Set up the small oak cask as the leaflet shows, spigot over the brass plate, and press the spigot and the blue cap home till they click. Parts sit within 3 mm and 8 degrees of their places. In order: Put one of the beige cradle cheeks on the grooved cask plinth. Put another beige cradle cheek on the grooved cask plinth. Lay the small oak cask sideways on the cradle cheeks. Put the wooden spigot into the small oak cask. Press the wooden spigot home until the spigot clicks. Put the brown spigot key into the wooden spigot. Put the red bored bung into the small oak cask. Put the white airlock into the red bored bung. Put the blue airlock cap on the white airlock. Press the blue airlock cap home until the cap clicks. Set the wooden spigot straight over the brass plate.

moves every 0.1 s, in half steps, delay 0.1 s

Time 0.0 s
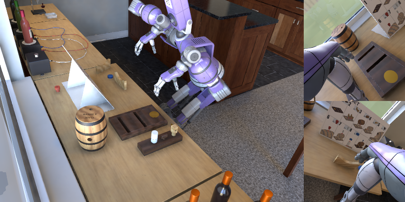C536 R502681629500600500405500468096t515488623i521606624m504606625r487607622e483630699 L530679522500600500595500532096t515512623i521394624m504394625r487393622e602685535

hold
R500496500e496504497 L500494500
R500484500e491506492 L500482500e498488500
R502468500e490498490 L500468500e496474499
R502454500500500502500e494488491 L502456500e498462500
R500450500e497482493 L502450500500500502500e498454498
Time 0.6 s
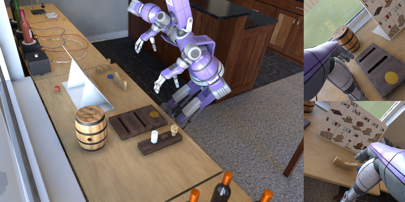C536 R503674629499600500405499468096t515488623i521606624m504606625r487607622e481630698 L530673522500600500595500532096t515512623i521394624m504394625r487393622e602680535

R500456500e499480496 L500456500e500460500
R500462500e498476498 L500460500e500462500
R500462500e500472500 L500462500e500460500
R500462500e502472500 L500462500e502460500
R500464500e502472500 L500464500e502462500
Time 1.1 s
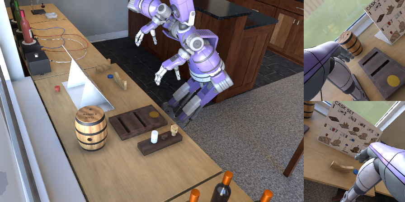C536 R503662629499600500405499468096t515488623i521606624m504606625r487607622e482623697 L530661522499600500595501532096t515512623i521394624m504394625r487393622e602668535

R500464500e502474500 L500464500e502462500
R500466500e502474500 L500466500e502464500
R500468500e502476500 L500468500e502466502
R500470500e502476500 L500470500e502468502
R498480500e500482502 L498480500500500498500e501474504
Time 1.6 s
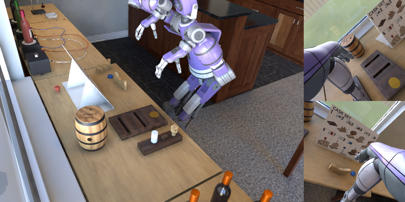C536 R503653629499600500405499468096t515488623i521606624m504606625r487607622e482616697 L530652522499600500595501532096t515512623i521394624m504394625r487393622e603659535

R498496500500500498500e496498499 Le498486502
L498502500
hold
hold
hold
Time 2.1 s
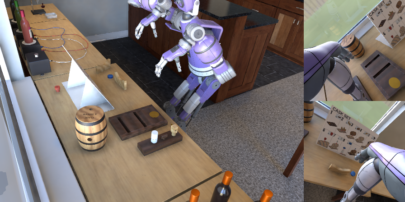C536 R502653629500600500405500468096t515488623i521606624m504606625r487607622e482616697 L530652522500600500595500532096t515512623i521394624m504394625r487393622e602657536

hold
Lr500502501
Li501500500m501500500r500525500
Li502500500m502500500r501555484
Li502500500r502559458
Lr502538446
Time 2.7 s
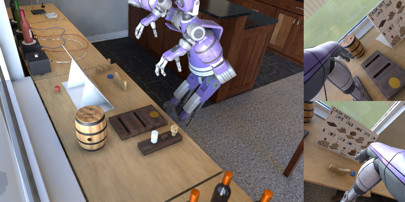C536 R502653629500600500405500468096t515488623i521606624m504606625r487607622e482616697 L530651522500600500595500532096t515512623i523395624m506394625r488448605e602657536

Lr501511464
Lr501502484
Lr501500495
R496500497 L498504502t500497501i501506501m500503500
R480506488503500496500e501496506 L493522505502494498500t500491501i501512501m500509500r500500499
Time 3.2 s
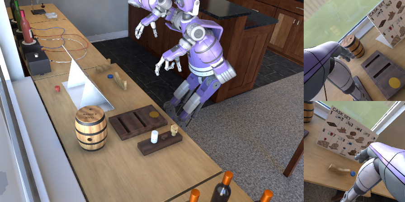C536 R502653629500600500405500468096t515488623i521606624m504606625r487607622e482616697 L530652522500600500595500532096t515512623i523396625m506394625r490460566e602658536

R459512480506502491500e504488513 L486546508505490497500t500488501i500514501m500512500
R439520477506502489500e507482518 L480568511505484497500t500489500i500512500m500512500
R423526478506504491500e506480523 L475586514507480495500t500489500i500511500m500512500
R408532492503506494500e500500524 L473598515509478496500t500487500i500511500m500512500
R404536505502506498500 L469602517509478496500t500486500i500511500m500512500
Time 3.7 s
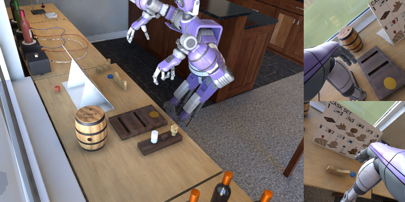C536 R485658624508600505405509471096t515488623i521606624m504606625r487607622e483613702 L524671525503600506589494546063t515494624i524417626m506413625r490460566e602668538

R402542515502506502500 L465604522509476496500t500488500i500512500m500512500
R401540521499506506500 L461600525509476496500t500490500i500505500m500512500
R406540526499506506500 L459592527507480495500t500492500i500506500m500505500
R408542528499506508500 L452588532507482497500t500498500m501505500e472528507
R409542530499506508500 L445580537505484497500t500497500e458536509
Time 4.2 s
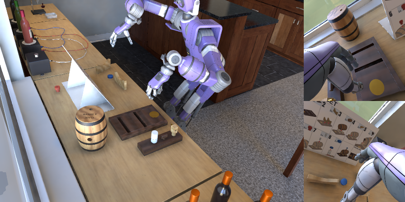C536 R459670630505600505403506477096t515488623i521606624m504606625r487607622e480623710 L513698533506599515577486562036t515479624i524429626m506427625r490460566e599676541

R410540535499508508500 L440570542505486497500t500496499i500503499m500504499e445540512
R410538539498508510500e495536528 L434562549502486498500t501485497i499508498m499508498r500500497e433546520
R411534543498506510500 L427554558502488500500t500497500i500501500m500502500r500500499
R412528547499504508500 L422542563500494500500t500503501i500497501m500498501r500500501
R417518556499502508500 L417528566498496500500r500500502
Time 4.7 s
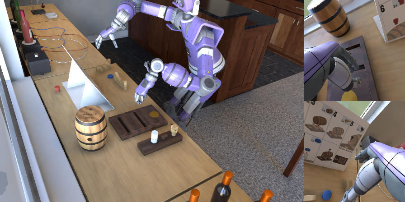C536 R434679641498600504402499482096t515488623i521606624m504606625r487607622e479631717 L494714547506598518569483570025t515473624i524432625m506432625r490460565e579688547

R433498567499498508500 L418514571494498501500
R454474577497496504500 L419504575493500503500m500499500
R489448573496492499500 L423498578493502503500
R519432564496488497500 L424496584491504503500
R534430549497488495500 L431494589489506504500
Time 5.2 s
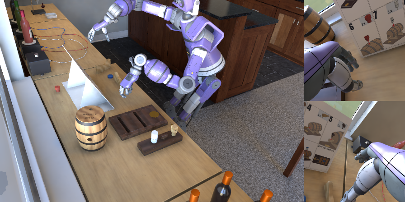C536 R426671660496600502403497477096t515488623i521606624m504606625r487607622e484630733 L473715567505599512570488571032t515476624i524430626m506430625r490460566e555693559

R536436539499490496500 L439494593489508504500
R533446530499490496500 L448494596491508503500
R528456525499492496500 L457494604491510503500e441496554
R521468520501494496500 L471496605491512503500e455498549
R516474515500496498500 L485500605495512503500e464504550
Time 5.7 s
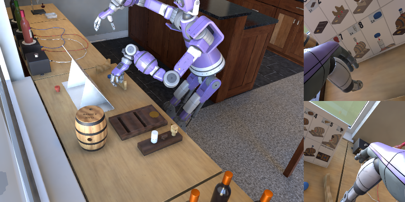C536 R434657668499600500405499469096t515488623i521606624m504606625r487607622e490627742 L460714594503600502576496565032t515476624i524430626m506430625r490460566e538693574

L498504599497512504500
R502496502 L504504588497512504500
L507506572498510502500e484496520
L508508558500508502500e486490508
L505512540500506502500
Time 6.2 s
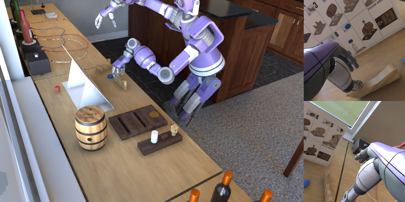C536 R435656669500600500405500468096t515488623i521606624m504606625r487607622e490626743 L460715616500600500582500558032t515476624i524430626m506430625r490460566e533694583

L504516525
L502512511
hold
L500500500
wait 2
L500502500
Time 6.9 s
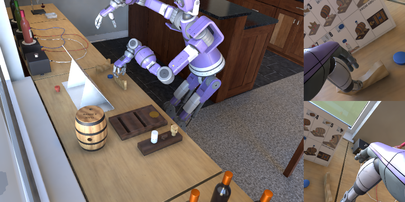C536 R435656669500600500405500468096t515488623i521606624m504606625r487607622e490626743 L461717619500600500583500556032t515476624i524430626m506430625r490460566e533695584

L500518500
L500534500
L500538500502502500500
L500538500
L500534500500500500500
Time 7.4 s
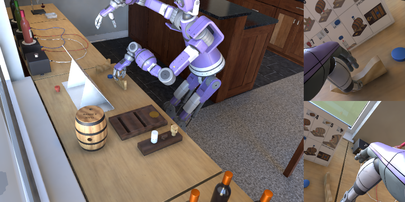C536 R435656669500600500405500468096t515488623i521606624m504606625r487607622e490626743 L461725619500600500583500556032t515476624i524430626m506430625r490460566e536698584

L500522500
L500512500
hold
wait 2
Lt500495500i500506500m500505500
hold
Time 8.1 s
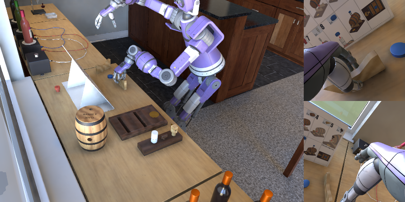C536 R435656669500600500405500468096t515488623i521606624m504606625r487607622e490626743 L461728619500600500583500556031t515476624i524430626m506430625r490460566e537699585

Lt500495500i500506500m500505500
Lt500495500i500506500m500505500
Li500506500m500505500
Lt500496500i500506500m500505500
Lt500495500i500507500m500505500
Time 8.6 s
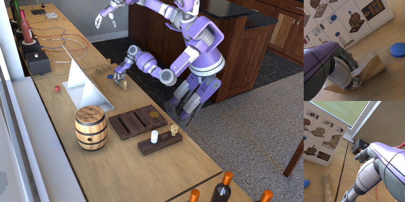C536 R435656669500600500405500468096t515488623i521606624m504606625r487607622e490626743 L461728619500600500583500556015t515469625i524440626m506439625r490460566e537699585

Lt499500500i500501500m500505500
Lt500497499i500503499m500501499
Lt501491497i499505498m500502498r500500499
Lt501485495i499508497m500504497r500500497
Lt501483495i498509497m500506497
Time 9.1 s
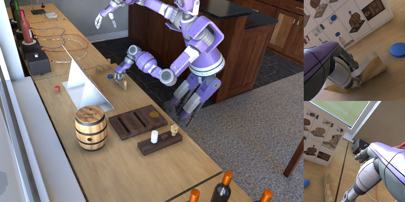C536 R435656669500600500405500468096t515488623i521606624m504606625r487607622e490626743 L461728619500600500583500556012t515469625i524442626m506441625r490460566e537699585

L500492500r500500497
L500476498t502485495m499507497r500500497
L502462486
L505458462r500500497e500482465
L508460434500502500500
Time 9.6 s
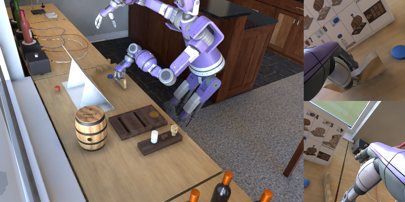C536 R435656669500600500405500468096t515488623i521606624m504606625r487607622e490626743 L461723617500600500583500556011t515468624i524442626m506441625r490460561e536696582

L511462415r500499497
L513468405500502500500
L513474403
L514480401500502500500r500499498
L514484401e542478438
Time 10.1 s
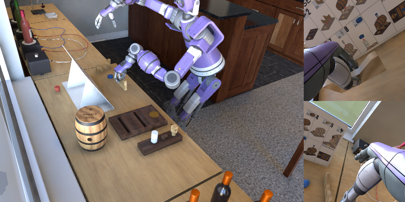C536 R435656669500600500405500468096t515488623i521606624m504606625r487607622e490626743 L464714593500600500584500554011t515468624i524442626m506441625r490459558e545692565

L513490397e545476441
L513494397500502500500
L515498397
L515500395500502500500
L514500399
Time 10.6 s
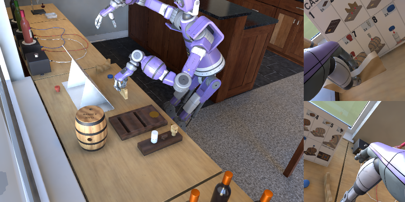C536 R435656669500600500405500468096t515488623i521606624m504606625r487607622e490626743 L468713565500600500585500553011t515468624i524442626m506441625r490458556e558686552

L514500399498502500500
L514502399
L514504399500502500500e531474473
L514504399e527474476
L513504403e519478483
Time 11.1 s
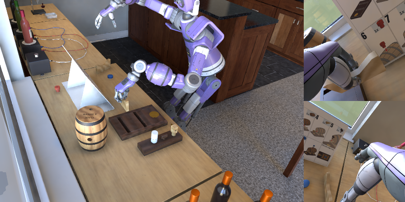C536 R435656669500600500405500468096t515488623i521606624m504606625r487607622e490626743 L472713538500600500586499551011t515468624i524442626m506441625r490458556e567680544

L512508409t503485496i498510497r500499499
L511510419500502502500
L509512430
L509514441
L505518460498500500500
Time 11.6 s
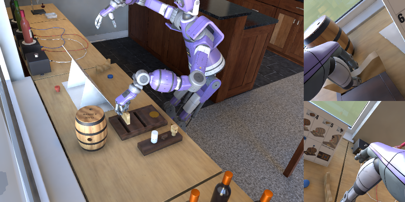C536 R435656669500600500405500468096t515488623i521606624m504606625r487607622e490626743 L475716515500600501586500550011t515468625i524442626m506441625r490457555e569677542

L503524482
L500522498
L500510500
hold
hold
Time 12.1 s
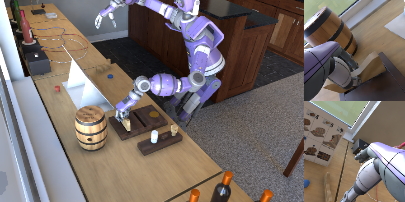C536 R435656669500600500405500468096t515488623i521606624m504606625r487607622e490626743 L475720512500600500586500550011t515468625i524442626m506441625r490457555e568678543

L500500500i498509496m500505498
hold
hold
L500502500502500500500
L502506502506496503500
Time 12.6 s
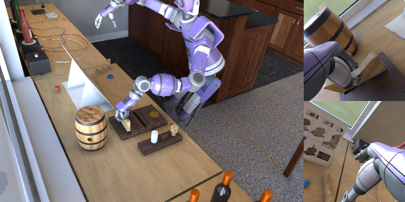C536 R435656669500600500405500468096t515488623i521606624m504606625r487607622e490626743 L475720511500600500586500550011t515468625i524442626m506441625r490457555e568678543

L502508502507494505500
L502506500
L500504500
L500506500
L500508502
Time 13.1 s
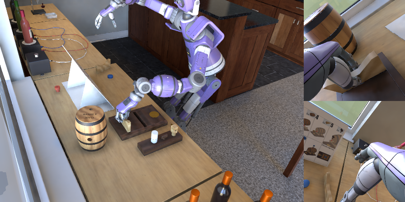C536 R435656669500600500405500468096t515488623i521606624m504606625r487607622e490626743 L475722512497600503585500552011t515468625i524442626m506441625r490457555e569679543

L500508500
L500510500
L500512500
L500512502
L500512502
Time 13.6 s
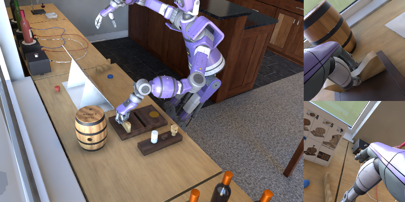C536 R435656669500600500405500468096t515488623i521606624m504606625r487607622e490626743 L475725512497600503585501553011t515468625i524442626m506441625r490457555e569680544

L500500500
L500498502
hold
hold
hold
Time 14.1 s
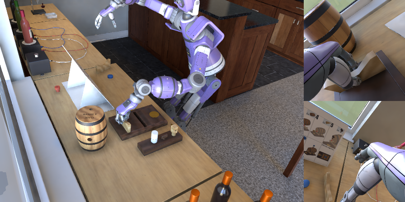C536 R435656669500600500405500468096t515488623i521606624m504606625r487607622e490626743 L475724512497600503585500553011t515468625i524442626m506441625r490457555e569680544

hold
L498500502498500500500
L497500506491500494500
L497502508487498492500
L497504506491500494500
L497508504496500497500
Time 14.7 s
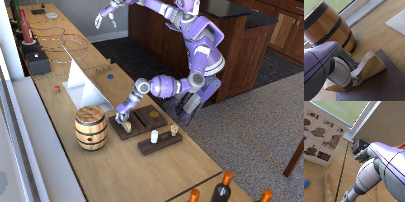C536 R435656669500600500405500468096t515488623i521606624m504606625r487607622e490626743 L475725512501600497585501553011t514468625i524442626m506441625r490457555e568680544

L497512504
L497516504
L497518504t505484495m500506498
L500498500
L500496500
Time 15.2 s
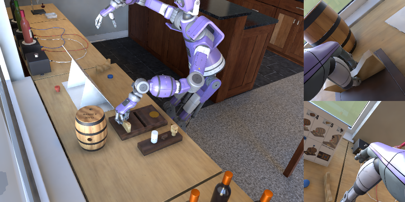C536 R435656669500600500405500468096t515488623i521606624m504606625r487607622e490626743 L475725512501600496585501553011t514468625i523443625m506442625r490457555e568680544

hold
hold
hold
hold
L500500502498500500500
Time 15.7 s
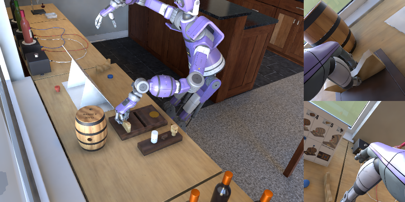C536 R435656669500600500405500468096t515488623i521606624m504606625r487607622e490626743 L475725512502600496585500553011t515468625i524443626m507442625r490457555e568680544

L499500504494500497500
L499500504491500494500
L498500502489500494500
L500502500489500496500
L500506500
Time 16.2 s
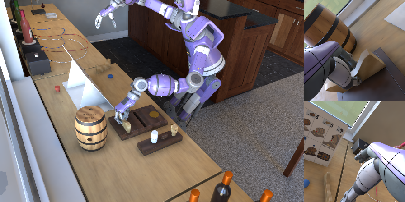C536 R435656669500600500405500468096t515488623i521606624m504606625r487607622e490626743 L475725512505599488585502553011t515468625i524443626m507441625r490457555e567680545

L502510500498500498500
L500514500
L500516500
L502520500
L502524500
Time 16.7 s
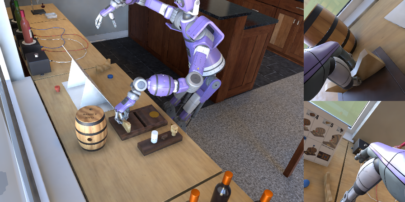C536 R435656669500600500405500468096t515488623i521606624m504606625r487607622e490626743 L475726512506599487585502553011t516468625i523443625m507442625r490457555e566681545

L502524500
L502520500i499508497
hold
hold
hold
L500510502
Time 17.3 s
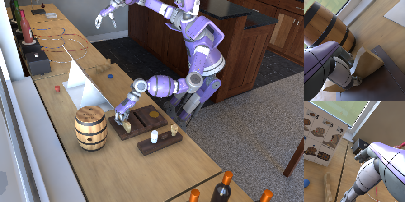C536 R435656669500600500405500468096t515488623i521606624m504606625r487607622e490626743 L475727512506599487585502553011t516468625i524443625m507442625r490457555e566681545

L500504502
L500500502500500500500
L500496500
L502496498t501484495i498508498m499506497
L503496494500502500500
hold
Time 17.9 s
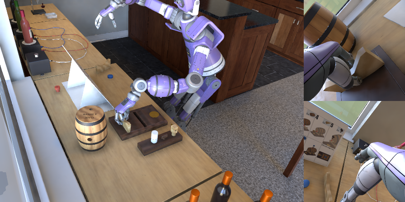C536 R435656669500600500405500468096t515488623i521606624m504606625r487607622e490626743 L475727512506599487585502553011t516468625i524442626m506441625r490457555e567681545

hold
L500500500
hold
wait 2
L502500500500500502500
L502500500496500501500
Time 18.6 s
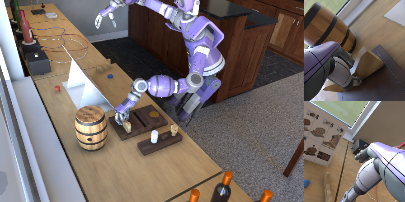C536 R435656669500600500405500468096t515488623i521606624m504606625r487607622e490626743 L475727512505599487585502552011t516468624i524442626m506441625r490457555e567681545

L502502500494500499500
L500506502492500497500
L500508502492500497500
L500508502492500497500
L500508502
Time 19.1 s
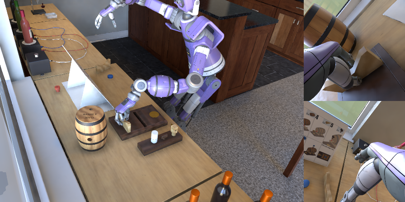C536 R435656669500600500405500468096t515488623i521606624m504606625r487607622e490626743 L475728512507598481585504552011t516468624i524442626m506441625r490457555e567682545

L500506500
L500506500500500498500
L500500500500500500500
hold
Lt500484495i499508497
hold
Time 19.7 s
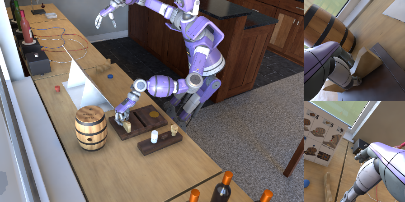C536 R435656669500600500405500468096t515488623i521606624m504606625r487607622e490626743 L475728512507598480585504552011t516468624i524442626m506441625r490457555e567682546

hold
hold
L500502500
L500504500
L500506500
L500508500
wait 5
L500504500t500492498i499503499m500503499
L500500500t501500500i500501500m500501500
L500498500500500500500t500501500i500499500m500499500
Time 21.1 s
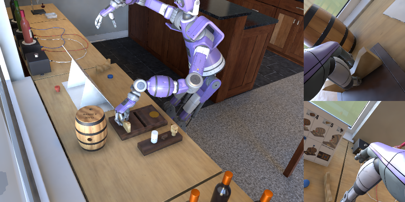C536 R435656669500600500405500468096t515488623i521606624m504606625r487607622e490626743 L475728512507598480585505552012t516469625i524443626m506441625r490457555e567682546

L500494500t500501500i500498500m500498500
L500478502t500501500i500498500m500497500
L497458504t500502500i500497500m500497500
L497440504t499506500i500491500m500492500r500502504
L500428502t499504500r500501505
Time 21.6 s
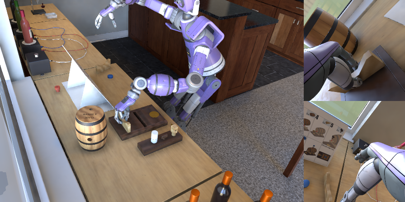C536 R435656669500600500405500468096t515488623i521606624m504606625r487607622e490626743 L475722513507598480585505552018t516472625i524439626m506438625r490457555e567680544

L500432502r500501505
L500440502r500501506
L500454500r500501505
L500466500r500501504
L500480500
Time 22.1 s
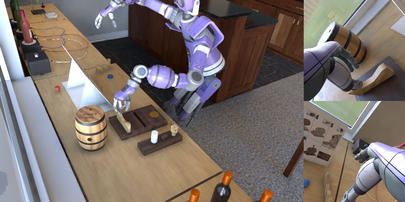C536 R435656669500600500405500468096t515488623i521606624m504606625r487607622e490626743 L475706513507598480585505552029t515475625i524432626m506432625r490459564e565675542

Lr500500501
Lr500500501
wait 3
Ri501500500r500492501
Ri502500500m501500500r500462496
Ri502500500m502500500r502437471
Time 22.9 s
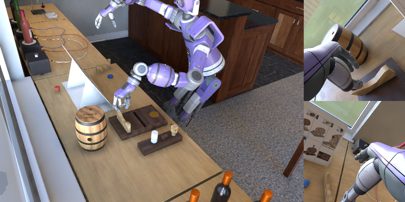C536 R435656669500600500405500468096t515488623i522606624m504606625r487601622e490626743 L475705513507598480585505552029t515475625i524432626m506432625r490460566e565675542

Rm502500500r502447450
Rr503473454
Rr501495473
Rr500500491
Rr500501495
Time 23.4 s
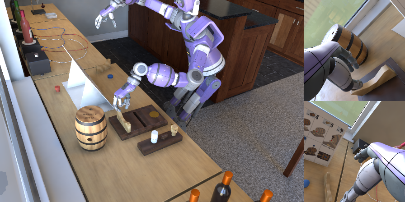C536 R435656669500600500405500468096t515488623i523606624m506606625r490539569e490626743 L475705513507598480585505552029t515475625i524432626m506432625r490460566e565675542

R498510500502504500500t500505501i501491501m500494500
R494528497504512499500t500511501i501486501m500489500r500500499
R493550495506522499500t500512501i500486500m500488500
R489566494508530499500t500513500i500489500m500488500
R485582493511536498500t500512500i500488500m500488500
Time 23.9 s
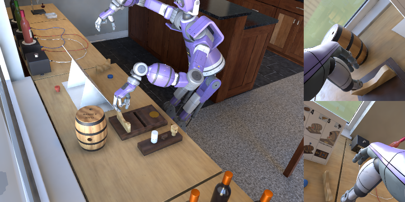C536 R434663668500600504402501480078t515499624i524590625m506595625r490540566e488628739 L475705513507598480585505552029t515475625i524432626m506432625r490460566e565675542

R483592491513542498500t500513500i500487500m500488500
R483596491512544500500t500513500i500488500m500488500
R483600491512544500500t500511500i500490500m500488500
R483596493513544498500t500510500i500495500m500489500
R483594493513544498500t500502500i500496500m500495500
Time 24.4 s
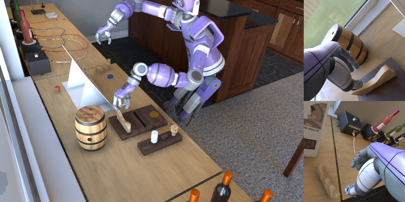C536 R429689667506599514402503519041t515518624i524573625m506576625r490540566e480636723 L475705513507598480585505552029t515475625i524432626m506432625r490460566e565675542

R483588493513540498500t500502500m500496500e483534428
R485578493510534500500t500502500
R489568494508530499500t501516497i499493499m500492498r500500498
R491558496508524499500t500501500i500499500m500499500r500500499
R492546497506516501500t500499500i500502500m500502500r501500500
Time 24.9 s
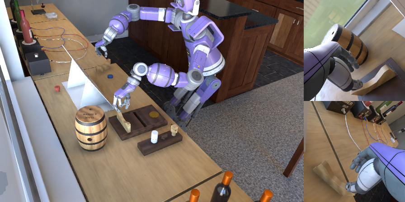C536 R426710665513597520414501551024t516528623i523567625m506567624r490540565e477646706 L475705513507598480585505552029t515475625i524432626m506432625r490460566e565675542

R496536497502510500500r500500501
R498522500i500502500
R498508500
R500502500
hold
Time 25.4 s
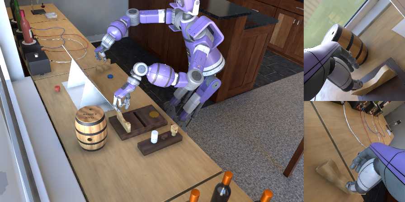C536 R425717665515597521417500556032t515524624i524570625m506571625r490540566e477649703 L475705513507598480585505552029t515475625i524432626m506432625r490460566e565675542

hold
hold
R500518502502502500500
R501534504
R503542505
R501538504
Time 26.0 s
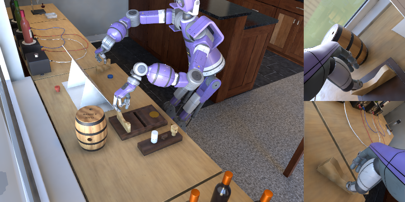C536 R425721666515596522418500557032t515524624i524570625m506571625r490540566e477652702 L475705513507598480585505552029t515475625i524432626m506432625r490460566e565675542

R502532502
R502524500
R502514500
hold
hold
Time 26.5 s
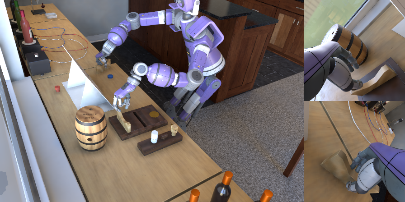C536 R425728666515596522418500557032t515524624i524570625m506571625r490540566e478655701 L475705513507598480585505552029t515475625i524432626m506432625r490460566e565675542

Rt500502500i500498500m500498500
Rt500504500i500496500m500496500
Ri500496500m500496500
Rt500504500i500496500m500496500
Rt500503500i500496500m500496500
Rt500503500i500496500m500496500
Rt500503500i500495500m500495500
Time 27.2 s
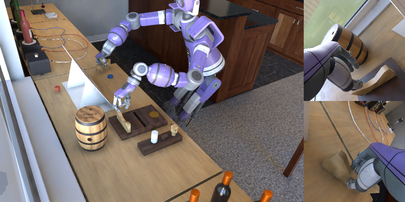C536 R425728666515596522418500557020t515529624i524564625m506564625r490540566e478655701 L475705513507598480585505552029t515475625i524432626m506432625r490460566e565675542

Rt500503500i500495500m500495500
Rt500503500i500495500m500495500
Rt500499500i500495500m500495500
Rt500503499i500499499m500499499
Rt500509497i499498498m500498498r500500498
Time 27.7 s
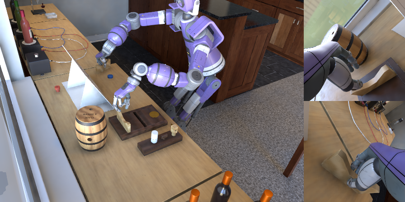C536 R425728666515597522418500557014t515529625i524558626m506558626r490540566e478655701 L475705513507598480585505552029t515475625i524432626m506432625r490460566e565675542

Rt501516496i499497498m500497498r500500497
Rt501515496i499494498m500495498
R500496500t501513496r500500497
R500482500i499492498m500493497r500500497
R507466497500498500500
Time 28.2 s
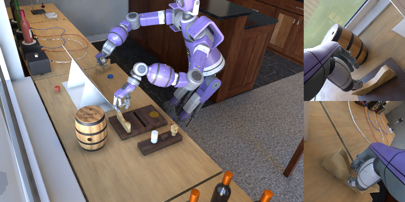C536 R425727666515596522418500557011t516533624i524559625m506560625r490540562e477654702 L475705513507598480585505552029t515475625i524432626m506432625r490460566e565675542

R529458485500488500500r500501497
R554458473500478500500
R575458465500470500500
R591460458500464500500r500501497
R595462456500462498500
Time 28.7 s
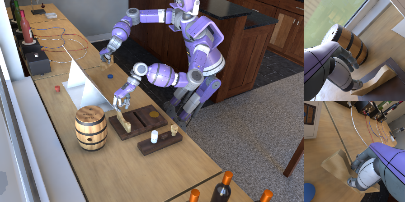C536 R438716660510597524409499541011t515532624i524559625m507559625r490541559e477647708 L475705513507598480585505552029t515475625i524432626m506432625r490460566e565675542

R593464456500462498500
R593464456500462498500r500501499
R596462454500462498500
R598462455502462498500e500456467
R591466458502464498500e501450460
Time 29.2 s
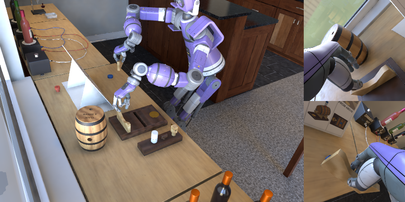C536 R464706648501597526400499506011t515532624i524558625m507559625r490543556e477639705 L475705513507598480585505552029t515475625i524432626m506432625r490460566e565675542

R585466458500466498500e503448460
R577472465500468498500e507452459
R566474471500474498500
R551478475500480498500
R540486479500484498500e507478471
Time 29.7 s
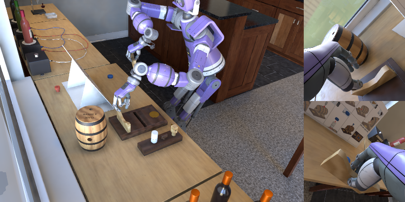C536 R484698638494596526403500477011t515532624i524558625m507559625r490543556e478629695 L475704513507598480585505552029t515475625i524432626m506432625r490460566e565675542

R531488485500488500500e508466477 L498498500
R518492493500492500500e506476489
Re502488498
R500500500500500498500
hold
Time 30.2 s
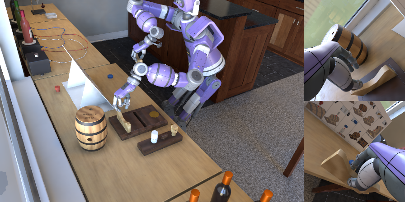C536 R489696636492596525405500469011t515532624i524558625m507559625r490543556e480624692 L475704513507598480585505552029t515475625i524432626m506432625r490460566e565675542

Rt502513496
hold
B501502501
B502505502
L500502498 B504509503
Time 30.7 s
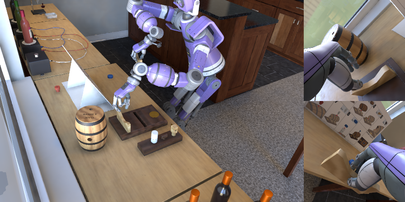C536 R489696635492596525405500469011t516532624i524559625m507559625r490543556e479624691 L475704512507598480585505552029t515475625i524432626m506432625r490460566e565675541

B506513505
B508517506
B509521508
B511524509
B512526510
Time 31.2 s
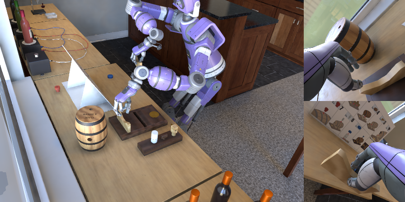C536 R489696623492596525406500467011t516532624i524559625m507559625r490543556e478624677 L477704500507598480584505554029t515475625i524432626m506432625r490460566e567675530

B513528510
B514532512
B514534513
B515535513
B516536513
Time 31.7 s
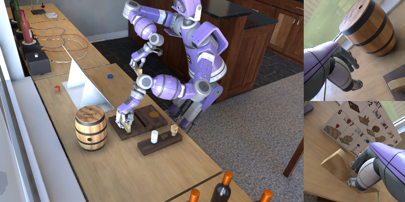C536 R490696600490596525407500463011t516532624i524559625m507559625r490543556e476624653 L483705477508598481582505558029t515475625i524432626m506432625r490460566e572675510

B517538514
B517538514
B518539515
B517538515
B517539514
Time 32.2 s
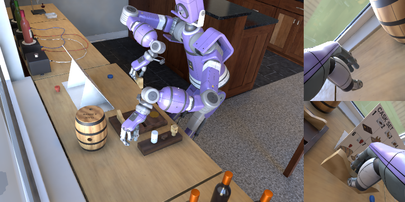C536 R491696573489596524409500458011t516532624i524559625m507559625r490543556e474624624 L491705449509598481578505562029t515475625i524432626m506432625r490460566e578675487

B516537513
B516536513
B515533513
B514532512
B513530511
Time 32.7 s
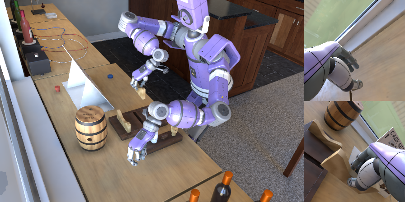C536 R494696547488596524411500454011t516532624i524559625m507559625r490543556e475624598 L500705423510598482575505566029t515475625i524432626m506432625r490460566e585675466

B512527510
B511524509
B509521508
B508517507
B506513505
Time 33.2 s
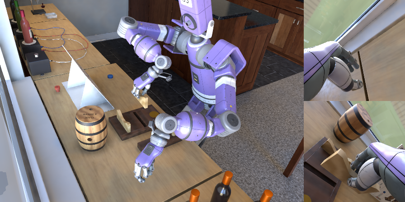C536 R497696529487596523413500451011t516532624i524559625m507559625r490543556e476624581 L508705406511598482573505569029t515475625i524432626m506432625r490460566e590675452

B504510504
B503506502
hold
hold
hold
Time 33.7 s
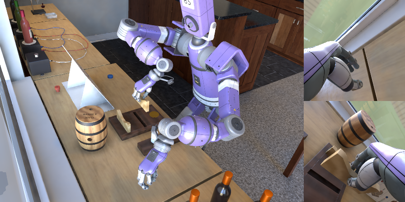C536 R498696524487596523414500450011t516532624i524559625m507559625r490543556e476624577 L510705401511598482572505569029t515475625i524432626m506432625r490460566e592675449

hold
hold
hold
hold
R500520500
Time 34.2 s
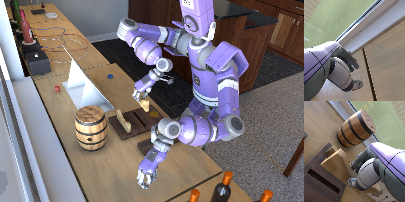C536 R498696524487596523414500450011t516532624i524559625m507559625r490543556e476624577 L509705401511598482572505569029t515475625i524432626m506432625r490460566e592675449

R500544498
R498562498
R496572497
R498568500
R500560500
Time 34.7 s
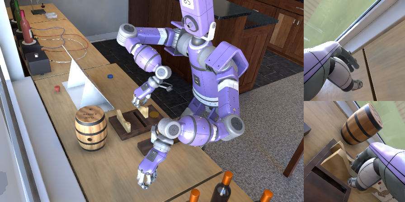C536 R497710524487596524414501450011t516532624i524559625m507559625r490543556e475635573 L509705401511598482572505569029t515475625i524432626m506432625r490460566e592675449

R500546500
R500534500
R500516500
R500506500
hold
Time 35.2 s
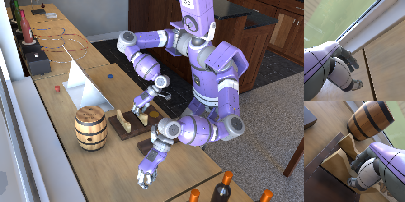C536 R497720524487596523414500450011t516532624i524559625m507559625r490543556e476640572 L509705401511598482572505569029t515475625i524432626m506432625r490460566e592675449

hold
hold
R500502500498500502500
R499506504493500505500
R501508504491498504500
hold
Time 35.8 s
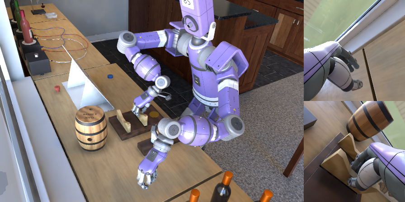C536 R497721524485597519414496449011t516532624i524559625m507559625r490543556e475641572 L510705401511598482572505569029t515475625i524432626m506432625r490460566e592675449

R500502500
R500506500
R500508500
R500510500
R500510500
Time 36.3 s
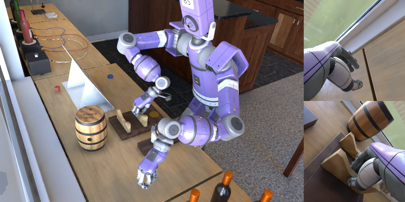C536 R497723524484597519414496449011t516532624i524559625m507559625r490543556e475642572 L510705401511598482572505569029t515475625i524432626m506432625r490460566e592675449

R500510500
R500512500t503512496m499494497
R502512498
R500498500
R500496500
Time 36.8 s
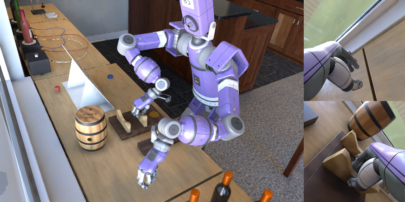C536 R497724525484597519414496449011t516532624i524558625m506559624r490543556e475643572 L510705401511598482572505569029t515475625i524432626m506432625r490460566e592675449

hold
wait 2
R500500498
hold
R502498500
hold
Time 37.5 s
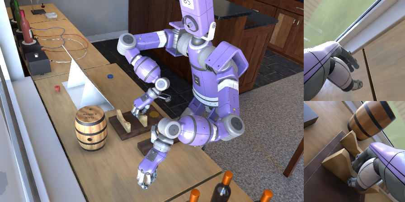C536 R497724525484597519414496449011t516532624i524558625m506559624r490543556e475643572 L509705401511598482572505569029t515475625i524432626m506432625r490460566e592675449

R500498500m500495499
R498500500502500502500
R500502498506500503500
R502506498508500503500
R503506496507500505500
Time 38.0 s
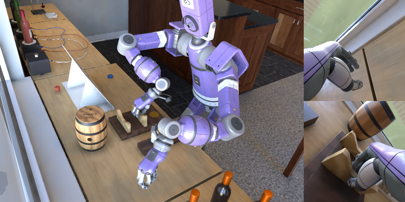C536 R497724525483596521414496449011t516532624i524558625m506559625r490543556e476643570 L510704401511598482572505569029t515475625i524432626m506432625r490460566e592675449

R503508496509500506500
R500500500498500498500
hold
hold
R500500500
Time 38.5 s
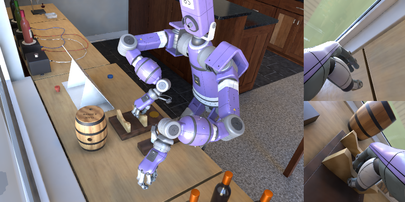C536 R497724524482596522414496449011t516532624i524558625m507559625r490543556e476643570 L509705401511598482572505569029t515475625i524432626m506432625r490460566e592675449

hold
hold
R500496500
R500494502500498502500
hold
R497498504
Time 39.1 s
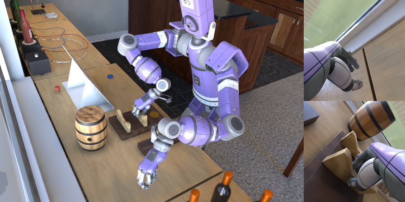C536 R497724525481596522415495448011t516532624i524558625m507559625r490543556e476642570 L510705401511598482572505569029t515475625i524432626m506432625r490460566e592675449

hold
hold
hold
Rt501512497m499494497
hold
hold
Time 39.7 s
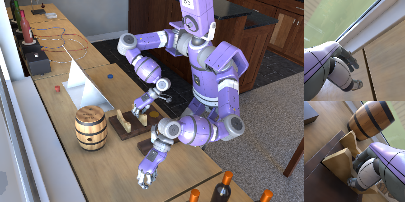C536 R496723525481596522415495448011t516532624i524558625m506558625r490543556e476642570 L510705401511598482572505569029t515475625i524432626m506432625r490460566e592675449

R500502500
R502502498504498503500
R502504498505498505500
R500504498505500505500
R500504498506500503500
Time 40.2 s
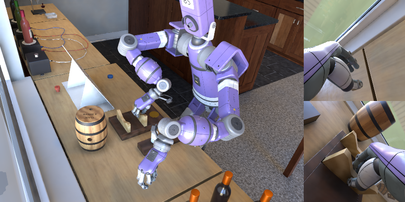C536 R497724525479595524415494447011t516532624i524558625m506558625r490543556e477643568 L510705401511598482572505569029t515475625i524432626m506432625r490460566e592675449

R500504498508500503500
R502506498507500505500
R503506496507500505500
R501506496506500503500
R500506498
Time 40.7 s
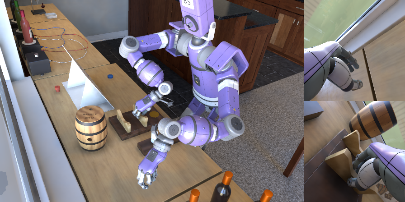C536 R497725524475592530415495447011t516532624i524558625m506558625r490543556e480644564 L510705401511598482572505569029t515475625i524432626m506432625r490460566e592675449

R500506500
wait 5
R500500500
hold
hold
hold
Rt501508498i499496499m500497499
Rt500501500i500499500m500499500
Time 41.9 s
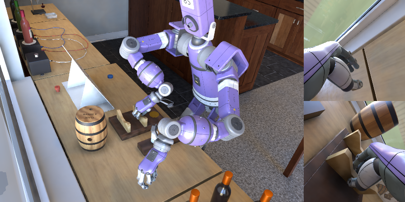C536 R497726524475592530415495447012t516532624i524558625m506558625r490543556e480644564 L510705401511598482572505569029t515475625i524432626m506432625r490460566e592675449

Rt500499500i500501500m500501500
Rt500498500i500501500m500501500
Rt500498500i500502500m500502500
Rt500498500i500503500m500503500
Rt500494500i500508500m500508500r500499503
Rt500496500r500498506
Rt500498500r500497507
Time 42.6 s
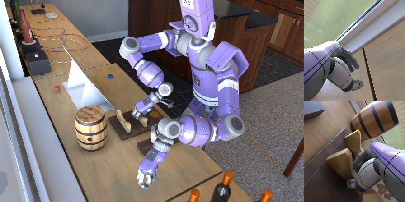C536 R497726524475592530415495447024t515526624i524565626m506565625r490542557e480644564 L510705401511598482572505569029t515475625i524432626m506432625r490460566e592675449

Rr500499506
R500492498r500500504 L495498505
R503474496r500500503 L484494520
R498454498498504498500 L469488535502498502500
R488436498494512489500 L454482551504498503500
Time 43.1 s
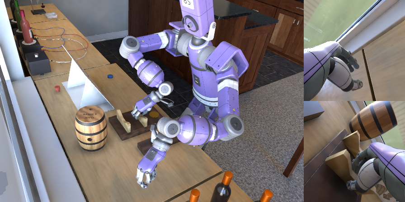C536 R497722524475592530415495447028t515525624i524568626m506568626r490540565e479641564 L507704404511598482572505569029t515475625i524432626m506432625r490460566e589676450

R475434504489522480500 L444478563504498503500
R460446509487532471500 L438478572506498503500
R449456513484540465500 L434474575506498503500
R446464517482540462500 L434474573504498503500
R444462516480542462500 L433474577504498503500
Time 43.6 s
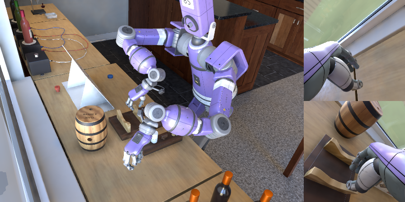C536 R489708525506597522405512472028t515525624i524568626m506568626r490540566e471634586 L491697422508599487570504571029t515475625i524432626m506432625r490460566e573677454

R446464517480542462500 L436474576506498503500
R446464517480542462500 L433474577506498503500e430486526
R448466519482540462500 L434476575506498503500e432482528
R448464519482540462500 L434474575506498503500
R450466517482540464500 L434474575506498503500
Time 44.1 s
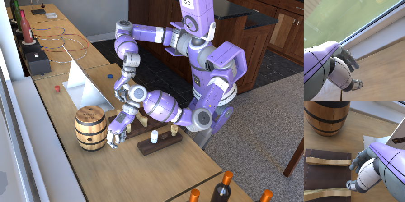C536 R476697529544590494410544503028t515525624i524568626m506568626r490540566e469636608 L473691443505599492569502573029t515475625i524432626m506432625r490460566e554674462

R452468518482542464500 L434474575504500503500
R452468520482542462500 L436476574504500503500
R452466520480542462500 L434474575505498505500
R454468520482540462500 L436476574505498505500
R454468518482540462500 L438476572504498503500
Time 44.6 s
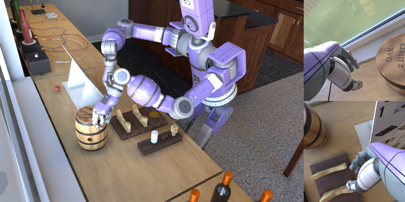C536 R464687533563566459437574524028t515525624i524568626m506568626r490540566e471640620 L455684464503600496567501574029t515475625i524432626m506432625r490460566e537667476

R454470518482540464500 L444480565504498503500
R456470517484538467500 L452482554504498503500
R461472515484536467500 L459486547e473464538
R469478513487532471500 L469494537502500502500e481468525
R474480511488526477500 L477504524502500502500e489482514
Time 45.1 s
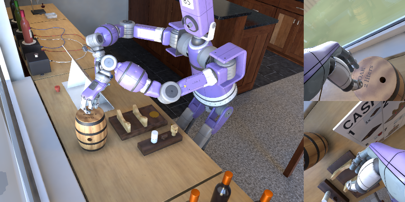C536 R452678536559536428475593526028t515525624i524568626m506568626r490540566e473642627 L442679480501600499566500575029t515475625i524432626m506432625r490460566e527657488

R478484508489522480500 L487508514502500502500e495494507
R482488507493516484500 L495506505e500500502
R487488504496512491500
hold
hold
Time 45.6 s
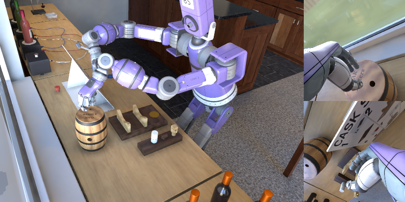C536 R447674538551523417492597522028t515525624i524568626m506568626r490540566e473644630 L439680483500600500566500575029t515475625i524432626m506432625r490460566e526656489

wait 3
Li500498500
Lt500511501i500485499m500492500r500500503
Lt497533499i500463495m500473499r499495523
Lt500551489i498453489m499456493r497462546
Lt500546483i497459485m498453486r496425539
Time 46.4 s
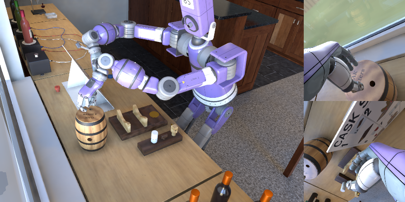C536 R447674538551523417492597522028t515525624i524568626m506568626r490540566e473644630 L439680483500600500566500575071t514496626i524406624m506414626r490459581e526656489

R500500502 Lt500530482i497473485m498464484r497421516
Lt501513489r501446493
hold
Lt501502498r501491494
L500508500
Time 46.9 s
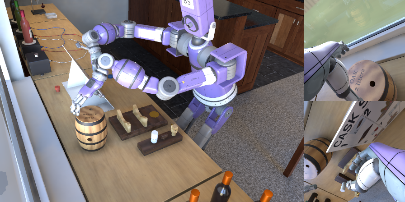C536 R447674538551523417492597522028t515525624i524568626m506568626r490540566e473644630 L439680483500600500566500575096t515536607i521370607m504370609r487372607e526656489

L500526500e506508491
L500542500502498500500e508514489
L500550498e510522492
L500548500
L500538500
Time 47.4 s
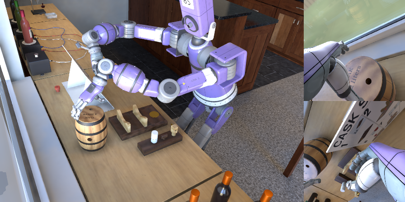C536 R447674538551523417492597522028t515525624i524568626m506568626r490540566e473644630 L439689483500600501566499575096t515537606i521370607m504370609r487369604e528661488

L500526500
hold
hold
hold
hold
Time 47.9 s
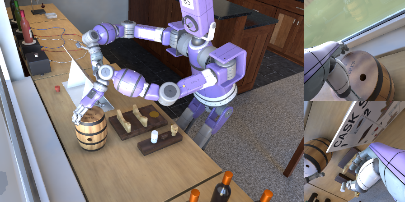C536 R447674538551523417492597522028t515525624i524568626m506568626r490540566e473644630 L439694483500600501566500575096t515537606i521370607m504370609r487369604e528662488

Lt500496504i500505504m500505504r500504504
Lt500495505i500505505r500505505
Li500505504m500505504
Lt500497503i500505504m500505504r500505504
Lt500497502i500506504m500505504r500505504
Lt500497502i500505504m500505504r500505504
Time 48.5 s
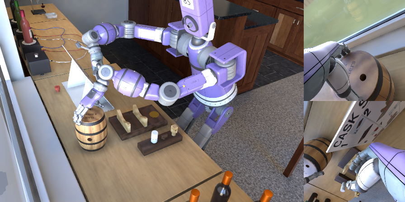C536 R447674538551523417492597522028t515525624i524568626m506568626r490540566e473644630 L439694482500600501566500575096t515531612i521378614m504378615r487377611e528662488

Lt500497502i500505504m500505504r500505504
Lt500497502i500504503m500505503r500505504
Lt500497502i500505504m500505504r500506504
Lt500496502i500501500m500501500r500506504
Lt500496502m500500499r500506503
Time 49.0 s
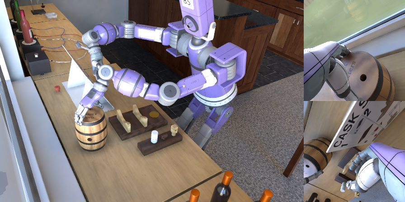C536 R447674538551523417492597522028t515525624i524568626m506568626r490540566e473644630 L439694482500600500566500575096t515526615i521383618m504382620r487385617e528662488

Lt500495503i500507503m500504501r500506503
Lt500481507i500518507m500511503r500505502
Lt502463509i499528509m500517505r500507502
L502502502500500500500t502453508i499532508m500519504r501509503
Li499531507r501508502
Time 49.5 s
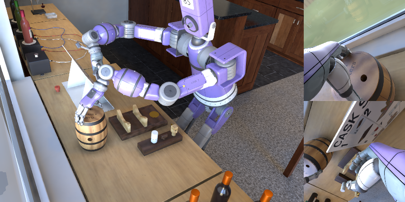C536 R447674538551523417492597522028t515525624i524568626m506568626r490540566e473644630 L439693482499600500566501575096t516523617i521386619m504385620r487389619e529662487

Lt502451507i499532507m500518503
hold
Lt501451507m501518503r501506502
L498506502
L498510502
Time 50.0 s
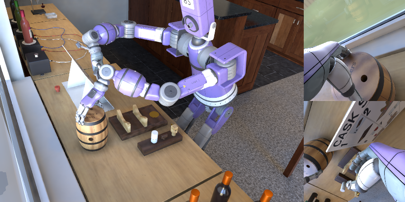C536 R447674538551523417492597522028t515525624i524568626m506568626r490540566e473644630 L440693482499600500566500575096t515523617i520387620m503386621r487390620e529663487

L498514500500508498500
L498514500500530498500
L498514502500548500500
L497514506500558498500
L499512506500562498500t496452506r502507502
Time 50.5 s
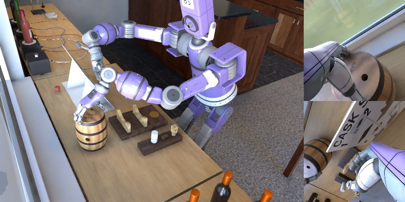C536 R447674538551523417492597522028t515525624i524568626m506568626r490540566e473644630 L439693482500600500585500553096t522522618i519386619m503386621r486390620e532665482

L502512502500562500500t490452506m503518503
L507514497500560500500t487452506i501533507
L516514489500554500500t485452506r503506502
L528514483500544500500t484452505i501533507
L537514474500532500500t483452505m503518503e537512462
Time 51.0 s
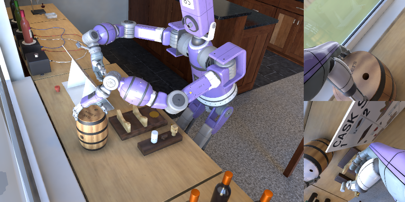C536 R447674538551523417492597522028t515525624i524568626m506568626r490540566e473644630 L442693482500600500600500508096t520522618i522386620m505386621r488390620e537667475

L543514467500522500500
L545518465500514498500m501520503r501509502
R501502496500500498500 L547518466498512498500t494454505m500521503
L546518468499510496500t506451506i497533507m498519503r499511503
L546518468499510496500
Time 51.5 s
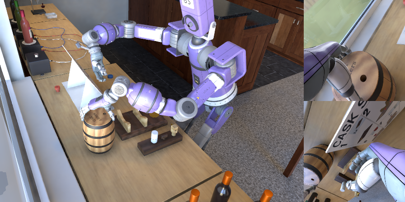C536 R447674538551522417493597522028t515525624i524568626m506568626r490540566e473644630 L452693476498600501600502492096t513521619i524385619m506384620r489387619e547670467

R498500498 L548518468499508496500
L550518470499508494500t498451505r500509503
L550520470499508494500t499451505
L548520470499506494500
L548520468501506494500
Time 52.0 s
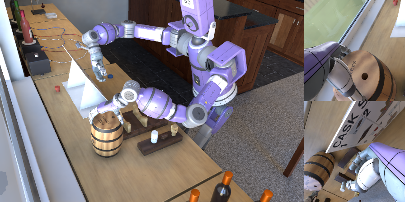C536 R447674538551522417493597522028t515525624i524568626m506568626r490540566e473644629 L463692471497600500599503484096t520520619i522384618m505383620r488388619e557672460

L546520470501506494500
L541520473499504494500
L532522479499502492500
L519520485
L510520490499500494500
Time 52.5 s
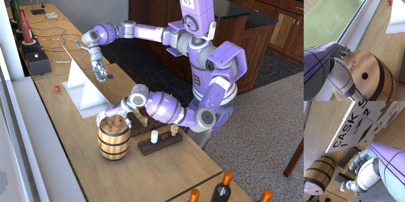C536 R447674538551522417493597522028t515525624i524568626m506568626r490540566e473644629 L471692466498600501598503480096t521520619i522384618m505383620r488388619e563673457

hold
hold
R511492484 L503518496t499469507i499520507m500512503r500506502
R524484468500500502500 L497516504t499495502i500503502m500502501r500501500
R535476453500498502500 L493514505t500501500i500499500m500499500r500499499
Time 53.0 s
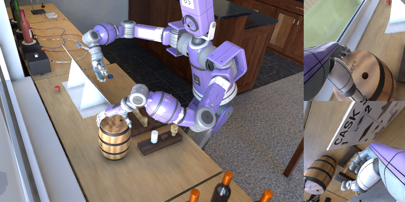C536 R449672535551523417492597522028t515525624i524568626m506568626r490540566e473643629 L470693467498600501598502480096t523521619i522382618m505383620r488388619e562673457

R541472444500498502500e492482476 L493510503t498501499i500499499m500499499r500498499
R543478431500498502500e492482468 L496502499t498501498i499500499m500499498r500498499
R541488418500498502500 L500492498t497502498i499500499m500499498r500498499
R520504410500496502500 L500474498t498506495i499496495m500494494r500491493
R498520410498496502500 L500456498502498500500t496511492i499491490m500490490r500488490
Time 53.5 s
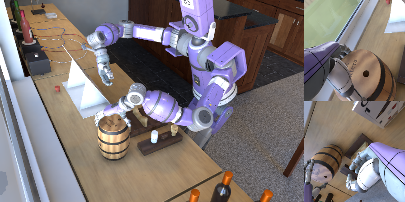C536 R459668515553523418490597521028t515525624i524568626m506568626r490540566e470640616 L469691468500600500598500480096t520524616i522379615m505379617r488383616e560672458

R485532412498498502500 L501442494509488496500t495512490i499490490m499490490
R482540418 L502434488516476489500t497509492i500494495m499494495r500491492
R482542430 L503442482524464482500t499504496m500498499
R484542440500500502500 L504454476530458479500t500501499
R486536453 L506464477533456477500
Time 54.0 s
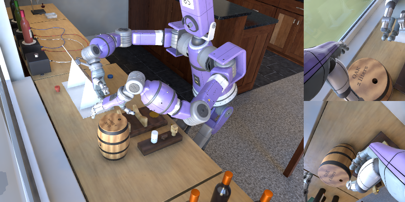C536 R455678495554523419489597520028t515525624i524568626m506568626r490540566e469645594 L470676465509598519599490504096t516537607i521370606m504369608r487369604e554662458

R489532459500500500500 L509466475531454477500
R491526470 L509474475531454477500e490468500
R494518477 L509482475530454479500e494472499
R498510487 L511490475530454479500
R501504496 L511494475533454477500
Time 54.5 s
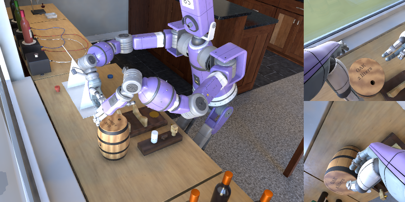C536 R453684487554523419489597520028t515525624i524568626m506568626r490540566e471647584 L473669459513584552585463539096t516536607i521370606m504369608r487369604e552655458

L512500478531456477500
L512500478530456479500
L512504478530454479500
L512508478531454477500
L512510478531456477500
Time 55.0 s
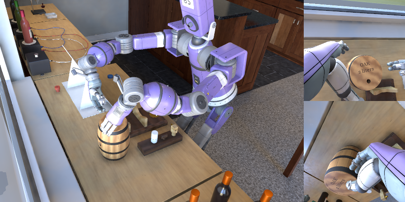C536 R453684487554523419489597520028t515525624i524568626m506568626r490540566e471647584 L476669454500563578553434553096t516536607i521370606m504369608r487369604e551653458

L514510478533454477500
L516516479532454479500
L516526479531454477500
L516536480531456477500
L513542482530456479500
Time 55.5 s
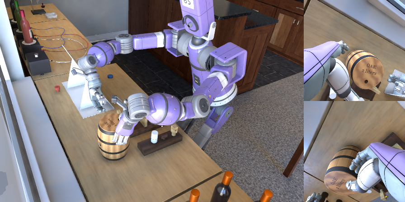C536 R453684487554523419489597520028t515525624i524568626m506568626r490540566e471647584 L479673449475540588515412544096t516536607i521370606m504369608r487369604e554657457

L513546482528458481500
L513542484526464482500
L512536488521470485500
L510532492517474487500
L507524493514480490500
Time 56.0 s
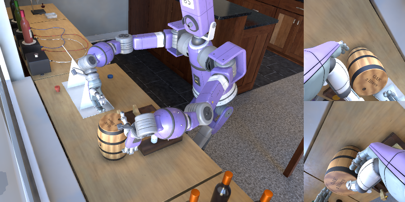C536 R453684487554523419489597520028t515525624i524568626m506568626r490540566e471647584 L481684445452527583489404524096t516536607i521370606m504369608r487369604e559665456

L505518495509486494500
L503510496505492497500
hold
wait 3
Lt504497502
Lt531478510i501496498m500497501r500499500
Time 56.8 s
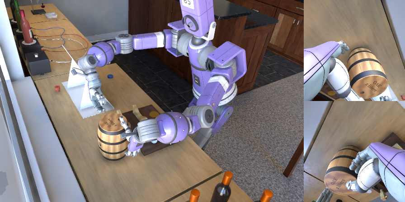C536 R453684487554523419489597520028t515525624i524568626m506568626r490540566e471647584 L481686444447524581484403518096t516536607i521370606m504369608r487369604e560667456

Lt558445506i503491494m500490500r498495499
Lt562413487i505489492m500481496r497493498
Lt530398465i504493495m500483494r496490495
Lt488411459i502496496m500492497r497494497
Lt469445475i501498498m500498499
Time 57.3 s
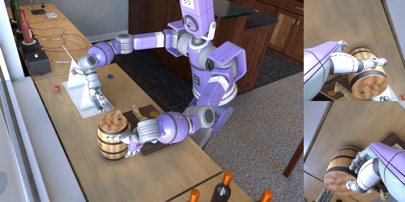C536 R453684487554523419489597520028t515525624i524568626m506568626r490540566e471647584 L481686444447524581484403519066t587435591i526358599m504349603r484359600e560667456

Lm500499499r499498498
Lm500498498
Rt504502500i500505500m500501500 Lt495498500
Rt527513498i501519501m501512503r500499507 Lr500499499
Rt546533486i502546492m500544502r499508533 Lt499500501
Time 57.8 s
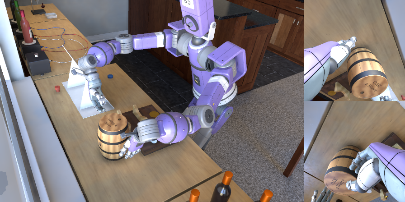C536 R453684487554523419489597520028t518526624i524571626m506569626r490540566e471647584 L481686444447524581484403519030t556396574i527356597m504346602r483356598e560667456

Rt546551469i502564475m499562492r495549553
Rt521559457i501551474m498567474r493594532
Rt494549462i500525483r494592500
Rt486530476i500509491m499520485r497554480
Rt490512491i500505495m499506494r499517486
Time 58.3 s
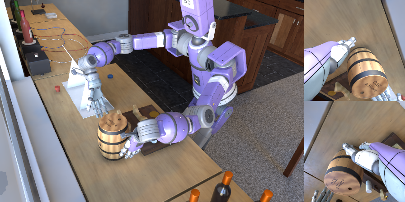C536 R453684487554523419489597520032t563597579i526639602m505649606r483633609e471647584 L481686444447524581484403519030t556396575i527356597m504346602r482355597e560667456

Rt495504498m500502497r500507492
R501504494t498500501r500505495 L497504508
R507514485498498502500m500501499 L488508520500500502500e506514501
R517522475t501499500 L479514535e505522505
R523526465498496502500t501500500 L474518544499498504500
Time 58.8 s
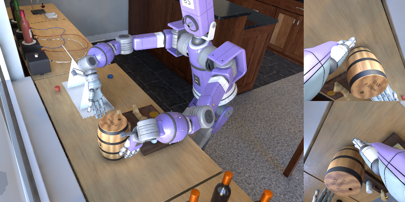C536 R454686485554523419488597519030t556604574i526644597m504653602r483645598e472649582 L480687447446524581485403519030t556396575i527356597m504346602r482355597e561670456

R523520463t500501500 L471514546
R522514467 L474510540500498502500
R519506471 L477504535
R516502477t501499500 L481502527
R513500482498500500500t501500500 L486500520502500502500
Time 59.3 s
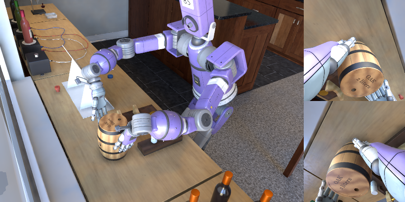C536 R460690476556522420487597518029t556604574i526644597m504653602r483645598e474651575 L473690458445523580487403519030t556396575i527356597m504346602r482355597e559675460

R511500484496500497500t499500500 L489500518504500503500
R511498482494500497500 L489498518506500503500
R516498479493500495500 L486500520507500505500
R521498475491500494500i501501499r500499501 L482500523511500508500i500501501
R524500470487498492500i501500500m501493509 L479500529513502508500m500505506
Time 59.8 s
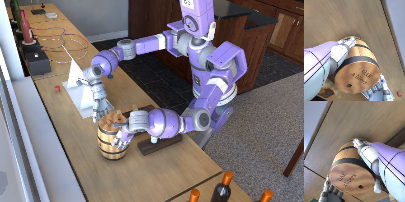C536 R461689473555521419488598517034t555604574i526646594m504660594r482648594e475651573 L471689461444521580488402518035t556396575i527354593m504340593r482353594e558676461

R524500470 L479502529513502508500i499505505m500508511r500502503
R521502473486500489500i500496504m501489514r501494508 L481504525i499505506m500511514r500505507
Ri500496505m501488516r501492510 L484504523i499508510m500513517r501507509
Ri500495506m502486518r501491511 Li500509512m500516520
Ri500495506m502485519r501491511 Li499509512m500516520r501506508
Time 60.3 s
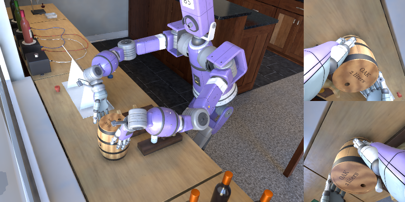C536 R462689472555522419488597519035t555604574i527647592m504661591r481650591e476651572 L470689462445523580486403519037t556396575i527351590m504338590r481350591e557675461

Ri500494506m502485519r502490511 Li499510512m500517521r501507509
Ri500494506m502484519r502490512 Li499508510m500518521r501508509
R523498476482498489500i500494506m502485517r502492510 Li499509511m500518521r502508510
R525498474i500495504m502483519r502492510 Li499510511m500518521r502509510
R525488474i500495504r502490511 L483490525i499512513m500520522r502510511
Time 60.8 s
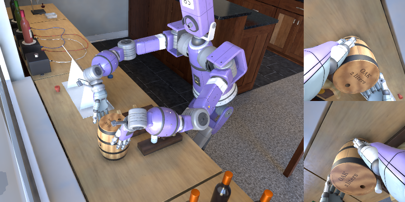C536 R461690472555524420487597520033t555604574i527645595m504659595r482648594e476650572 L470689462445524580486403520035t556396575i527353593m504340593r481352594e557675461

R525472474i500497502m502482519 L483474525m500518520r502510511
R526450480477498492500i500497502r502489512e493494519 L481452535517502519500i499512512m500520521r502510511
R529430497472498499500i499498500m501480520 L485432550511502526500i499512513m500521522r502510511
R530428516468500506500m501479521r501488513 L486430569505504531500i498513513m500522523
R530436528465500512500i499499499m501477523r501487514 L485438583500506536500i498513513m499523523
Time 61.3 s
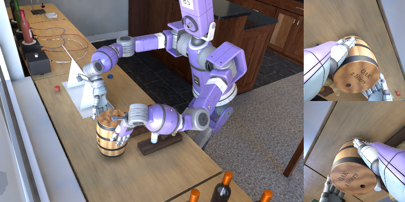C536 R461681475554524419481597516034t555604574i528647593m505660593r482649593e472645582 L470681464443523579491403522034t556396575i528355594m505341595r482354596e559675460

R528442536463498516500i498496503m501476524r502486515 L486448589498508542500i498513513m499524523r502511511
R530446538460498517500i498497504m501474526r502485515 L490452592498508544500m499525524
R530450538460498519500i499496505m502473527r503484516 L490454592498508542500i497512512m499526524r502509509
R530450538460496519500m502472527r503484516 L489456594498510542500m499527524r503509509
R530452536460494519500i499496506m503471527r503484516 L489460594498512542500m499528524
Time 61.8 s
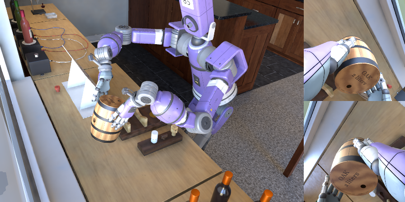C536 R462670491546523414456590500034t555604574i527646592m503660594r481648594e469640608 L470669480440523576517410540031t556396575i527357597m504343597r481356598e562682462

R530456534460494519500i499496506m503470528r504483516 L489464594498514542500r503509508
R530458534460492519500i499495506m503469528 L487464593496514542500m500529524
R531460532460490519500i499495506r504483516 L488466591497516540500r504508507
R530464526462488518500i499494507m504469527r505483516 L488470587499518538500m501529524r504507507
R531468522465486516500i499493507 L489474585501518537500i499509509m501529524r505506506
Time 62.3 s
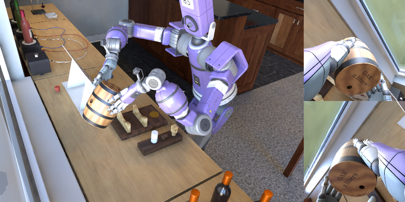C536 R461662507539518410434574487032t555604574i527645594m503658596r481646596e473641629 L470661495436522574539426555030t556396575i526358599m503345599r481358599e563686465

R532472514467486514500i499494507m505469526r505483516e515516539 L488478577502518533500i499509508m501530524
R533476506470484511500i499496505 L487482571503520529500i499508508
R535478498472482509500i499496505m505470525r506484515 L488486565504522525500m502531525r505505506
R534482492475482506500i499496505 L489488559506522521500i499507507
R535484484477480502500m506471525 L491490551509520518500m502530525r506506506
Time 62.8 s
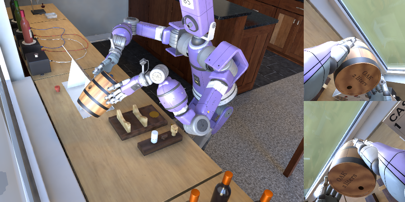C536 R460658517534514407423560481031t555604574i527643597m503656598r481644598e478642640 L469657504433519572551441562030t556396575i527358598m504344599r481357599e562689468

Rr506485514 Lm502531525r506505505
Ri499497504r506485513 Li498507507
Rm505469525r506485513 L491496537512522510500i498507506
Ri499497503
Ri499498502m505469525 Li498507506r505504505
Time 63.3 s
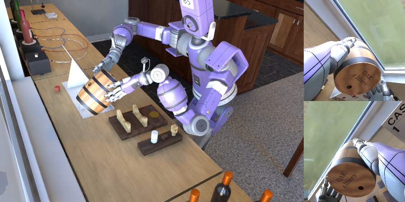C536 R460657518533513407422559480031t555604574i527643598m504656599r482644598e479642641 L469657505433517572552443563031t556396575i527358598m504344599r482356599e562690469

Ri498498502m505469525r506486512 Li498507507 B498502500
Li498506506r505504504 B492507500
Lr505506506 B483514500
Rr506487512 B473521499
L500492536r505504504 B466527499
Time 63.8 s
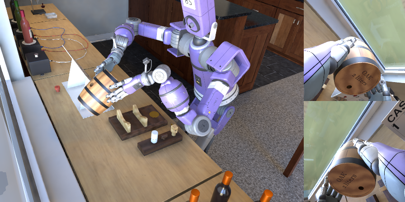C536 R465658517533512407422559480030t555604574i528643598m505656599r483644598e487642640 L474657504433518572552442563031t556396575i527358597m504344598r482356598e570690468

Ri497498502 B462530499
Rr505487512 B459532500
R536492470 Lr505504503 B458533500
Ri497498502 Li497506507 B461531499
Rr505488512 B465528499
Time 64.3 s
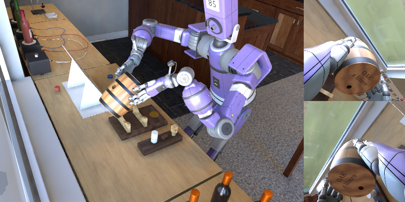C536 R493657514533512406421559480030t555604574i527643597m505656599r483644598e515642637 L502656501433517572553443563031t556396575i527358597m504344598r483356598e597690464

Lr505505505 B472523500
Rr505488511 Li498506506r505504505 B479517500
Ri497499502r505488511 B488509500
Lr504505506
Lr504504505
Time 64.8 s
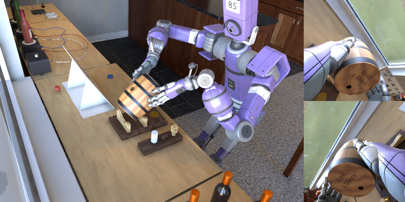C536 R509657512533512406421559480031t555604574i526644597m505656599r483644598e527642635 L518656499433517572553443563031t556396575i527357597m504344598r483355598e610690462

Ri498497503 Li498505506
Ri498496504r505489510 Lr504503504
Ri498497503
Ri499498501 Li498506507r503503504
Li498507507r503503503
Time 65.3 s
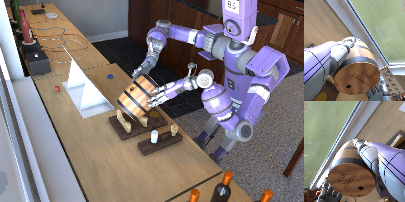C536 R508657512533512406422559480031t555604574i526643597m505656599r483644598e527642635 L517656499433517572553443563032t556396575i526356597m504343598r483355597e609690463

Li498508508r503504504
Ri499497503r505490510 Li498509508
Li499506505r503503503
R538486472m503469525r504490510 L491490539510522510500i499505504m503532525
R537474474482480499500 L490480543510522512500i499504504r503503502
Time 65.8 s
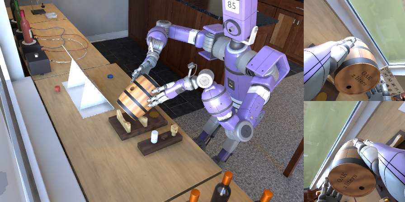C536 R508657512533512406422559480031t555604574i526643596m505656598r483645598e527642635 L517657499433517572553443563031t556396575i526358598m504344598r483356599e609690463

R538460480481480503500 L491464547507522516500i499506506r503503502
R539446487479478504500i500497503 L493450552505522519500m503531525r503503501
R536438492478478508500 L490442557502524521500i499505506r503502501
R535434500475478514500 L488438567497524526500m503530525r502502500
R531446508472480519500i500498503 L486450575495524530500i499505505r502503501
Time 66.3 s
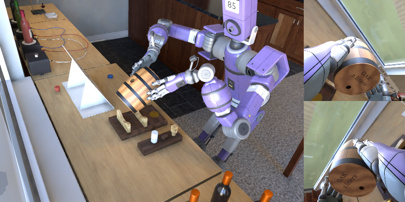C536 R508647516532511406417552478031t555604574i526643596m505656598r483645598e530640640 L516646503433516572557450565031t556396575i526357597m503344598r483355597e603685463

R530474514469480525500 L486478579492526533500i499505505m504531526
R528510515469478525500i500498504 L485514581490526533500
R526542515469478527500i500498503 L485546581488526532500i500505506
R527558509471480525500 L486562577490526531500r501503503
R536556494476478518500i499495506m504469525r504491508 L489560563496524524500m505531526r501502503
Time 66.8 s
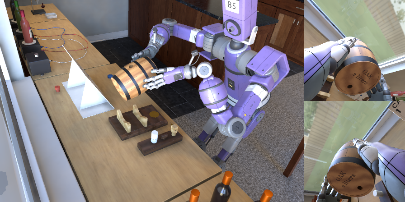C536 R504649528529503404408527473030t555604574i527643598m504655599r482644599e539647652 L514648515432513572568475569032t556396575i526356596m503343597r484356596e606695471

R542552481481478513500i500499500 L491554551497524518500r501502504e536538517
R543548477482480511500i500500499r504493507 L491550547497524516500i500506506r501502504e531526510
R543554477482480511500r504492507 L489552549497524516500m506531526r500503504e531524510
R540562483479480515500r504493507 L488572553495524515500e538528515
R533550488474480522500i500498503 L488592555493524515500i500503503r500506508e544530516
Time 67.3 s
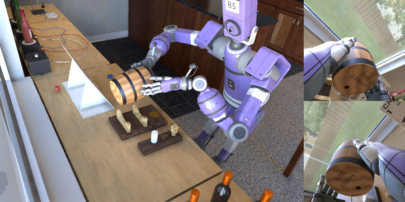C536 R504670532530502405406519471031t555604574i526645594m500655599r482641601e543661653 L512663520431509571571489570030t556396575i526360600m504343597r483353594e616706478

R530550491474482522500i501497503r504497503 L490600555496526513500
R526540489476484520500i502496505r505497503 L491590551500526512500
R525536484478482518500i503495506 L491582549501526508500i499501502r498507509
R524526482i503496505r506497503 L491568547503526507500i498501501
R524522478485480514500i503495506m510468526r507497503 L492554545503526505500i498501501r498507508
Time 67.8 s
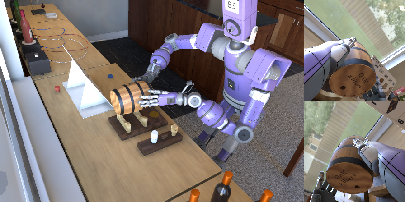C536 R503690536529497404405507471032t555604574i526645594m499656598r481643599e547672651 L511686523430509571571500570031t556396575i528358598m506343597r484352594e628715487

R529524475i502495506m511468526r507497504 L494546544m502532526r498507508
R529512473i501495506m511468526 L494530542i498501502r498507508
R529502473i500495506m512468526r506496504 L493520539r499507507
R527492472488478508500i499494506m512468526r505496504 L493508539i499502502m505531526
Ri498495506 L493498541i499502502m506530526r501507507
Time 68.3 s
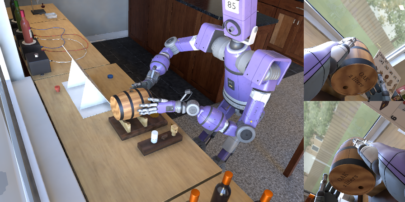C536 R503698536529497404404505471032t555604574i529644596m503657597r484645597e547676649 L511697524430509571571500570032t556396575i526356596m502343597r480354596e631717491

Rm511468526r503495505 Lr502508509
Ri497495506 Li499503503m507531526r502508509
Ri496495505m511468526r502495506 Li500502502r503508509
Ri496495506 Li500503503
Ri495495505r501494507 Li500503502r503508508
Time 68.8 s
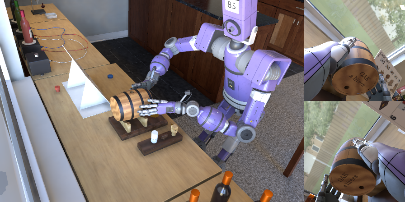C536 R503699536529496404404505471032t555604574i529644597m504657597r485646596e547676649 L511697523430509571571500570032t556396575i526356597m503343597r480355597e631717491

Li499502501m507531526r503509508
R529482473i495496504r500494506 Li499502500r504509508
Ri494495506 Li499501499m508531525
R529484473493478507500r500494507 L494496544505526507500i499501499r504509509
R531490475495480507500m512468526 L496500544507528507500i499502500
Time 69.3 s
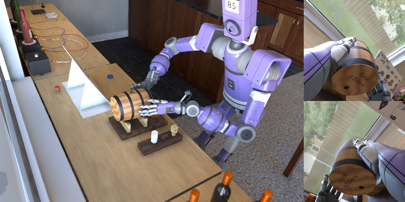C536 R503699536529496404404505471032t555604574i528644596m503657597r484646596e547676649 L511697523430509571571499570032t556396575i527357596m504343597r482355596e632717491

R531492475497480508500i494495505 L496500544507528507500m507530525
R531490473i494496504r500495506 L494496542507528507500
R529488473493478507500r500495505 L494494542
R529486473i494494506r500494506 Li499501502r503509510
hold
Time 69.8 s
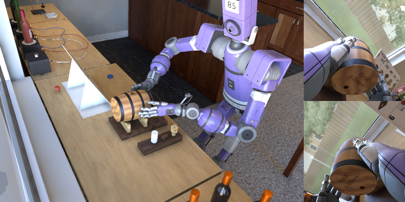C536 R504700537528500404404505472032t555604574i527644596m504657597r483646597e548676650 L512700524431506572572498569031t556396575i527357595m505343597r482355596e633717492

Rr500493507
Li500501503
Rm513468526r500493507 Lm506530525
Li500502503r503510510
hold
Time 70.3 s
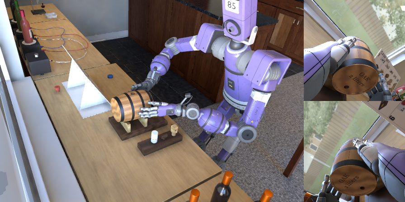C536 R504700537528500404404504472031t555604574i526643597m504657597r482645597e548676650 L512700524431506572572497569032t556396575i527356596m505343597r482355597e633717492

Li499503503r503510511
R529482473493480503500 L490484543503526505500i499501503
R527480472496480501500r501493507 L490482543506526503500m505530525
R527482472 L490484543i500502504r503508509
R527486472r501493508 Lm505529525r503509509
R529488473r501492508 L492490543i499505506r503510510
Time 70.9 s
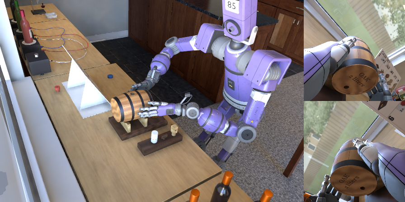C536 R504700537528501404404506473031t555604574i526643597m504657598r482645597e548676650 L511700524431506572572495569032t556396575i527356596m505343597r482354597e633717492

R529490473r501493508 L492490543i499506507
R529490473i496495505 L493492541i499502502r503509509
R530490471m513468525 L491492541i499506506m505529525r503509509
R530490471 L490494543i500502501m505529525
R530490471 L492494543i500501500m505530525r503510509
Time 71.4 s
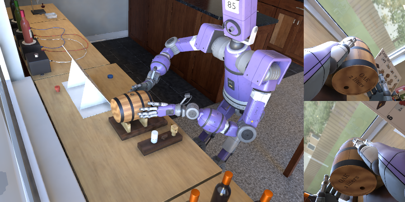C536 R504702537527501404404506473031t555604574i526643596m504657597r482645597e548676650 L511701524431506572572495569031t556396575i527358599m505344599r482355598e633717492

R530492471i496495506 L492496543i499501499m505531525
R530494471 L492496543r503509508
Rm511468525r499493507 Lm504531525
Rm510468525 Li498503502r502510509
Rm509468525 Li499503502m502532526r501509509
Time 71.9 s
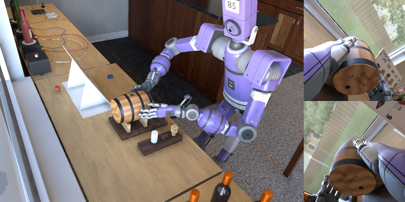C536 R504702537527501404404505473031t555604574i527644597m507656598r484645598e548677650 L511702524431506572572496570031t556396575i527358596m506344598r484356598e633717492

Ri495495505r498493507 Li499502502
R529488473 L492490543505526505500i499501501
R525488476493480503500m508469525r498493507 L491490537505524505500i499501502r500509509
R518490481493482503500m508469525r498493506 L493490527503522505500m501532526
R511490484494484501500r498494506 L492492521503520505500i499502503
R506490487494486501500m507469524 L493492515503518505500
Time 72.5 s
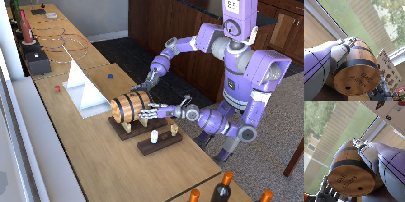C536 R503703538527501404404505473028t555604574i525641599m508653602r482641601e548677650 L511702523430505572571496570029t556396575i526359598m506347602r483359601e634717492

R504488491493490503500m506471522r499496504 L494492511503514505500i500500501m501529522r500506506
R501488492i499499501m505473520r500498502 L495492507501512504500i501499499r500503504
R501490496495492503500i502503497r500504496 L495492503501512504500i501498498r500502503
R498492498i504504496m504475517r501507493 L498494500501510504500i501498498r501501501e490482455
R498492502i504504496m503481512 L500494498r500497496
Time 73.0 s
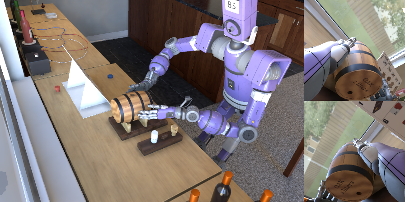C536 R499702539525499403403506475023t555604574i525642599m508643612r481642601e548676650 L511701519429503571571496571025t556396575i527357597m503356611r483364607e634717490

R497492506497492504500m503484510 L503494494r500494494
R498494510m503490506 L506494491m504517511r499494493
R497494516m502495504 L510494490498508502500t500500499m504512507r499495494
R506484521503494505500m502499501 L520484491494504497500m503507504
R521474528509496508500m501504498 L528470493490502490500m502500500r500498498
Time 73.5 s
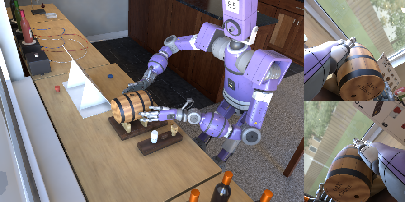C536 R498700543528500404404504472020t555604574i527644597m511634619r482644598e546671651 L514700516431505572572496569018t555396574i527357597m507371621r482356598e636714483

R542468540517492517500m495515488 L526464490482502487500m500490494
R558464549525488529500m493516487 L521462487477502484500m498483488
R568462553530484538500m494513488 L514470488479504484500m497484488
R570460553531480542500m497507493 L510478492484504487500m498489491
R549462535533480545500 L505488495491502494500m499493492
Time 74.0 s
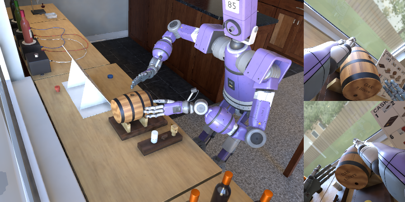C536 R514692556534531411409485461029t555604574i527644597m505652603r482644598e551643662 L519692514435526571573498568028t556396574i527357597m505351607r482355598e634707471

R522466512533480545500
R494472487529480540500 L500500500m500497496
R471482470525482533500
R461486467521486528500
R463488471516490523500
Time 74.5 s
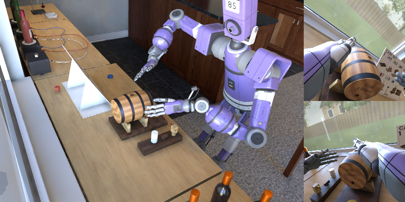C536 R511687554531563429425470441030t555604574i527644597m504654602r482644598e549634659 L520692513435527571573499568030t556396574i527357597m505346602r482355598e634707470

R467486470513492521500
R455482459515490527500
R438472440522486535500e440426416
R428466428526484537500e441402390
R428460426528484538500e455400378
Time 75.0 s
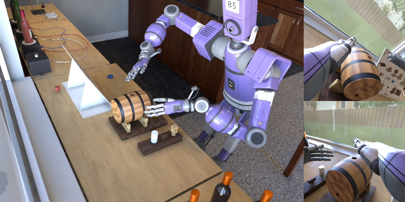C536 R497682542519582445442464427030t555604574i527644597m504654602r482644598e535618641 L520691513435527571573499568030t556396574i527357597m505346602r482355598e634707470

R437460442528488538500e478410388
R448462460526490535500e499420406
R467470490525494531500e515434438
R487478518524498525500e528444470
R500484533521500520500
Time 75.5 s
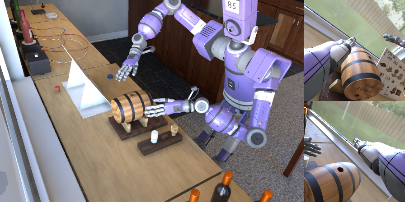C536 R484674535496595468459469414030t555604574i527644597m504654602r482644598e535598619 L520692513435527571573499568030t556396574i527357597m505346602r482355598e634707470

R504492533518500515500
R502496521511500508500
R501498508
hold
hold
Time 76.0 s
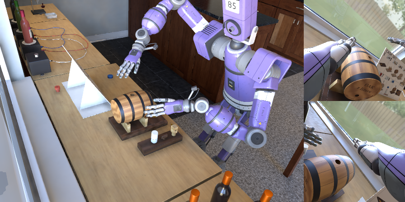C536 R485673540489597476461474412030t555604574i527644597m504654602r482644598e539593619 L520691513435527571573499568030t556396574i527357597m505346602r482355598e634707470

hold
Lt501500501i500500501
Lt514512507i497506507m499513512r500503503
Lt523538525i493519518m499556524r501527518
Lt509568541i490530523m500596502r504579515
Lt470588544i491531519m502589465r507597477
Lt443576528m503551450r507570450
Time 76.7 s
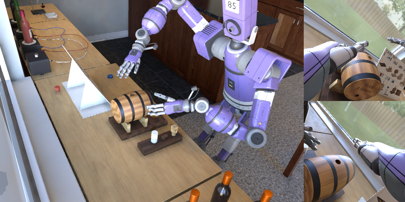C536 R485673540489597476461474412030t555604574i527644597m504654602r482644598e539593619 L520691513435527571573499568027t575445606i518380617m503426619r485412619e634707470

Lt449547509m502515467
Lt472526498i500503501r501503481
Lt490512497m500501497r500500494
L502498498496500497500t495498499i500503501r500500498
L507494493487502492500t497488501i500508502
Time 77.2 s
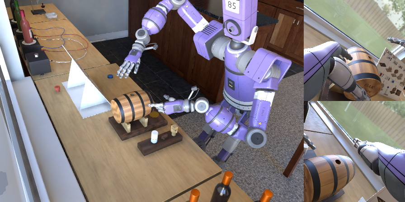C536 R485673540489597476461474412030t555604574i527644597m504654602r482644598e539593619 L520692513435527571573499568070t518511624i515395624m506457575r490459567e634707470

L512490490479504484500i500514502
L517486485468506476500t499488500i500514501
L522482482459506470500t500490500i500510500
L526484480455506467500t500490499i500509499
L528486479451508465500t500489500i500510500e447428456
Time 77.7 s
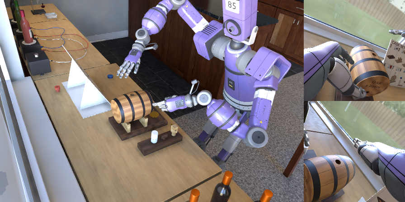C536 R485673540489597476461474412030t555604574i527644597m504654602r482644598e539593619 L525689509446558561576502565043t515492625i515412626m506457575r490459566e626694458

L526490480452508463500t500489500i500511500e441428465
L526492480452508463500t500494500i500506500m500500499r500500499
L526494482450508462500t500503500i500501500r500501500
L526502482450508462500t500499500i500503500
L524520482451508465500t501489498i501514498r500500499
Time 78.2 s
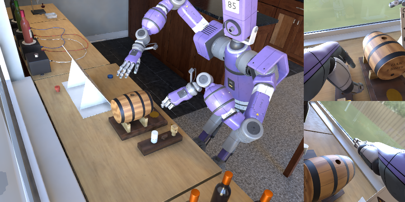C536 R485673540489597476461474412030t555604574i527644597m504654602r482644598e539593619 L533688503475593529582504557029t515484624i515423626m506457574r490460566e610677453

L524540482453508465500t500499500i500501500m500500501r500499500
L523558484457506468500t500499500i500499500
L521568487463504471500t499503501r500500501e477494512
L516564491469504478500
L512556492477504484500
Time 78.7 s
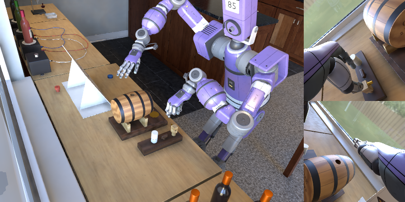C536 R485673540489597476461474412030t555604574i527644597m504654602r482644598e539593619 L540702497505599490586501551024t515480624i516427625m506457575r490460566e603674456

L507546495486502489500
L503530496493502495500
L502516498
hold
L500500502500500500500
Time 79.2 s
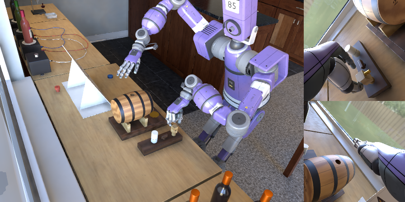C536 R485673540489597476461474412030t555604574i527644597m504654602r482644598e539593619 L542711495511597480587500550024t515480625i516426625m506457575r490460566e603676457

hold
hold
L500516498500496500500
L501534496500494500500
L500542498500494500500
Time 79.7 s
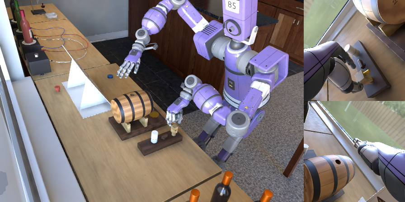C536 R485673540489597476461474412030t555604574i527644597m504654602r482644598e539593619 L542713495512597480586500551024t515480625i516426625m506457575r490460566e603678458

L501540496
L500532498502498500500e508508499
L500524498
hold
L502504500
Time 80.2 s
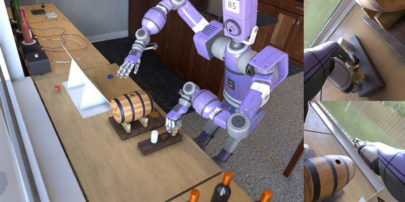C536 R485673540489597476461474412030t555604574i527644597m504654602r482644598e539593619 L542722495512598481584500554024t515480625i516426625m506457574r490460566e605680458

hold
hold
Lt500495500i499502500
Lt500493500i499505500
hold
Lt500494500i500505500
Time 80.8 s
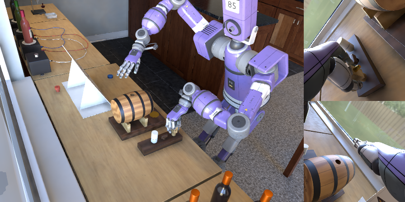C536 R485673540489597476461474412030t555604574i527644597m504654602r482644598e539593619 L542722495512598481584500554016t515474625i515430625m506457574r490460566e605680458

Lt500495500i500506500
Lt500495500
Lt500500499i500506500
Li500504500
Lt501492498i501507498m500500499r500500499
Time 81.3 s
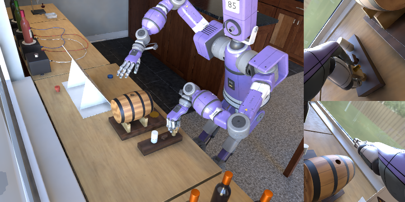C536 R485673540489597476461474412030t555604574i527644597m504654602r482644598e539593619 L542722495512598481584500554011t515472624i515435626m506457574r490460566e605680458

Lt501485497i502512496m500500497r500500497
L500500500t502480495i503517494m500500497
L500486500m500500497r500500497
L498468498498502500500t501485495i502514495m500500497r500500497
L493456484493510503500t501490497i501509497m500500497r500500497
L487456469487520506500t501492498i501508498m500500497r500500497
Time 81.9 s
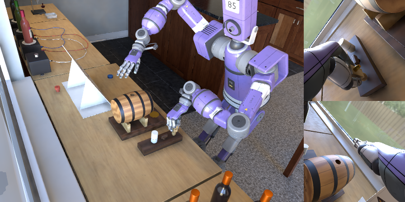C536 R485673540489597476461474412030t555604574i527644597m504654602r482644598e539593619 L542718494512597480585500552009t515470624i515436625m506456570r490460562e605678457

L479470449481532507500t501491498m500500497r500500497
L473490438474542510500t501492498m500500497
L476502443469544513500t501490497i502510497m500500497r500499498e546472461
L480510456467544514500t501488497i502512496m500500497r500499498e544480469
L486520475463540516500t501487497i502514496m500499498e536498482
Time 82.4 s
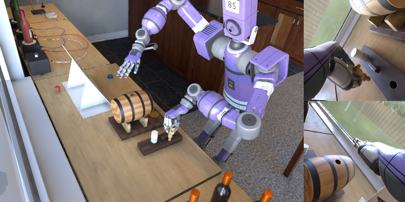C536 R485673540490597476461474412030t555604574i527644597m504654602r482644598e539593619 L535713480493590457597517519009t515470624i516436625m506456565r490459558e614670447

L493530495460534517500t502485496i502515496r500499499e523514496
L499540514456530518500t502483495i502516495m500499499
L505544531454526520500t501488497i501511497r499499499
L507546550452522520500t501490497i501510497r499499499
L509542565449520521500t500492498i501508498
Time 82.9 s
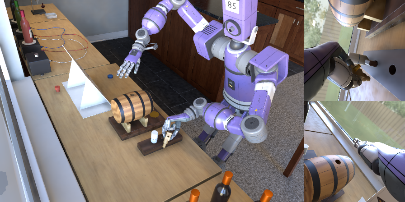C536 R485673540489597476461474412030t555604574i527644597m504654602r482644598e539593619 L533721481464563432593532480009t515470624i515436625m506455563r490458556e616679451

L507532574450520519500t501492498e462548552
L504526588450522515500t504489497i502510497e453540557
L500520602451526512500t502488497i502512497e451536560
L495512609454528508500t502486496i503514496e452530561
L490502610456528506500t501484495i502516495e451518556
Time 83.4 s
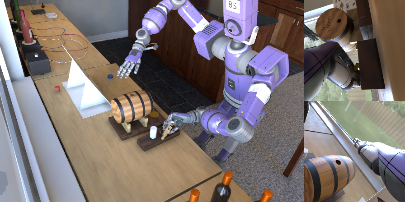C536 R485673540489597476461474412030t555604574i527644597m504654602r482644598e539593619 L534725502441520421580530448011t514471624i515435626m506455563r489457556e605690466

L485486603460528507500t506481495i503516495e456508551
L485478595464526506500t504483495i502514495e479514539
L484476587469524505500t503488497i501509497e501524531
L486476579471524505500t502487497i501511497e508528524
L485476572475522506500t502485496i502513497e507522519
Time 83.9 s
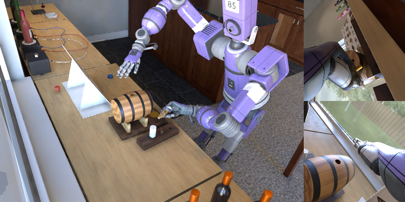C536 R485673540489597476461474412030t555604574i527644597m504654602r482644598e539593619 L530720529424490436563511423010t515470625i515435625m506455563r489457556e600695477

L483480558479518504500t502483495i502515496e503514517
L480484543483514503500t501486496i502514496
L476492520489510502500t502488497i502512497
L476496498t501491498i501508498
L485498493498502500500
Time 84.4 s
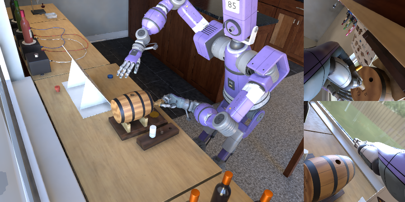C536 R485673540489597476461474412030t555604574i527644597m504654602r482644598e539593619 L524715541417478449552500415010t515470625i515435626m506455563r489457556e598695479

Lm500500501r500500501
hold
hold
hold
R497520508500502500500 L504500501501504492500
R495542515500506500500 L508498501503510482500
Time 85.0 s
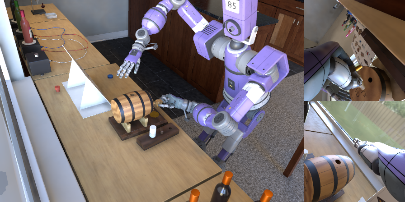C536 R485673540489597476461474412030t555604574i527644597m504654602r482644598e539594620 L523715540416479450551500414011t515471625i515435626m507455563r489457557e598695478

R496564524502508498500 L511498504505514474500
R503572529502508498500 L513496506503516470500
R537558531504512499500 L513496504504518468500e495460460
R575528526504514499500e518522560 L512496502504518468500e492456464
R596492511504514499500e531500554 L508496499505516472500t501489497i501509498e494458468
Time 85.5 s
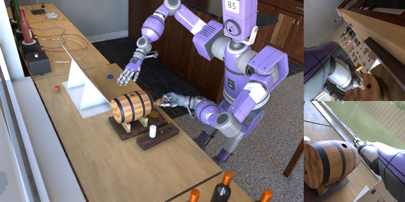C536 R489688547488597480453477415030t555604574i527644597m504654602r482644598e537604632 L526715542407503462537491408011t515471625i515435626m507455563r489457557e598686468

R593470492505512497500e530482528 L501498496504512478500t501490497i501508498e492464476
R559466464505514497500e509470481 L487498492502506488500
R521474441507514497500e488468441 L480500488501502496500
R482494434505512497500e470488430 L484500489t501491498
R454510439503508496500e458516438
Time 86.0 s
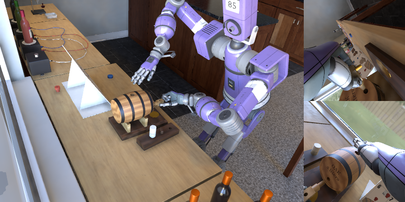C536 R505682540488598486442481421030t555604574i527644597m504654602r482644598e537600626 L524715540406516469529488405010t515470624i515435626m507455563r489457557e597680465

R450518452500506498500e459534458
R458522464e463542471
R473528479e472540487
R489526492
R498518500500502500500
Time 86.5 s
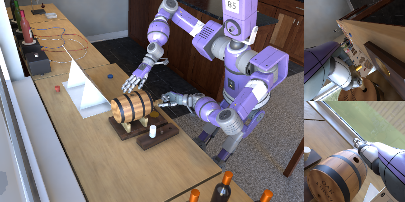C536 R495689530489599487438483423030t555604574i527644597m504654602r482644598e529608618 L524715540406516469529488405011t515470625i515435626m507455563r489457557e597680465

hold
hold
hold
hold
R498512502500498500500
R498524502
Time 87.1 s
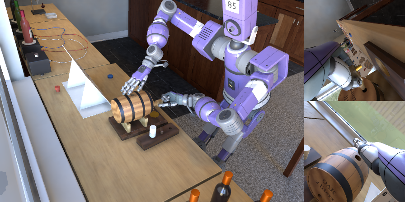C536 R494690530489599487438483424030t555604574i527644597m504654602r482644598e528609618 L524715540406516469529488405011t515470625i515435626m507455563r489457557e597680465

R498528502
R500524500
R500524500502500500500
R500522500505500497500
R502522500505500495500
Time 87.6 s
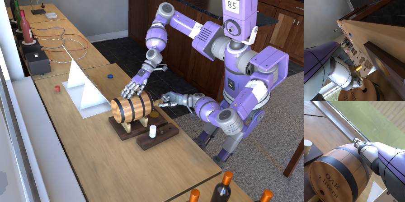C536 R494696530489599488438484423031t555604574i527644596m504656599r482644598e526614617 L524715540406516469529488405011t515470625i515435626m507455563r489457557e597680465

R502528502507500493500m500496504e494506489
R502534502510500492500m501495506e491512484
R502538502512500490500i499496504m501493508e492506478
R504538503i499494507m501492510
Ri499494507m501490512r501497504
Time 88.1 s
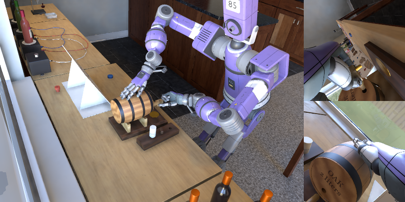C536 R494699530489599489438484423036t555604574i527649589m504661592r481648593e524618618 L524715540406516469529488405011t515470625i515435626m507455563r489457557e597680465

R505532505m501488515r502496505
Ri499493509m502487516r502496506
Rm501486517r502495506
Ri499492510m501485517r502494507
Ri498491510m501484518r502493508
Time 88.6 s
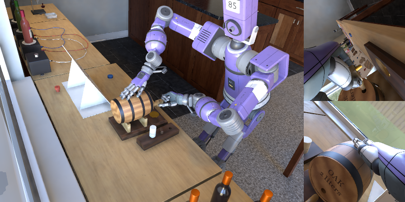C536 R493699530488598488438483423035t555604574i528648591m504660594r482648594e524618619 L524715540406516469529488405011t515470625i515435626m507455563r489457557e597680465

Ri498491511m501484518
Rm501483518r502493507
Ri498491510m501483518r502494507
Ri497490511m501483518 L492500497
Ri497489512m501482518 L489498496
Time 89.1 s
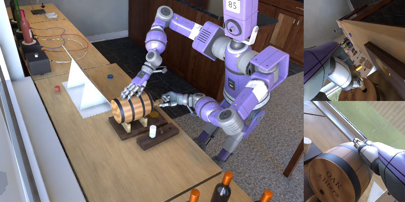C536 R493698529487598487439481423032t555604574i528645595m505657597r482645598e524619619 L524715540406516469529488405011t515470625i515435626m507455563r489457557e597680464

R507538505m501482518 L487498494
Ri496489511m501484517 L487498496
Ri496489511m500484517 L489498496
Rm500482518 L491500496
L492502497
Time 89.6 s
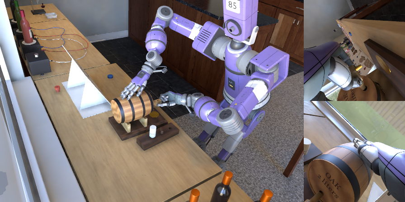C536 R493697529487598486439481423031t555604574i528644596m504656599r482644599e525619620 L521714539406516469529488405011t515470625i515435626m507455563r489457557e596679464

L492502497
Rr502497503 L491500494
Ri496489511m501482518 L489500494
Ri495489511m501481518r502497502 L487502494500500498500
Rr502498502 L489502494
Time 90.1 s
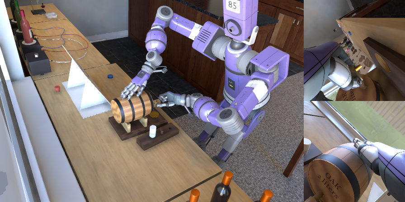C536 R493697529487598486439481423030t555604574i527643597m504655600r482643599e525619620 L520714538406517469529488405011t515470625i515435626m507455563r489457557e596678464

Rm501482517r502498501 L489502494
Rm501481517 L489502494
Rm501480518r502498502 L489502494
Rm501479518r501497503 L489502494
Ri495490510m501478519 L489502494
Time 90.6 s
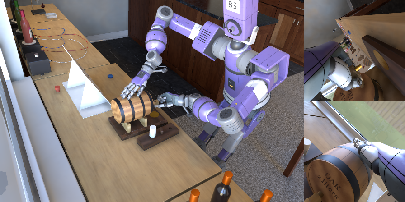C536 R493697529487598486439481423030t555604574i527643597m504655600r483643599e525619620 L518714537406517469529488405011t515470625i515435626m507455563r489457557e596677464

L487502494
Rm502478519r501498502 L489502494
Rr501499502
hold
Ri496491509
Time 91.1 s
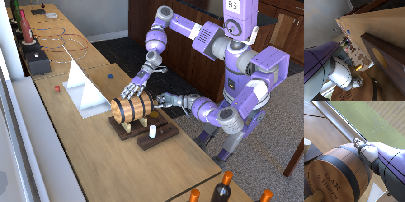C536 R493697529486598486439481423030t555604574i527643598m504654600r482643600e525619620 L516715536406517469529488405010t516470625i515435626m507455563r489457557e596677463

Rm502477520r501501500
Rr501501499
hold
Ri496491509r501497503 L494504499t499491498
Rm503476521r500501498 L492504499
Ri496492508r500502497
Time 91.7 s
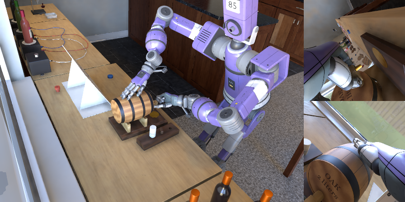C536 R493697529486598486439481423030t555604574i527643598m504654601r483643600e525619620 L516715536406517469529488405011t515471625i515435626m507455563r489457557e596677464

Lt500489497i501510497
Rr500502496 Lt501487496i502512497
Rm503475521r500502496 Lt501489497i502510498
Ri496492507r500502496 Lt500496499i500504499
Rr500502496 Lt500501500i499500500
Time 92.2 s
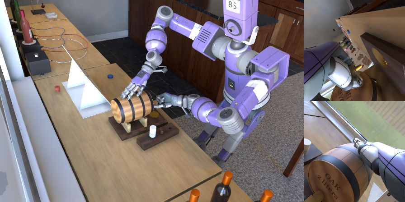C536 R493697529486598486439481423030t555604574i527643598m504654601r483644599e525619620 L516715536406517469529488405010t515470624i515435626m507455563r489457557e596677464

Rm503474521r500502495 Lt500502500i500499500
Lt500502500i500498500
Ri495492508 Lt499502500i500497500
Ri495492508r499500500 Lt500506500i500495500m500500501r500500501
Rm503474521 Lt500508500i500493500m500499503r500502504
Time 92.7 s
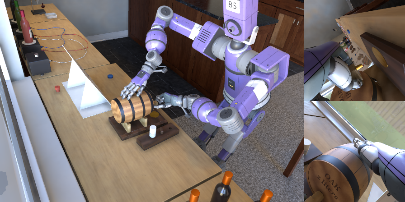C536 R493697529486598486439481423029t555604574i527642597m504654601r483645595e525619620 L516715536406517469529488405015t515474625i515432626m507455563r489457557e596677464

Lt500506500i500495500m500502507r501502506
Rm503473522r500499502 Lm500502508r501502507
Ri496493507 Lm500501507
Rm504473522r500500501 Lr500501503
hold
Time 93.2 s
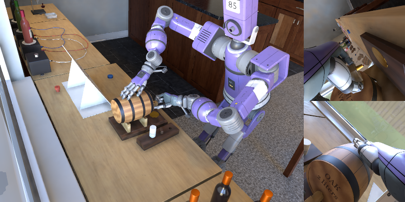C536 R493697529486598486439481423029t555604574i527642598m504654601r482645597e525619620 L516715536406517469529488405024t515480625i515426626m507457572r490460565e596677464

L498504502499496508500m500500502r500500501
Rm504472522 L497506504497490516500e503528519
L499506504496486524500
L499504506497484528500
Ri495493507 L499504504497482530500
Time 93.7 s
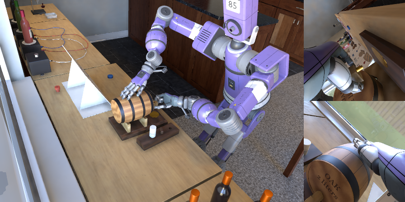C536 R493697529486598486439481423029t555604574i527643597m504654601r482645597e525619620 L516715537408504462538491408024t515480625i515426626m507457575r490460566e597685469

L495502503494482531500
L492502501495484528500e497532538
L490504498496488522500e495520530
Ri495494507 L489502496498492512500
L487502494
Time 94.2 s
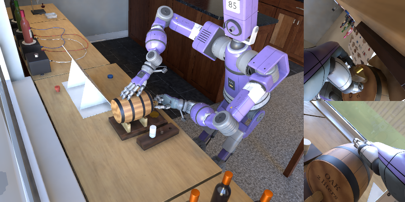C536 R493697529486598486439481423029t555604574i527643597m504654601r482645597e525619620 L516714536416480450552499414024t515480625i515426626m507457575r490460566e597693478

L491502494500500500500
Ri495495506
Rm503473522
Lm499500500
hold
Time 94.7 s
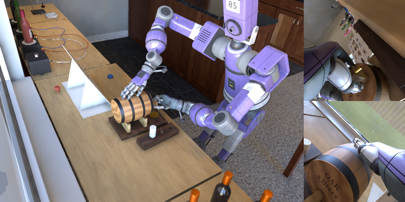C536 R493697529486598486439481423030t555604574i526643597m504654601r482645597e525619620 L515714536416479449552499415024t515480625i515426626m507457574r490460566e597693478

Ri496494506
Ri496495505
Ri496494506 Lm500500501
Ri497495505
Ri497495505 Lt500497500i500504500
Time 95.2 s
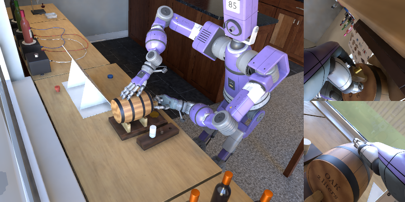C536 R493697529486598486439481423030t555604574i526644597m504654601r482645597e525619620 L515714536416479449552499415024t515480625i515426626m506456574r490460566e597693478

Lt500494500i500507500
Ri497494505
Rm503472523 Lt500495500i500507500
Lt500495500i500507500
Ri497493507 Lt500495500i500507500
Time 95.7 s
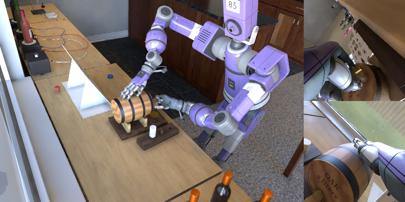C536 R493697529486598486439481423030t555604574i526643596m505655600r482645597e525619620 L515714536416479449552499415014t515475625i515434626m506456574r490460566e597693478

Ri497493507 Lt500501500i500507500
Lt501496499i501506498
L492502497t501489497i502511496m500500498r500500498
Lt502482495i503516494m500500497r500500497
Rm503471523 Lt502481494i503517494m500500497
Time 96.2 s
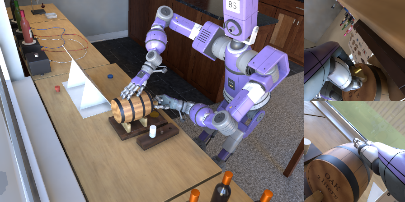C536 R493697529487598486439481423030t555604574i526643596m505655600r482645597e525619620 L515714536416479449552499415011t515473625i516439626m506456573r490460565e597693478

Ri498493507 Lt502481494m500500497r500500497
Rm502471523 Li502517494m500500497r500500497
Lm500500497
Lt502482495m500500497r500500497
Ri498494507m502471523 L494502497502500500500
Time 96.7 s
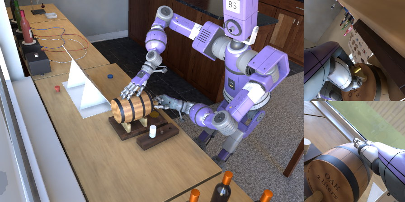C536 R493697529486598486439481423030t555604574i526643597m505654601r482645597e525619620 L515714536416480449552499415010t515472624i515439626m506456568r490460560e597693478

L494504499508500503500m500500497r500499497
Ri498493508 L494504499513500506500
R511544508i498495507 L491502496509500506500m500500497
L489502496r500499499
R511544508i498495506 L487502494
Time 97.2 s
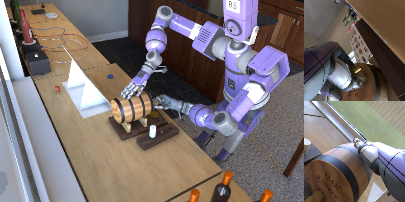C536 R493697529486598486439481423030t555604574i526644597m505655600r482645597e525619620 L514714536417479448552506415010t514472624i515439625m506456564r490459557e598695479

R510542510 L485502491m500499499r499499499
L483502491
R511544508 L482502489
Rm502470524 L482502489
Ri499494506
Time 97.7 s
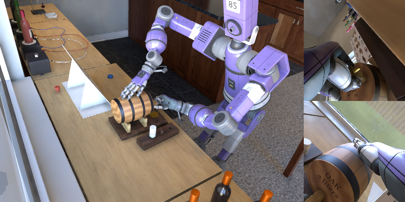C536 R494697529487598487439481423031t555604574i526644597m504655600r482645597e525618619 L514714536417479448552506415010t513472624i515439625m506455563r489458556e598694479

R510542510
Ri500495505
Ri500494505
Ri500493507
Rm503469525 Lt505482495r500499500
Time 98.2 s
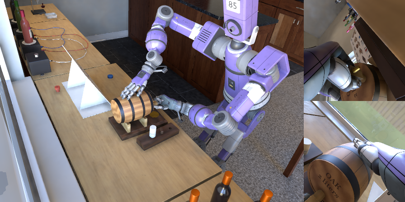C536 R494697529487598487439482423031t555604574i526644596m504656599r482645597e525618619 L514714536417479448551506415010t513472624i515439625m506455563r489458556e598694479

Ri500493507
Ri499493508
Ri499492508 L485502491506500501500
L485502491511500504500
L485502491511498506500
R512544510i499492508 L485500491509498506500
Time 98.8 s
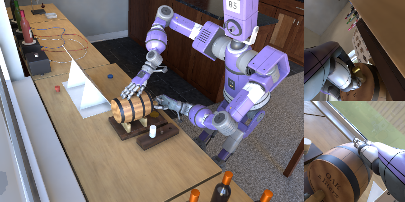C536 R494697529487598487438482423031t555604574i527644596m504655599r482645597e525618619 L514714536418480447551513415010t513472624i515439625m506455563r489457556e598696480

Ri499492509 Lt507481495
L486502489
Ri500491509
Ri500491509
hold
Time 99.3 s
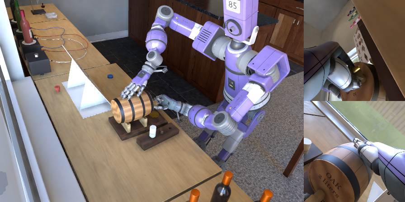C536 R494697529487598487438482423031t555604574i527644596m504656599r482645597e525618620 L514714536418480447551516415010t514472624i515439625m506455562r489457556e598696481

hold
L484502489498500498500
R512544510i500491510 L480502486496500497500
R514546511 L480502486496498497500
R514548513m503469525 L478502486497498495500t502481495i503517494
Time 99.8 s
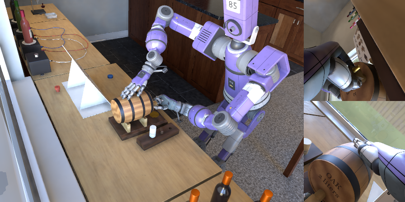C536 R494697529487598487438482424031t555604574i526645596m504656599r482645597e525618620 L513714536418479447551514415011t515473624i516440625m506455562r489457556e598696480

Ri500491510
Ri500489511
hold
L480502486498498500500
hold
Ri500488512r501499501
Rm504468526
Ri500487512
hold
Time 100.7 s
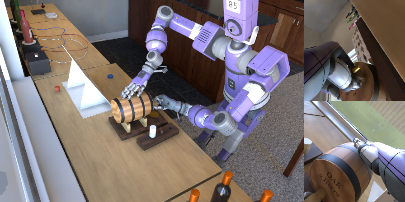C536 R494698530487598487438482424032t555604574i527645595m504657598r482646597e525619620 L513714536417480447551512415011t514473624i516440625m506455561r489457556e598695480

Ri500487513r501498501 L485502491e492490497
R514544511 L491502494500500500500
R511540508515498486500i500487513 L492504497
R507536505512498488500i500486513r500498502 L494504499
R505534505r500499501
R506530503512500490500r500500501 L494502499
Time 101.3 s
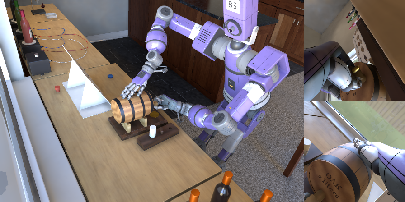C536 R494697529486598486439480424029t555604574i527642598m505654601r483643598e525619620 L514714536417480447551513415011t514473624i516440625m506455562r489457556e598695480

R504528503512500492500i499488511
R504526503510498490500i498489510r500501500
R504522503510498492500i498490509r500501499
R504520503509500494500i498492507m502475518
R504518503507500493500i498493506m502476517
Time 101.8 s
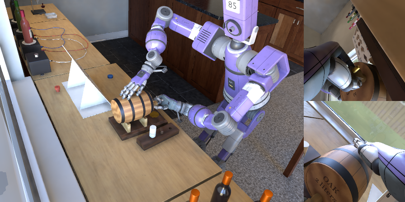C536 R493696528484597484439478424024t555604574i528637603m505648607r483644598e525619620 L514714536417480447551513415011t514473624i516440625m506455562r489457556e598695480

R504514503505500493500i498496503
R503510505i498498502
R505506505i498500501m501479515
R505502505i498501500m501481513
R506498503i500505495m500484511
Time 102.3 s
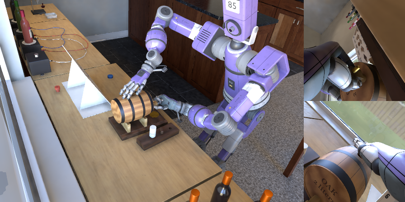C536 R493694528485598484439478424020t555604574i526635606m506644612r483645597e525618620 L513714536417480447551513415011t514473624i516440625m506455563r489457556e598695480

R504490503i501508492m500487509
R502484502i501506494m500490507
R502484502i501504496m500494504
R500486502i501501498m499500500
R500492500m499507495
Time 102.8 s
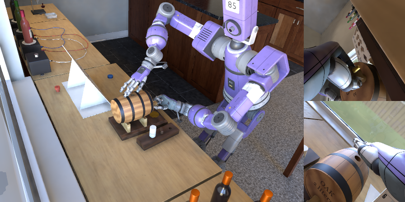C536 R493690529487598486438481424019t555604574i526643598m506633620r483645597e527612620 L513714536417480447551513415011t514473624i516440625m506455563r489457556e598695480

Ri500502497m499514489
Ri500502497m499514489
Rm500510491
Rm500507493
Rm500504495
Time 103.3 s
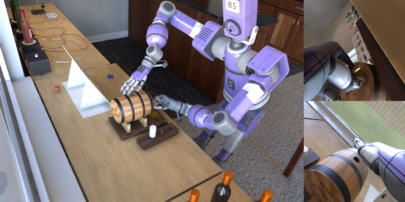C536 R493689529487598486438481423027t555604574i526641600m504650606r483645597e527612619 L513714536417480447551512415011t514473624i516440625m506455563r489457556e597695480

R498502500
hold
hold
hold
L500500500
L500496500
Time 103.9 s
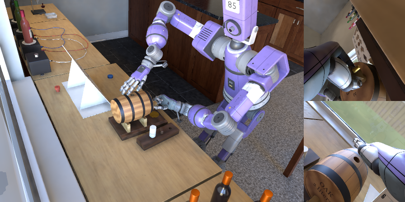C536 R493689529487598487438481423028t555604574i526641600m504653602r483645597e527612619 L513714536417480447551512415011t515473624i516440625m506455563r489457556e598695480

Lt502483495i503515494
L499496496t501484496i502514495
L499496494t501482495i502515494
L499498494t500481495i502518494
L501502496t501480494i503519493
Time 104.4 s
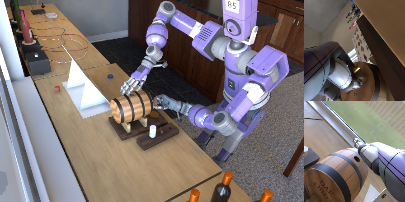C536 R493689529487598487438481423028t555604574i526641600m504653602r483645597e527612619 L513713535417480448551512415011t515473624i516439625m506455563r489457556e598695479

L500506498
L498510498
L498510500
L500512500
L502512500
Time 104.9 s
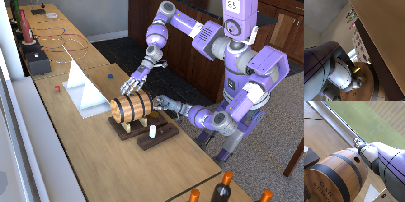C536 R493689529487598487438481423028t555604574i526641600m504653602r483645597e527612619 L513715535417479447551513415010t514472624i515439625m506455563r489457556e598695480

L502512500
hold
L500504500
L500502500
L500498500
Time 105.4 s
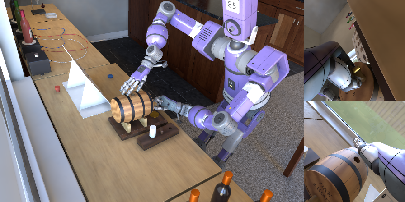C536 R493689529487598487438481423028t555604574i526641600m504653602r483645597e527612619 L513715535417479447551513415010t514472624i515439625m506455563r489457556e598695480

L502498500
L502500500
hold
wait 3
L500496500
L498494502
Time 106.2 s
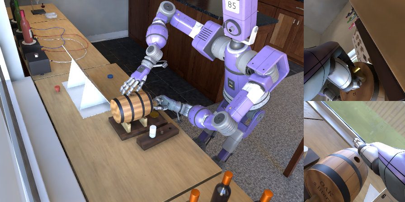C536 R493689529487598487438481423028t555604574i526641600m504653602r483645597e527612619 L513714535417480448551512415010t514472624i515439625m506455563r489457556e598695479

L498492500t502484495i503516494
Lt501485496i502514495
L500494498t501483495i503516494
L500498498t501481495i503518494
L502502498t501480494i503519493
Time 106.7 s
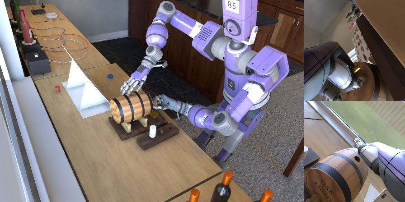C536 R493689529487598487438481423028t555604574i526641600m504653602r483645597e527612619 L513713535417480448551512415011t515473624i516439625m506455563r489457556e598695479

L502506500
L500508500
L500510500
L500510500t501483495i503516494
L502510500t502486496i503514495
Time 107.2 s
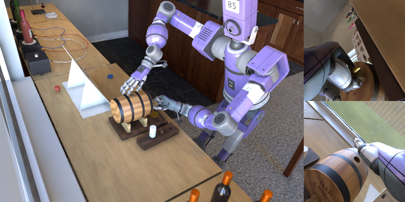C536 R493689529487598487438481423028t555604574i526641600m504653602r483645597e527612619 L513715535417479448551512415010t514472624i515439625m506455563r489457556e598695479

Lt502484496i503517494
Lt503482495i503519493
L502506500t503481495i503520493
L500502500
L500498500e494492497
L500496500
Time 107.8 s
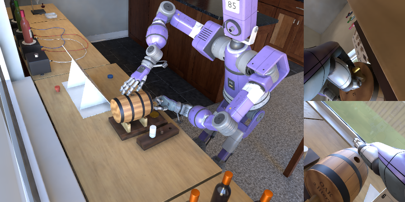C536 R493689529487598487438481423028t555604574i526641600m504653602r483645597e527612619 L513715535417479448551512415010t514472624i516439626m506455563r489457556e598695479

hold
Lt502486496i502514495
Lt501491498i501509497
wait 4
L504498501
hold
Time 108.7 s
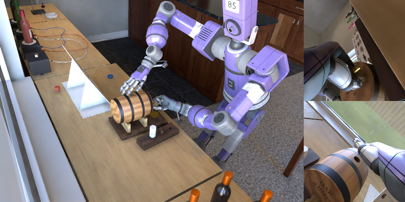C536 R493689529487598487438481423028t555604574i526641600m504653602r483645597e527612619 L513714535417480447551512415011t515473625i516439626m506455563r489457556e598695479

hold
R500482500 L500500500t500492498i501509497
R500464500 Lt500497499i500503499
R500456500 L498500500t500501500i500499500
R502456500 L498502500t500501500i500499500
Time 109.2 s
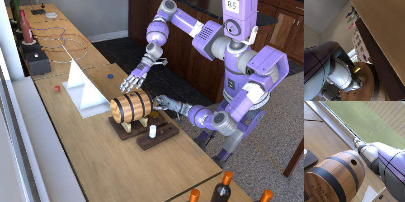C536 R493683529487598486438481423028t555604574i526642600m504653602r483645597e530607619 L513714535417480447551512415013t515474625i515438626m506455563r489457556e598695479

R500462500e513480504 Lt500502500i500498500
R500470500e509490508 Lt500502500i500498500
R500486500 L500500502t501504500i500494500m500500501r500501501
L504500503t501508500i500489500m500502504r500502505
R500500500 L518504511t500509500i499488500m500503505r500501505
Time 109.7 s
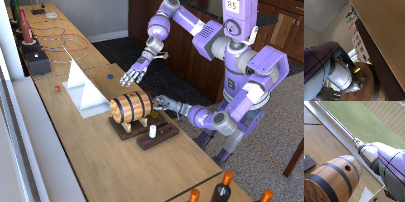C536 R493677529487598486438481424028t555604574i526642600m504653602r483645597e532604620 L513714535417480447551512415021t515479625i515431626m506456564r489458558e598695479

R500500500 L535506521500502500500t500505500m500502508r501501505
L545498520506512499500i500496500m500500506r501501505
L547486511514524499500m500499505
L529470487520538500500m500499503r500501503e513456429
L510460465523548498500e510428410
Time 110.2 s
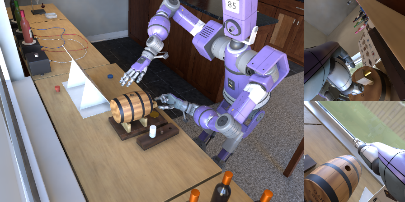C536 R493677529487598486438481423028t555604574i526642599m504653602r483645597e532604620 L523712538409485461536520409029t515484625i515423626m506457573r490460565e602692471

L503466450520552489500e517410406
L507478440514552480500e527398409
L515486430501546470500e534386415
L519494420491538460500e540382426
L518502410484522452500e554398439
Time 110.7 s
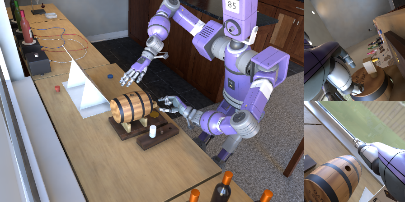C536 R493677529487598486438481423028t555604574i526642599m504653602r483645597e532604620 L526707523400509502500525403029t515484625i515423626m506457574r490460566e610665448

L517508406479506449500e561416452
L517512418477494457500
L515514430480490466500
L512518447485488473500
L508516457488488477500
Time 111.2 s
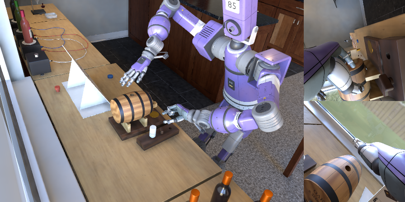C536 R493677529487598487438481423029t555604574i526642599m504653602r483645597e532604620 L531712502411544494509505401029t515484625i515423626m506457574r490460566e621648440

L505518472490492486500
L503520484495496493500e498494500
L499514492e500506500
Le500502500
L500500500498500500500e500500500
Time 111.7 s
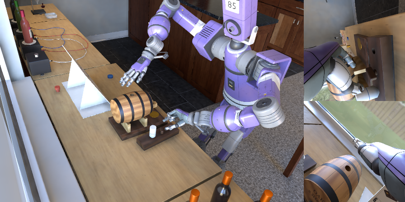C536 R493677529487598487438481423029t555604574i526642599m504653602r483645597e532603620 L532716498414550489513501401029t515484625i515423626m506457574r490460566e620645440

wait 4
Ri500502497
hold
R500498500
hold
hold
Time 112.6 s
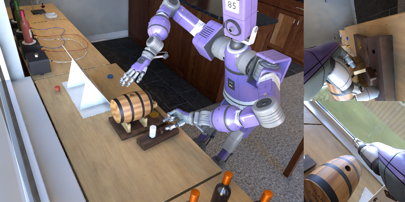C536 R493677529487598487438481423028t555604574i526641600m504653602r483645597e532603620 L532716498414550488513500401029t515484625i515423626m506457574r490460566e620645440

hold
L494516501502498500500e498520502
L488532500e497540504
L488540498e499546504
L488536498500498500500e497540506
L490530498e497532506
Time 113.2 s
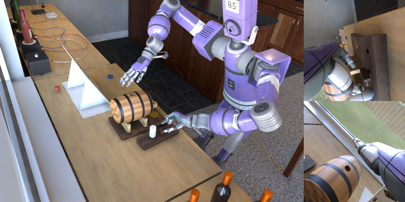C536 R493677529487598487438481423028t555604574i526641600m504653602r483645597e532603620 L530723498414550488514500401029t515484625i515423626m506457574r490460566e619654441

L492520499e497522506
L496510499e499512504
Le500504502
hold
hold
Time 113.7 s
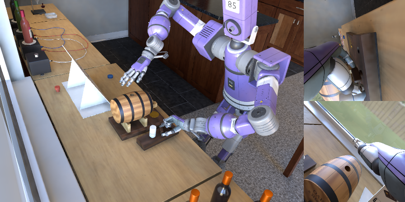C536 R493677529487598487438481423028t555604574i526641600m504653602r483645597e532603620 L528726497414550487515501401029t515484625i515423626m506457574r490460566e619657442

L500500502t500494500i500505500
hold
Lt500494500i500506500
Lt500495500i500506500
Lt500495500i500506500
Lt500499499i500502499
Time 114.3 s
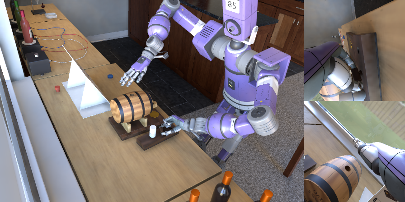C536 R493677529487598487438481423028t555604574i526641600m504653602r483645597e532603620 L528726498414550487515501401020t515478625i515429626m506457574r490460566e619657442

Lt500494498i500507498m500500499r500500499
Lt501488497i501512497m500500497r500500497
Lt501485497i502514497
Lm500500497r500500497
L500490500t501485497m500500497r500500497
L500474500m500500497
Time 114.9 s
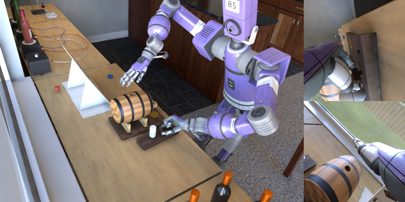C536 R493677529487598487438481423028t555604574i526641600m504653602r483645597e532603620 L528726498414550487515501401018t515476624i516430625m506457570r490460562e619656442

L498452502t501486497m500500497r500500497
L497432508502498502500
L496414513505496505500i501514497m500500497r500499497
L494402521507496507500e494426501
L493398527509494508500m500500497e488424508
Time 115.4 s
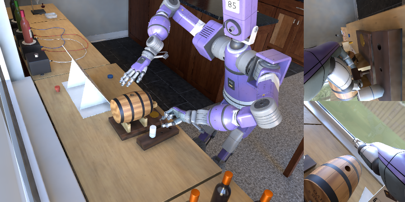C536 R493677529487598487438481423028t555604574i526641600m504653602r483645597e532603620 L527709500413548487517503401018t515476624i515430625m506456566r490459558e618641441

L490394531508492510500i502514496m500499498r500499499e488422512
L486408542510488510500e474440520
L480424565514480513500e448464529
R500500500 L474454587513472508500m500499499r500499499e410478551
L468490596506468499500e377482583
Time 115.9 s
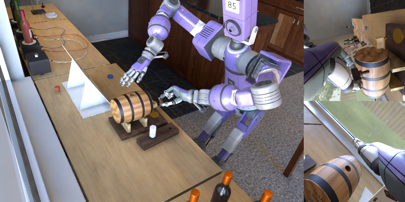C536 R493677529487598487438482423028t555604574i526641600m504653602r483645597e532603620 L523684513411542480529516406018t515476624i515431625m506456564r490458556e605626449

L469518594497472491500e376488602
L475538583490478486500e397500597
L483548562489484484500e428530572
L488548545490488486500e454556542
L491548529494492491500e472568519
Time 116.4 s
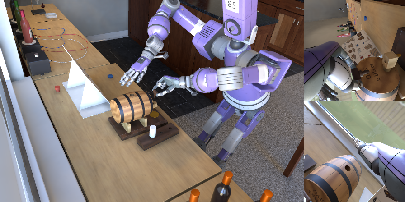C536 R493677529487598487438481423028t555604574i526642600m504653602r483645597e532603620 L517692533422548459549507413019t515476624i515431625m506455563r490457556e581631470

L496538511e492564499
L499526504e501546492
L500510500e503520494
Le503506494
hold
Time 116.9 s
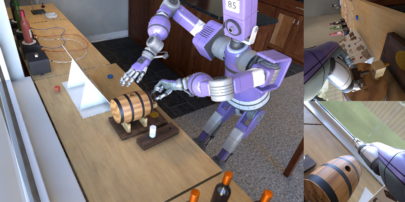C536 R493677529487598487438481423028t555604574i526642600m504653602r483645597e532603620 L516699536425549457552504414019t515476624i515431625m506455563r490457556e580641470

hold
hold
L500504500
L498508500
L498512500500500502500e500520500
L500508500e503524496
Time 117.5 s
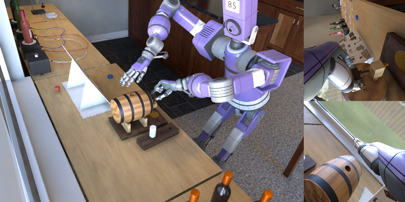C536 R493677529487598487438481423028t555604574i526642599m504653602r483645597e532603620 L516700536424549457551504414019t515476624i515431625m506455563r490457556e580643470

L500504498e505522495
L500502500e505518495
L500504500
L500506500
L500506500
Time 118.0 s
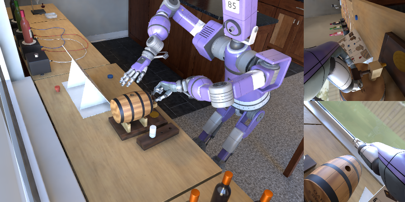C536 R493677529487598487438481423028t555604574i526642599m504653602r483645597e532603620 L516702535424549457551504414019t515476624i515431625m506455563r490457556e581647469

L500504500
L500504500
L500506500
L500510502e502518500
L500510502e505526497
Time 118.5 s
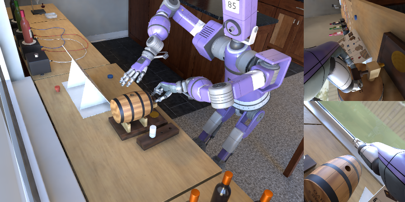C536 R493677529487598487438481423029t555604574i526642599m504653602r483645597e532603620 L516703535424549457551504414019t515476624i515431625m506455563r490457556e582649469

L498510500e507526497
L500510500e504520499
L500510500e502514500
L500512500
L498510500
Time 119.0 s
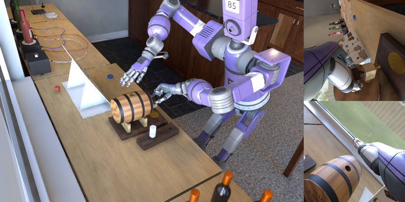C536 R493677529487598487438481423029t555604574i526642599m504653602r483645597e532603620 L516706536424549457552504414019t515476624i515431625m506455563r490457556e583654468

L500508500
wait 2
L500502500i502513497
Lt501493499i501506499
Lt500501500i500499500
hold
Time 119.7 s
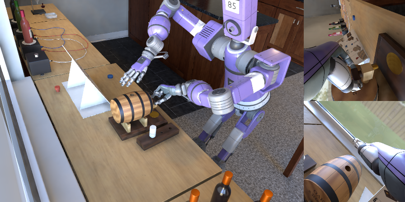C536 R493677529487598487438481423029t555604574i526642599m504653602r483645597e532603620 L516707536424549457551504414020t514477624i515430625m506455563r490457556e583655468

Lt500502500i500499500
Lt500502500i500498500
Lt500503500i500497500
Lt501505500i500494500m500501505r500501504
Li500496500m500501506r500501505
Lm500500506r500501506
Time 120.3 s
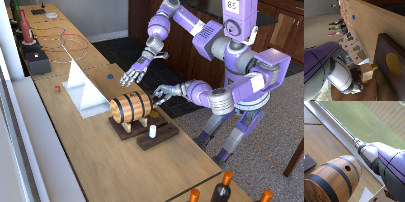C536 R493677529487598487438481423029t555604574i526642599m504653602r483645597e532603620 L516707536424549457551504414027t515482624i515424625m506456565r490458558e583655468

Lt500501500m500500506r500501505
R501490504 L504488503m500501505r500501505
R500474510498502498500 L511466506m500501504
R499464530495506495500 L514444502506496501500
R500466557492512488500 L515434495518488503500e508478487
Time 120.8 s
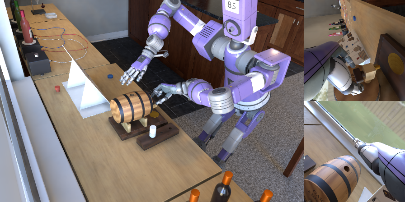C536 R493673530488598486437481424029t555604574i526642599m504653602r483645597e535601624 L517702536424549457552505414029t515484624i515423625m506457574r490459565e583652467

R498468579489516484500 L509434483529476507500e513492482
R498470589487518481500 L499444469537468511500e518514481
R499470597487520479500i501501498 L495458462543464512500e519530483
R501472598487520479500e541580599 L495470460545462510500e516536489
R499472597487520479500i501502497 L495478462543460510500e511538498
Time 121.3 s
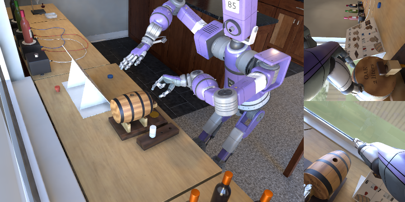C536 R493664553500597475423484438028t555604574i527642600m504653602r483645597e545613649 L519688530432558455570533436029t515484624i515423625m506457574r490459565e587655463

R498474601487520479500i500503497 L493484462543458510500e510542502
R499474593487518479500 L494490464541460509500e507540507
R501478584489518480500i500503497e496682511 L495496462539458507500e502538511
R500482579491516482500i500502497e494648489 L493500460537456507500e499538516
R498484577493516484500e502590488 L493502462535454506500e496536522
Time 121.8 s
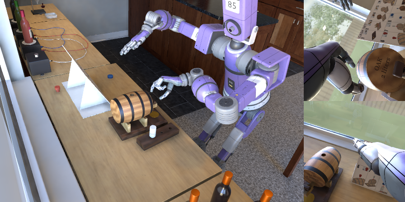C536 R494657576512591461412492454030t555604574i527644597m504653602r483645597e549654659 L518685519444571457582555485029t515484624i515423625m506457574r490459565e589666464

R500484567494514487500 L496510465535454506500e495536526
R500486557496512489500i500501498 L497522463534452504500e497538528
R498490544496510489500i500501498 L495544462532452504500e499546530
R496492532497506491500i500501498 L494572464528452503500e504554533
R498494520499504496500 L494594468524456502500e510558534
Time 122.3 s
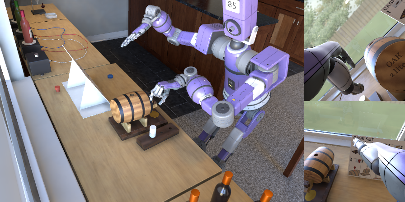C536 R494653591517587454407499463028t555604574i526642600m504653602r483645597e550663658 L517693509460583461574555539029t515484624i515423625m506457574r490459565e589678472

R500496510 L495596473518462503500e515552531
L498594479514470501500e515548529
L499582486512478500500e514538523
L500574490508486501500e513530519
L499560494504494501500
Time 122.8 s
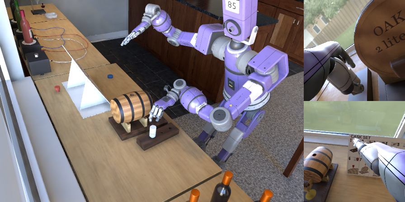C536 R494653593517587453407500464028t555604574i526641600m504653602r483645597e550663658 L516718503470588463558547567029t515484624i515423625m506457574r490459565e593690479

L500548498
L500534500500500500500
L500522500
hold
hold
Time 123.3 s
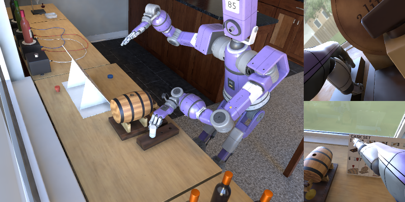C536 R494653593517587453407500464028t555604574i526641600m504653602r483645597e550663658 L516728503471588464556547568029t515484624i515423625m506457574r490459565e595693481

hold
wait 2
L503500494
L506500489
L511500486
L511500482500498500500
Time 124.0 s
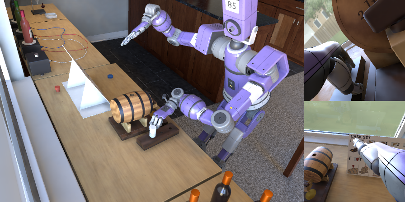C536 R494653593517587453407500464028t555604574i526641600m504653602r483645597e550663658 L517728501470588464556547568029t516484624i515423625m506457574r490459565e596693479

L514500478
L514500476
R500500498 L514500476t497499500e512494476
L512500478
L510500479
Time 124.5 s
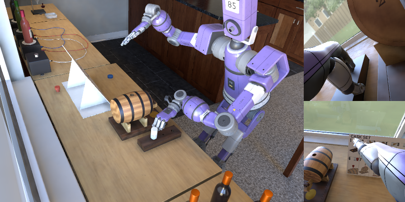C536 R494653593517587453407500464028t555604574i526641600m504653602r483645597e550663658 L521728496471588464556547569030t517485625i515423625m506457574r490459565e600692474

L509500485t496498499
L500490498t495497499
L494474509
L492452513
L495434507t500499500e481474493
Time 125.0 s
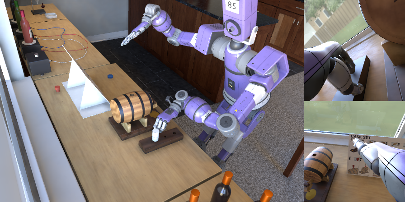C536 R494653592517587453407500464028t555604574i526641600m504653602r483645597e550663658 L521724495471588463556547569028t513483624i515423625m506457574r490459565e599691473

L507424485505504497500t502501500e495464469
L519418461508508491500e514460448
L529428442511512486500e534460435
L534434433513514484500e547458429
L536436425515514484500e558454429
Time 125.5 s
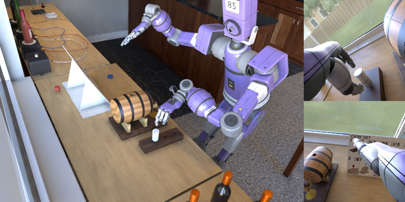C536 R494653592517587453407500464028t555604574i526641600m504653602r483645597e550663658 L525704486475593471564538567029t514484624i515423625m506457574r490459565e604680459

L536442427515514484500e560454438
L536440427513514484500e561452442
L538440426513514484500
L538440426515514484500
L535444429515514484500
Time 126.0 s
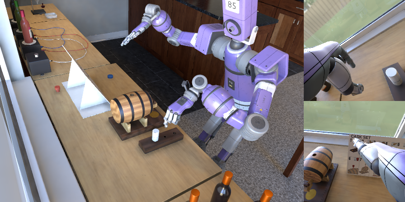C536 R494653592517587453407500464028t555604574i526641600m504653602r483645597e550663658 L536688467486598486576519562029t514484624i515423625m506457574r490459565e621668444

L530450436513514486500
L526456446510512488500
L522462455508508489500
L519470461508506491500
L516476468505506493500
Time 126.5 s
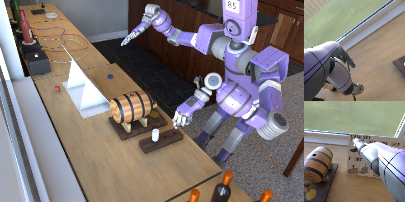C536 R494653592517587453407500464028t555604574i526641600m504653602r483645597e550663658 L544676452497600497584504554029t514484624i515423625m506457574r490459565e630660439

L512482478503504494500
L506490487502502498500
hold
hold
hold
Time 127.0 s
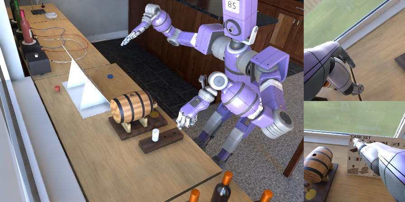C536 R494653592517587453407500464028t555604574i526641600m504653602r483645597e550663658 L546673448500600500586500552029t514484624i515423625m506457574r490459565e631658439

hold
R500506500 L500506500
R498520500500500498500e498516500 L498522500500500498500e489532502
R498538500e496534499 L498540500e481564505
R498550500e496550497 L500554502500500498500e481580505
R500552500e498556498 L500552500e485576505
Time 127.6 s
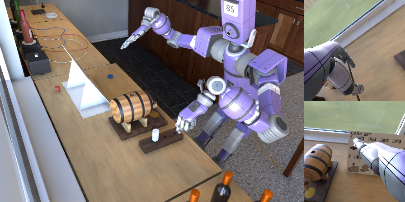C536 R494660592518587454407501465028t555604574i526641600m504653602r483645597e550670658 L546681448501600501586499552029t514484624i515423625m506457574r490459565e629669439

R502546500e498550498 L500546500e485568503
R502540500e496544497 L500538500e485562503
R500538500e496544497 L500536500e487560504
R500534500e496540497 L500534502e483558505
R500518500500500502500e494526499 L500518500500500502500e481548505
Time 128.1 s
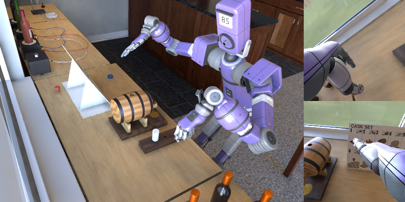C536 R494672592518587453407500465028t555604574i526641600m504653602r483645597e550683657 L546692448501600501586499552029t514484624i515423625m506457574r490459565e625687441

Le487526504
L500498500
hold
hold
R500502500
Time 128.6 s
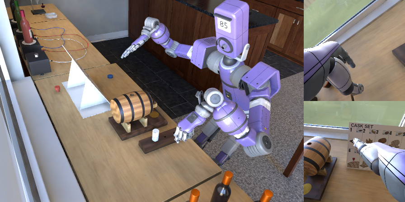C536 R494672592517587453407500464028t555604574i526641600m504653602r483645597e549684657 L546692448500600500586500552029t514484624i515423625m506457574r490459565e623690441

hold
R503500496498500498500
R504498487495498495500
R509496475493498493500
R512496466490496490500
R518494458487496483500e499480506
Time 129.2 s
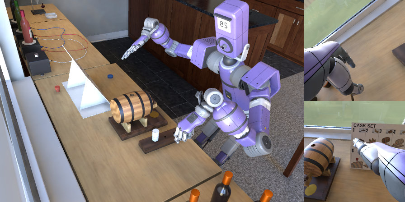C536 R496671587523583449407503463028t555604574i526641600m504653602r483645597e548683657 L546692448500600500586500552029t514484624i515423625m506457574r490459565e623690441

R521494451484496479500e501474508
R527492442481496472500e497472506
R532490437478498465500e495472503
R534488435477500459500e495468503
R536488433476504453500e494466501
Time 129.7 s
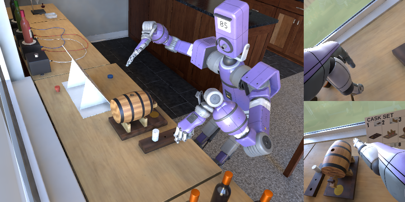C536 R505668571545563437412522458028t555604574i526642600m504653602r483645597e547674658 L546692448500600500586500552029t514484624i515423625m506457574r490459565e623690441

R534488435475508445500e497462504
R530486434475512435500e496456501
R524486437475518424500
R511486441479526415500
R495494446482534409500
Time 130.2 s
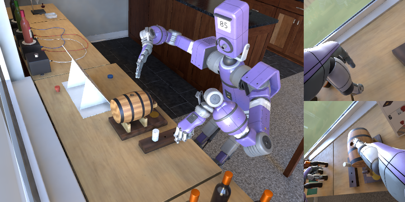C536 R512662553559511420434564460028t555604574i526642599m504653602r483645597e546662658 L546692448500600500586500552029t514484624i515423625m506457574r490459565e623690441

R476502453485542402500e494448491
R455516466488550398500e497444491
R433520480488560396500e498448489
R416502495480568395500e501458492
R404468513469568399500e507468497
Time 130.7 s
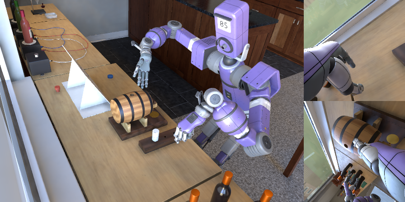C536 R496662545499464407497593464029t555604574i526642599m504653602r483645597e545648656 L546692448500600500586500552029t514484624i515423625m506457574r490459565e623690441

R397442528457568399500e510478502
R399438543447566399500e509488504
R407450554441562398500
R415468564438558393500
R427486568434556393500
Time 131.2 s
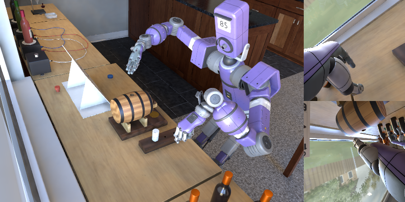C536 R467650559416473452534543416029t555604574i526642599m504653602r483645597e548644657 L546692448500600500586500552029t514484624i515423625m506457574r490459565e623690441

R443502569432554392500i500502497
R460516566430550394500
R479524559428548393500e513494506
R495530550429546398500e511498506
R511532539431544400500e511498506
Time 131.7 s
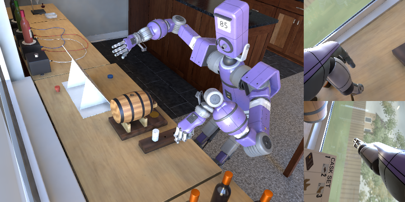C536 R457657577414550489489462408028t555604574i526641600m504653602r483645597e551642659 L546692448500600500586500552029t514484624i515423625m506457574r490459565e623690441

R527530529431542400500
R540526517434540403500
R549518509438538405500
R555512502441536408500
R556502506447534411500
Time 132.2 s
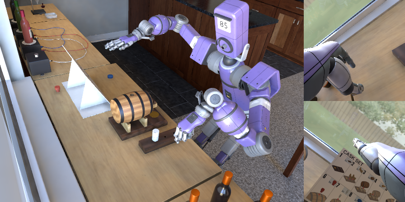C536 R470665581476590464420461454028t555604574i526641600m504653602r483645597e555641660 L546692448500600500586500552029t514484624i515423625m506457574r490459565e623690441

R537492543465532427500
R507482597490522454500
R493480631507512475500
R498482636511504486500e522508514
R508482625510500490500e518508511
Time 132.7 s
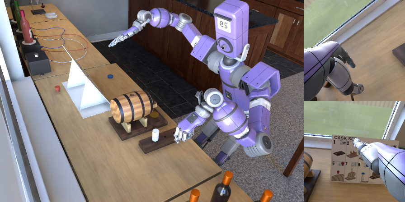C536 R476661606506589454403494475028t555604574i526641600m504653602r483645597e562641664 L546692448500600500586500552029t514484624i515423625m506457574r490459565e623690441

R517484611506496491500e519506509
R523486600503494492500e519506509
R527488586501492494500
R529490574499492496500
R527492564496492497500
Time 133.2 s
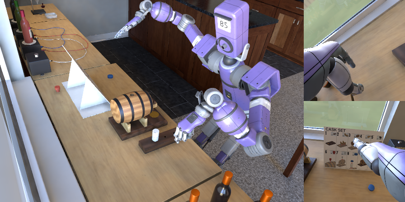C536 R483657631514588455405500470028t555604574i526641600m504653602r483645597e567642666 L546692448500600500586500552029t514484624i515423625m506457574r490459565e623690441

R525492553496492499500
R521494540498494500500
R517496529498496500500
R511498518
R506500509498498498500
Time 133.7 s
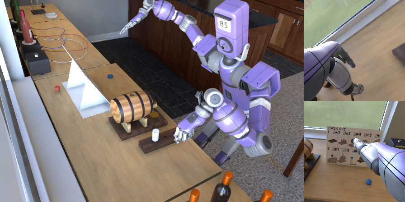C536 R488655641517587453406500465028t555604574i526641600m504653602r483645597e569643667 L546692448500600500586500552029t514484624i515423625m506457574r490459565e623690441

hold
R500500500500500500500
hold
hold
Rt501500501i500499501
Rt515488507i500493507m500497504r500497504
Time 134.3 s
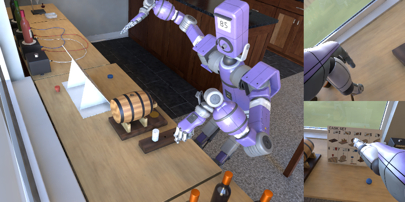C536 R488655641517587453406500465028t555604574i526641600m504653602r483645597e569643667 L546692448500600500586500552029t514484624i515423625m506457574r490459565e623690441

Rt523461524i499482515m501484513r501471519
Rt509432541i498475518m502470520r504421515
Rt471413543i498476514m502465518r507403476
Rt441419527i499485508m501470510r506431449
Rm500482503
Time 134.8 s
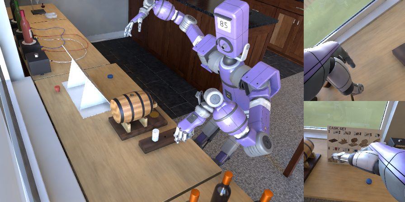C536 R488655641517587453406500465074t558525622i524610623m506619624r488550599e569643667 L546692448500600500586500552029t514484624i515423625m506457574r490459565e623690441

Rt471475498
Rt489491497r500500495
hold
hold
B500499501
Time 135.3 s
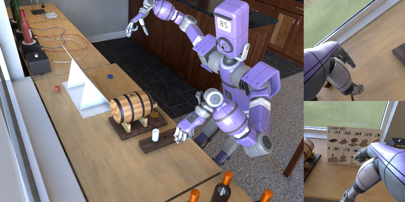C536 R488655641517587453406500465096t515487623i524606624m506606625r490540566e569643667 L546692448500600500586500552029t514484624i515423625m506457574r490459565e623690441

B499497502
B499495503
B498493504
B497491506
B497489507
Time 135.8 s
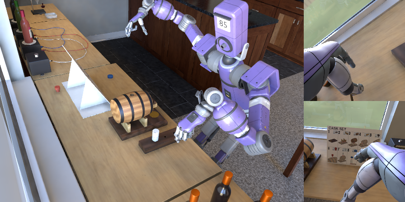C536 R487655642518587453407500464096t515487623i524606624m506606625r490540566e567643670 L546692450500600500585500553029t514484624i515423625m506457574r490459565e624690444

R500500502 B497487508
B496486509
B495484510
B495482511
B495480512
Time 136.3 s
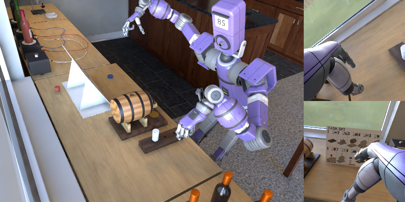C536 R482655645520587454408500461096t515487623i524606624m506606625r490540566e561643675 L548692455500600500583500556029t514484624i515423625m506457574r490459565e626690452

B494479513
B494477515
B493476516
B493474516
B493473517
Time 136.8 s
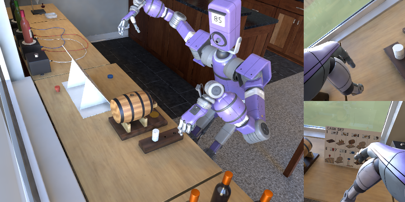C536 R474655649522587455410500456096t515487623i524606624m506606625r490540566e551643684 L551692463500600500580500560029t514484624i515423625m506457574r490459565e629690464

B492471518
B492471519
B492469520
B491467521
B491467521
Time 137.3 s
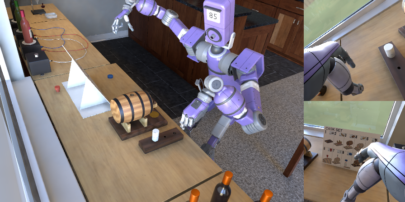C536 R463655654525587457414500449096t515487623i524606624m506606625r490540566e538643694 L553692474500600500575500566029t514484624i515423625m506457574r490459565e631690481

B491465522
B491464522
B490464522
L500500500 B490462524
B490462524
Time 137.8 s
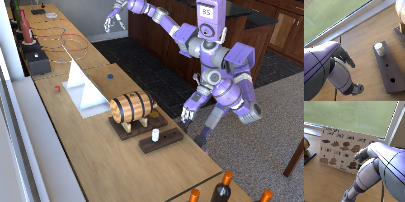C536 R450655658529587459419500442096t515487623i524606624m506606625r490540566e521643704 L555692487500600500569500572029t514484624i515423625m506457574r490459565e632690500

B490461525
B490461525
B489460526
B489460525
B489459526
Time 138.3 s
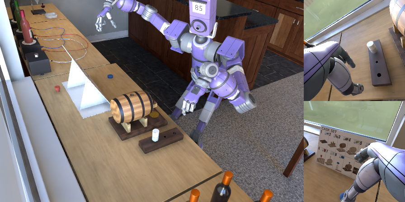C536 R435655661533587462425500434096t515487623i524606624m506606625r490540566e501643714 L557692501500600500562500578029t514484624i515423625m506457574r490459565e631690522

B489459525
B489458526
B489459526
B490459526
B490459526
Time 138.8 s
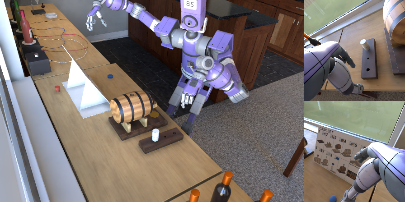C536 R419655663536587466431500427096t515487623i524606624m506606625r490540566e480643723 L556692516499600500554500584029t514484624i515423625m506457574r490459565e628690544

B489459526
B489460525
B489459526
B490460525
B490460525
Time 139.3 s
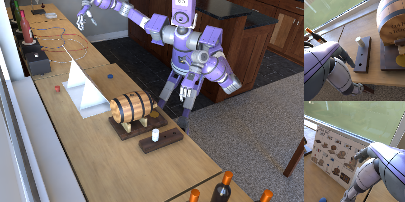C536 R404655664540587469439500421096t515487623i524606624m506606625r490540566e459643729 L554692530500600500546500589029t514484624i515423625m506457574r490459565e624690565

B490461525
B490463524
B490463524
B490464522
B491465522
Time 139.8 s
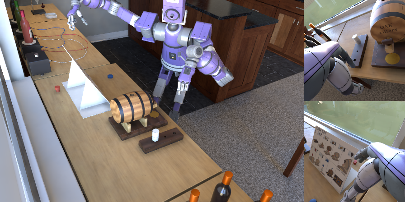C536 R389655663542587473446500416096t515487623i524606624m506606625r490540566e438643732 L551692543500600500537500593029t514484624i515423625m506457574r490459565e617690584

B491466521
B491467521
B491469520
B492470519
B492471518
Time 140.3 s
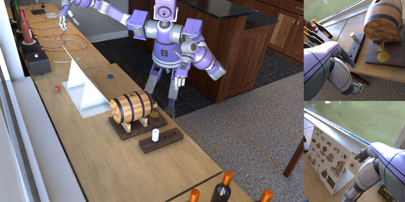C536 R377655661544587476453500412096t515487623i524606624m506606625r490540566e420643734 L548692555499600500530500595029t514484624i515423625m506457574r490459565e610690600

B493473517
B493474517
B493475516
B493476515
B494478514
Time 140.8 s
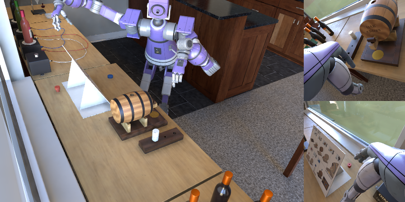C536 R367655659546587479458500409096t515487623i524606624m506606625r490540566e406643735 L544692563500600500524500597029t514484624i515423625m506457574r490459565e604690613

B495480513
B495482511
B495484510
B496485509
B497487508
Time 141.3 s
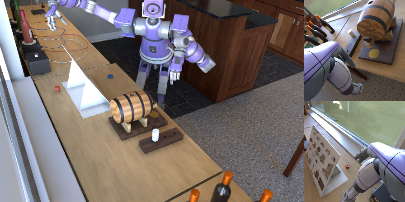C536 R360655657546587481462500407096t515487623i524606624m506606625r490540566e396643734 L542692569500600500520500598029t514484624i515423625m506457574r490459565e599690621

B497489507
B497491506
B498493505
B499494504
B499496502
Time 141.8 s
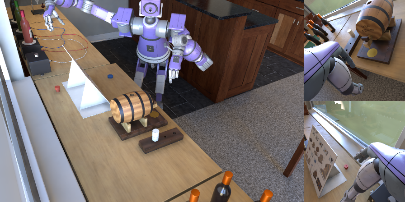C536 R357655656547587482464500407096t515487623i524606624m506606625r490540566e391643734 L540692572500600500518500598029t514484624i515423625m506457574r490459565e597690625

hold
hold
hold
hold
hold
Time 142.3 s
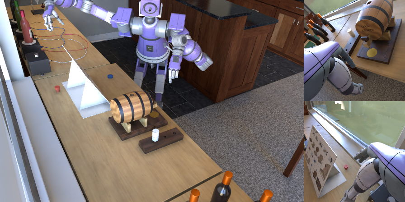C536 R357655656547587482464500407096t515487623i524606624m506606625r490540566e391643734 L540692572500600500518500598029t514484624i515423625m506457574r490459565e596690625

hold
hold
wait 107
R518512493502494502500t500508502i500491502m500495501
R537524486503488507500t500514501i500485501m500489500
R555534479503484509500t500515501i500485501m500488500
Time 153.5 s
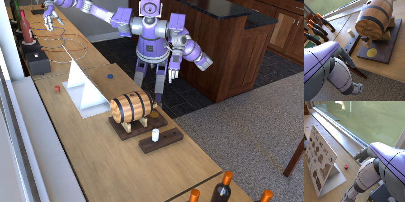C536 R359657655546587484467500406096t515491624i524601625m506604625r490540566e391644735 L540692572500600500518500598029t514484624i515423625m506457574r490459565e596690625

R562542475502480511500i500489500m500489500
R555556467504480509500i500489500m500488500
R539568462505482507500i500489500m500488500
R516576456504486503500t500501498i500496500m500488500
R494576456502492500500t500507500i500496500m500495500
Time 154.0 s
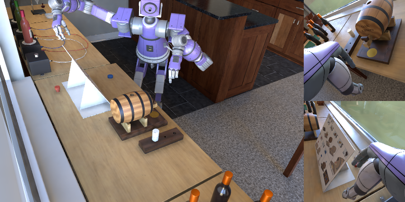C536 R372672647541591495484502401063t515505624i524580626m506584625r490540566e390647734 L540692572500600500518500598029t514484624i515423625m506457574r490459565e596690625

R477576457500496498500i500499500m500499500
R469576458501498496500t500505500i500496500m500499500r500500499
R463574459501502496500t499500500i500499500m500497500r500499500
R457572458501504496500t500504500
R453570459501504496500t500502500i500499500m500499500
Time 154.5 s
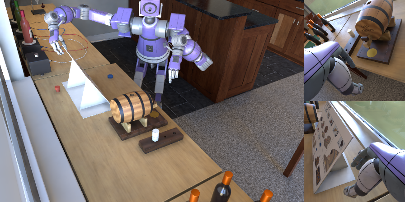C536 R365692636544590497486503401052t515511625i524578626m506579625r490540566e384655722 L540692572500600500518500598029t514484624i515423625m506457574r490459565e596690625

R453570457501504494500t500508499i500496499m500497499r500501498
R456568453501504496500t500503500i500500499m501500500r500501500
R460564450501506496500i500502500
R466560443500506498500t500499500m500501500r500500501
R475556437500508500500
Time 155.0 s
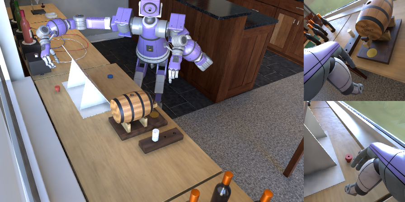C536 R353711623549587496482505402046t515516625i524577625m507577625r490541566e382669701 L540692572500600500518500598029t514484624i515423625m506457574r490459565e596690625

R491544425498508502500
R509528418497508504500
R527510419497508506500
R537496428497508508500
R537490442497506508500
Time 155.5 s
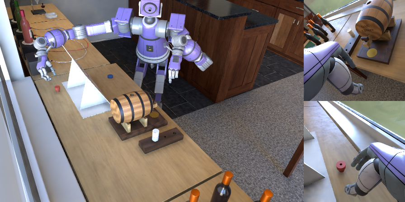C536 R355719602546588491476503403047t515516624i524578625m506577625r490540566e385675686 L540692572500600500518500598029t514484624i515423625m506457574r490459565e596690625

R533492453497506506500
R524500466497504504500
R516508480497502504500
R508508491
hold
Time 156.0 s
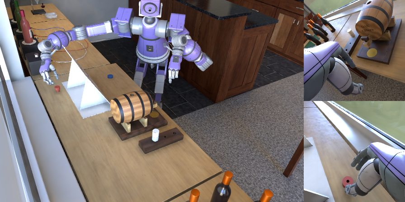C536 R362719593542590487472500404047t515516624i524578625m506577625r490540566e385676685 L540692572500600500518500598029t514484624i515423625m506457574r490459565e596690625

R500502500
hold
hold
hold
R502516500
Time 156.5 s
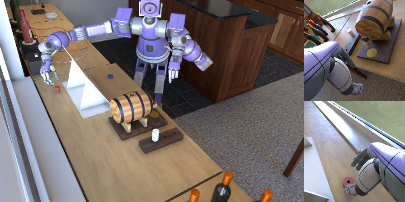C536 R362719592542590487472499404047t515516624i524578625m506577625r490540566e385676685 L540692572500600500518500598029t514484624i515423625m506457574r490459565e596690625

R504534499502500498500
R507542497e505508497
R506540499
R504530501
R504524499
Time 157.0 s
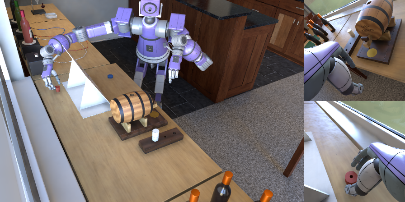C536 R363729592543590488472501404047t515516624i524578625m506577625r490540566e386679684 L540692572500600500518500598029t514484624i515423625m506457574r490459565e596690625

R502512498
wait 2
Rt500503500i500497500m500498500
Rt500505500i500495500m500496500
Rt500505500i500495500m500496500
Rt500504500i500495500m500496500
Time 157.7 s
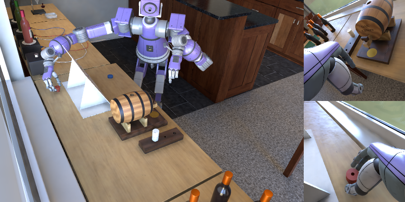C536 R364730592542590488472501404041t515519624i524575625m506575625r490540566e386679684 L540692572500600500518500598029t514484624i515423625m506457574r490459565e596690625

Rt500504500i500495500m500496500
Rt500504500i500495500m500496500
Rt500504500i500495500m500496500
Rt500504500i500495500m500496500
Rt500504500i500495500m500496500
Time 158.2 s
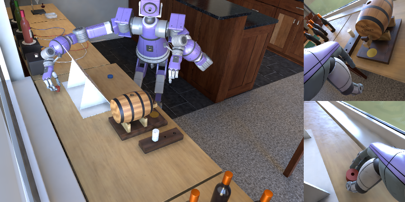C536 R364730592542590488472501404029t515524624i524568625m506569625r490540566e386679684 L540692572500600500518500598029t514484624i515423625m506457574r490459565e596690625

Rt500499500i500501500m500496500
Rt500505499i500497499m500499500
Rt501517496i499492498m500495498r500500498
Rt502527492i498487496m500491496r500500497
Rt502521494i498489497m500492497
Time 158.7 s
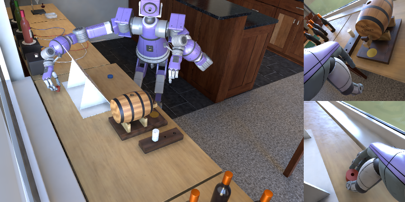C536 R364730592542590488472501404025t515526624i524566626m506567625r490541565e386679684 L540692572500600500518500598029t514484624i515423625m506457574r490459565e596690625

R498498500t502521494i498488497m499490497r500500497
R496484501m499490496r500500497
R493464503m499489496
R486446512498500502500t502522493i498487496r500500497
R475434526t503523493
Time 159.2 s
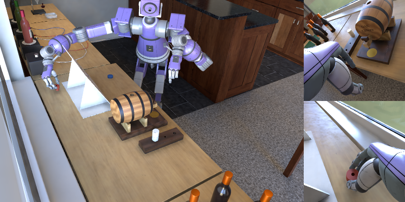C536 R362725593542590488472500404025t515526624i524566626m506566625r490541561e385677685 L540692572500600500518500598029t514484624i515423625m506457574r490459565e596690625

R461438550r500501497
R451444570t503524492
R453450581i499487496m500489496r500501498
R462448587t503525492i499486496r500501498
R478446587m500488495
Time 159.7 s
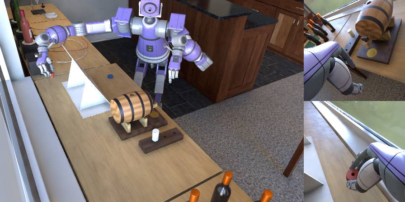C536 R351709609542590487472499404024t515527624i524566626m506566625r490542557e382669698 L540692572500600500518500598029t514484624i515423625m506457574r490459565e596690625

R492442590t503527491i497485495r500501499
R508442589t503528490m500487495
R523442587e512444594
R542446581500498498500e520446591
R557448577500496498500e530448593
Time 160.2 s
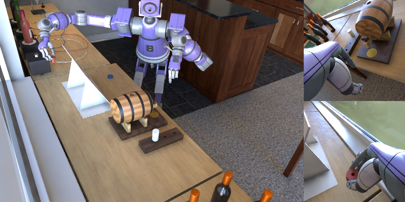C536 R353694633541590487472499404024t515527624i524565626m506566625r490543556e385655723 L540692572500600500518500598029t514484624i515423625m506457574r490459565e596690625

R569456565500494498500e534458583
R581460559500492498500
R589464549500492498500
R594470539500492500500
R600472520500488500500
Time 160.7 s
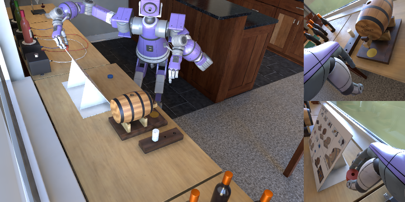C536 R374683650542590490477499403024t515527624i524565626m506566625r490543556e396645744 L540692572500600500518500598029t514484624i515423625m506457574r490459565e596690625

R602476500500486498500
R600484477500484498500
R595490456500482498500
R590494441500482498500
R583498432500482500500
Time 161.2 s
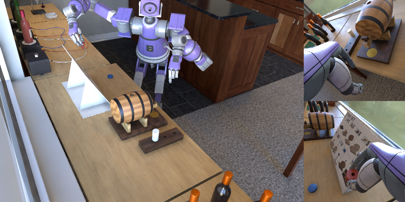C536 R401678645543590496491500400024t515527624i524565626m506566625r490543556e395643742 L540692572500600500518500598029t514484624i515423625m506457574r490459565e596690625

R585500426500482500500
R583500425498482498500
R580500427498484498500
R580500429498484500500
R573500436498484500500
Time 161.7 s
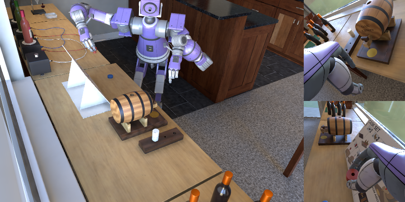C536 R423678626543590503508500400024t515527624i524565626m506566625r490543556e383656716 L540692572500600500518500598029t514484624i515423625m506457574r490459565e596690625

R563500442498486500500
R554498451500490500500
R548498460500490500500
R540500469500492500500
R529500477500494500500
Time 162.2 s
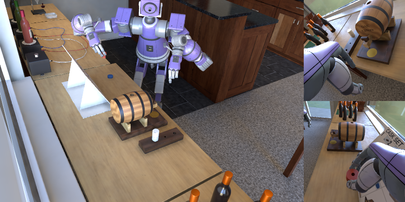C536 R439678612543590508519500402024t515527624i524565626m506566625r490543556e384674688 L540692572500600500518500598029t514484624i515423625m506457574r490459565e596690625

R514500488
hold
R500500500498500500500
hold
hold
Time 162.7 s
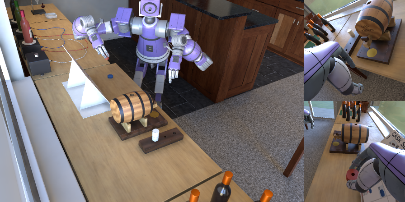C536 R441678610543590509521499402024t515527624i524565626m506566625r490543556e385675685 L540692572500600500518500598029t514484624i515423625m506457574r490459565e596690625

B501501499
B503504497
B505509494
B508513491
B511517488
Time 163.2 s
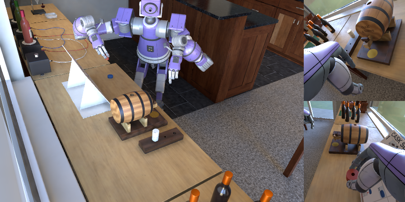C536 R442678609543590508519499402024t515527624i524565626m506566625r490543556e387675685 L540692569500600500519500598029t514484624i515423625m506457574r490459565e598690621

B514522485
B516525483
B518528481
B520531479
B521533477
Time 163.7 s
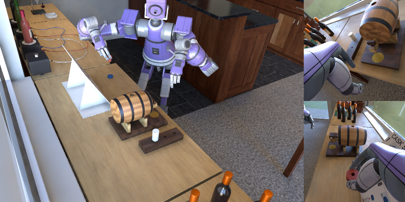C536 R448678602543590505513499401024t515527624i524565626m506566625r490543556e398675682 L543692556500600500526500597029t514484624i515423625m506457574r490459565e603690604

B523535475
B524537474
B524537474
B524537474
B523536475
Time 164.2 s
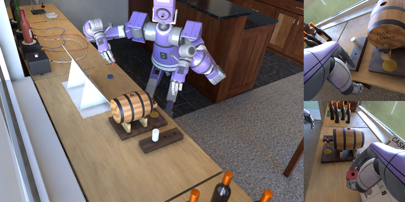C536 R454678592543590501503499400024t515527624i524565626m506566625r490543556e412675676 L544692537500600500535500594029t514484624i515423625m506457574r490459565e609690579

B523536475
B522534476
B522533477
B520531479
B518528481
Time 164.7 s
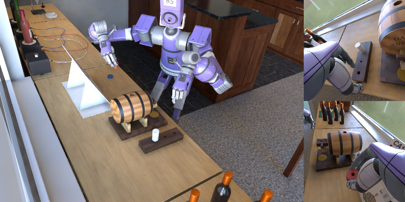C536 R459678582543590497494499400024t515527624i524565626m506566625r490543556e424675670 L544692519500600500543500590029t514484624i515423625m506457574r490459565e612690556

B515524483
B513521485
B510517488
B507512492
B505508495
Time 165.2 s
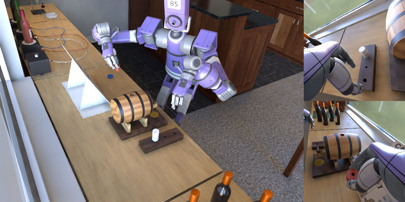C536 R461678576543590495489499401024t515527624i524565626m506566625r490543556e431675666 L543693509500600500548500588029t514484624i515423625m506457574r490459565e613690542

hold
hold
hold
hold
hold
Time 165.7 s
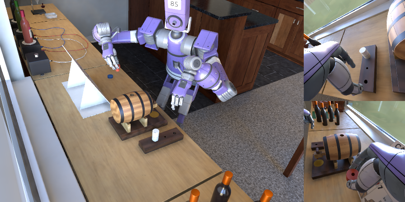C536 R461678576543590494489499401024t515527624i524565626m506566625r490543556e432675665 L543692509500600500548500588029t514484624i515423625m506457574r490459565e613690541

R507498481500498500500
R517496460500496500500
R526494438500494502500
R532492424500492502500
R538490411500490502500
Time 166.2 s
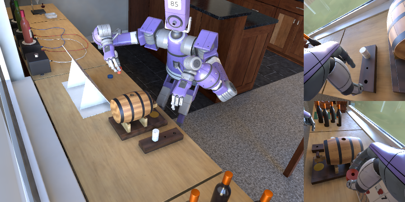C536 R466677564543590497493499400024t515527624i524565626m506566625r490543556e433677649 L543692508500600500548500588029t514484624i515423625m506457574r490459565e613690541

R541490406500490502500
R542490404500490502500
R542488402500490502500
R540488404498492502500
R539490407498492502500
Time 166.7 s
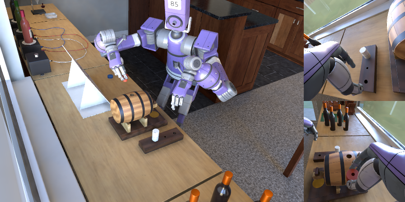C536 R477674538542591501503500400024t515527624i524565626m506566625r490543556e441674621 L543692508500600500548500588029t514484624i515423625m506457574r490459565e613690541

R536494415498492502500
R532498424498492502500
R526500438498494502500
R519506449500496500500
R512516470
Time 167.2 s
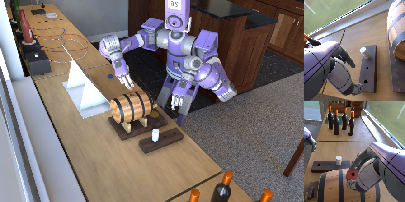C536 R485673519541591504510500401024t515527624i524565626m506566625r490543556e453669604 L543692508500600500548500588029t514484624i515423625m506457574r490459565e613690541

R504522489498500500500
R500516498
hold
R500502500
hold
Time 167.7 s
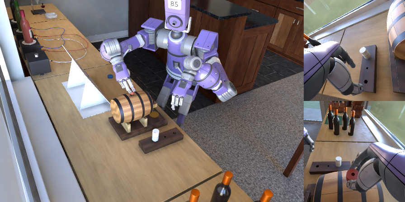C536 R486677518541591503510499401024t515527624i524565626m506566625r490543556e454671604 L543692508500600500548500588029t514484624i515423625m506457574r490459565e613690541

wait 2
R500502500
R498506502
R497510504
hold
R500504500
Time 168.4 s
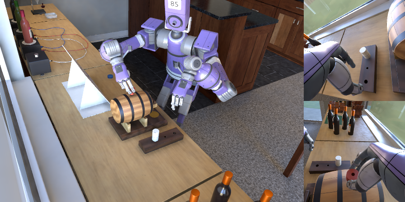C536 R486678518541591503510499401024t515527624i524565626m506566625r490543556e453672604 L543692508500600500548500588029t514484624i515423625m506457574r490459565e613690541

R500504500
R500506500
R498508500
R500510500
R500510500
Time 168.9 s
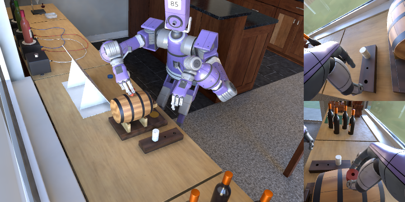C536 R486680518541591503510499401024t515527624i524565626m506566625r490543556e453673605 L543692508500600500548500588029t514484624i515423625m506457574r490459565e613690541

R500508500e496496501
R500508500
R500512500502500500500
R500514500
R500514500
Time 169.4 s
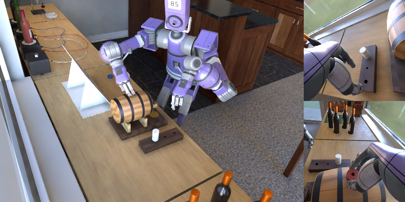C536 R486681518541591503510499400024t515527624i524565626m506566625r490543556e453673605 L543692508500600500548500588029t514484624i515423625m506457574r490459565e613690541

R500514500
hold
hold
R500500500500500500500
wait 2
R500502500
R500500500
hold
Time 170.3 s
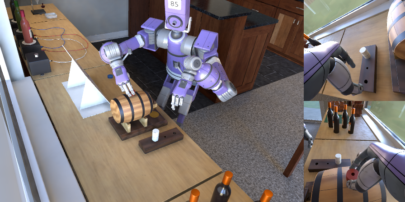C536 R485682518541591503510499400024t515527624i524566626m506566625r490543556e452673605 L543692508500600500548500588029t514484624i515423625m506457574r490459565e613690541

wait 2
Rt502521494i499488497m499490496
Rt501507499i500496499m500496499
Rt500499500i500501500m500501500
Rt500499500i499501500
Rt500499500i499502500m500502500
Rt500498500i500502500m500502500
Rt500495500i500506500m500506500r500499502
Rt500492500i500508500m500508500r500499505
Rt500494500m500506500r500499505
Rr500499505
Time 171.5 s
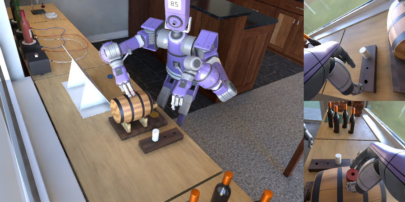C536 R485682518541591503510499401041t515519625i524575626m506575625r490542559e452673605 L543692508500600500548500588029t514484624i515423625m506457574r490459565e613690541

Rr500499505
Rr500499505
R498496500
R492482501
R486468499499500504500
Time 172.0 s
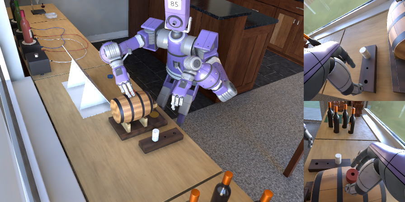C536 R485681518541591503510499401045t515517625i524576626m506576625r490540566e452672605 L543692508500600500548500588029t514484624i515423625m506457574r490459565e613690541

R490460498499500516500
R500462498497500530500
R510474500495500538500
R514488501495500540500
R514498499498500536500
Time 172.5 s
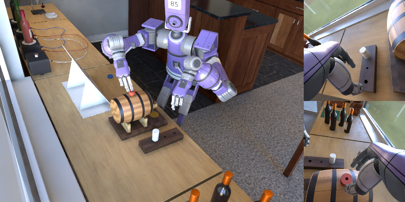C536 R484673518519598501510499401045t515517625i524576626m506576625r490540566e454663603 L543692508500600500548500588029t514484624i515423625m506457574r490459565e613690541

R514502499497500530500
R510512500498500520500
R504520501
R500514500500500502500
hold
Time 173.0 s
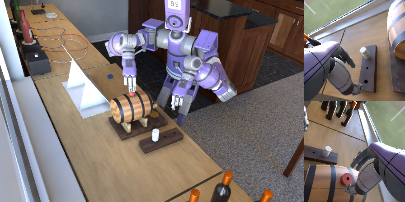C536 R486675518500600500510499401045t515517625i524576626m506576625r490540566e455663602 L543692508500600500548500588029t514484624i515423625m506457574r490459565e613690541

R500502500
hold
R500500500
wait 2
Rt500506500i500493500m500495500
hold
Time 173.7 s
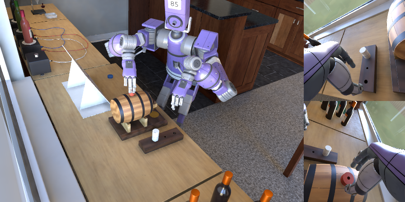C536 R486676518500600499510499401044t515517625i524576626m506576625r490540566e455663602 L543692508500600500548500588029t514484624i515423625m506457574r490459565e613690541

Ri500493500m500495500
Rt500505500i500493500m500495500
Rt500505500i500493500m500495500
Rt500505500i500492499m500495500
Rt500505500i500492499m500495500
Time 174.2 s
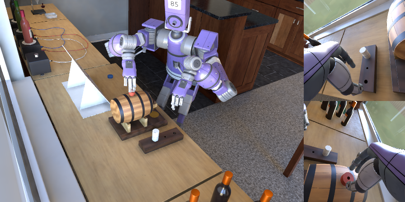C536 R486676518500600499510499401025t515526625i524564626m506568625r490540566e455663602 L543692508500600500548500588029t514484624i515423625m506457574r490459565e613690541

Rt500505500i500493500m500495500
Rt500505500i500495500m500495500
Rt499505500i500495500m500495500
Rt499506500i500494500m500495500
Rt500506500i500495500m500495500
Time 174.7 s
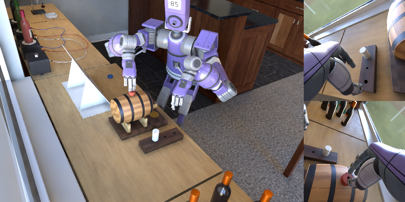C536 R486676518500600499510499401009t515533625i524555626m506560626r490540566e455663602 L543692508500600500548500588029t514484624i515423625m506457574r490459565e613690541

Rt500506500m500495500
Rt500506500m500495500
R500504500t500506500m500494500
R500510500t500505498i499498499m500497499
R500514500t501511496i498495498m500496497r500500498
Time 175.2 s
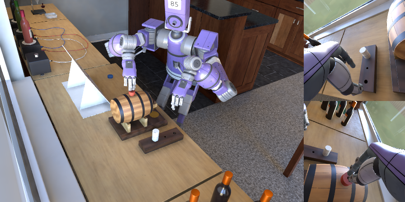C536 R486676518500600499510499401000t515541625i524551626m506552626r490540566e455663602 L543692508500600500548500588029t514484624i515423625m506457574r490459565e613690541

R500514498t501509496i499495498r500500497
R502512498t501504499i500498499m500499499r500500497
R502516498t501509497i499495498m500496499r500500497
R500520498t502515494i498492497m499493497r500500497
R498522498t502516494i497492497
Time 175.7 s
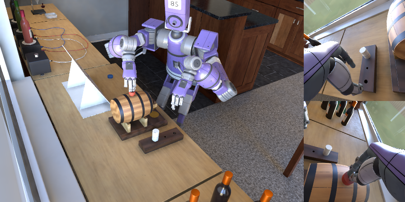C536 R486678518500600499510499401000t515543624i524550625m506551624r490540562e455665602 L543692509500600500548500588029t514484624i515423625m506457574r490459565e613690541

R498522500t502516494r500500497
R498524500
R498524502r500501497
R498524502
R498524502r500501498
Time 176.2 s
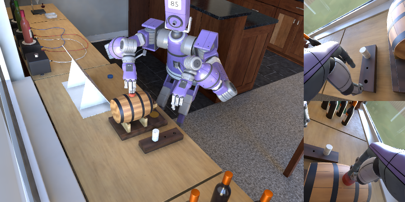C536 R486680517500600498510498401000t514546623i523550625m505551624r490541558e454666603 L543692508500600500548500588029t514484624i515423625m506457574r490459565e613690541

Rr500501499
R496524499r500501499
Rr500501499
hold
R496526499
R496528499
R496530499
R496532499
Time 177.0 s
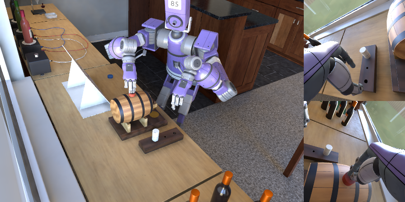C536 R486680517500600497510497401000t514545623i523550625m505551624r490543556e454666603 L543692509500600500548500588029t514484624i515423625m506457574r490459565e613690541

R496534499
hold
hold
R496536499
R496538499
R496540499
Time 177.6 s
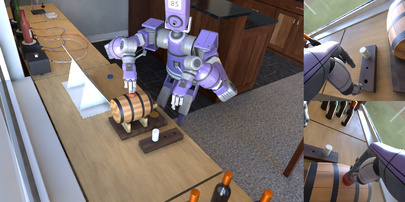C536 R486680517500600497510497401000t514545623i523549625m505551624r490543556e454666603 L543692509500600500548500588029t514484624i515423625m506457574r490459565e613690541

R496542499
hold
hold
R498528500504500501500t503511495i499495498m500496498r500500501
R498516500t502500498i501505500m501504499r500499504e497502504
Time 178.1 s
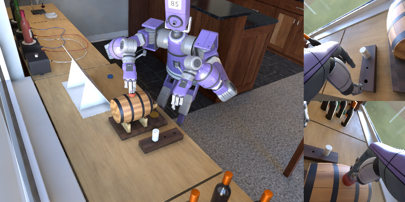C536 R486680517500600496510496401000t514545624i523549625m505551624r490543556e454667603 L543692509500600500548500588029t514484624i515423625m506457574r490459565e613690541

R498502500502500500500t501487500i502514501m501513500r500499505e498492502
R500486500500500500500t501483501i501518501m501515501r500497507
R502468500i501517501r500498507
R501458504i499507500r500499505
R492458523
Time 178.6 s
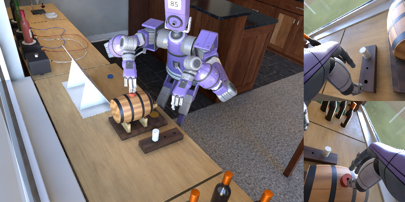C536 R486674518500600497510497401024t515528624i524568626m507566625r490540565e454663602 L543692508500600500548500588029t514484624i515423625m506457574r490459565e613690541

R484458544i500499500
R473472568
R468490586
R465500591
R467502592e453510571
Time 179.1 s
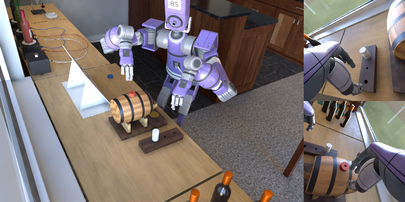C536 R479668536500600496510496401025t515527624i524567626m507567625r490540566e444663615 L543692508500600500548500588029t514484624i515423625m506457574r490459565e613690541

R467502592e456510575
R468500586e462508574
R472500578
R475502569
R479502557
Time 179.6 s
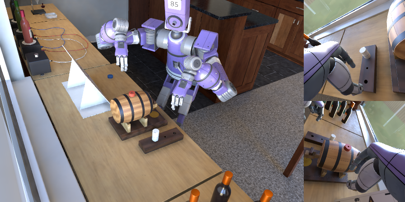C536 R472668558500600496510496401025t515527624i524567626m507567625r490540566e435665634 L543692508500600500548500588029t514484624i515423625m506457574r490459565e613690541

R481502547
R485500538
R491500529
R495500515
hold
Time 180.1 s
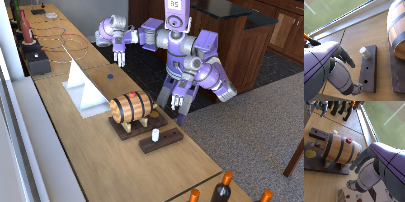C536 R468668568500600496510496401025t515527624i524567626m507567625r490540566e432666643 L543692508500600500548500588029t514484624i515423625m506457574r490459565e613690541

hold
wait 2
Lt501501501i500498501m500500501
Lt501507502i502491502m499499512
Lt500516501i505481501m498488533
Lt500523499i506480499m499458547
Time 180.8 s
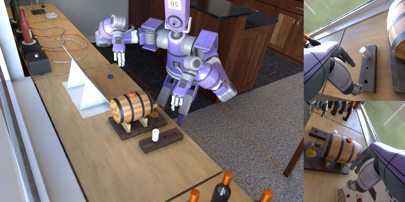C536 R468668568500600497510497401025t515527624i524567626m507567625r490540566e432666643 L543692508500600500548500588042t515491626i517413627m505456589r490459565e613690541

Lt500521497i506481497m501446537
Li504489498m502451517
Lm502473502
Li501499500
Lt500501500
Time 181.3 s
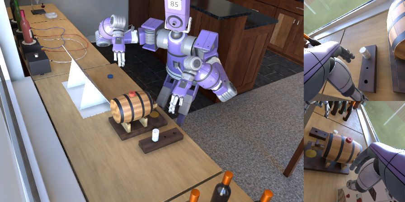C536 R468668568500600497510497401025t515527624i524567626m507567625r490540566e432666643 L543692508500600500548500588096t515512623i523395625m507395625r490459565e613690541

hold
L495502495500502500500t500489502i500505501m500505500
L485508483500508500500t500483502i500511501m500510500
L471514470500516500500t500484501i500514501m500512500
L457522456500524500500t500489500i500511500m500512500
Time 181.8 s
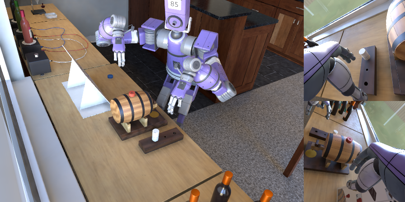C536 R468668568500600497510497401025t515527624i524567626m507567625r490540566e432666643 L539694505500600500553500585078t515497625i523406626m507404625r490459565e611690541

L449526446500528500500t500489500i500511500m500512500
L444528441498530500500t500493500i500511500m500512500
L444528441498532502500t500493500i500510500m500511500
L447528446498530502500i500504500m500505500
L454526451498524500500t500497500i500503500m500504500
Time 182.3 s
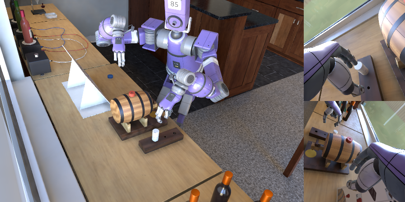C536 R468668568500600497510497401025t515527624i524567626m507567625r490540566e432666643 L525701490500600500574500567051t515486625i523421626m507420625r490459565e599689538

L461522458498520500500
L471520468500516502500t500501500m500501500
L481520480500512502500t500498500i500502500m500501500
L490518490t500499500i501500500
L497510495498502500500
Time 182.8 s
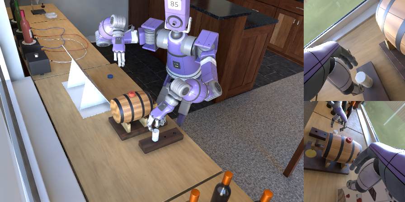C536 R468668568500600497510497401025t515527624i524567626m507567625r490540566e432666643 L518707482500600501583500556047t515484625i523423626m507422625r490459565e591688538

hold
hold
hold
hold
L498518500500504500500
L498534500500506502500
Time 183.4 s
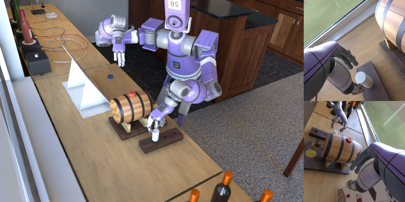C536 R468668568500600497510497401025t515527624i524567626m507567625r490540566e432666643 L518708482500600500583500555047t515484625i524422626m506423625r490459565e591689538

L500542500502506500500
L500538500500504500500
L500534502
L500524500
L500512500
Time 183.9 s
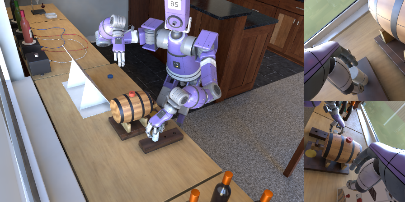C536 R468668568500600497510497401025t515527624i524567626m507567625r490540566e432666643 L518718482500600500585500553047t515484625i524422626m506423625r490459565e592693540

hold
L500500500
hold
Lt500497500i499504500m500503500
Lt500495500i499506500m500505500
Li500506500m500505500
Lt500495500i500506500m500505500
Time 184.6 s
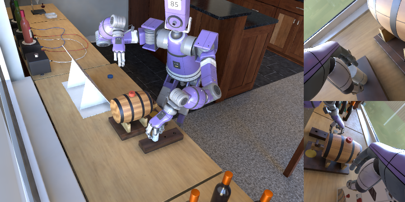C536 R468668568500600497510497401025t515527624i524567626m507567625r490540566e432666643 L518718482500600500585500553040t515481625i523426626m506426625r490459565e592693540

Lt500495500i500506500m500505500
Li500506500m500505500
Lt500495500i500506500m500505500
Lt500495500i500506500m500505500
Lt500500499i500501500m500505500
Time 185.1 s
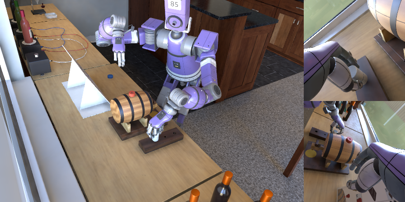C536 R468668568500600497510497401025t515527624i524567626m507567625r490540566e432666643 L518718482500600500585500553027t515476625i524434626m506433625r490459565e592693540

Lt501493498i499504498m500502499
Lt501484495i499508497m500505497r500500498
Lt502477494i499511497m499507496r500500497
L500496500m499508497
L500482500i498511497r500500497
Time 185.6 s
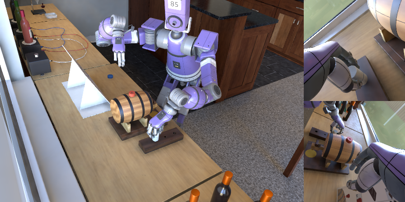C536 R468668568500600497510497401025t515527624i524567626m507567625r490540566e432666643 L518718482500600500585500553024t515474624i524435626m506434625r490459563e592693540

L500464500i498512496m500509496r500500497
L497442504
L495424507500502500500t503479494m500510496r500500497
L490408510t503478493
L487400514502502500500t503477493r500499497
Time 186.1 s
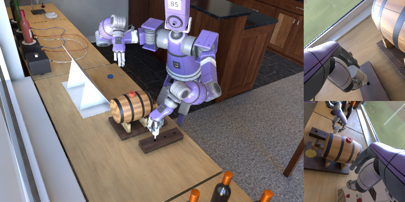C536 R468668568500600497510497401025t515527624i524567626m507567625r490540566e432666643 L517704483500600500585500552024t515474624i525436625m506435625r490459559e589685537

L485396516i497512496e478436486
L485392518500502500500
L485394518500504500500r500499499
L484394520500504500500
L482398521500504500500
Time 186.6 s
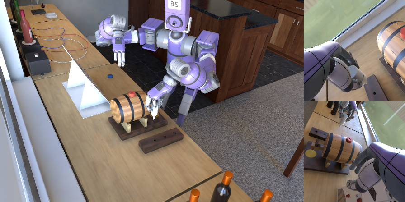C536 R468668568500600497510497401025t515527624i524567626m507567625r490540566e432666643 L513676488499600500587500550024t515474624i523435625m506435625r490458556e582668535

L477400528500504500500
L464424544500506500500
L449448558498508502500
L437472570498510502500
L434494575500512500500
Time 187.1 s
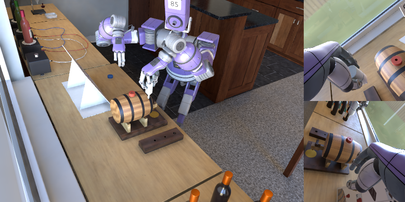C536 R468668568500600497510497401025t515527624i524567626m507567625r490540566e432666643 L503655499499600499589501545024t515474624i523435625m506435625r490458556e571656537

L438506572500512500500
L446512563500510502500e477506506
L456518553500508502500e496502501
L467522539500506500500e500500500
L480528521e509504497
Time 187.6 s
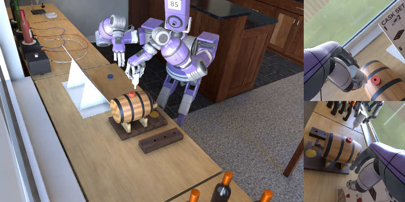C536 R468668568500600497510497401025t515527624i524567626m507567625r490540566e432666643 L489657516498600499593502536024t515474624i523435625m506435625r490458556e566658539

L490530508
L500518500
L502508498502500502500
hold
hold
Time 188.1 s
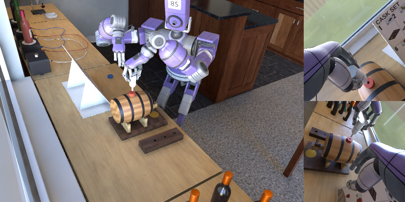C536 R468668568500600497510497401025t515527624i524567626m507567625r490540566e432666643 L487662518498600499593502536024t515474624i523435625m506435625r490458556e568660538

hold
L498502498
L498506498504500499500
L498510498506500499500
L498508500
L498506500
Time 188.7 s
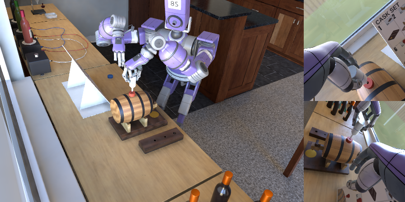C536 R468668568500600497510497401025t515527624i524567626m507567625r490540566e432666643 L486664518498600502593501536024t515474624i523435625m506435625r490458556e568660538

hold
L500504500500498500500
L500506500500494500500
L500506498500488500500
L500504500500484500500
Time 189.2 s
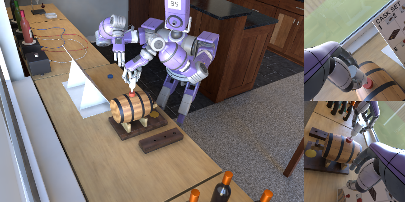C536 R468668568500600497510497401025t515527624i524567626m507567625r490540566e432666643 L486665518498600502592501539024t515474624i523435625m506435625r490458556e568661538

L500506500500482500500
L500508500500478500500
L500508500500474500500
L500510500500478500500
L500510502502486500500
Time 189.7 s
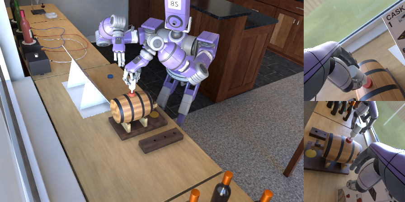C536 R468668568500600497510497401025t515527624i524567626m507567625r490540566e432666643 L486667518497600502583501556024t515474624i523435625m506435625r490458556e568663538

L500510500
L500510500
L500510500
L500510500
L500510500
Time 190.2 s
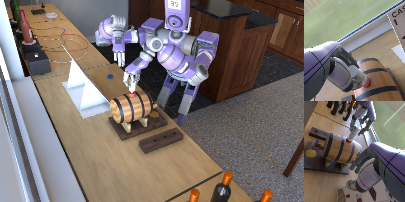C536 R468668568500600497510497401025t515527624i524567626m507567625r490540566e432666643 L486670518497600503580501560024t515474624i523435625m506435625r490458556e568665538

L500510500
L500508500
hold
hold
Rt500494500i500505500m500506500 Lt501488497i499507498m500505498
Rt500489500i500511500m500511500 Lt500501500i500501500m500501500
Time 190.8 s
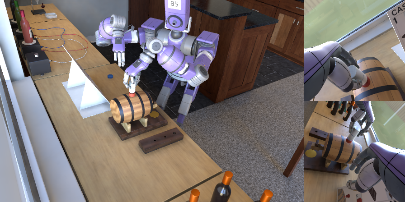C536 R468668568500600497510497401025t515527624i524567626m507567625r490540566e432666643 L486671518497600503580501560024t515474624i523435625m506435625r490458556e569666538

Rt500486500i500514500m500513500 Li500499500m500499500
Rm500509500 Lt500501500i500498500m500498500
Rt500495500 Lt500501500i500498500m500497500
Lt500502500i500497500m500497500
Lt500508500i500490500m500492500r500501504
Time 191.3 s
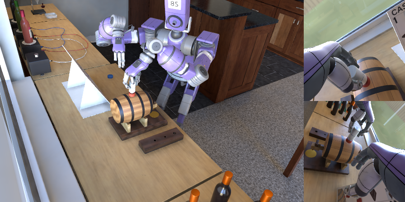C536 R468668568500600497510497401054t515513624i524581626m507581625r490540566e432666643 L486672518497600503580501560030t514477624i524433626m506432625r490458556e569666538

Lt500506500i500491500r500502506
Lr500502506
Lr500501505
Lr500500504
Lt501500500
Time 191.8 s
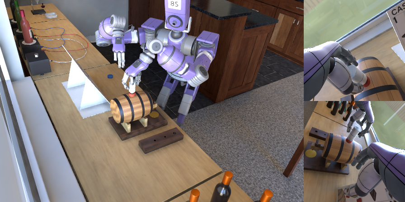C536 R468668568500600497510497401054t515512624i524582626m507581625r490540566e432666643 L486672518497600503580501560044t514483624i524423626m506424625r490460564e569666538

R497506508500496500500 L500488500
R492516523500490500500 L500468500r500500501
R484528542500484500500 L504448499
R479540557500478500500 L513432498
R476548567500472500500 L530422493
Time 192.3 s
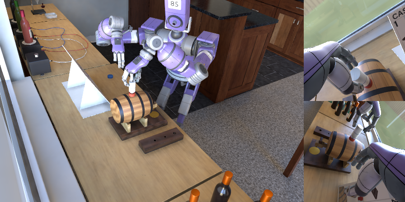C536 R466673574500600497519497402054t515512624i524582626m507581625r490540566e431669655 L487664518497600503580501560044t515483624i524423626m506424625r490460566e567659538

R472552574502468500500 L548422490e521450498
R472554578502468500500 L568434486e540460491
R471556582502466500500 L587450481e559476486
R473556581502466500500 L591478482
R471556580502466502500 L593498482e582502484
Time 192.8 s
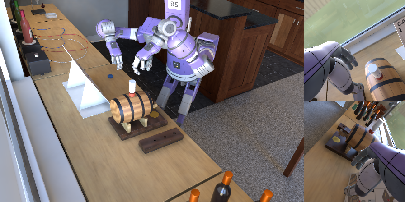C536 R458687595501600497547497412054t515512624i524582626m507581625r490540566e436663687 L504646514497600502580501560044t515483624i524423626m506424625r490460566e579651536

R469558580502466502500 L584522483500500498500
R469554580502466500500 L568536486
R469556582502466500500 L551546489
R469558582502464500500 L540544491
R472556578502466502500 L532536494
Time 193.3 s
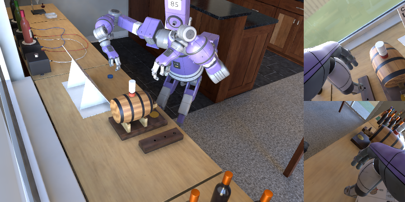C536 R451703617501600499572499431054t515512624i524582626m507581625r490540566e447648704 L523654510497600502580501560044t515483624i524423626m506424625r490460566e597659534

R472554576502466502500 L523528496
R473550572502468500500 L515520497
R476546565502472500500
R480542555502476502500
R484534546502480502500
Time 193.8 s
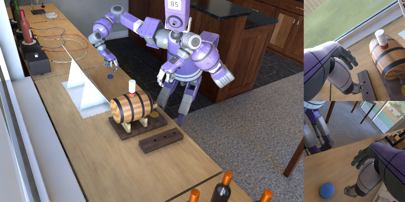C536 R444717636501600499589499454054t515512624i524582626m507581625r490540566e450646707 L527660509497600502580501560044t515483624i524423626m506424625r490460566e601663534

R488530534502484500500
R492528521
R496520511500496500500
R499510504
hold
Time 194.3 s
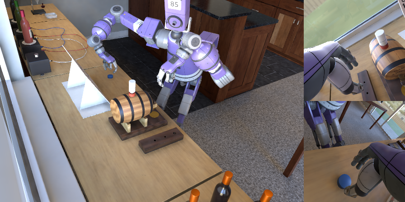C536 R441724643500600499593499463054t515512624i524582626m507581625r490540566e449646707 L527660509498600502580500560044t515483624i524423626m506424625r490460566e601663534

hold
hold
hold
R500516500502496502500
R498532500502492502500
R498538500500492500500
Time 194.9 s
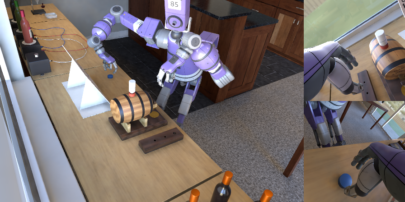C536 R441726643499600500594501465054t515512624i524582626m507581625r490540566e448648705 L527660509498600502580501560044t515483624i524423626m506424625r490460566e601663534

R500538500
R500532500500498500500
R500524500
R500512500
hold
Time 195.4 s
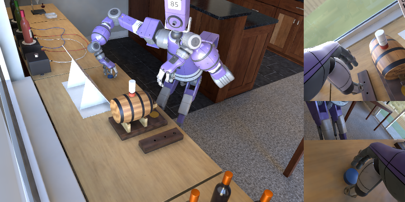C536 R441734643500600500595500468054t515512624i524582626m507581625r490540566e446651703 L527660509498600502580501560044t515483624i524423626m506424625r490460566e601663534

hold
Rt500504500i500497500m500497500
R500500500t500507500i500495500m500495500
Ri500495500m500495500
Rt500505500i500495500m500495500
Rt500504500i500494500m500495500
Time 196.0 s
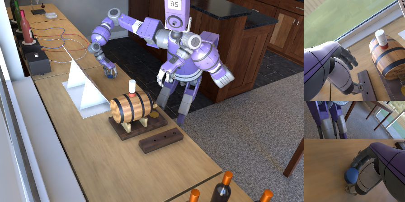C536 R441734643500600500595500468042t515519624i524576626m507575625r490540566e446651703 L527660509498600502580501560044t515483624i524423626m506424625r490460566e601663534

Ri500494500m500495500
Rt500504500i500494500m500495500
Rt500504500i500494500m500495500
Rt500500499i500498500m500499500
Rt501509498i499496498m500497498r500500499
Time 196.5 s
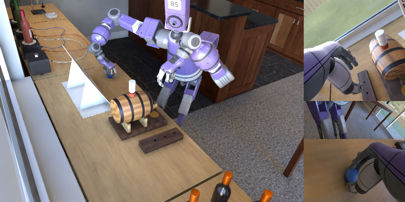C536 R441734643500600500595500468034t515520625i524569626m507570626r490540566e446651703 L527660509498600502580501560044t515483624i524423626m506424625r490460566e601663534

Rt502518496i498492498m499493497r500500497
Rt502524494i498489497m499490496
R500498500r500500497
R500484500i499487497m500489497r500500497
R503466496
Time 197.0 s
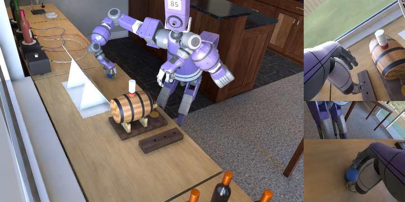C536 R441733643500600500595500468031t515523624i524569625m506570625r490540562e446650704 L527660509498600502580500560044t515483624i524423626m506424625r490460566e601663534

R509448483500502500500r500500497
R516436470500506500500
R522426455500510500500i498488497r500501497e503502505
R526422444500512500500
R529422438500512500500
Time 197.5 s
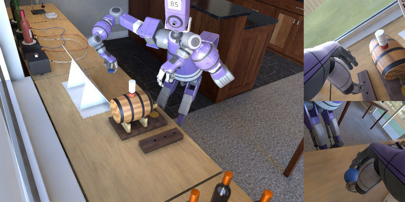C536 R446715633499600500592501462031t515523624i524569626m506569625r490541558e447649705 L527659509498600502580501560044t515483624i524423626m506424625r490460566e601663534

R531424439500512500500r500501499
R532426433500512500500
R535430429500512498500
R538438424498514498500r500501499
R541448420498514500500
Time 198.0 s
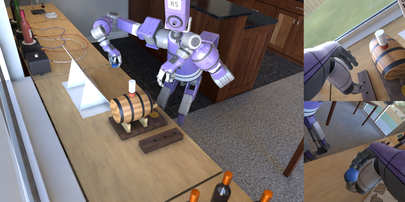C536 R455696615499600500587501452031t515523624i524569626m506569625r490542557e440657695 L527660509498600502580500560044t515483624i524423626m506424625r490460566e601663534

R544458416500512500500
R547462411500512500500e463560390
R547466409498512500500
R549468411498512500500
R549468411500512500500
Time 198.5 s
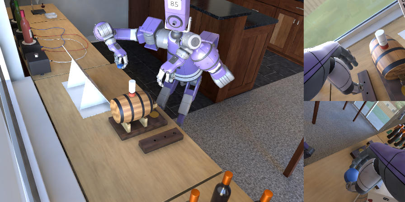C536 R467686591499600500582501442031t515523624i524569626m506569625r490543556e431671665 L527660509498600502580500560044t515483624i524423626m506424625r490460566e601663534

R546464413500510500500
R544462412498510500500
R542458414498512500500
R540454416498512500500
R538452415498510500500e526464411
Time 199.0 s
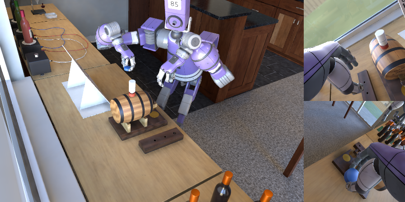C536 R479674567499600501575501434031t515523624i524569626m506569625r490543556e435669635 L527660509498600502580500560044t515483624i524423626m506424625r490460566e601663534

R535450417498510500500
R535448417498512502500
R533450417498512502500
R532452412498512500500
R525456409498514500500
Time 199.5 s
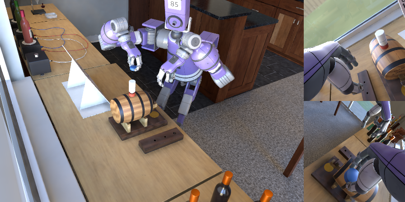C536 R489661544499600501568501426031t515523624i524569626m506569625r490543556e446657612 L527660509498600502580501560044t515483624i524423626m506424625r490460566e601663534

R512466411498516500500
R500478413498520502500
R488494421498520502500
R482506434498518500500t501522494
R483514446498514500500
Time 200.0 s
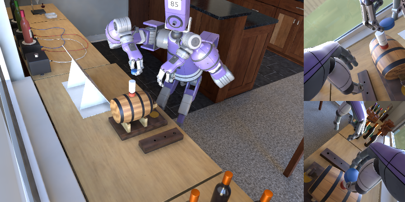C536 R489656522498600501555502416031t515523624i524569626m506569625r490543556e459648600 L527660509498600502580501560044t515483624i524423626m506424625r490460566e601663534

R488522467498508502500
R492526486
R496518497
hold
hold
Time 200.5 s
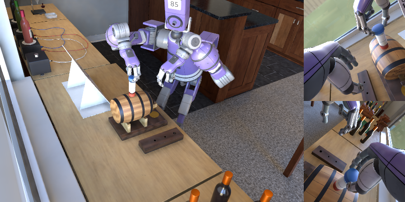C536 R487660518498600500552501414031t514523624i524568626m506569625r490543556e460650599 L527660509498600502580501560044t515483624i524423626m506424625r490460566e601663534

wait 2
R500504502500500498500
R498508502e493502503
R498510500501500496500e493504503
R498506500e495502503
R498506500
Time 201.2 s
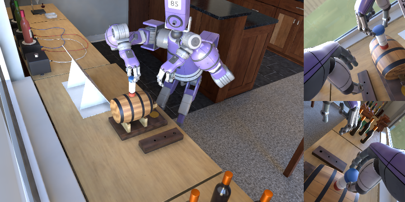C536 R487662518500600500552500414031t514523624i524568626m506569625r490543556e459651599 L527660509498600502580500560044t515483624i524423626m506424625r490460566e601663534

R500502500
R500506500
R500508500
R500510500
R500508500
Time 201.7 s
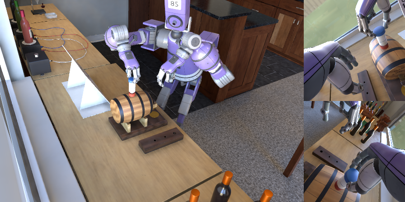C536 R487664518500600500552500414031t514523624i524568626m506569625r490543556e459652600 L527660509498600502580501560044t515483624i524423626m506424625r490460566e601663534

R500508500
R500508500
R500508500
hold
R500504500
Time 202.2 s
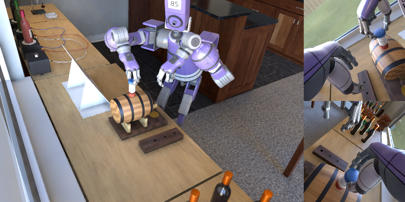C536 R487665518500600500552500414031t514523624i524568626m506569625r490543556e458653600 L527660509498600502580501560044t515483624i524423626m506424625r490460566e601663534

hold
hold
R500500500
Rt503522494
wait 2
Rt502518495i498490497m500492497
Rt501507499i499496499m500497499
Rt500499500i500501500m500501500
Rt500499500
Rt500499500i500502500m500502500
Rt500498500i500502500m500502500
Rt500495500i500506500m500505500r500500501
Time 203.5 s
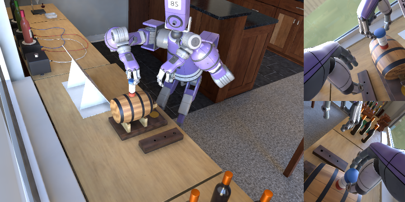C536 R487665518500600500552500414036t514520624i524571626m506572625r490543556e458653600 L527660509498600502580501560044t515483624i524423626m506424625r490460566e601663534

Ri500506500m500505500r500499505
Rt501498500r500497506
Rr500498507
Rr500499505
R500492500
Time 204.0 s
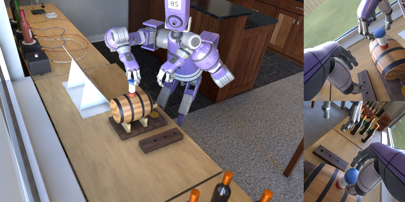C536 R487665518500600500552500414045t515517624i524577626m506577625r490540564e458653600 L527660509498600502580501560044t515483624i524423626m506424625r490460566e601663534

R500484500r500500502
R500478498
R499476496
R499482496
hold
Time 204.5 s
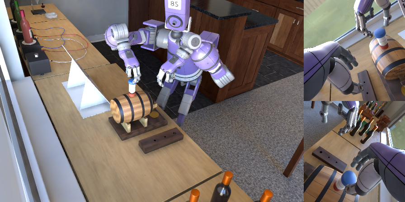C536 R487660518500600500552500414045t515517624i524577626m506577625r490540566e460649599 L527660509498600502580501560044t515483624i524423626m506424625r490460566e601663534

hold
Rt500502500i500497500m500498500
Rt500505500i500494500m500495500
Rm500495500
Rt500504500i500494500m500495500
Rt500504500i500494500m500495500
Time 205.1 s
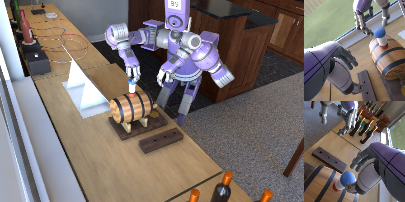C536 R487660517500600500552500414035t515521624i524571626m506572625r490540566e460649599 L527660509498600502580501560044t515483624i524423626m506424625r490460566e601663534

Ri500494500m500495500
Rt500504500i500494500m500495500
Rt500504500i500494500m500495500
Rt500504500i500494500m500495500
Rt500504500i500494500m500495500
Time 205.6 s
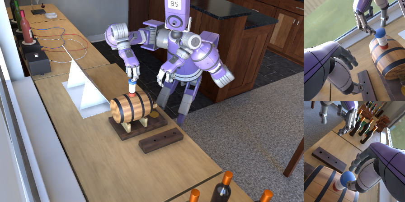C536 R487660517500600500552500414021t515527624i524561626m506564625r490540566e460649599 L527660509498600502580501560044t515483624i524423626m506424625r490460566e601663534

Rt500504500i500494500m500495500
Rt500504500i500494500m500495500
Rt500505500i500493500m500495500
Rt500505500m500495500
Rt500505500m500495500
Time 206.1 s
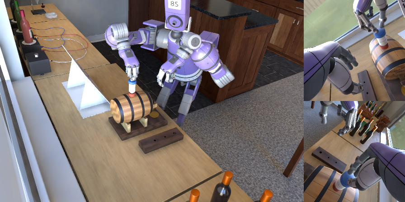C536 R487660517500600500552500414006t515533624i524552626m506556626r490540566e460649599 L527660509498600502580501560044t515483624i524423626m506424625r490460566e601663534

Rt500505500i499498499m500495500
Rt499505500m500496500
R500506500t499505500
R500512500t500505500
R498514500t500503499i500499500m500498499
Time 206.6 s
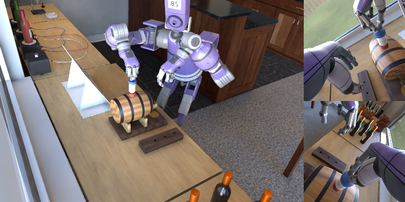C536 R487661517500600500552500414000t515540625i524551625m506551626r490540566e460650599 L527660509498600502580501560044t515483624i524423626m506424625r490460566e601663534

R498512500t501508497i499496499m500496498r500500499
R500516498t501513495i498493497m499493496r500500497
R500518498t502517493i498491496m499492495
R498520498m499493496r500500497
R497524495i498493497r500500497
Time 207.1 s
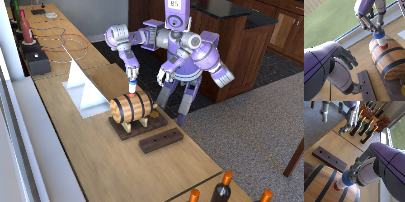C536 R487662518500600500552500414000t515543623i524549625m506549624r490540563e459651599 L527659510498600502580501560044t515483624i524423626m506424625r490460566e601663534

R497526495
R496528497r500500497
R496528497r500501497
hold
hold
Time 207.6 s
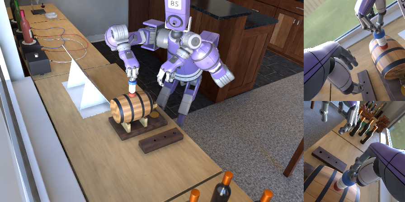C536 R487662518500600499552499414000t514543623i523548625m505549624r490541558e459652599 L527659510498600502580501560044t515483624i524423626m506424625r490460566e601663534

R498520498502500500500t502511496i499497499m500496498r500500499
R498512498t501495500i502511501m501511501r500499502
R498502500500500500500t501474502i502527502m501528502r500499506
R500488502t500466501i501533501m501532501
R500474502t500465501i500529500m500526500r500500506
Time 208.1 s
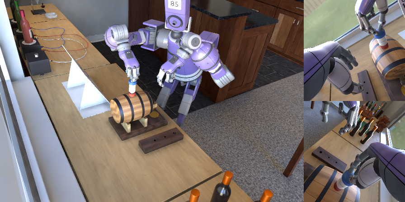C536 R487661518500600499552499414033t515524625i525571626m506572626r490540563e459651599 L527660509498600502580500560044t515483624i524423626m506424625r490460566e601663534

R502460502t500482499i498516498m500513499
R508450512t500495500i499505499m500504500
R516442525t500502500
R524448545
R532454559e480482523
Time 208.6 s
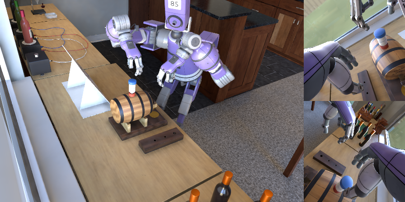C536 R490648523500600499552499414061t515509624i524585625m506584625r490540566e460644600 L527660509498600502580501560044t515483624i524423626m506424625r490460566e601662534

R532464559e480484523
R527470552e484488520
R523476543
R522478536
R517482529
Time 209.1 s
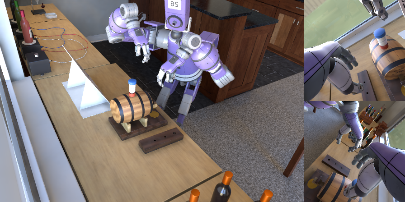C536 R497640537500600499552499414060t515509624i524585625m506584625r490540566e456641605 L527660509498600502580501560044t515483624i524423626m506424625r490460566e601663534

R512488523
R506494513
hold
hold
hold
hold
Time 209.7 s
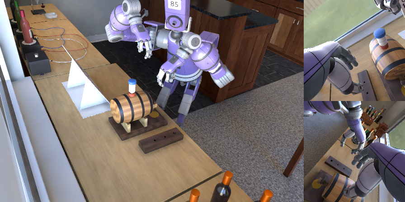C536 R499638540500600499552499414060t515509624i524585625m506584625r490540566e456640606 L527660509498600502580501560044t515483624i524423626m506424625r490460566e601663534

Lt500501500i500499500
Lt500507501i499492501m499509497
Lt500517501i496481501m499524480
Lt500524500i495476499m500531460
Lt500522498i494480497m500520461
Li495490497m501508475
Lm501500488
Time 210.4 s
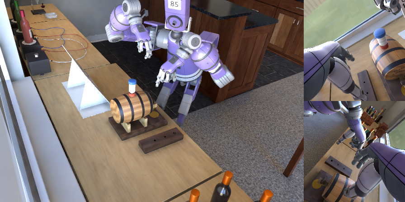C536 R499639540500600499552499414060t515509624i524585625m506584625r490540566e456640606 L527660509498600502580501560068t515509624i518396625m506456584r490460566e601663534

Lm500500493
Lm500500496
L499496494496504501500t500491501i499505501
L495492485487510502500t500485501i500511501
L491486472479518504500t500486501i500512501
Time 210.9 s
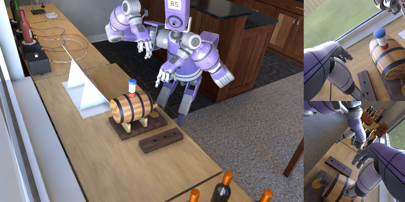C536 R499639540500600499552499414060t515509624i524585625m506584625r490540566e456640606 L527659508497600500581502558064t515507624i515398625m506456575r490460566e601663534

L489480461470526507500t500488500i500512500
L487478457464532508500t500488500i500513500
L487478459460536509500t500487500i500513500
L491482470459536511500t500488500i500513500
L495488483457536511500t500499500i500502500
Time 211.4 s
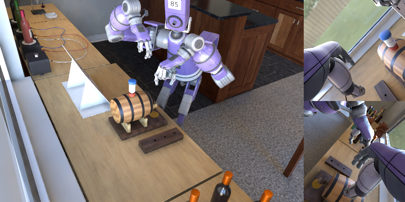C536 R499639540500600499552499414060t515509624i524585625m506584625r490540566e456640606 L523653497486595472593522529033t515486625i515419625m506456575r490460566e603665534

L498492498457538511500t501492499i501509499m500500498r500500498
L500498512458538509500t500499500i500504500m500500499r499500500
L504502523458536509500t500497500m500500501r500500501
L506504532458538509500t500496500i500504500m500500501r500500501
L507506540458538509500t501486497i501513497m500500498r500500498
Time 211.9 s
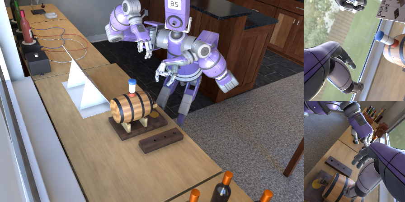C536 R499639540500600499552499414060t515509624i524585625m506584625r490540566e456640606 L522651498464575445593534484024t515480624i515427625m506456574r490460566e613674537

L508508546460538509500t500497500i500503500m500500499r500500499
L510524555458538509500t499504501i499496501m500500501r500500501
L513548561460536509500e562550540
L513570563466532508500t500504500r500500501
L512582559473526505500
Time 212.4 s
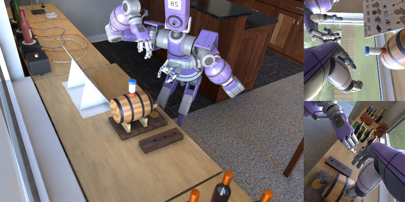C536 R499638540500600499552499414060t515509624i524585625m506584625r490540566e456640606 L524658513438548438578526443021t515478625i515428625m506456574r490460566e627687546

L510592555479520504500i500499500
L511594553481518505500
L511594551483516503500
L509596550483516503500
L510594548483516503500
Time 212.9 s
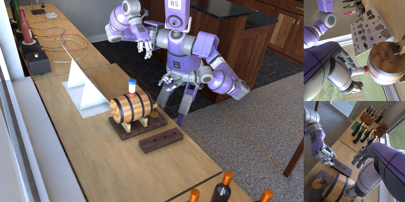C536 R499639540500600499552499414060t515509624i524585625m506584625r490540566e456640606 L527682527425533442565517426022t515479624i515427626m506456574r490460566e640700562

L510590546486514501500
L508586544486514501500
L507580540486512501500
L502570533487510502500e504534545
L497558526489510502500e498528534
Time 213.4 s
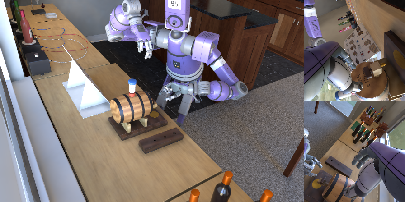C536 R499639540500600499552499414060t515509624i524585625m506584625r490540566e456640606 L529704540418523448555507417022t515479624i515427626m506456574r490460566e643712577

L492542513494508501500
L482526499
L481512493498500500500
hold
hold
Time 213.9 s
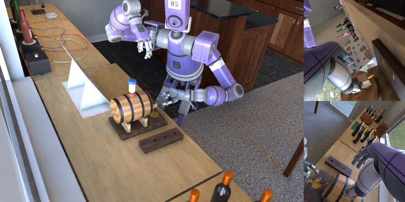C536 R499639540500600499552499414060t515509624i524585625m506584625r490540566e456640606 L525712541415520451551504414022t515479624i515427626m506456575r490460566e640716579

hold
hold
hold
L487504492
L475506483500502498500
L469508482
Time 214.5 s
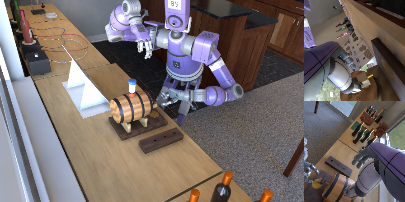C536 R499638540500600499552499414060t515509624i524585625m506584625r490540566e456640606 L524713540415520451551504414022t515479624i515427626m506456575r490460566e637717577

L471508483502500500500
L476506486
L481504491
hold
L498500498
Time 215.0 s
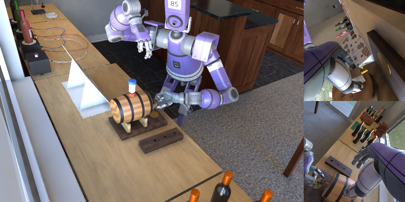C536 R499639540500600499552499414060t515509624i524585625m506584625r490540566e456640606 L517714537415520451551505414022t515479624i515427626m506456575r490460566e631719574

hold
hold
Lt500498500i500503500
Lt500496500i500505500
Li500505500
Lt500496500i500506500
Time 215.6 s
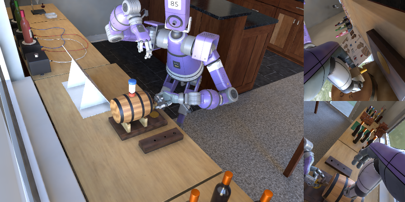C536 R499639540500600499552499414060t515509624i524585625m506584625r490540566e456640606 L517714536415520451551504414017t515476624i515431626m506456574r490460566e631719574

Lt500497500i500506500
Lt500497500i500506500
Lt500497500i500501499
Lt500497500i500500499
Lt500496500
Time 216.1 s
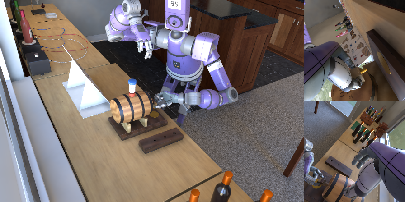C536 R499639540500600499552499414060t515509624i524585625m506584625r490540566e456640606 L517714536415521451551504414011t515472624i515434625m506456575r490460566e631719574

Lt500499499i500505499m500500499
Lt500495499i501510498m500500497r500500498
Lt501492498i502513497r500500497
Lm500500497r500500497
Lt501491497m500500497r500500497
Lm500500497r500500497
Lt500491498m500500497r500500497
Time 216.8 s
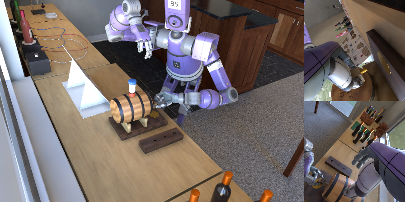C536 R499639540500600499552499414060t515509624i524585625m506584625r490540566e456640606 L517714536415520451551504414010t516471624i516437625m506456570r490460562e631719574

Lm500500497r500500497
L500500500t500489497i501513496m500500497r500499497
L498496500t501484495i502518494m500500497r500499497
L498490502i503518494m500500497
L500490502t501483495i503518494r500499498
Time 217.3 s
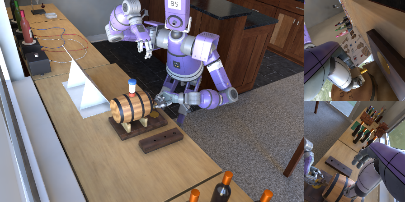C536 R499639540500600499552499414060t515509624i524585625m506584625r490540566e456640606 L517714536415521451551504414009t516471624i515437625m506456565r490459558e631719573

Lt501482495m500499498
L502496500r500499499
hold
L502502500
L502506500
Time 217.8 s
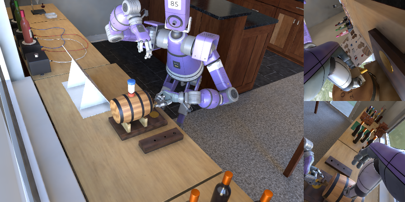C536 R499639540500600499552499414060t515509624i524585625m506584625r490540566e456640606 L517713537415521451551504414010t516471624i515437625m507455563r490457556e631719573

L502508500
L500508500
L500510500
L502510500
hold
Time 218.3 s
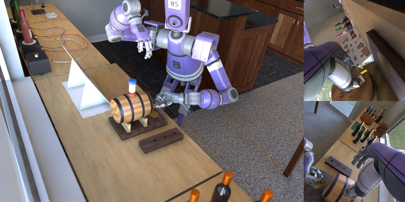C536 R499638540500600499552499414060t515509624i524585625m506584625r490540566e456640606 L517715537415520451551505414009t515471624i515437625m507455563r490457556e631720574

hold
L500502500
L500500500
L498498500
L498496500
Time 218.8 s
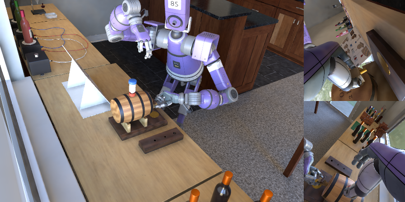C536 R499639540500600499552499414060t515509624i524585625m506584625r490540566e456640606 L517714537415520451551505414009t515471624i515437625m507455563r490457556e631720574

hold
L500498500
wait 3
Lt501491498i502509498
L500500500t499500500i500501500
Lt500501500i500499500
Lt500501500i500499500
L498502500t500502500i500498500
Lt500503500i500498500
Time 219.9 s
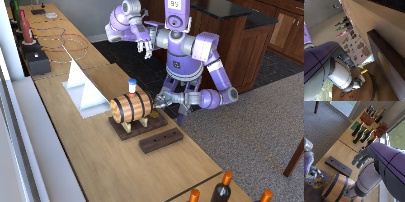C536 R499639540500600499552499414060t515509624i524585625m506584625r490540566e456640606 L517714537415520451551504414013t516473624i516435626m507455563r490457556e631719574

Lt500509500i500491500m500502503r500501504
Lt500513500i500486500m500502507r500501505
Lt500515500i500484500m500501509r500501505
Lr500501505
Lm500499504r500501505
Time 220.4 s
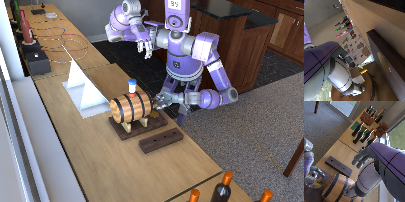C536 R499639540500600499552499414060t515509624i524585625m506584625r490540566e456640606 L517714537415520451551504414037t515489625i515418626m507457572r490459562e631720574

hold
Lm500500502
Lr500500501
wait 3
L500500502
hold
hold
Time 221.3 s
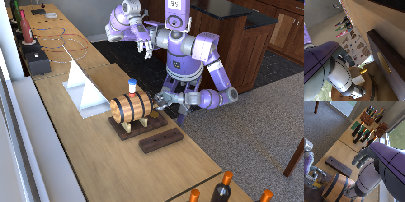C536 R499639540500600499552499414060t515509624i524585625m506584625r490540566e456640606 L517714537415520451551504414040t516491624i515416626m506457574r490460566e631720574

L511498506
L530492516
L549484519
L569474514
L573464501e561458521
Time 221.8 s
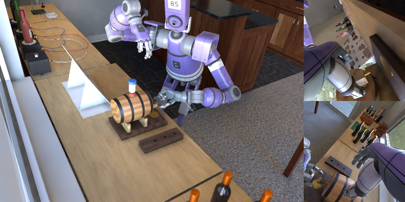C536 R499639540500600499552499414060t515509624i524585625m506584625r490540566e456640606 L525712540415521451551504414040t516491624i515416626m506457574r490460566e641715579

L570458484
L562458473
L550464470
L539472475
L530478481500500500500
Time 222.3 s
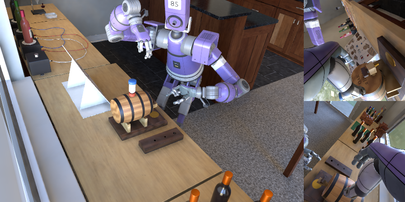C536 R499639540500600499552499414060t515509624i524585625m506584625r490540566e456640606 L542701535415521451551504414040t516491624i515416626m506457574r490460566e649708581

L520486489
L509494496
hold
hold
hold
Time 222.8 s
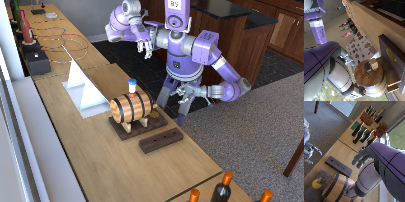C536 R499639540500600499552499414060t515509624i524585625m506584625r490540566e456640606 L545699533415521451550504414040t516491624i515416626m506457574r490460566e650707581

hold
hold
hold
hold
hold
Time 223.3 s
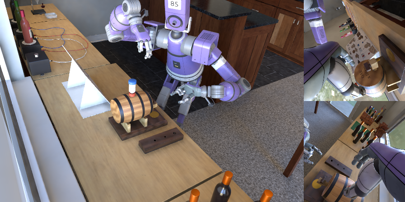C536 R499639540500600499552499414060t515509624i524585625m506584625r490540566e456640606 L545699533415521451551504414040t516491624i515416626m506457574r490460566e650707581

hold
hold
hold
hold
hold
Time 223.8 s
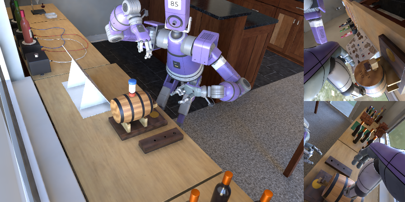C536 R499639540500600499552499414060t515509624i524585625m506584625r490540566e456640606 L545699533415521451551504414040t516491624i515416626m506457574r490460566e650707581

done
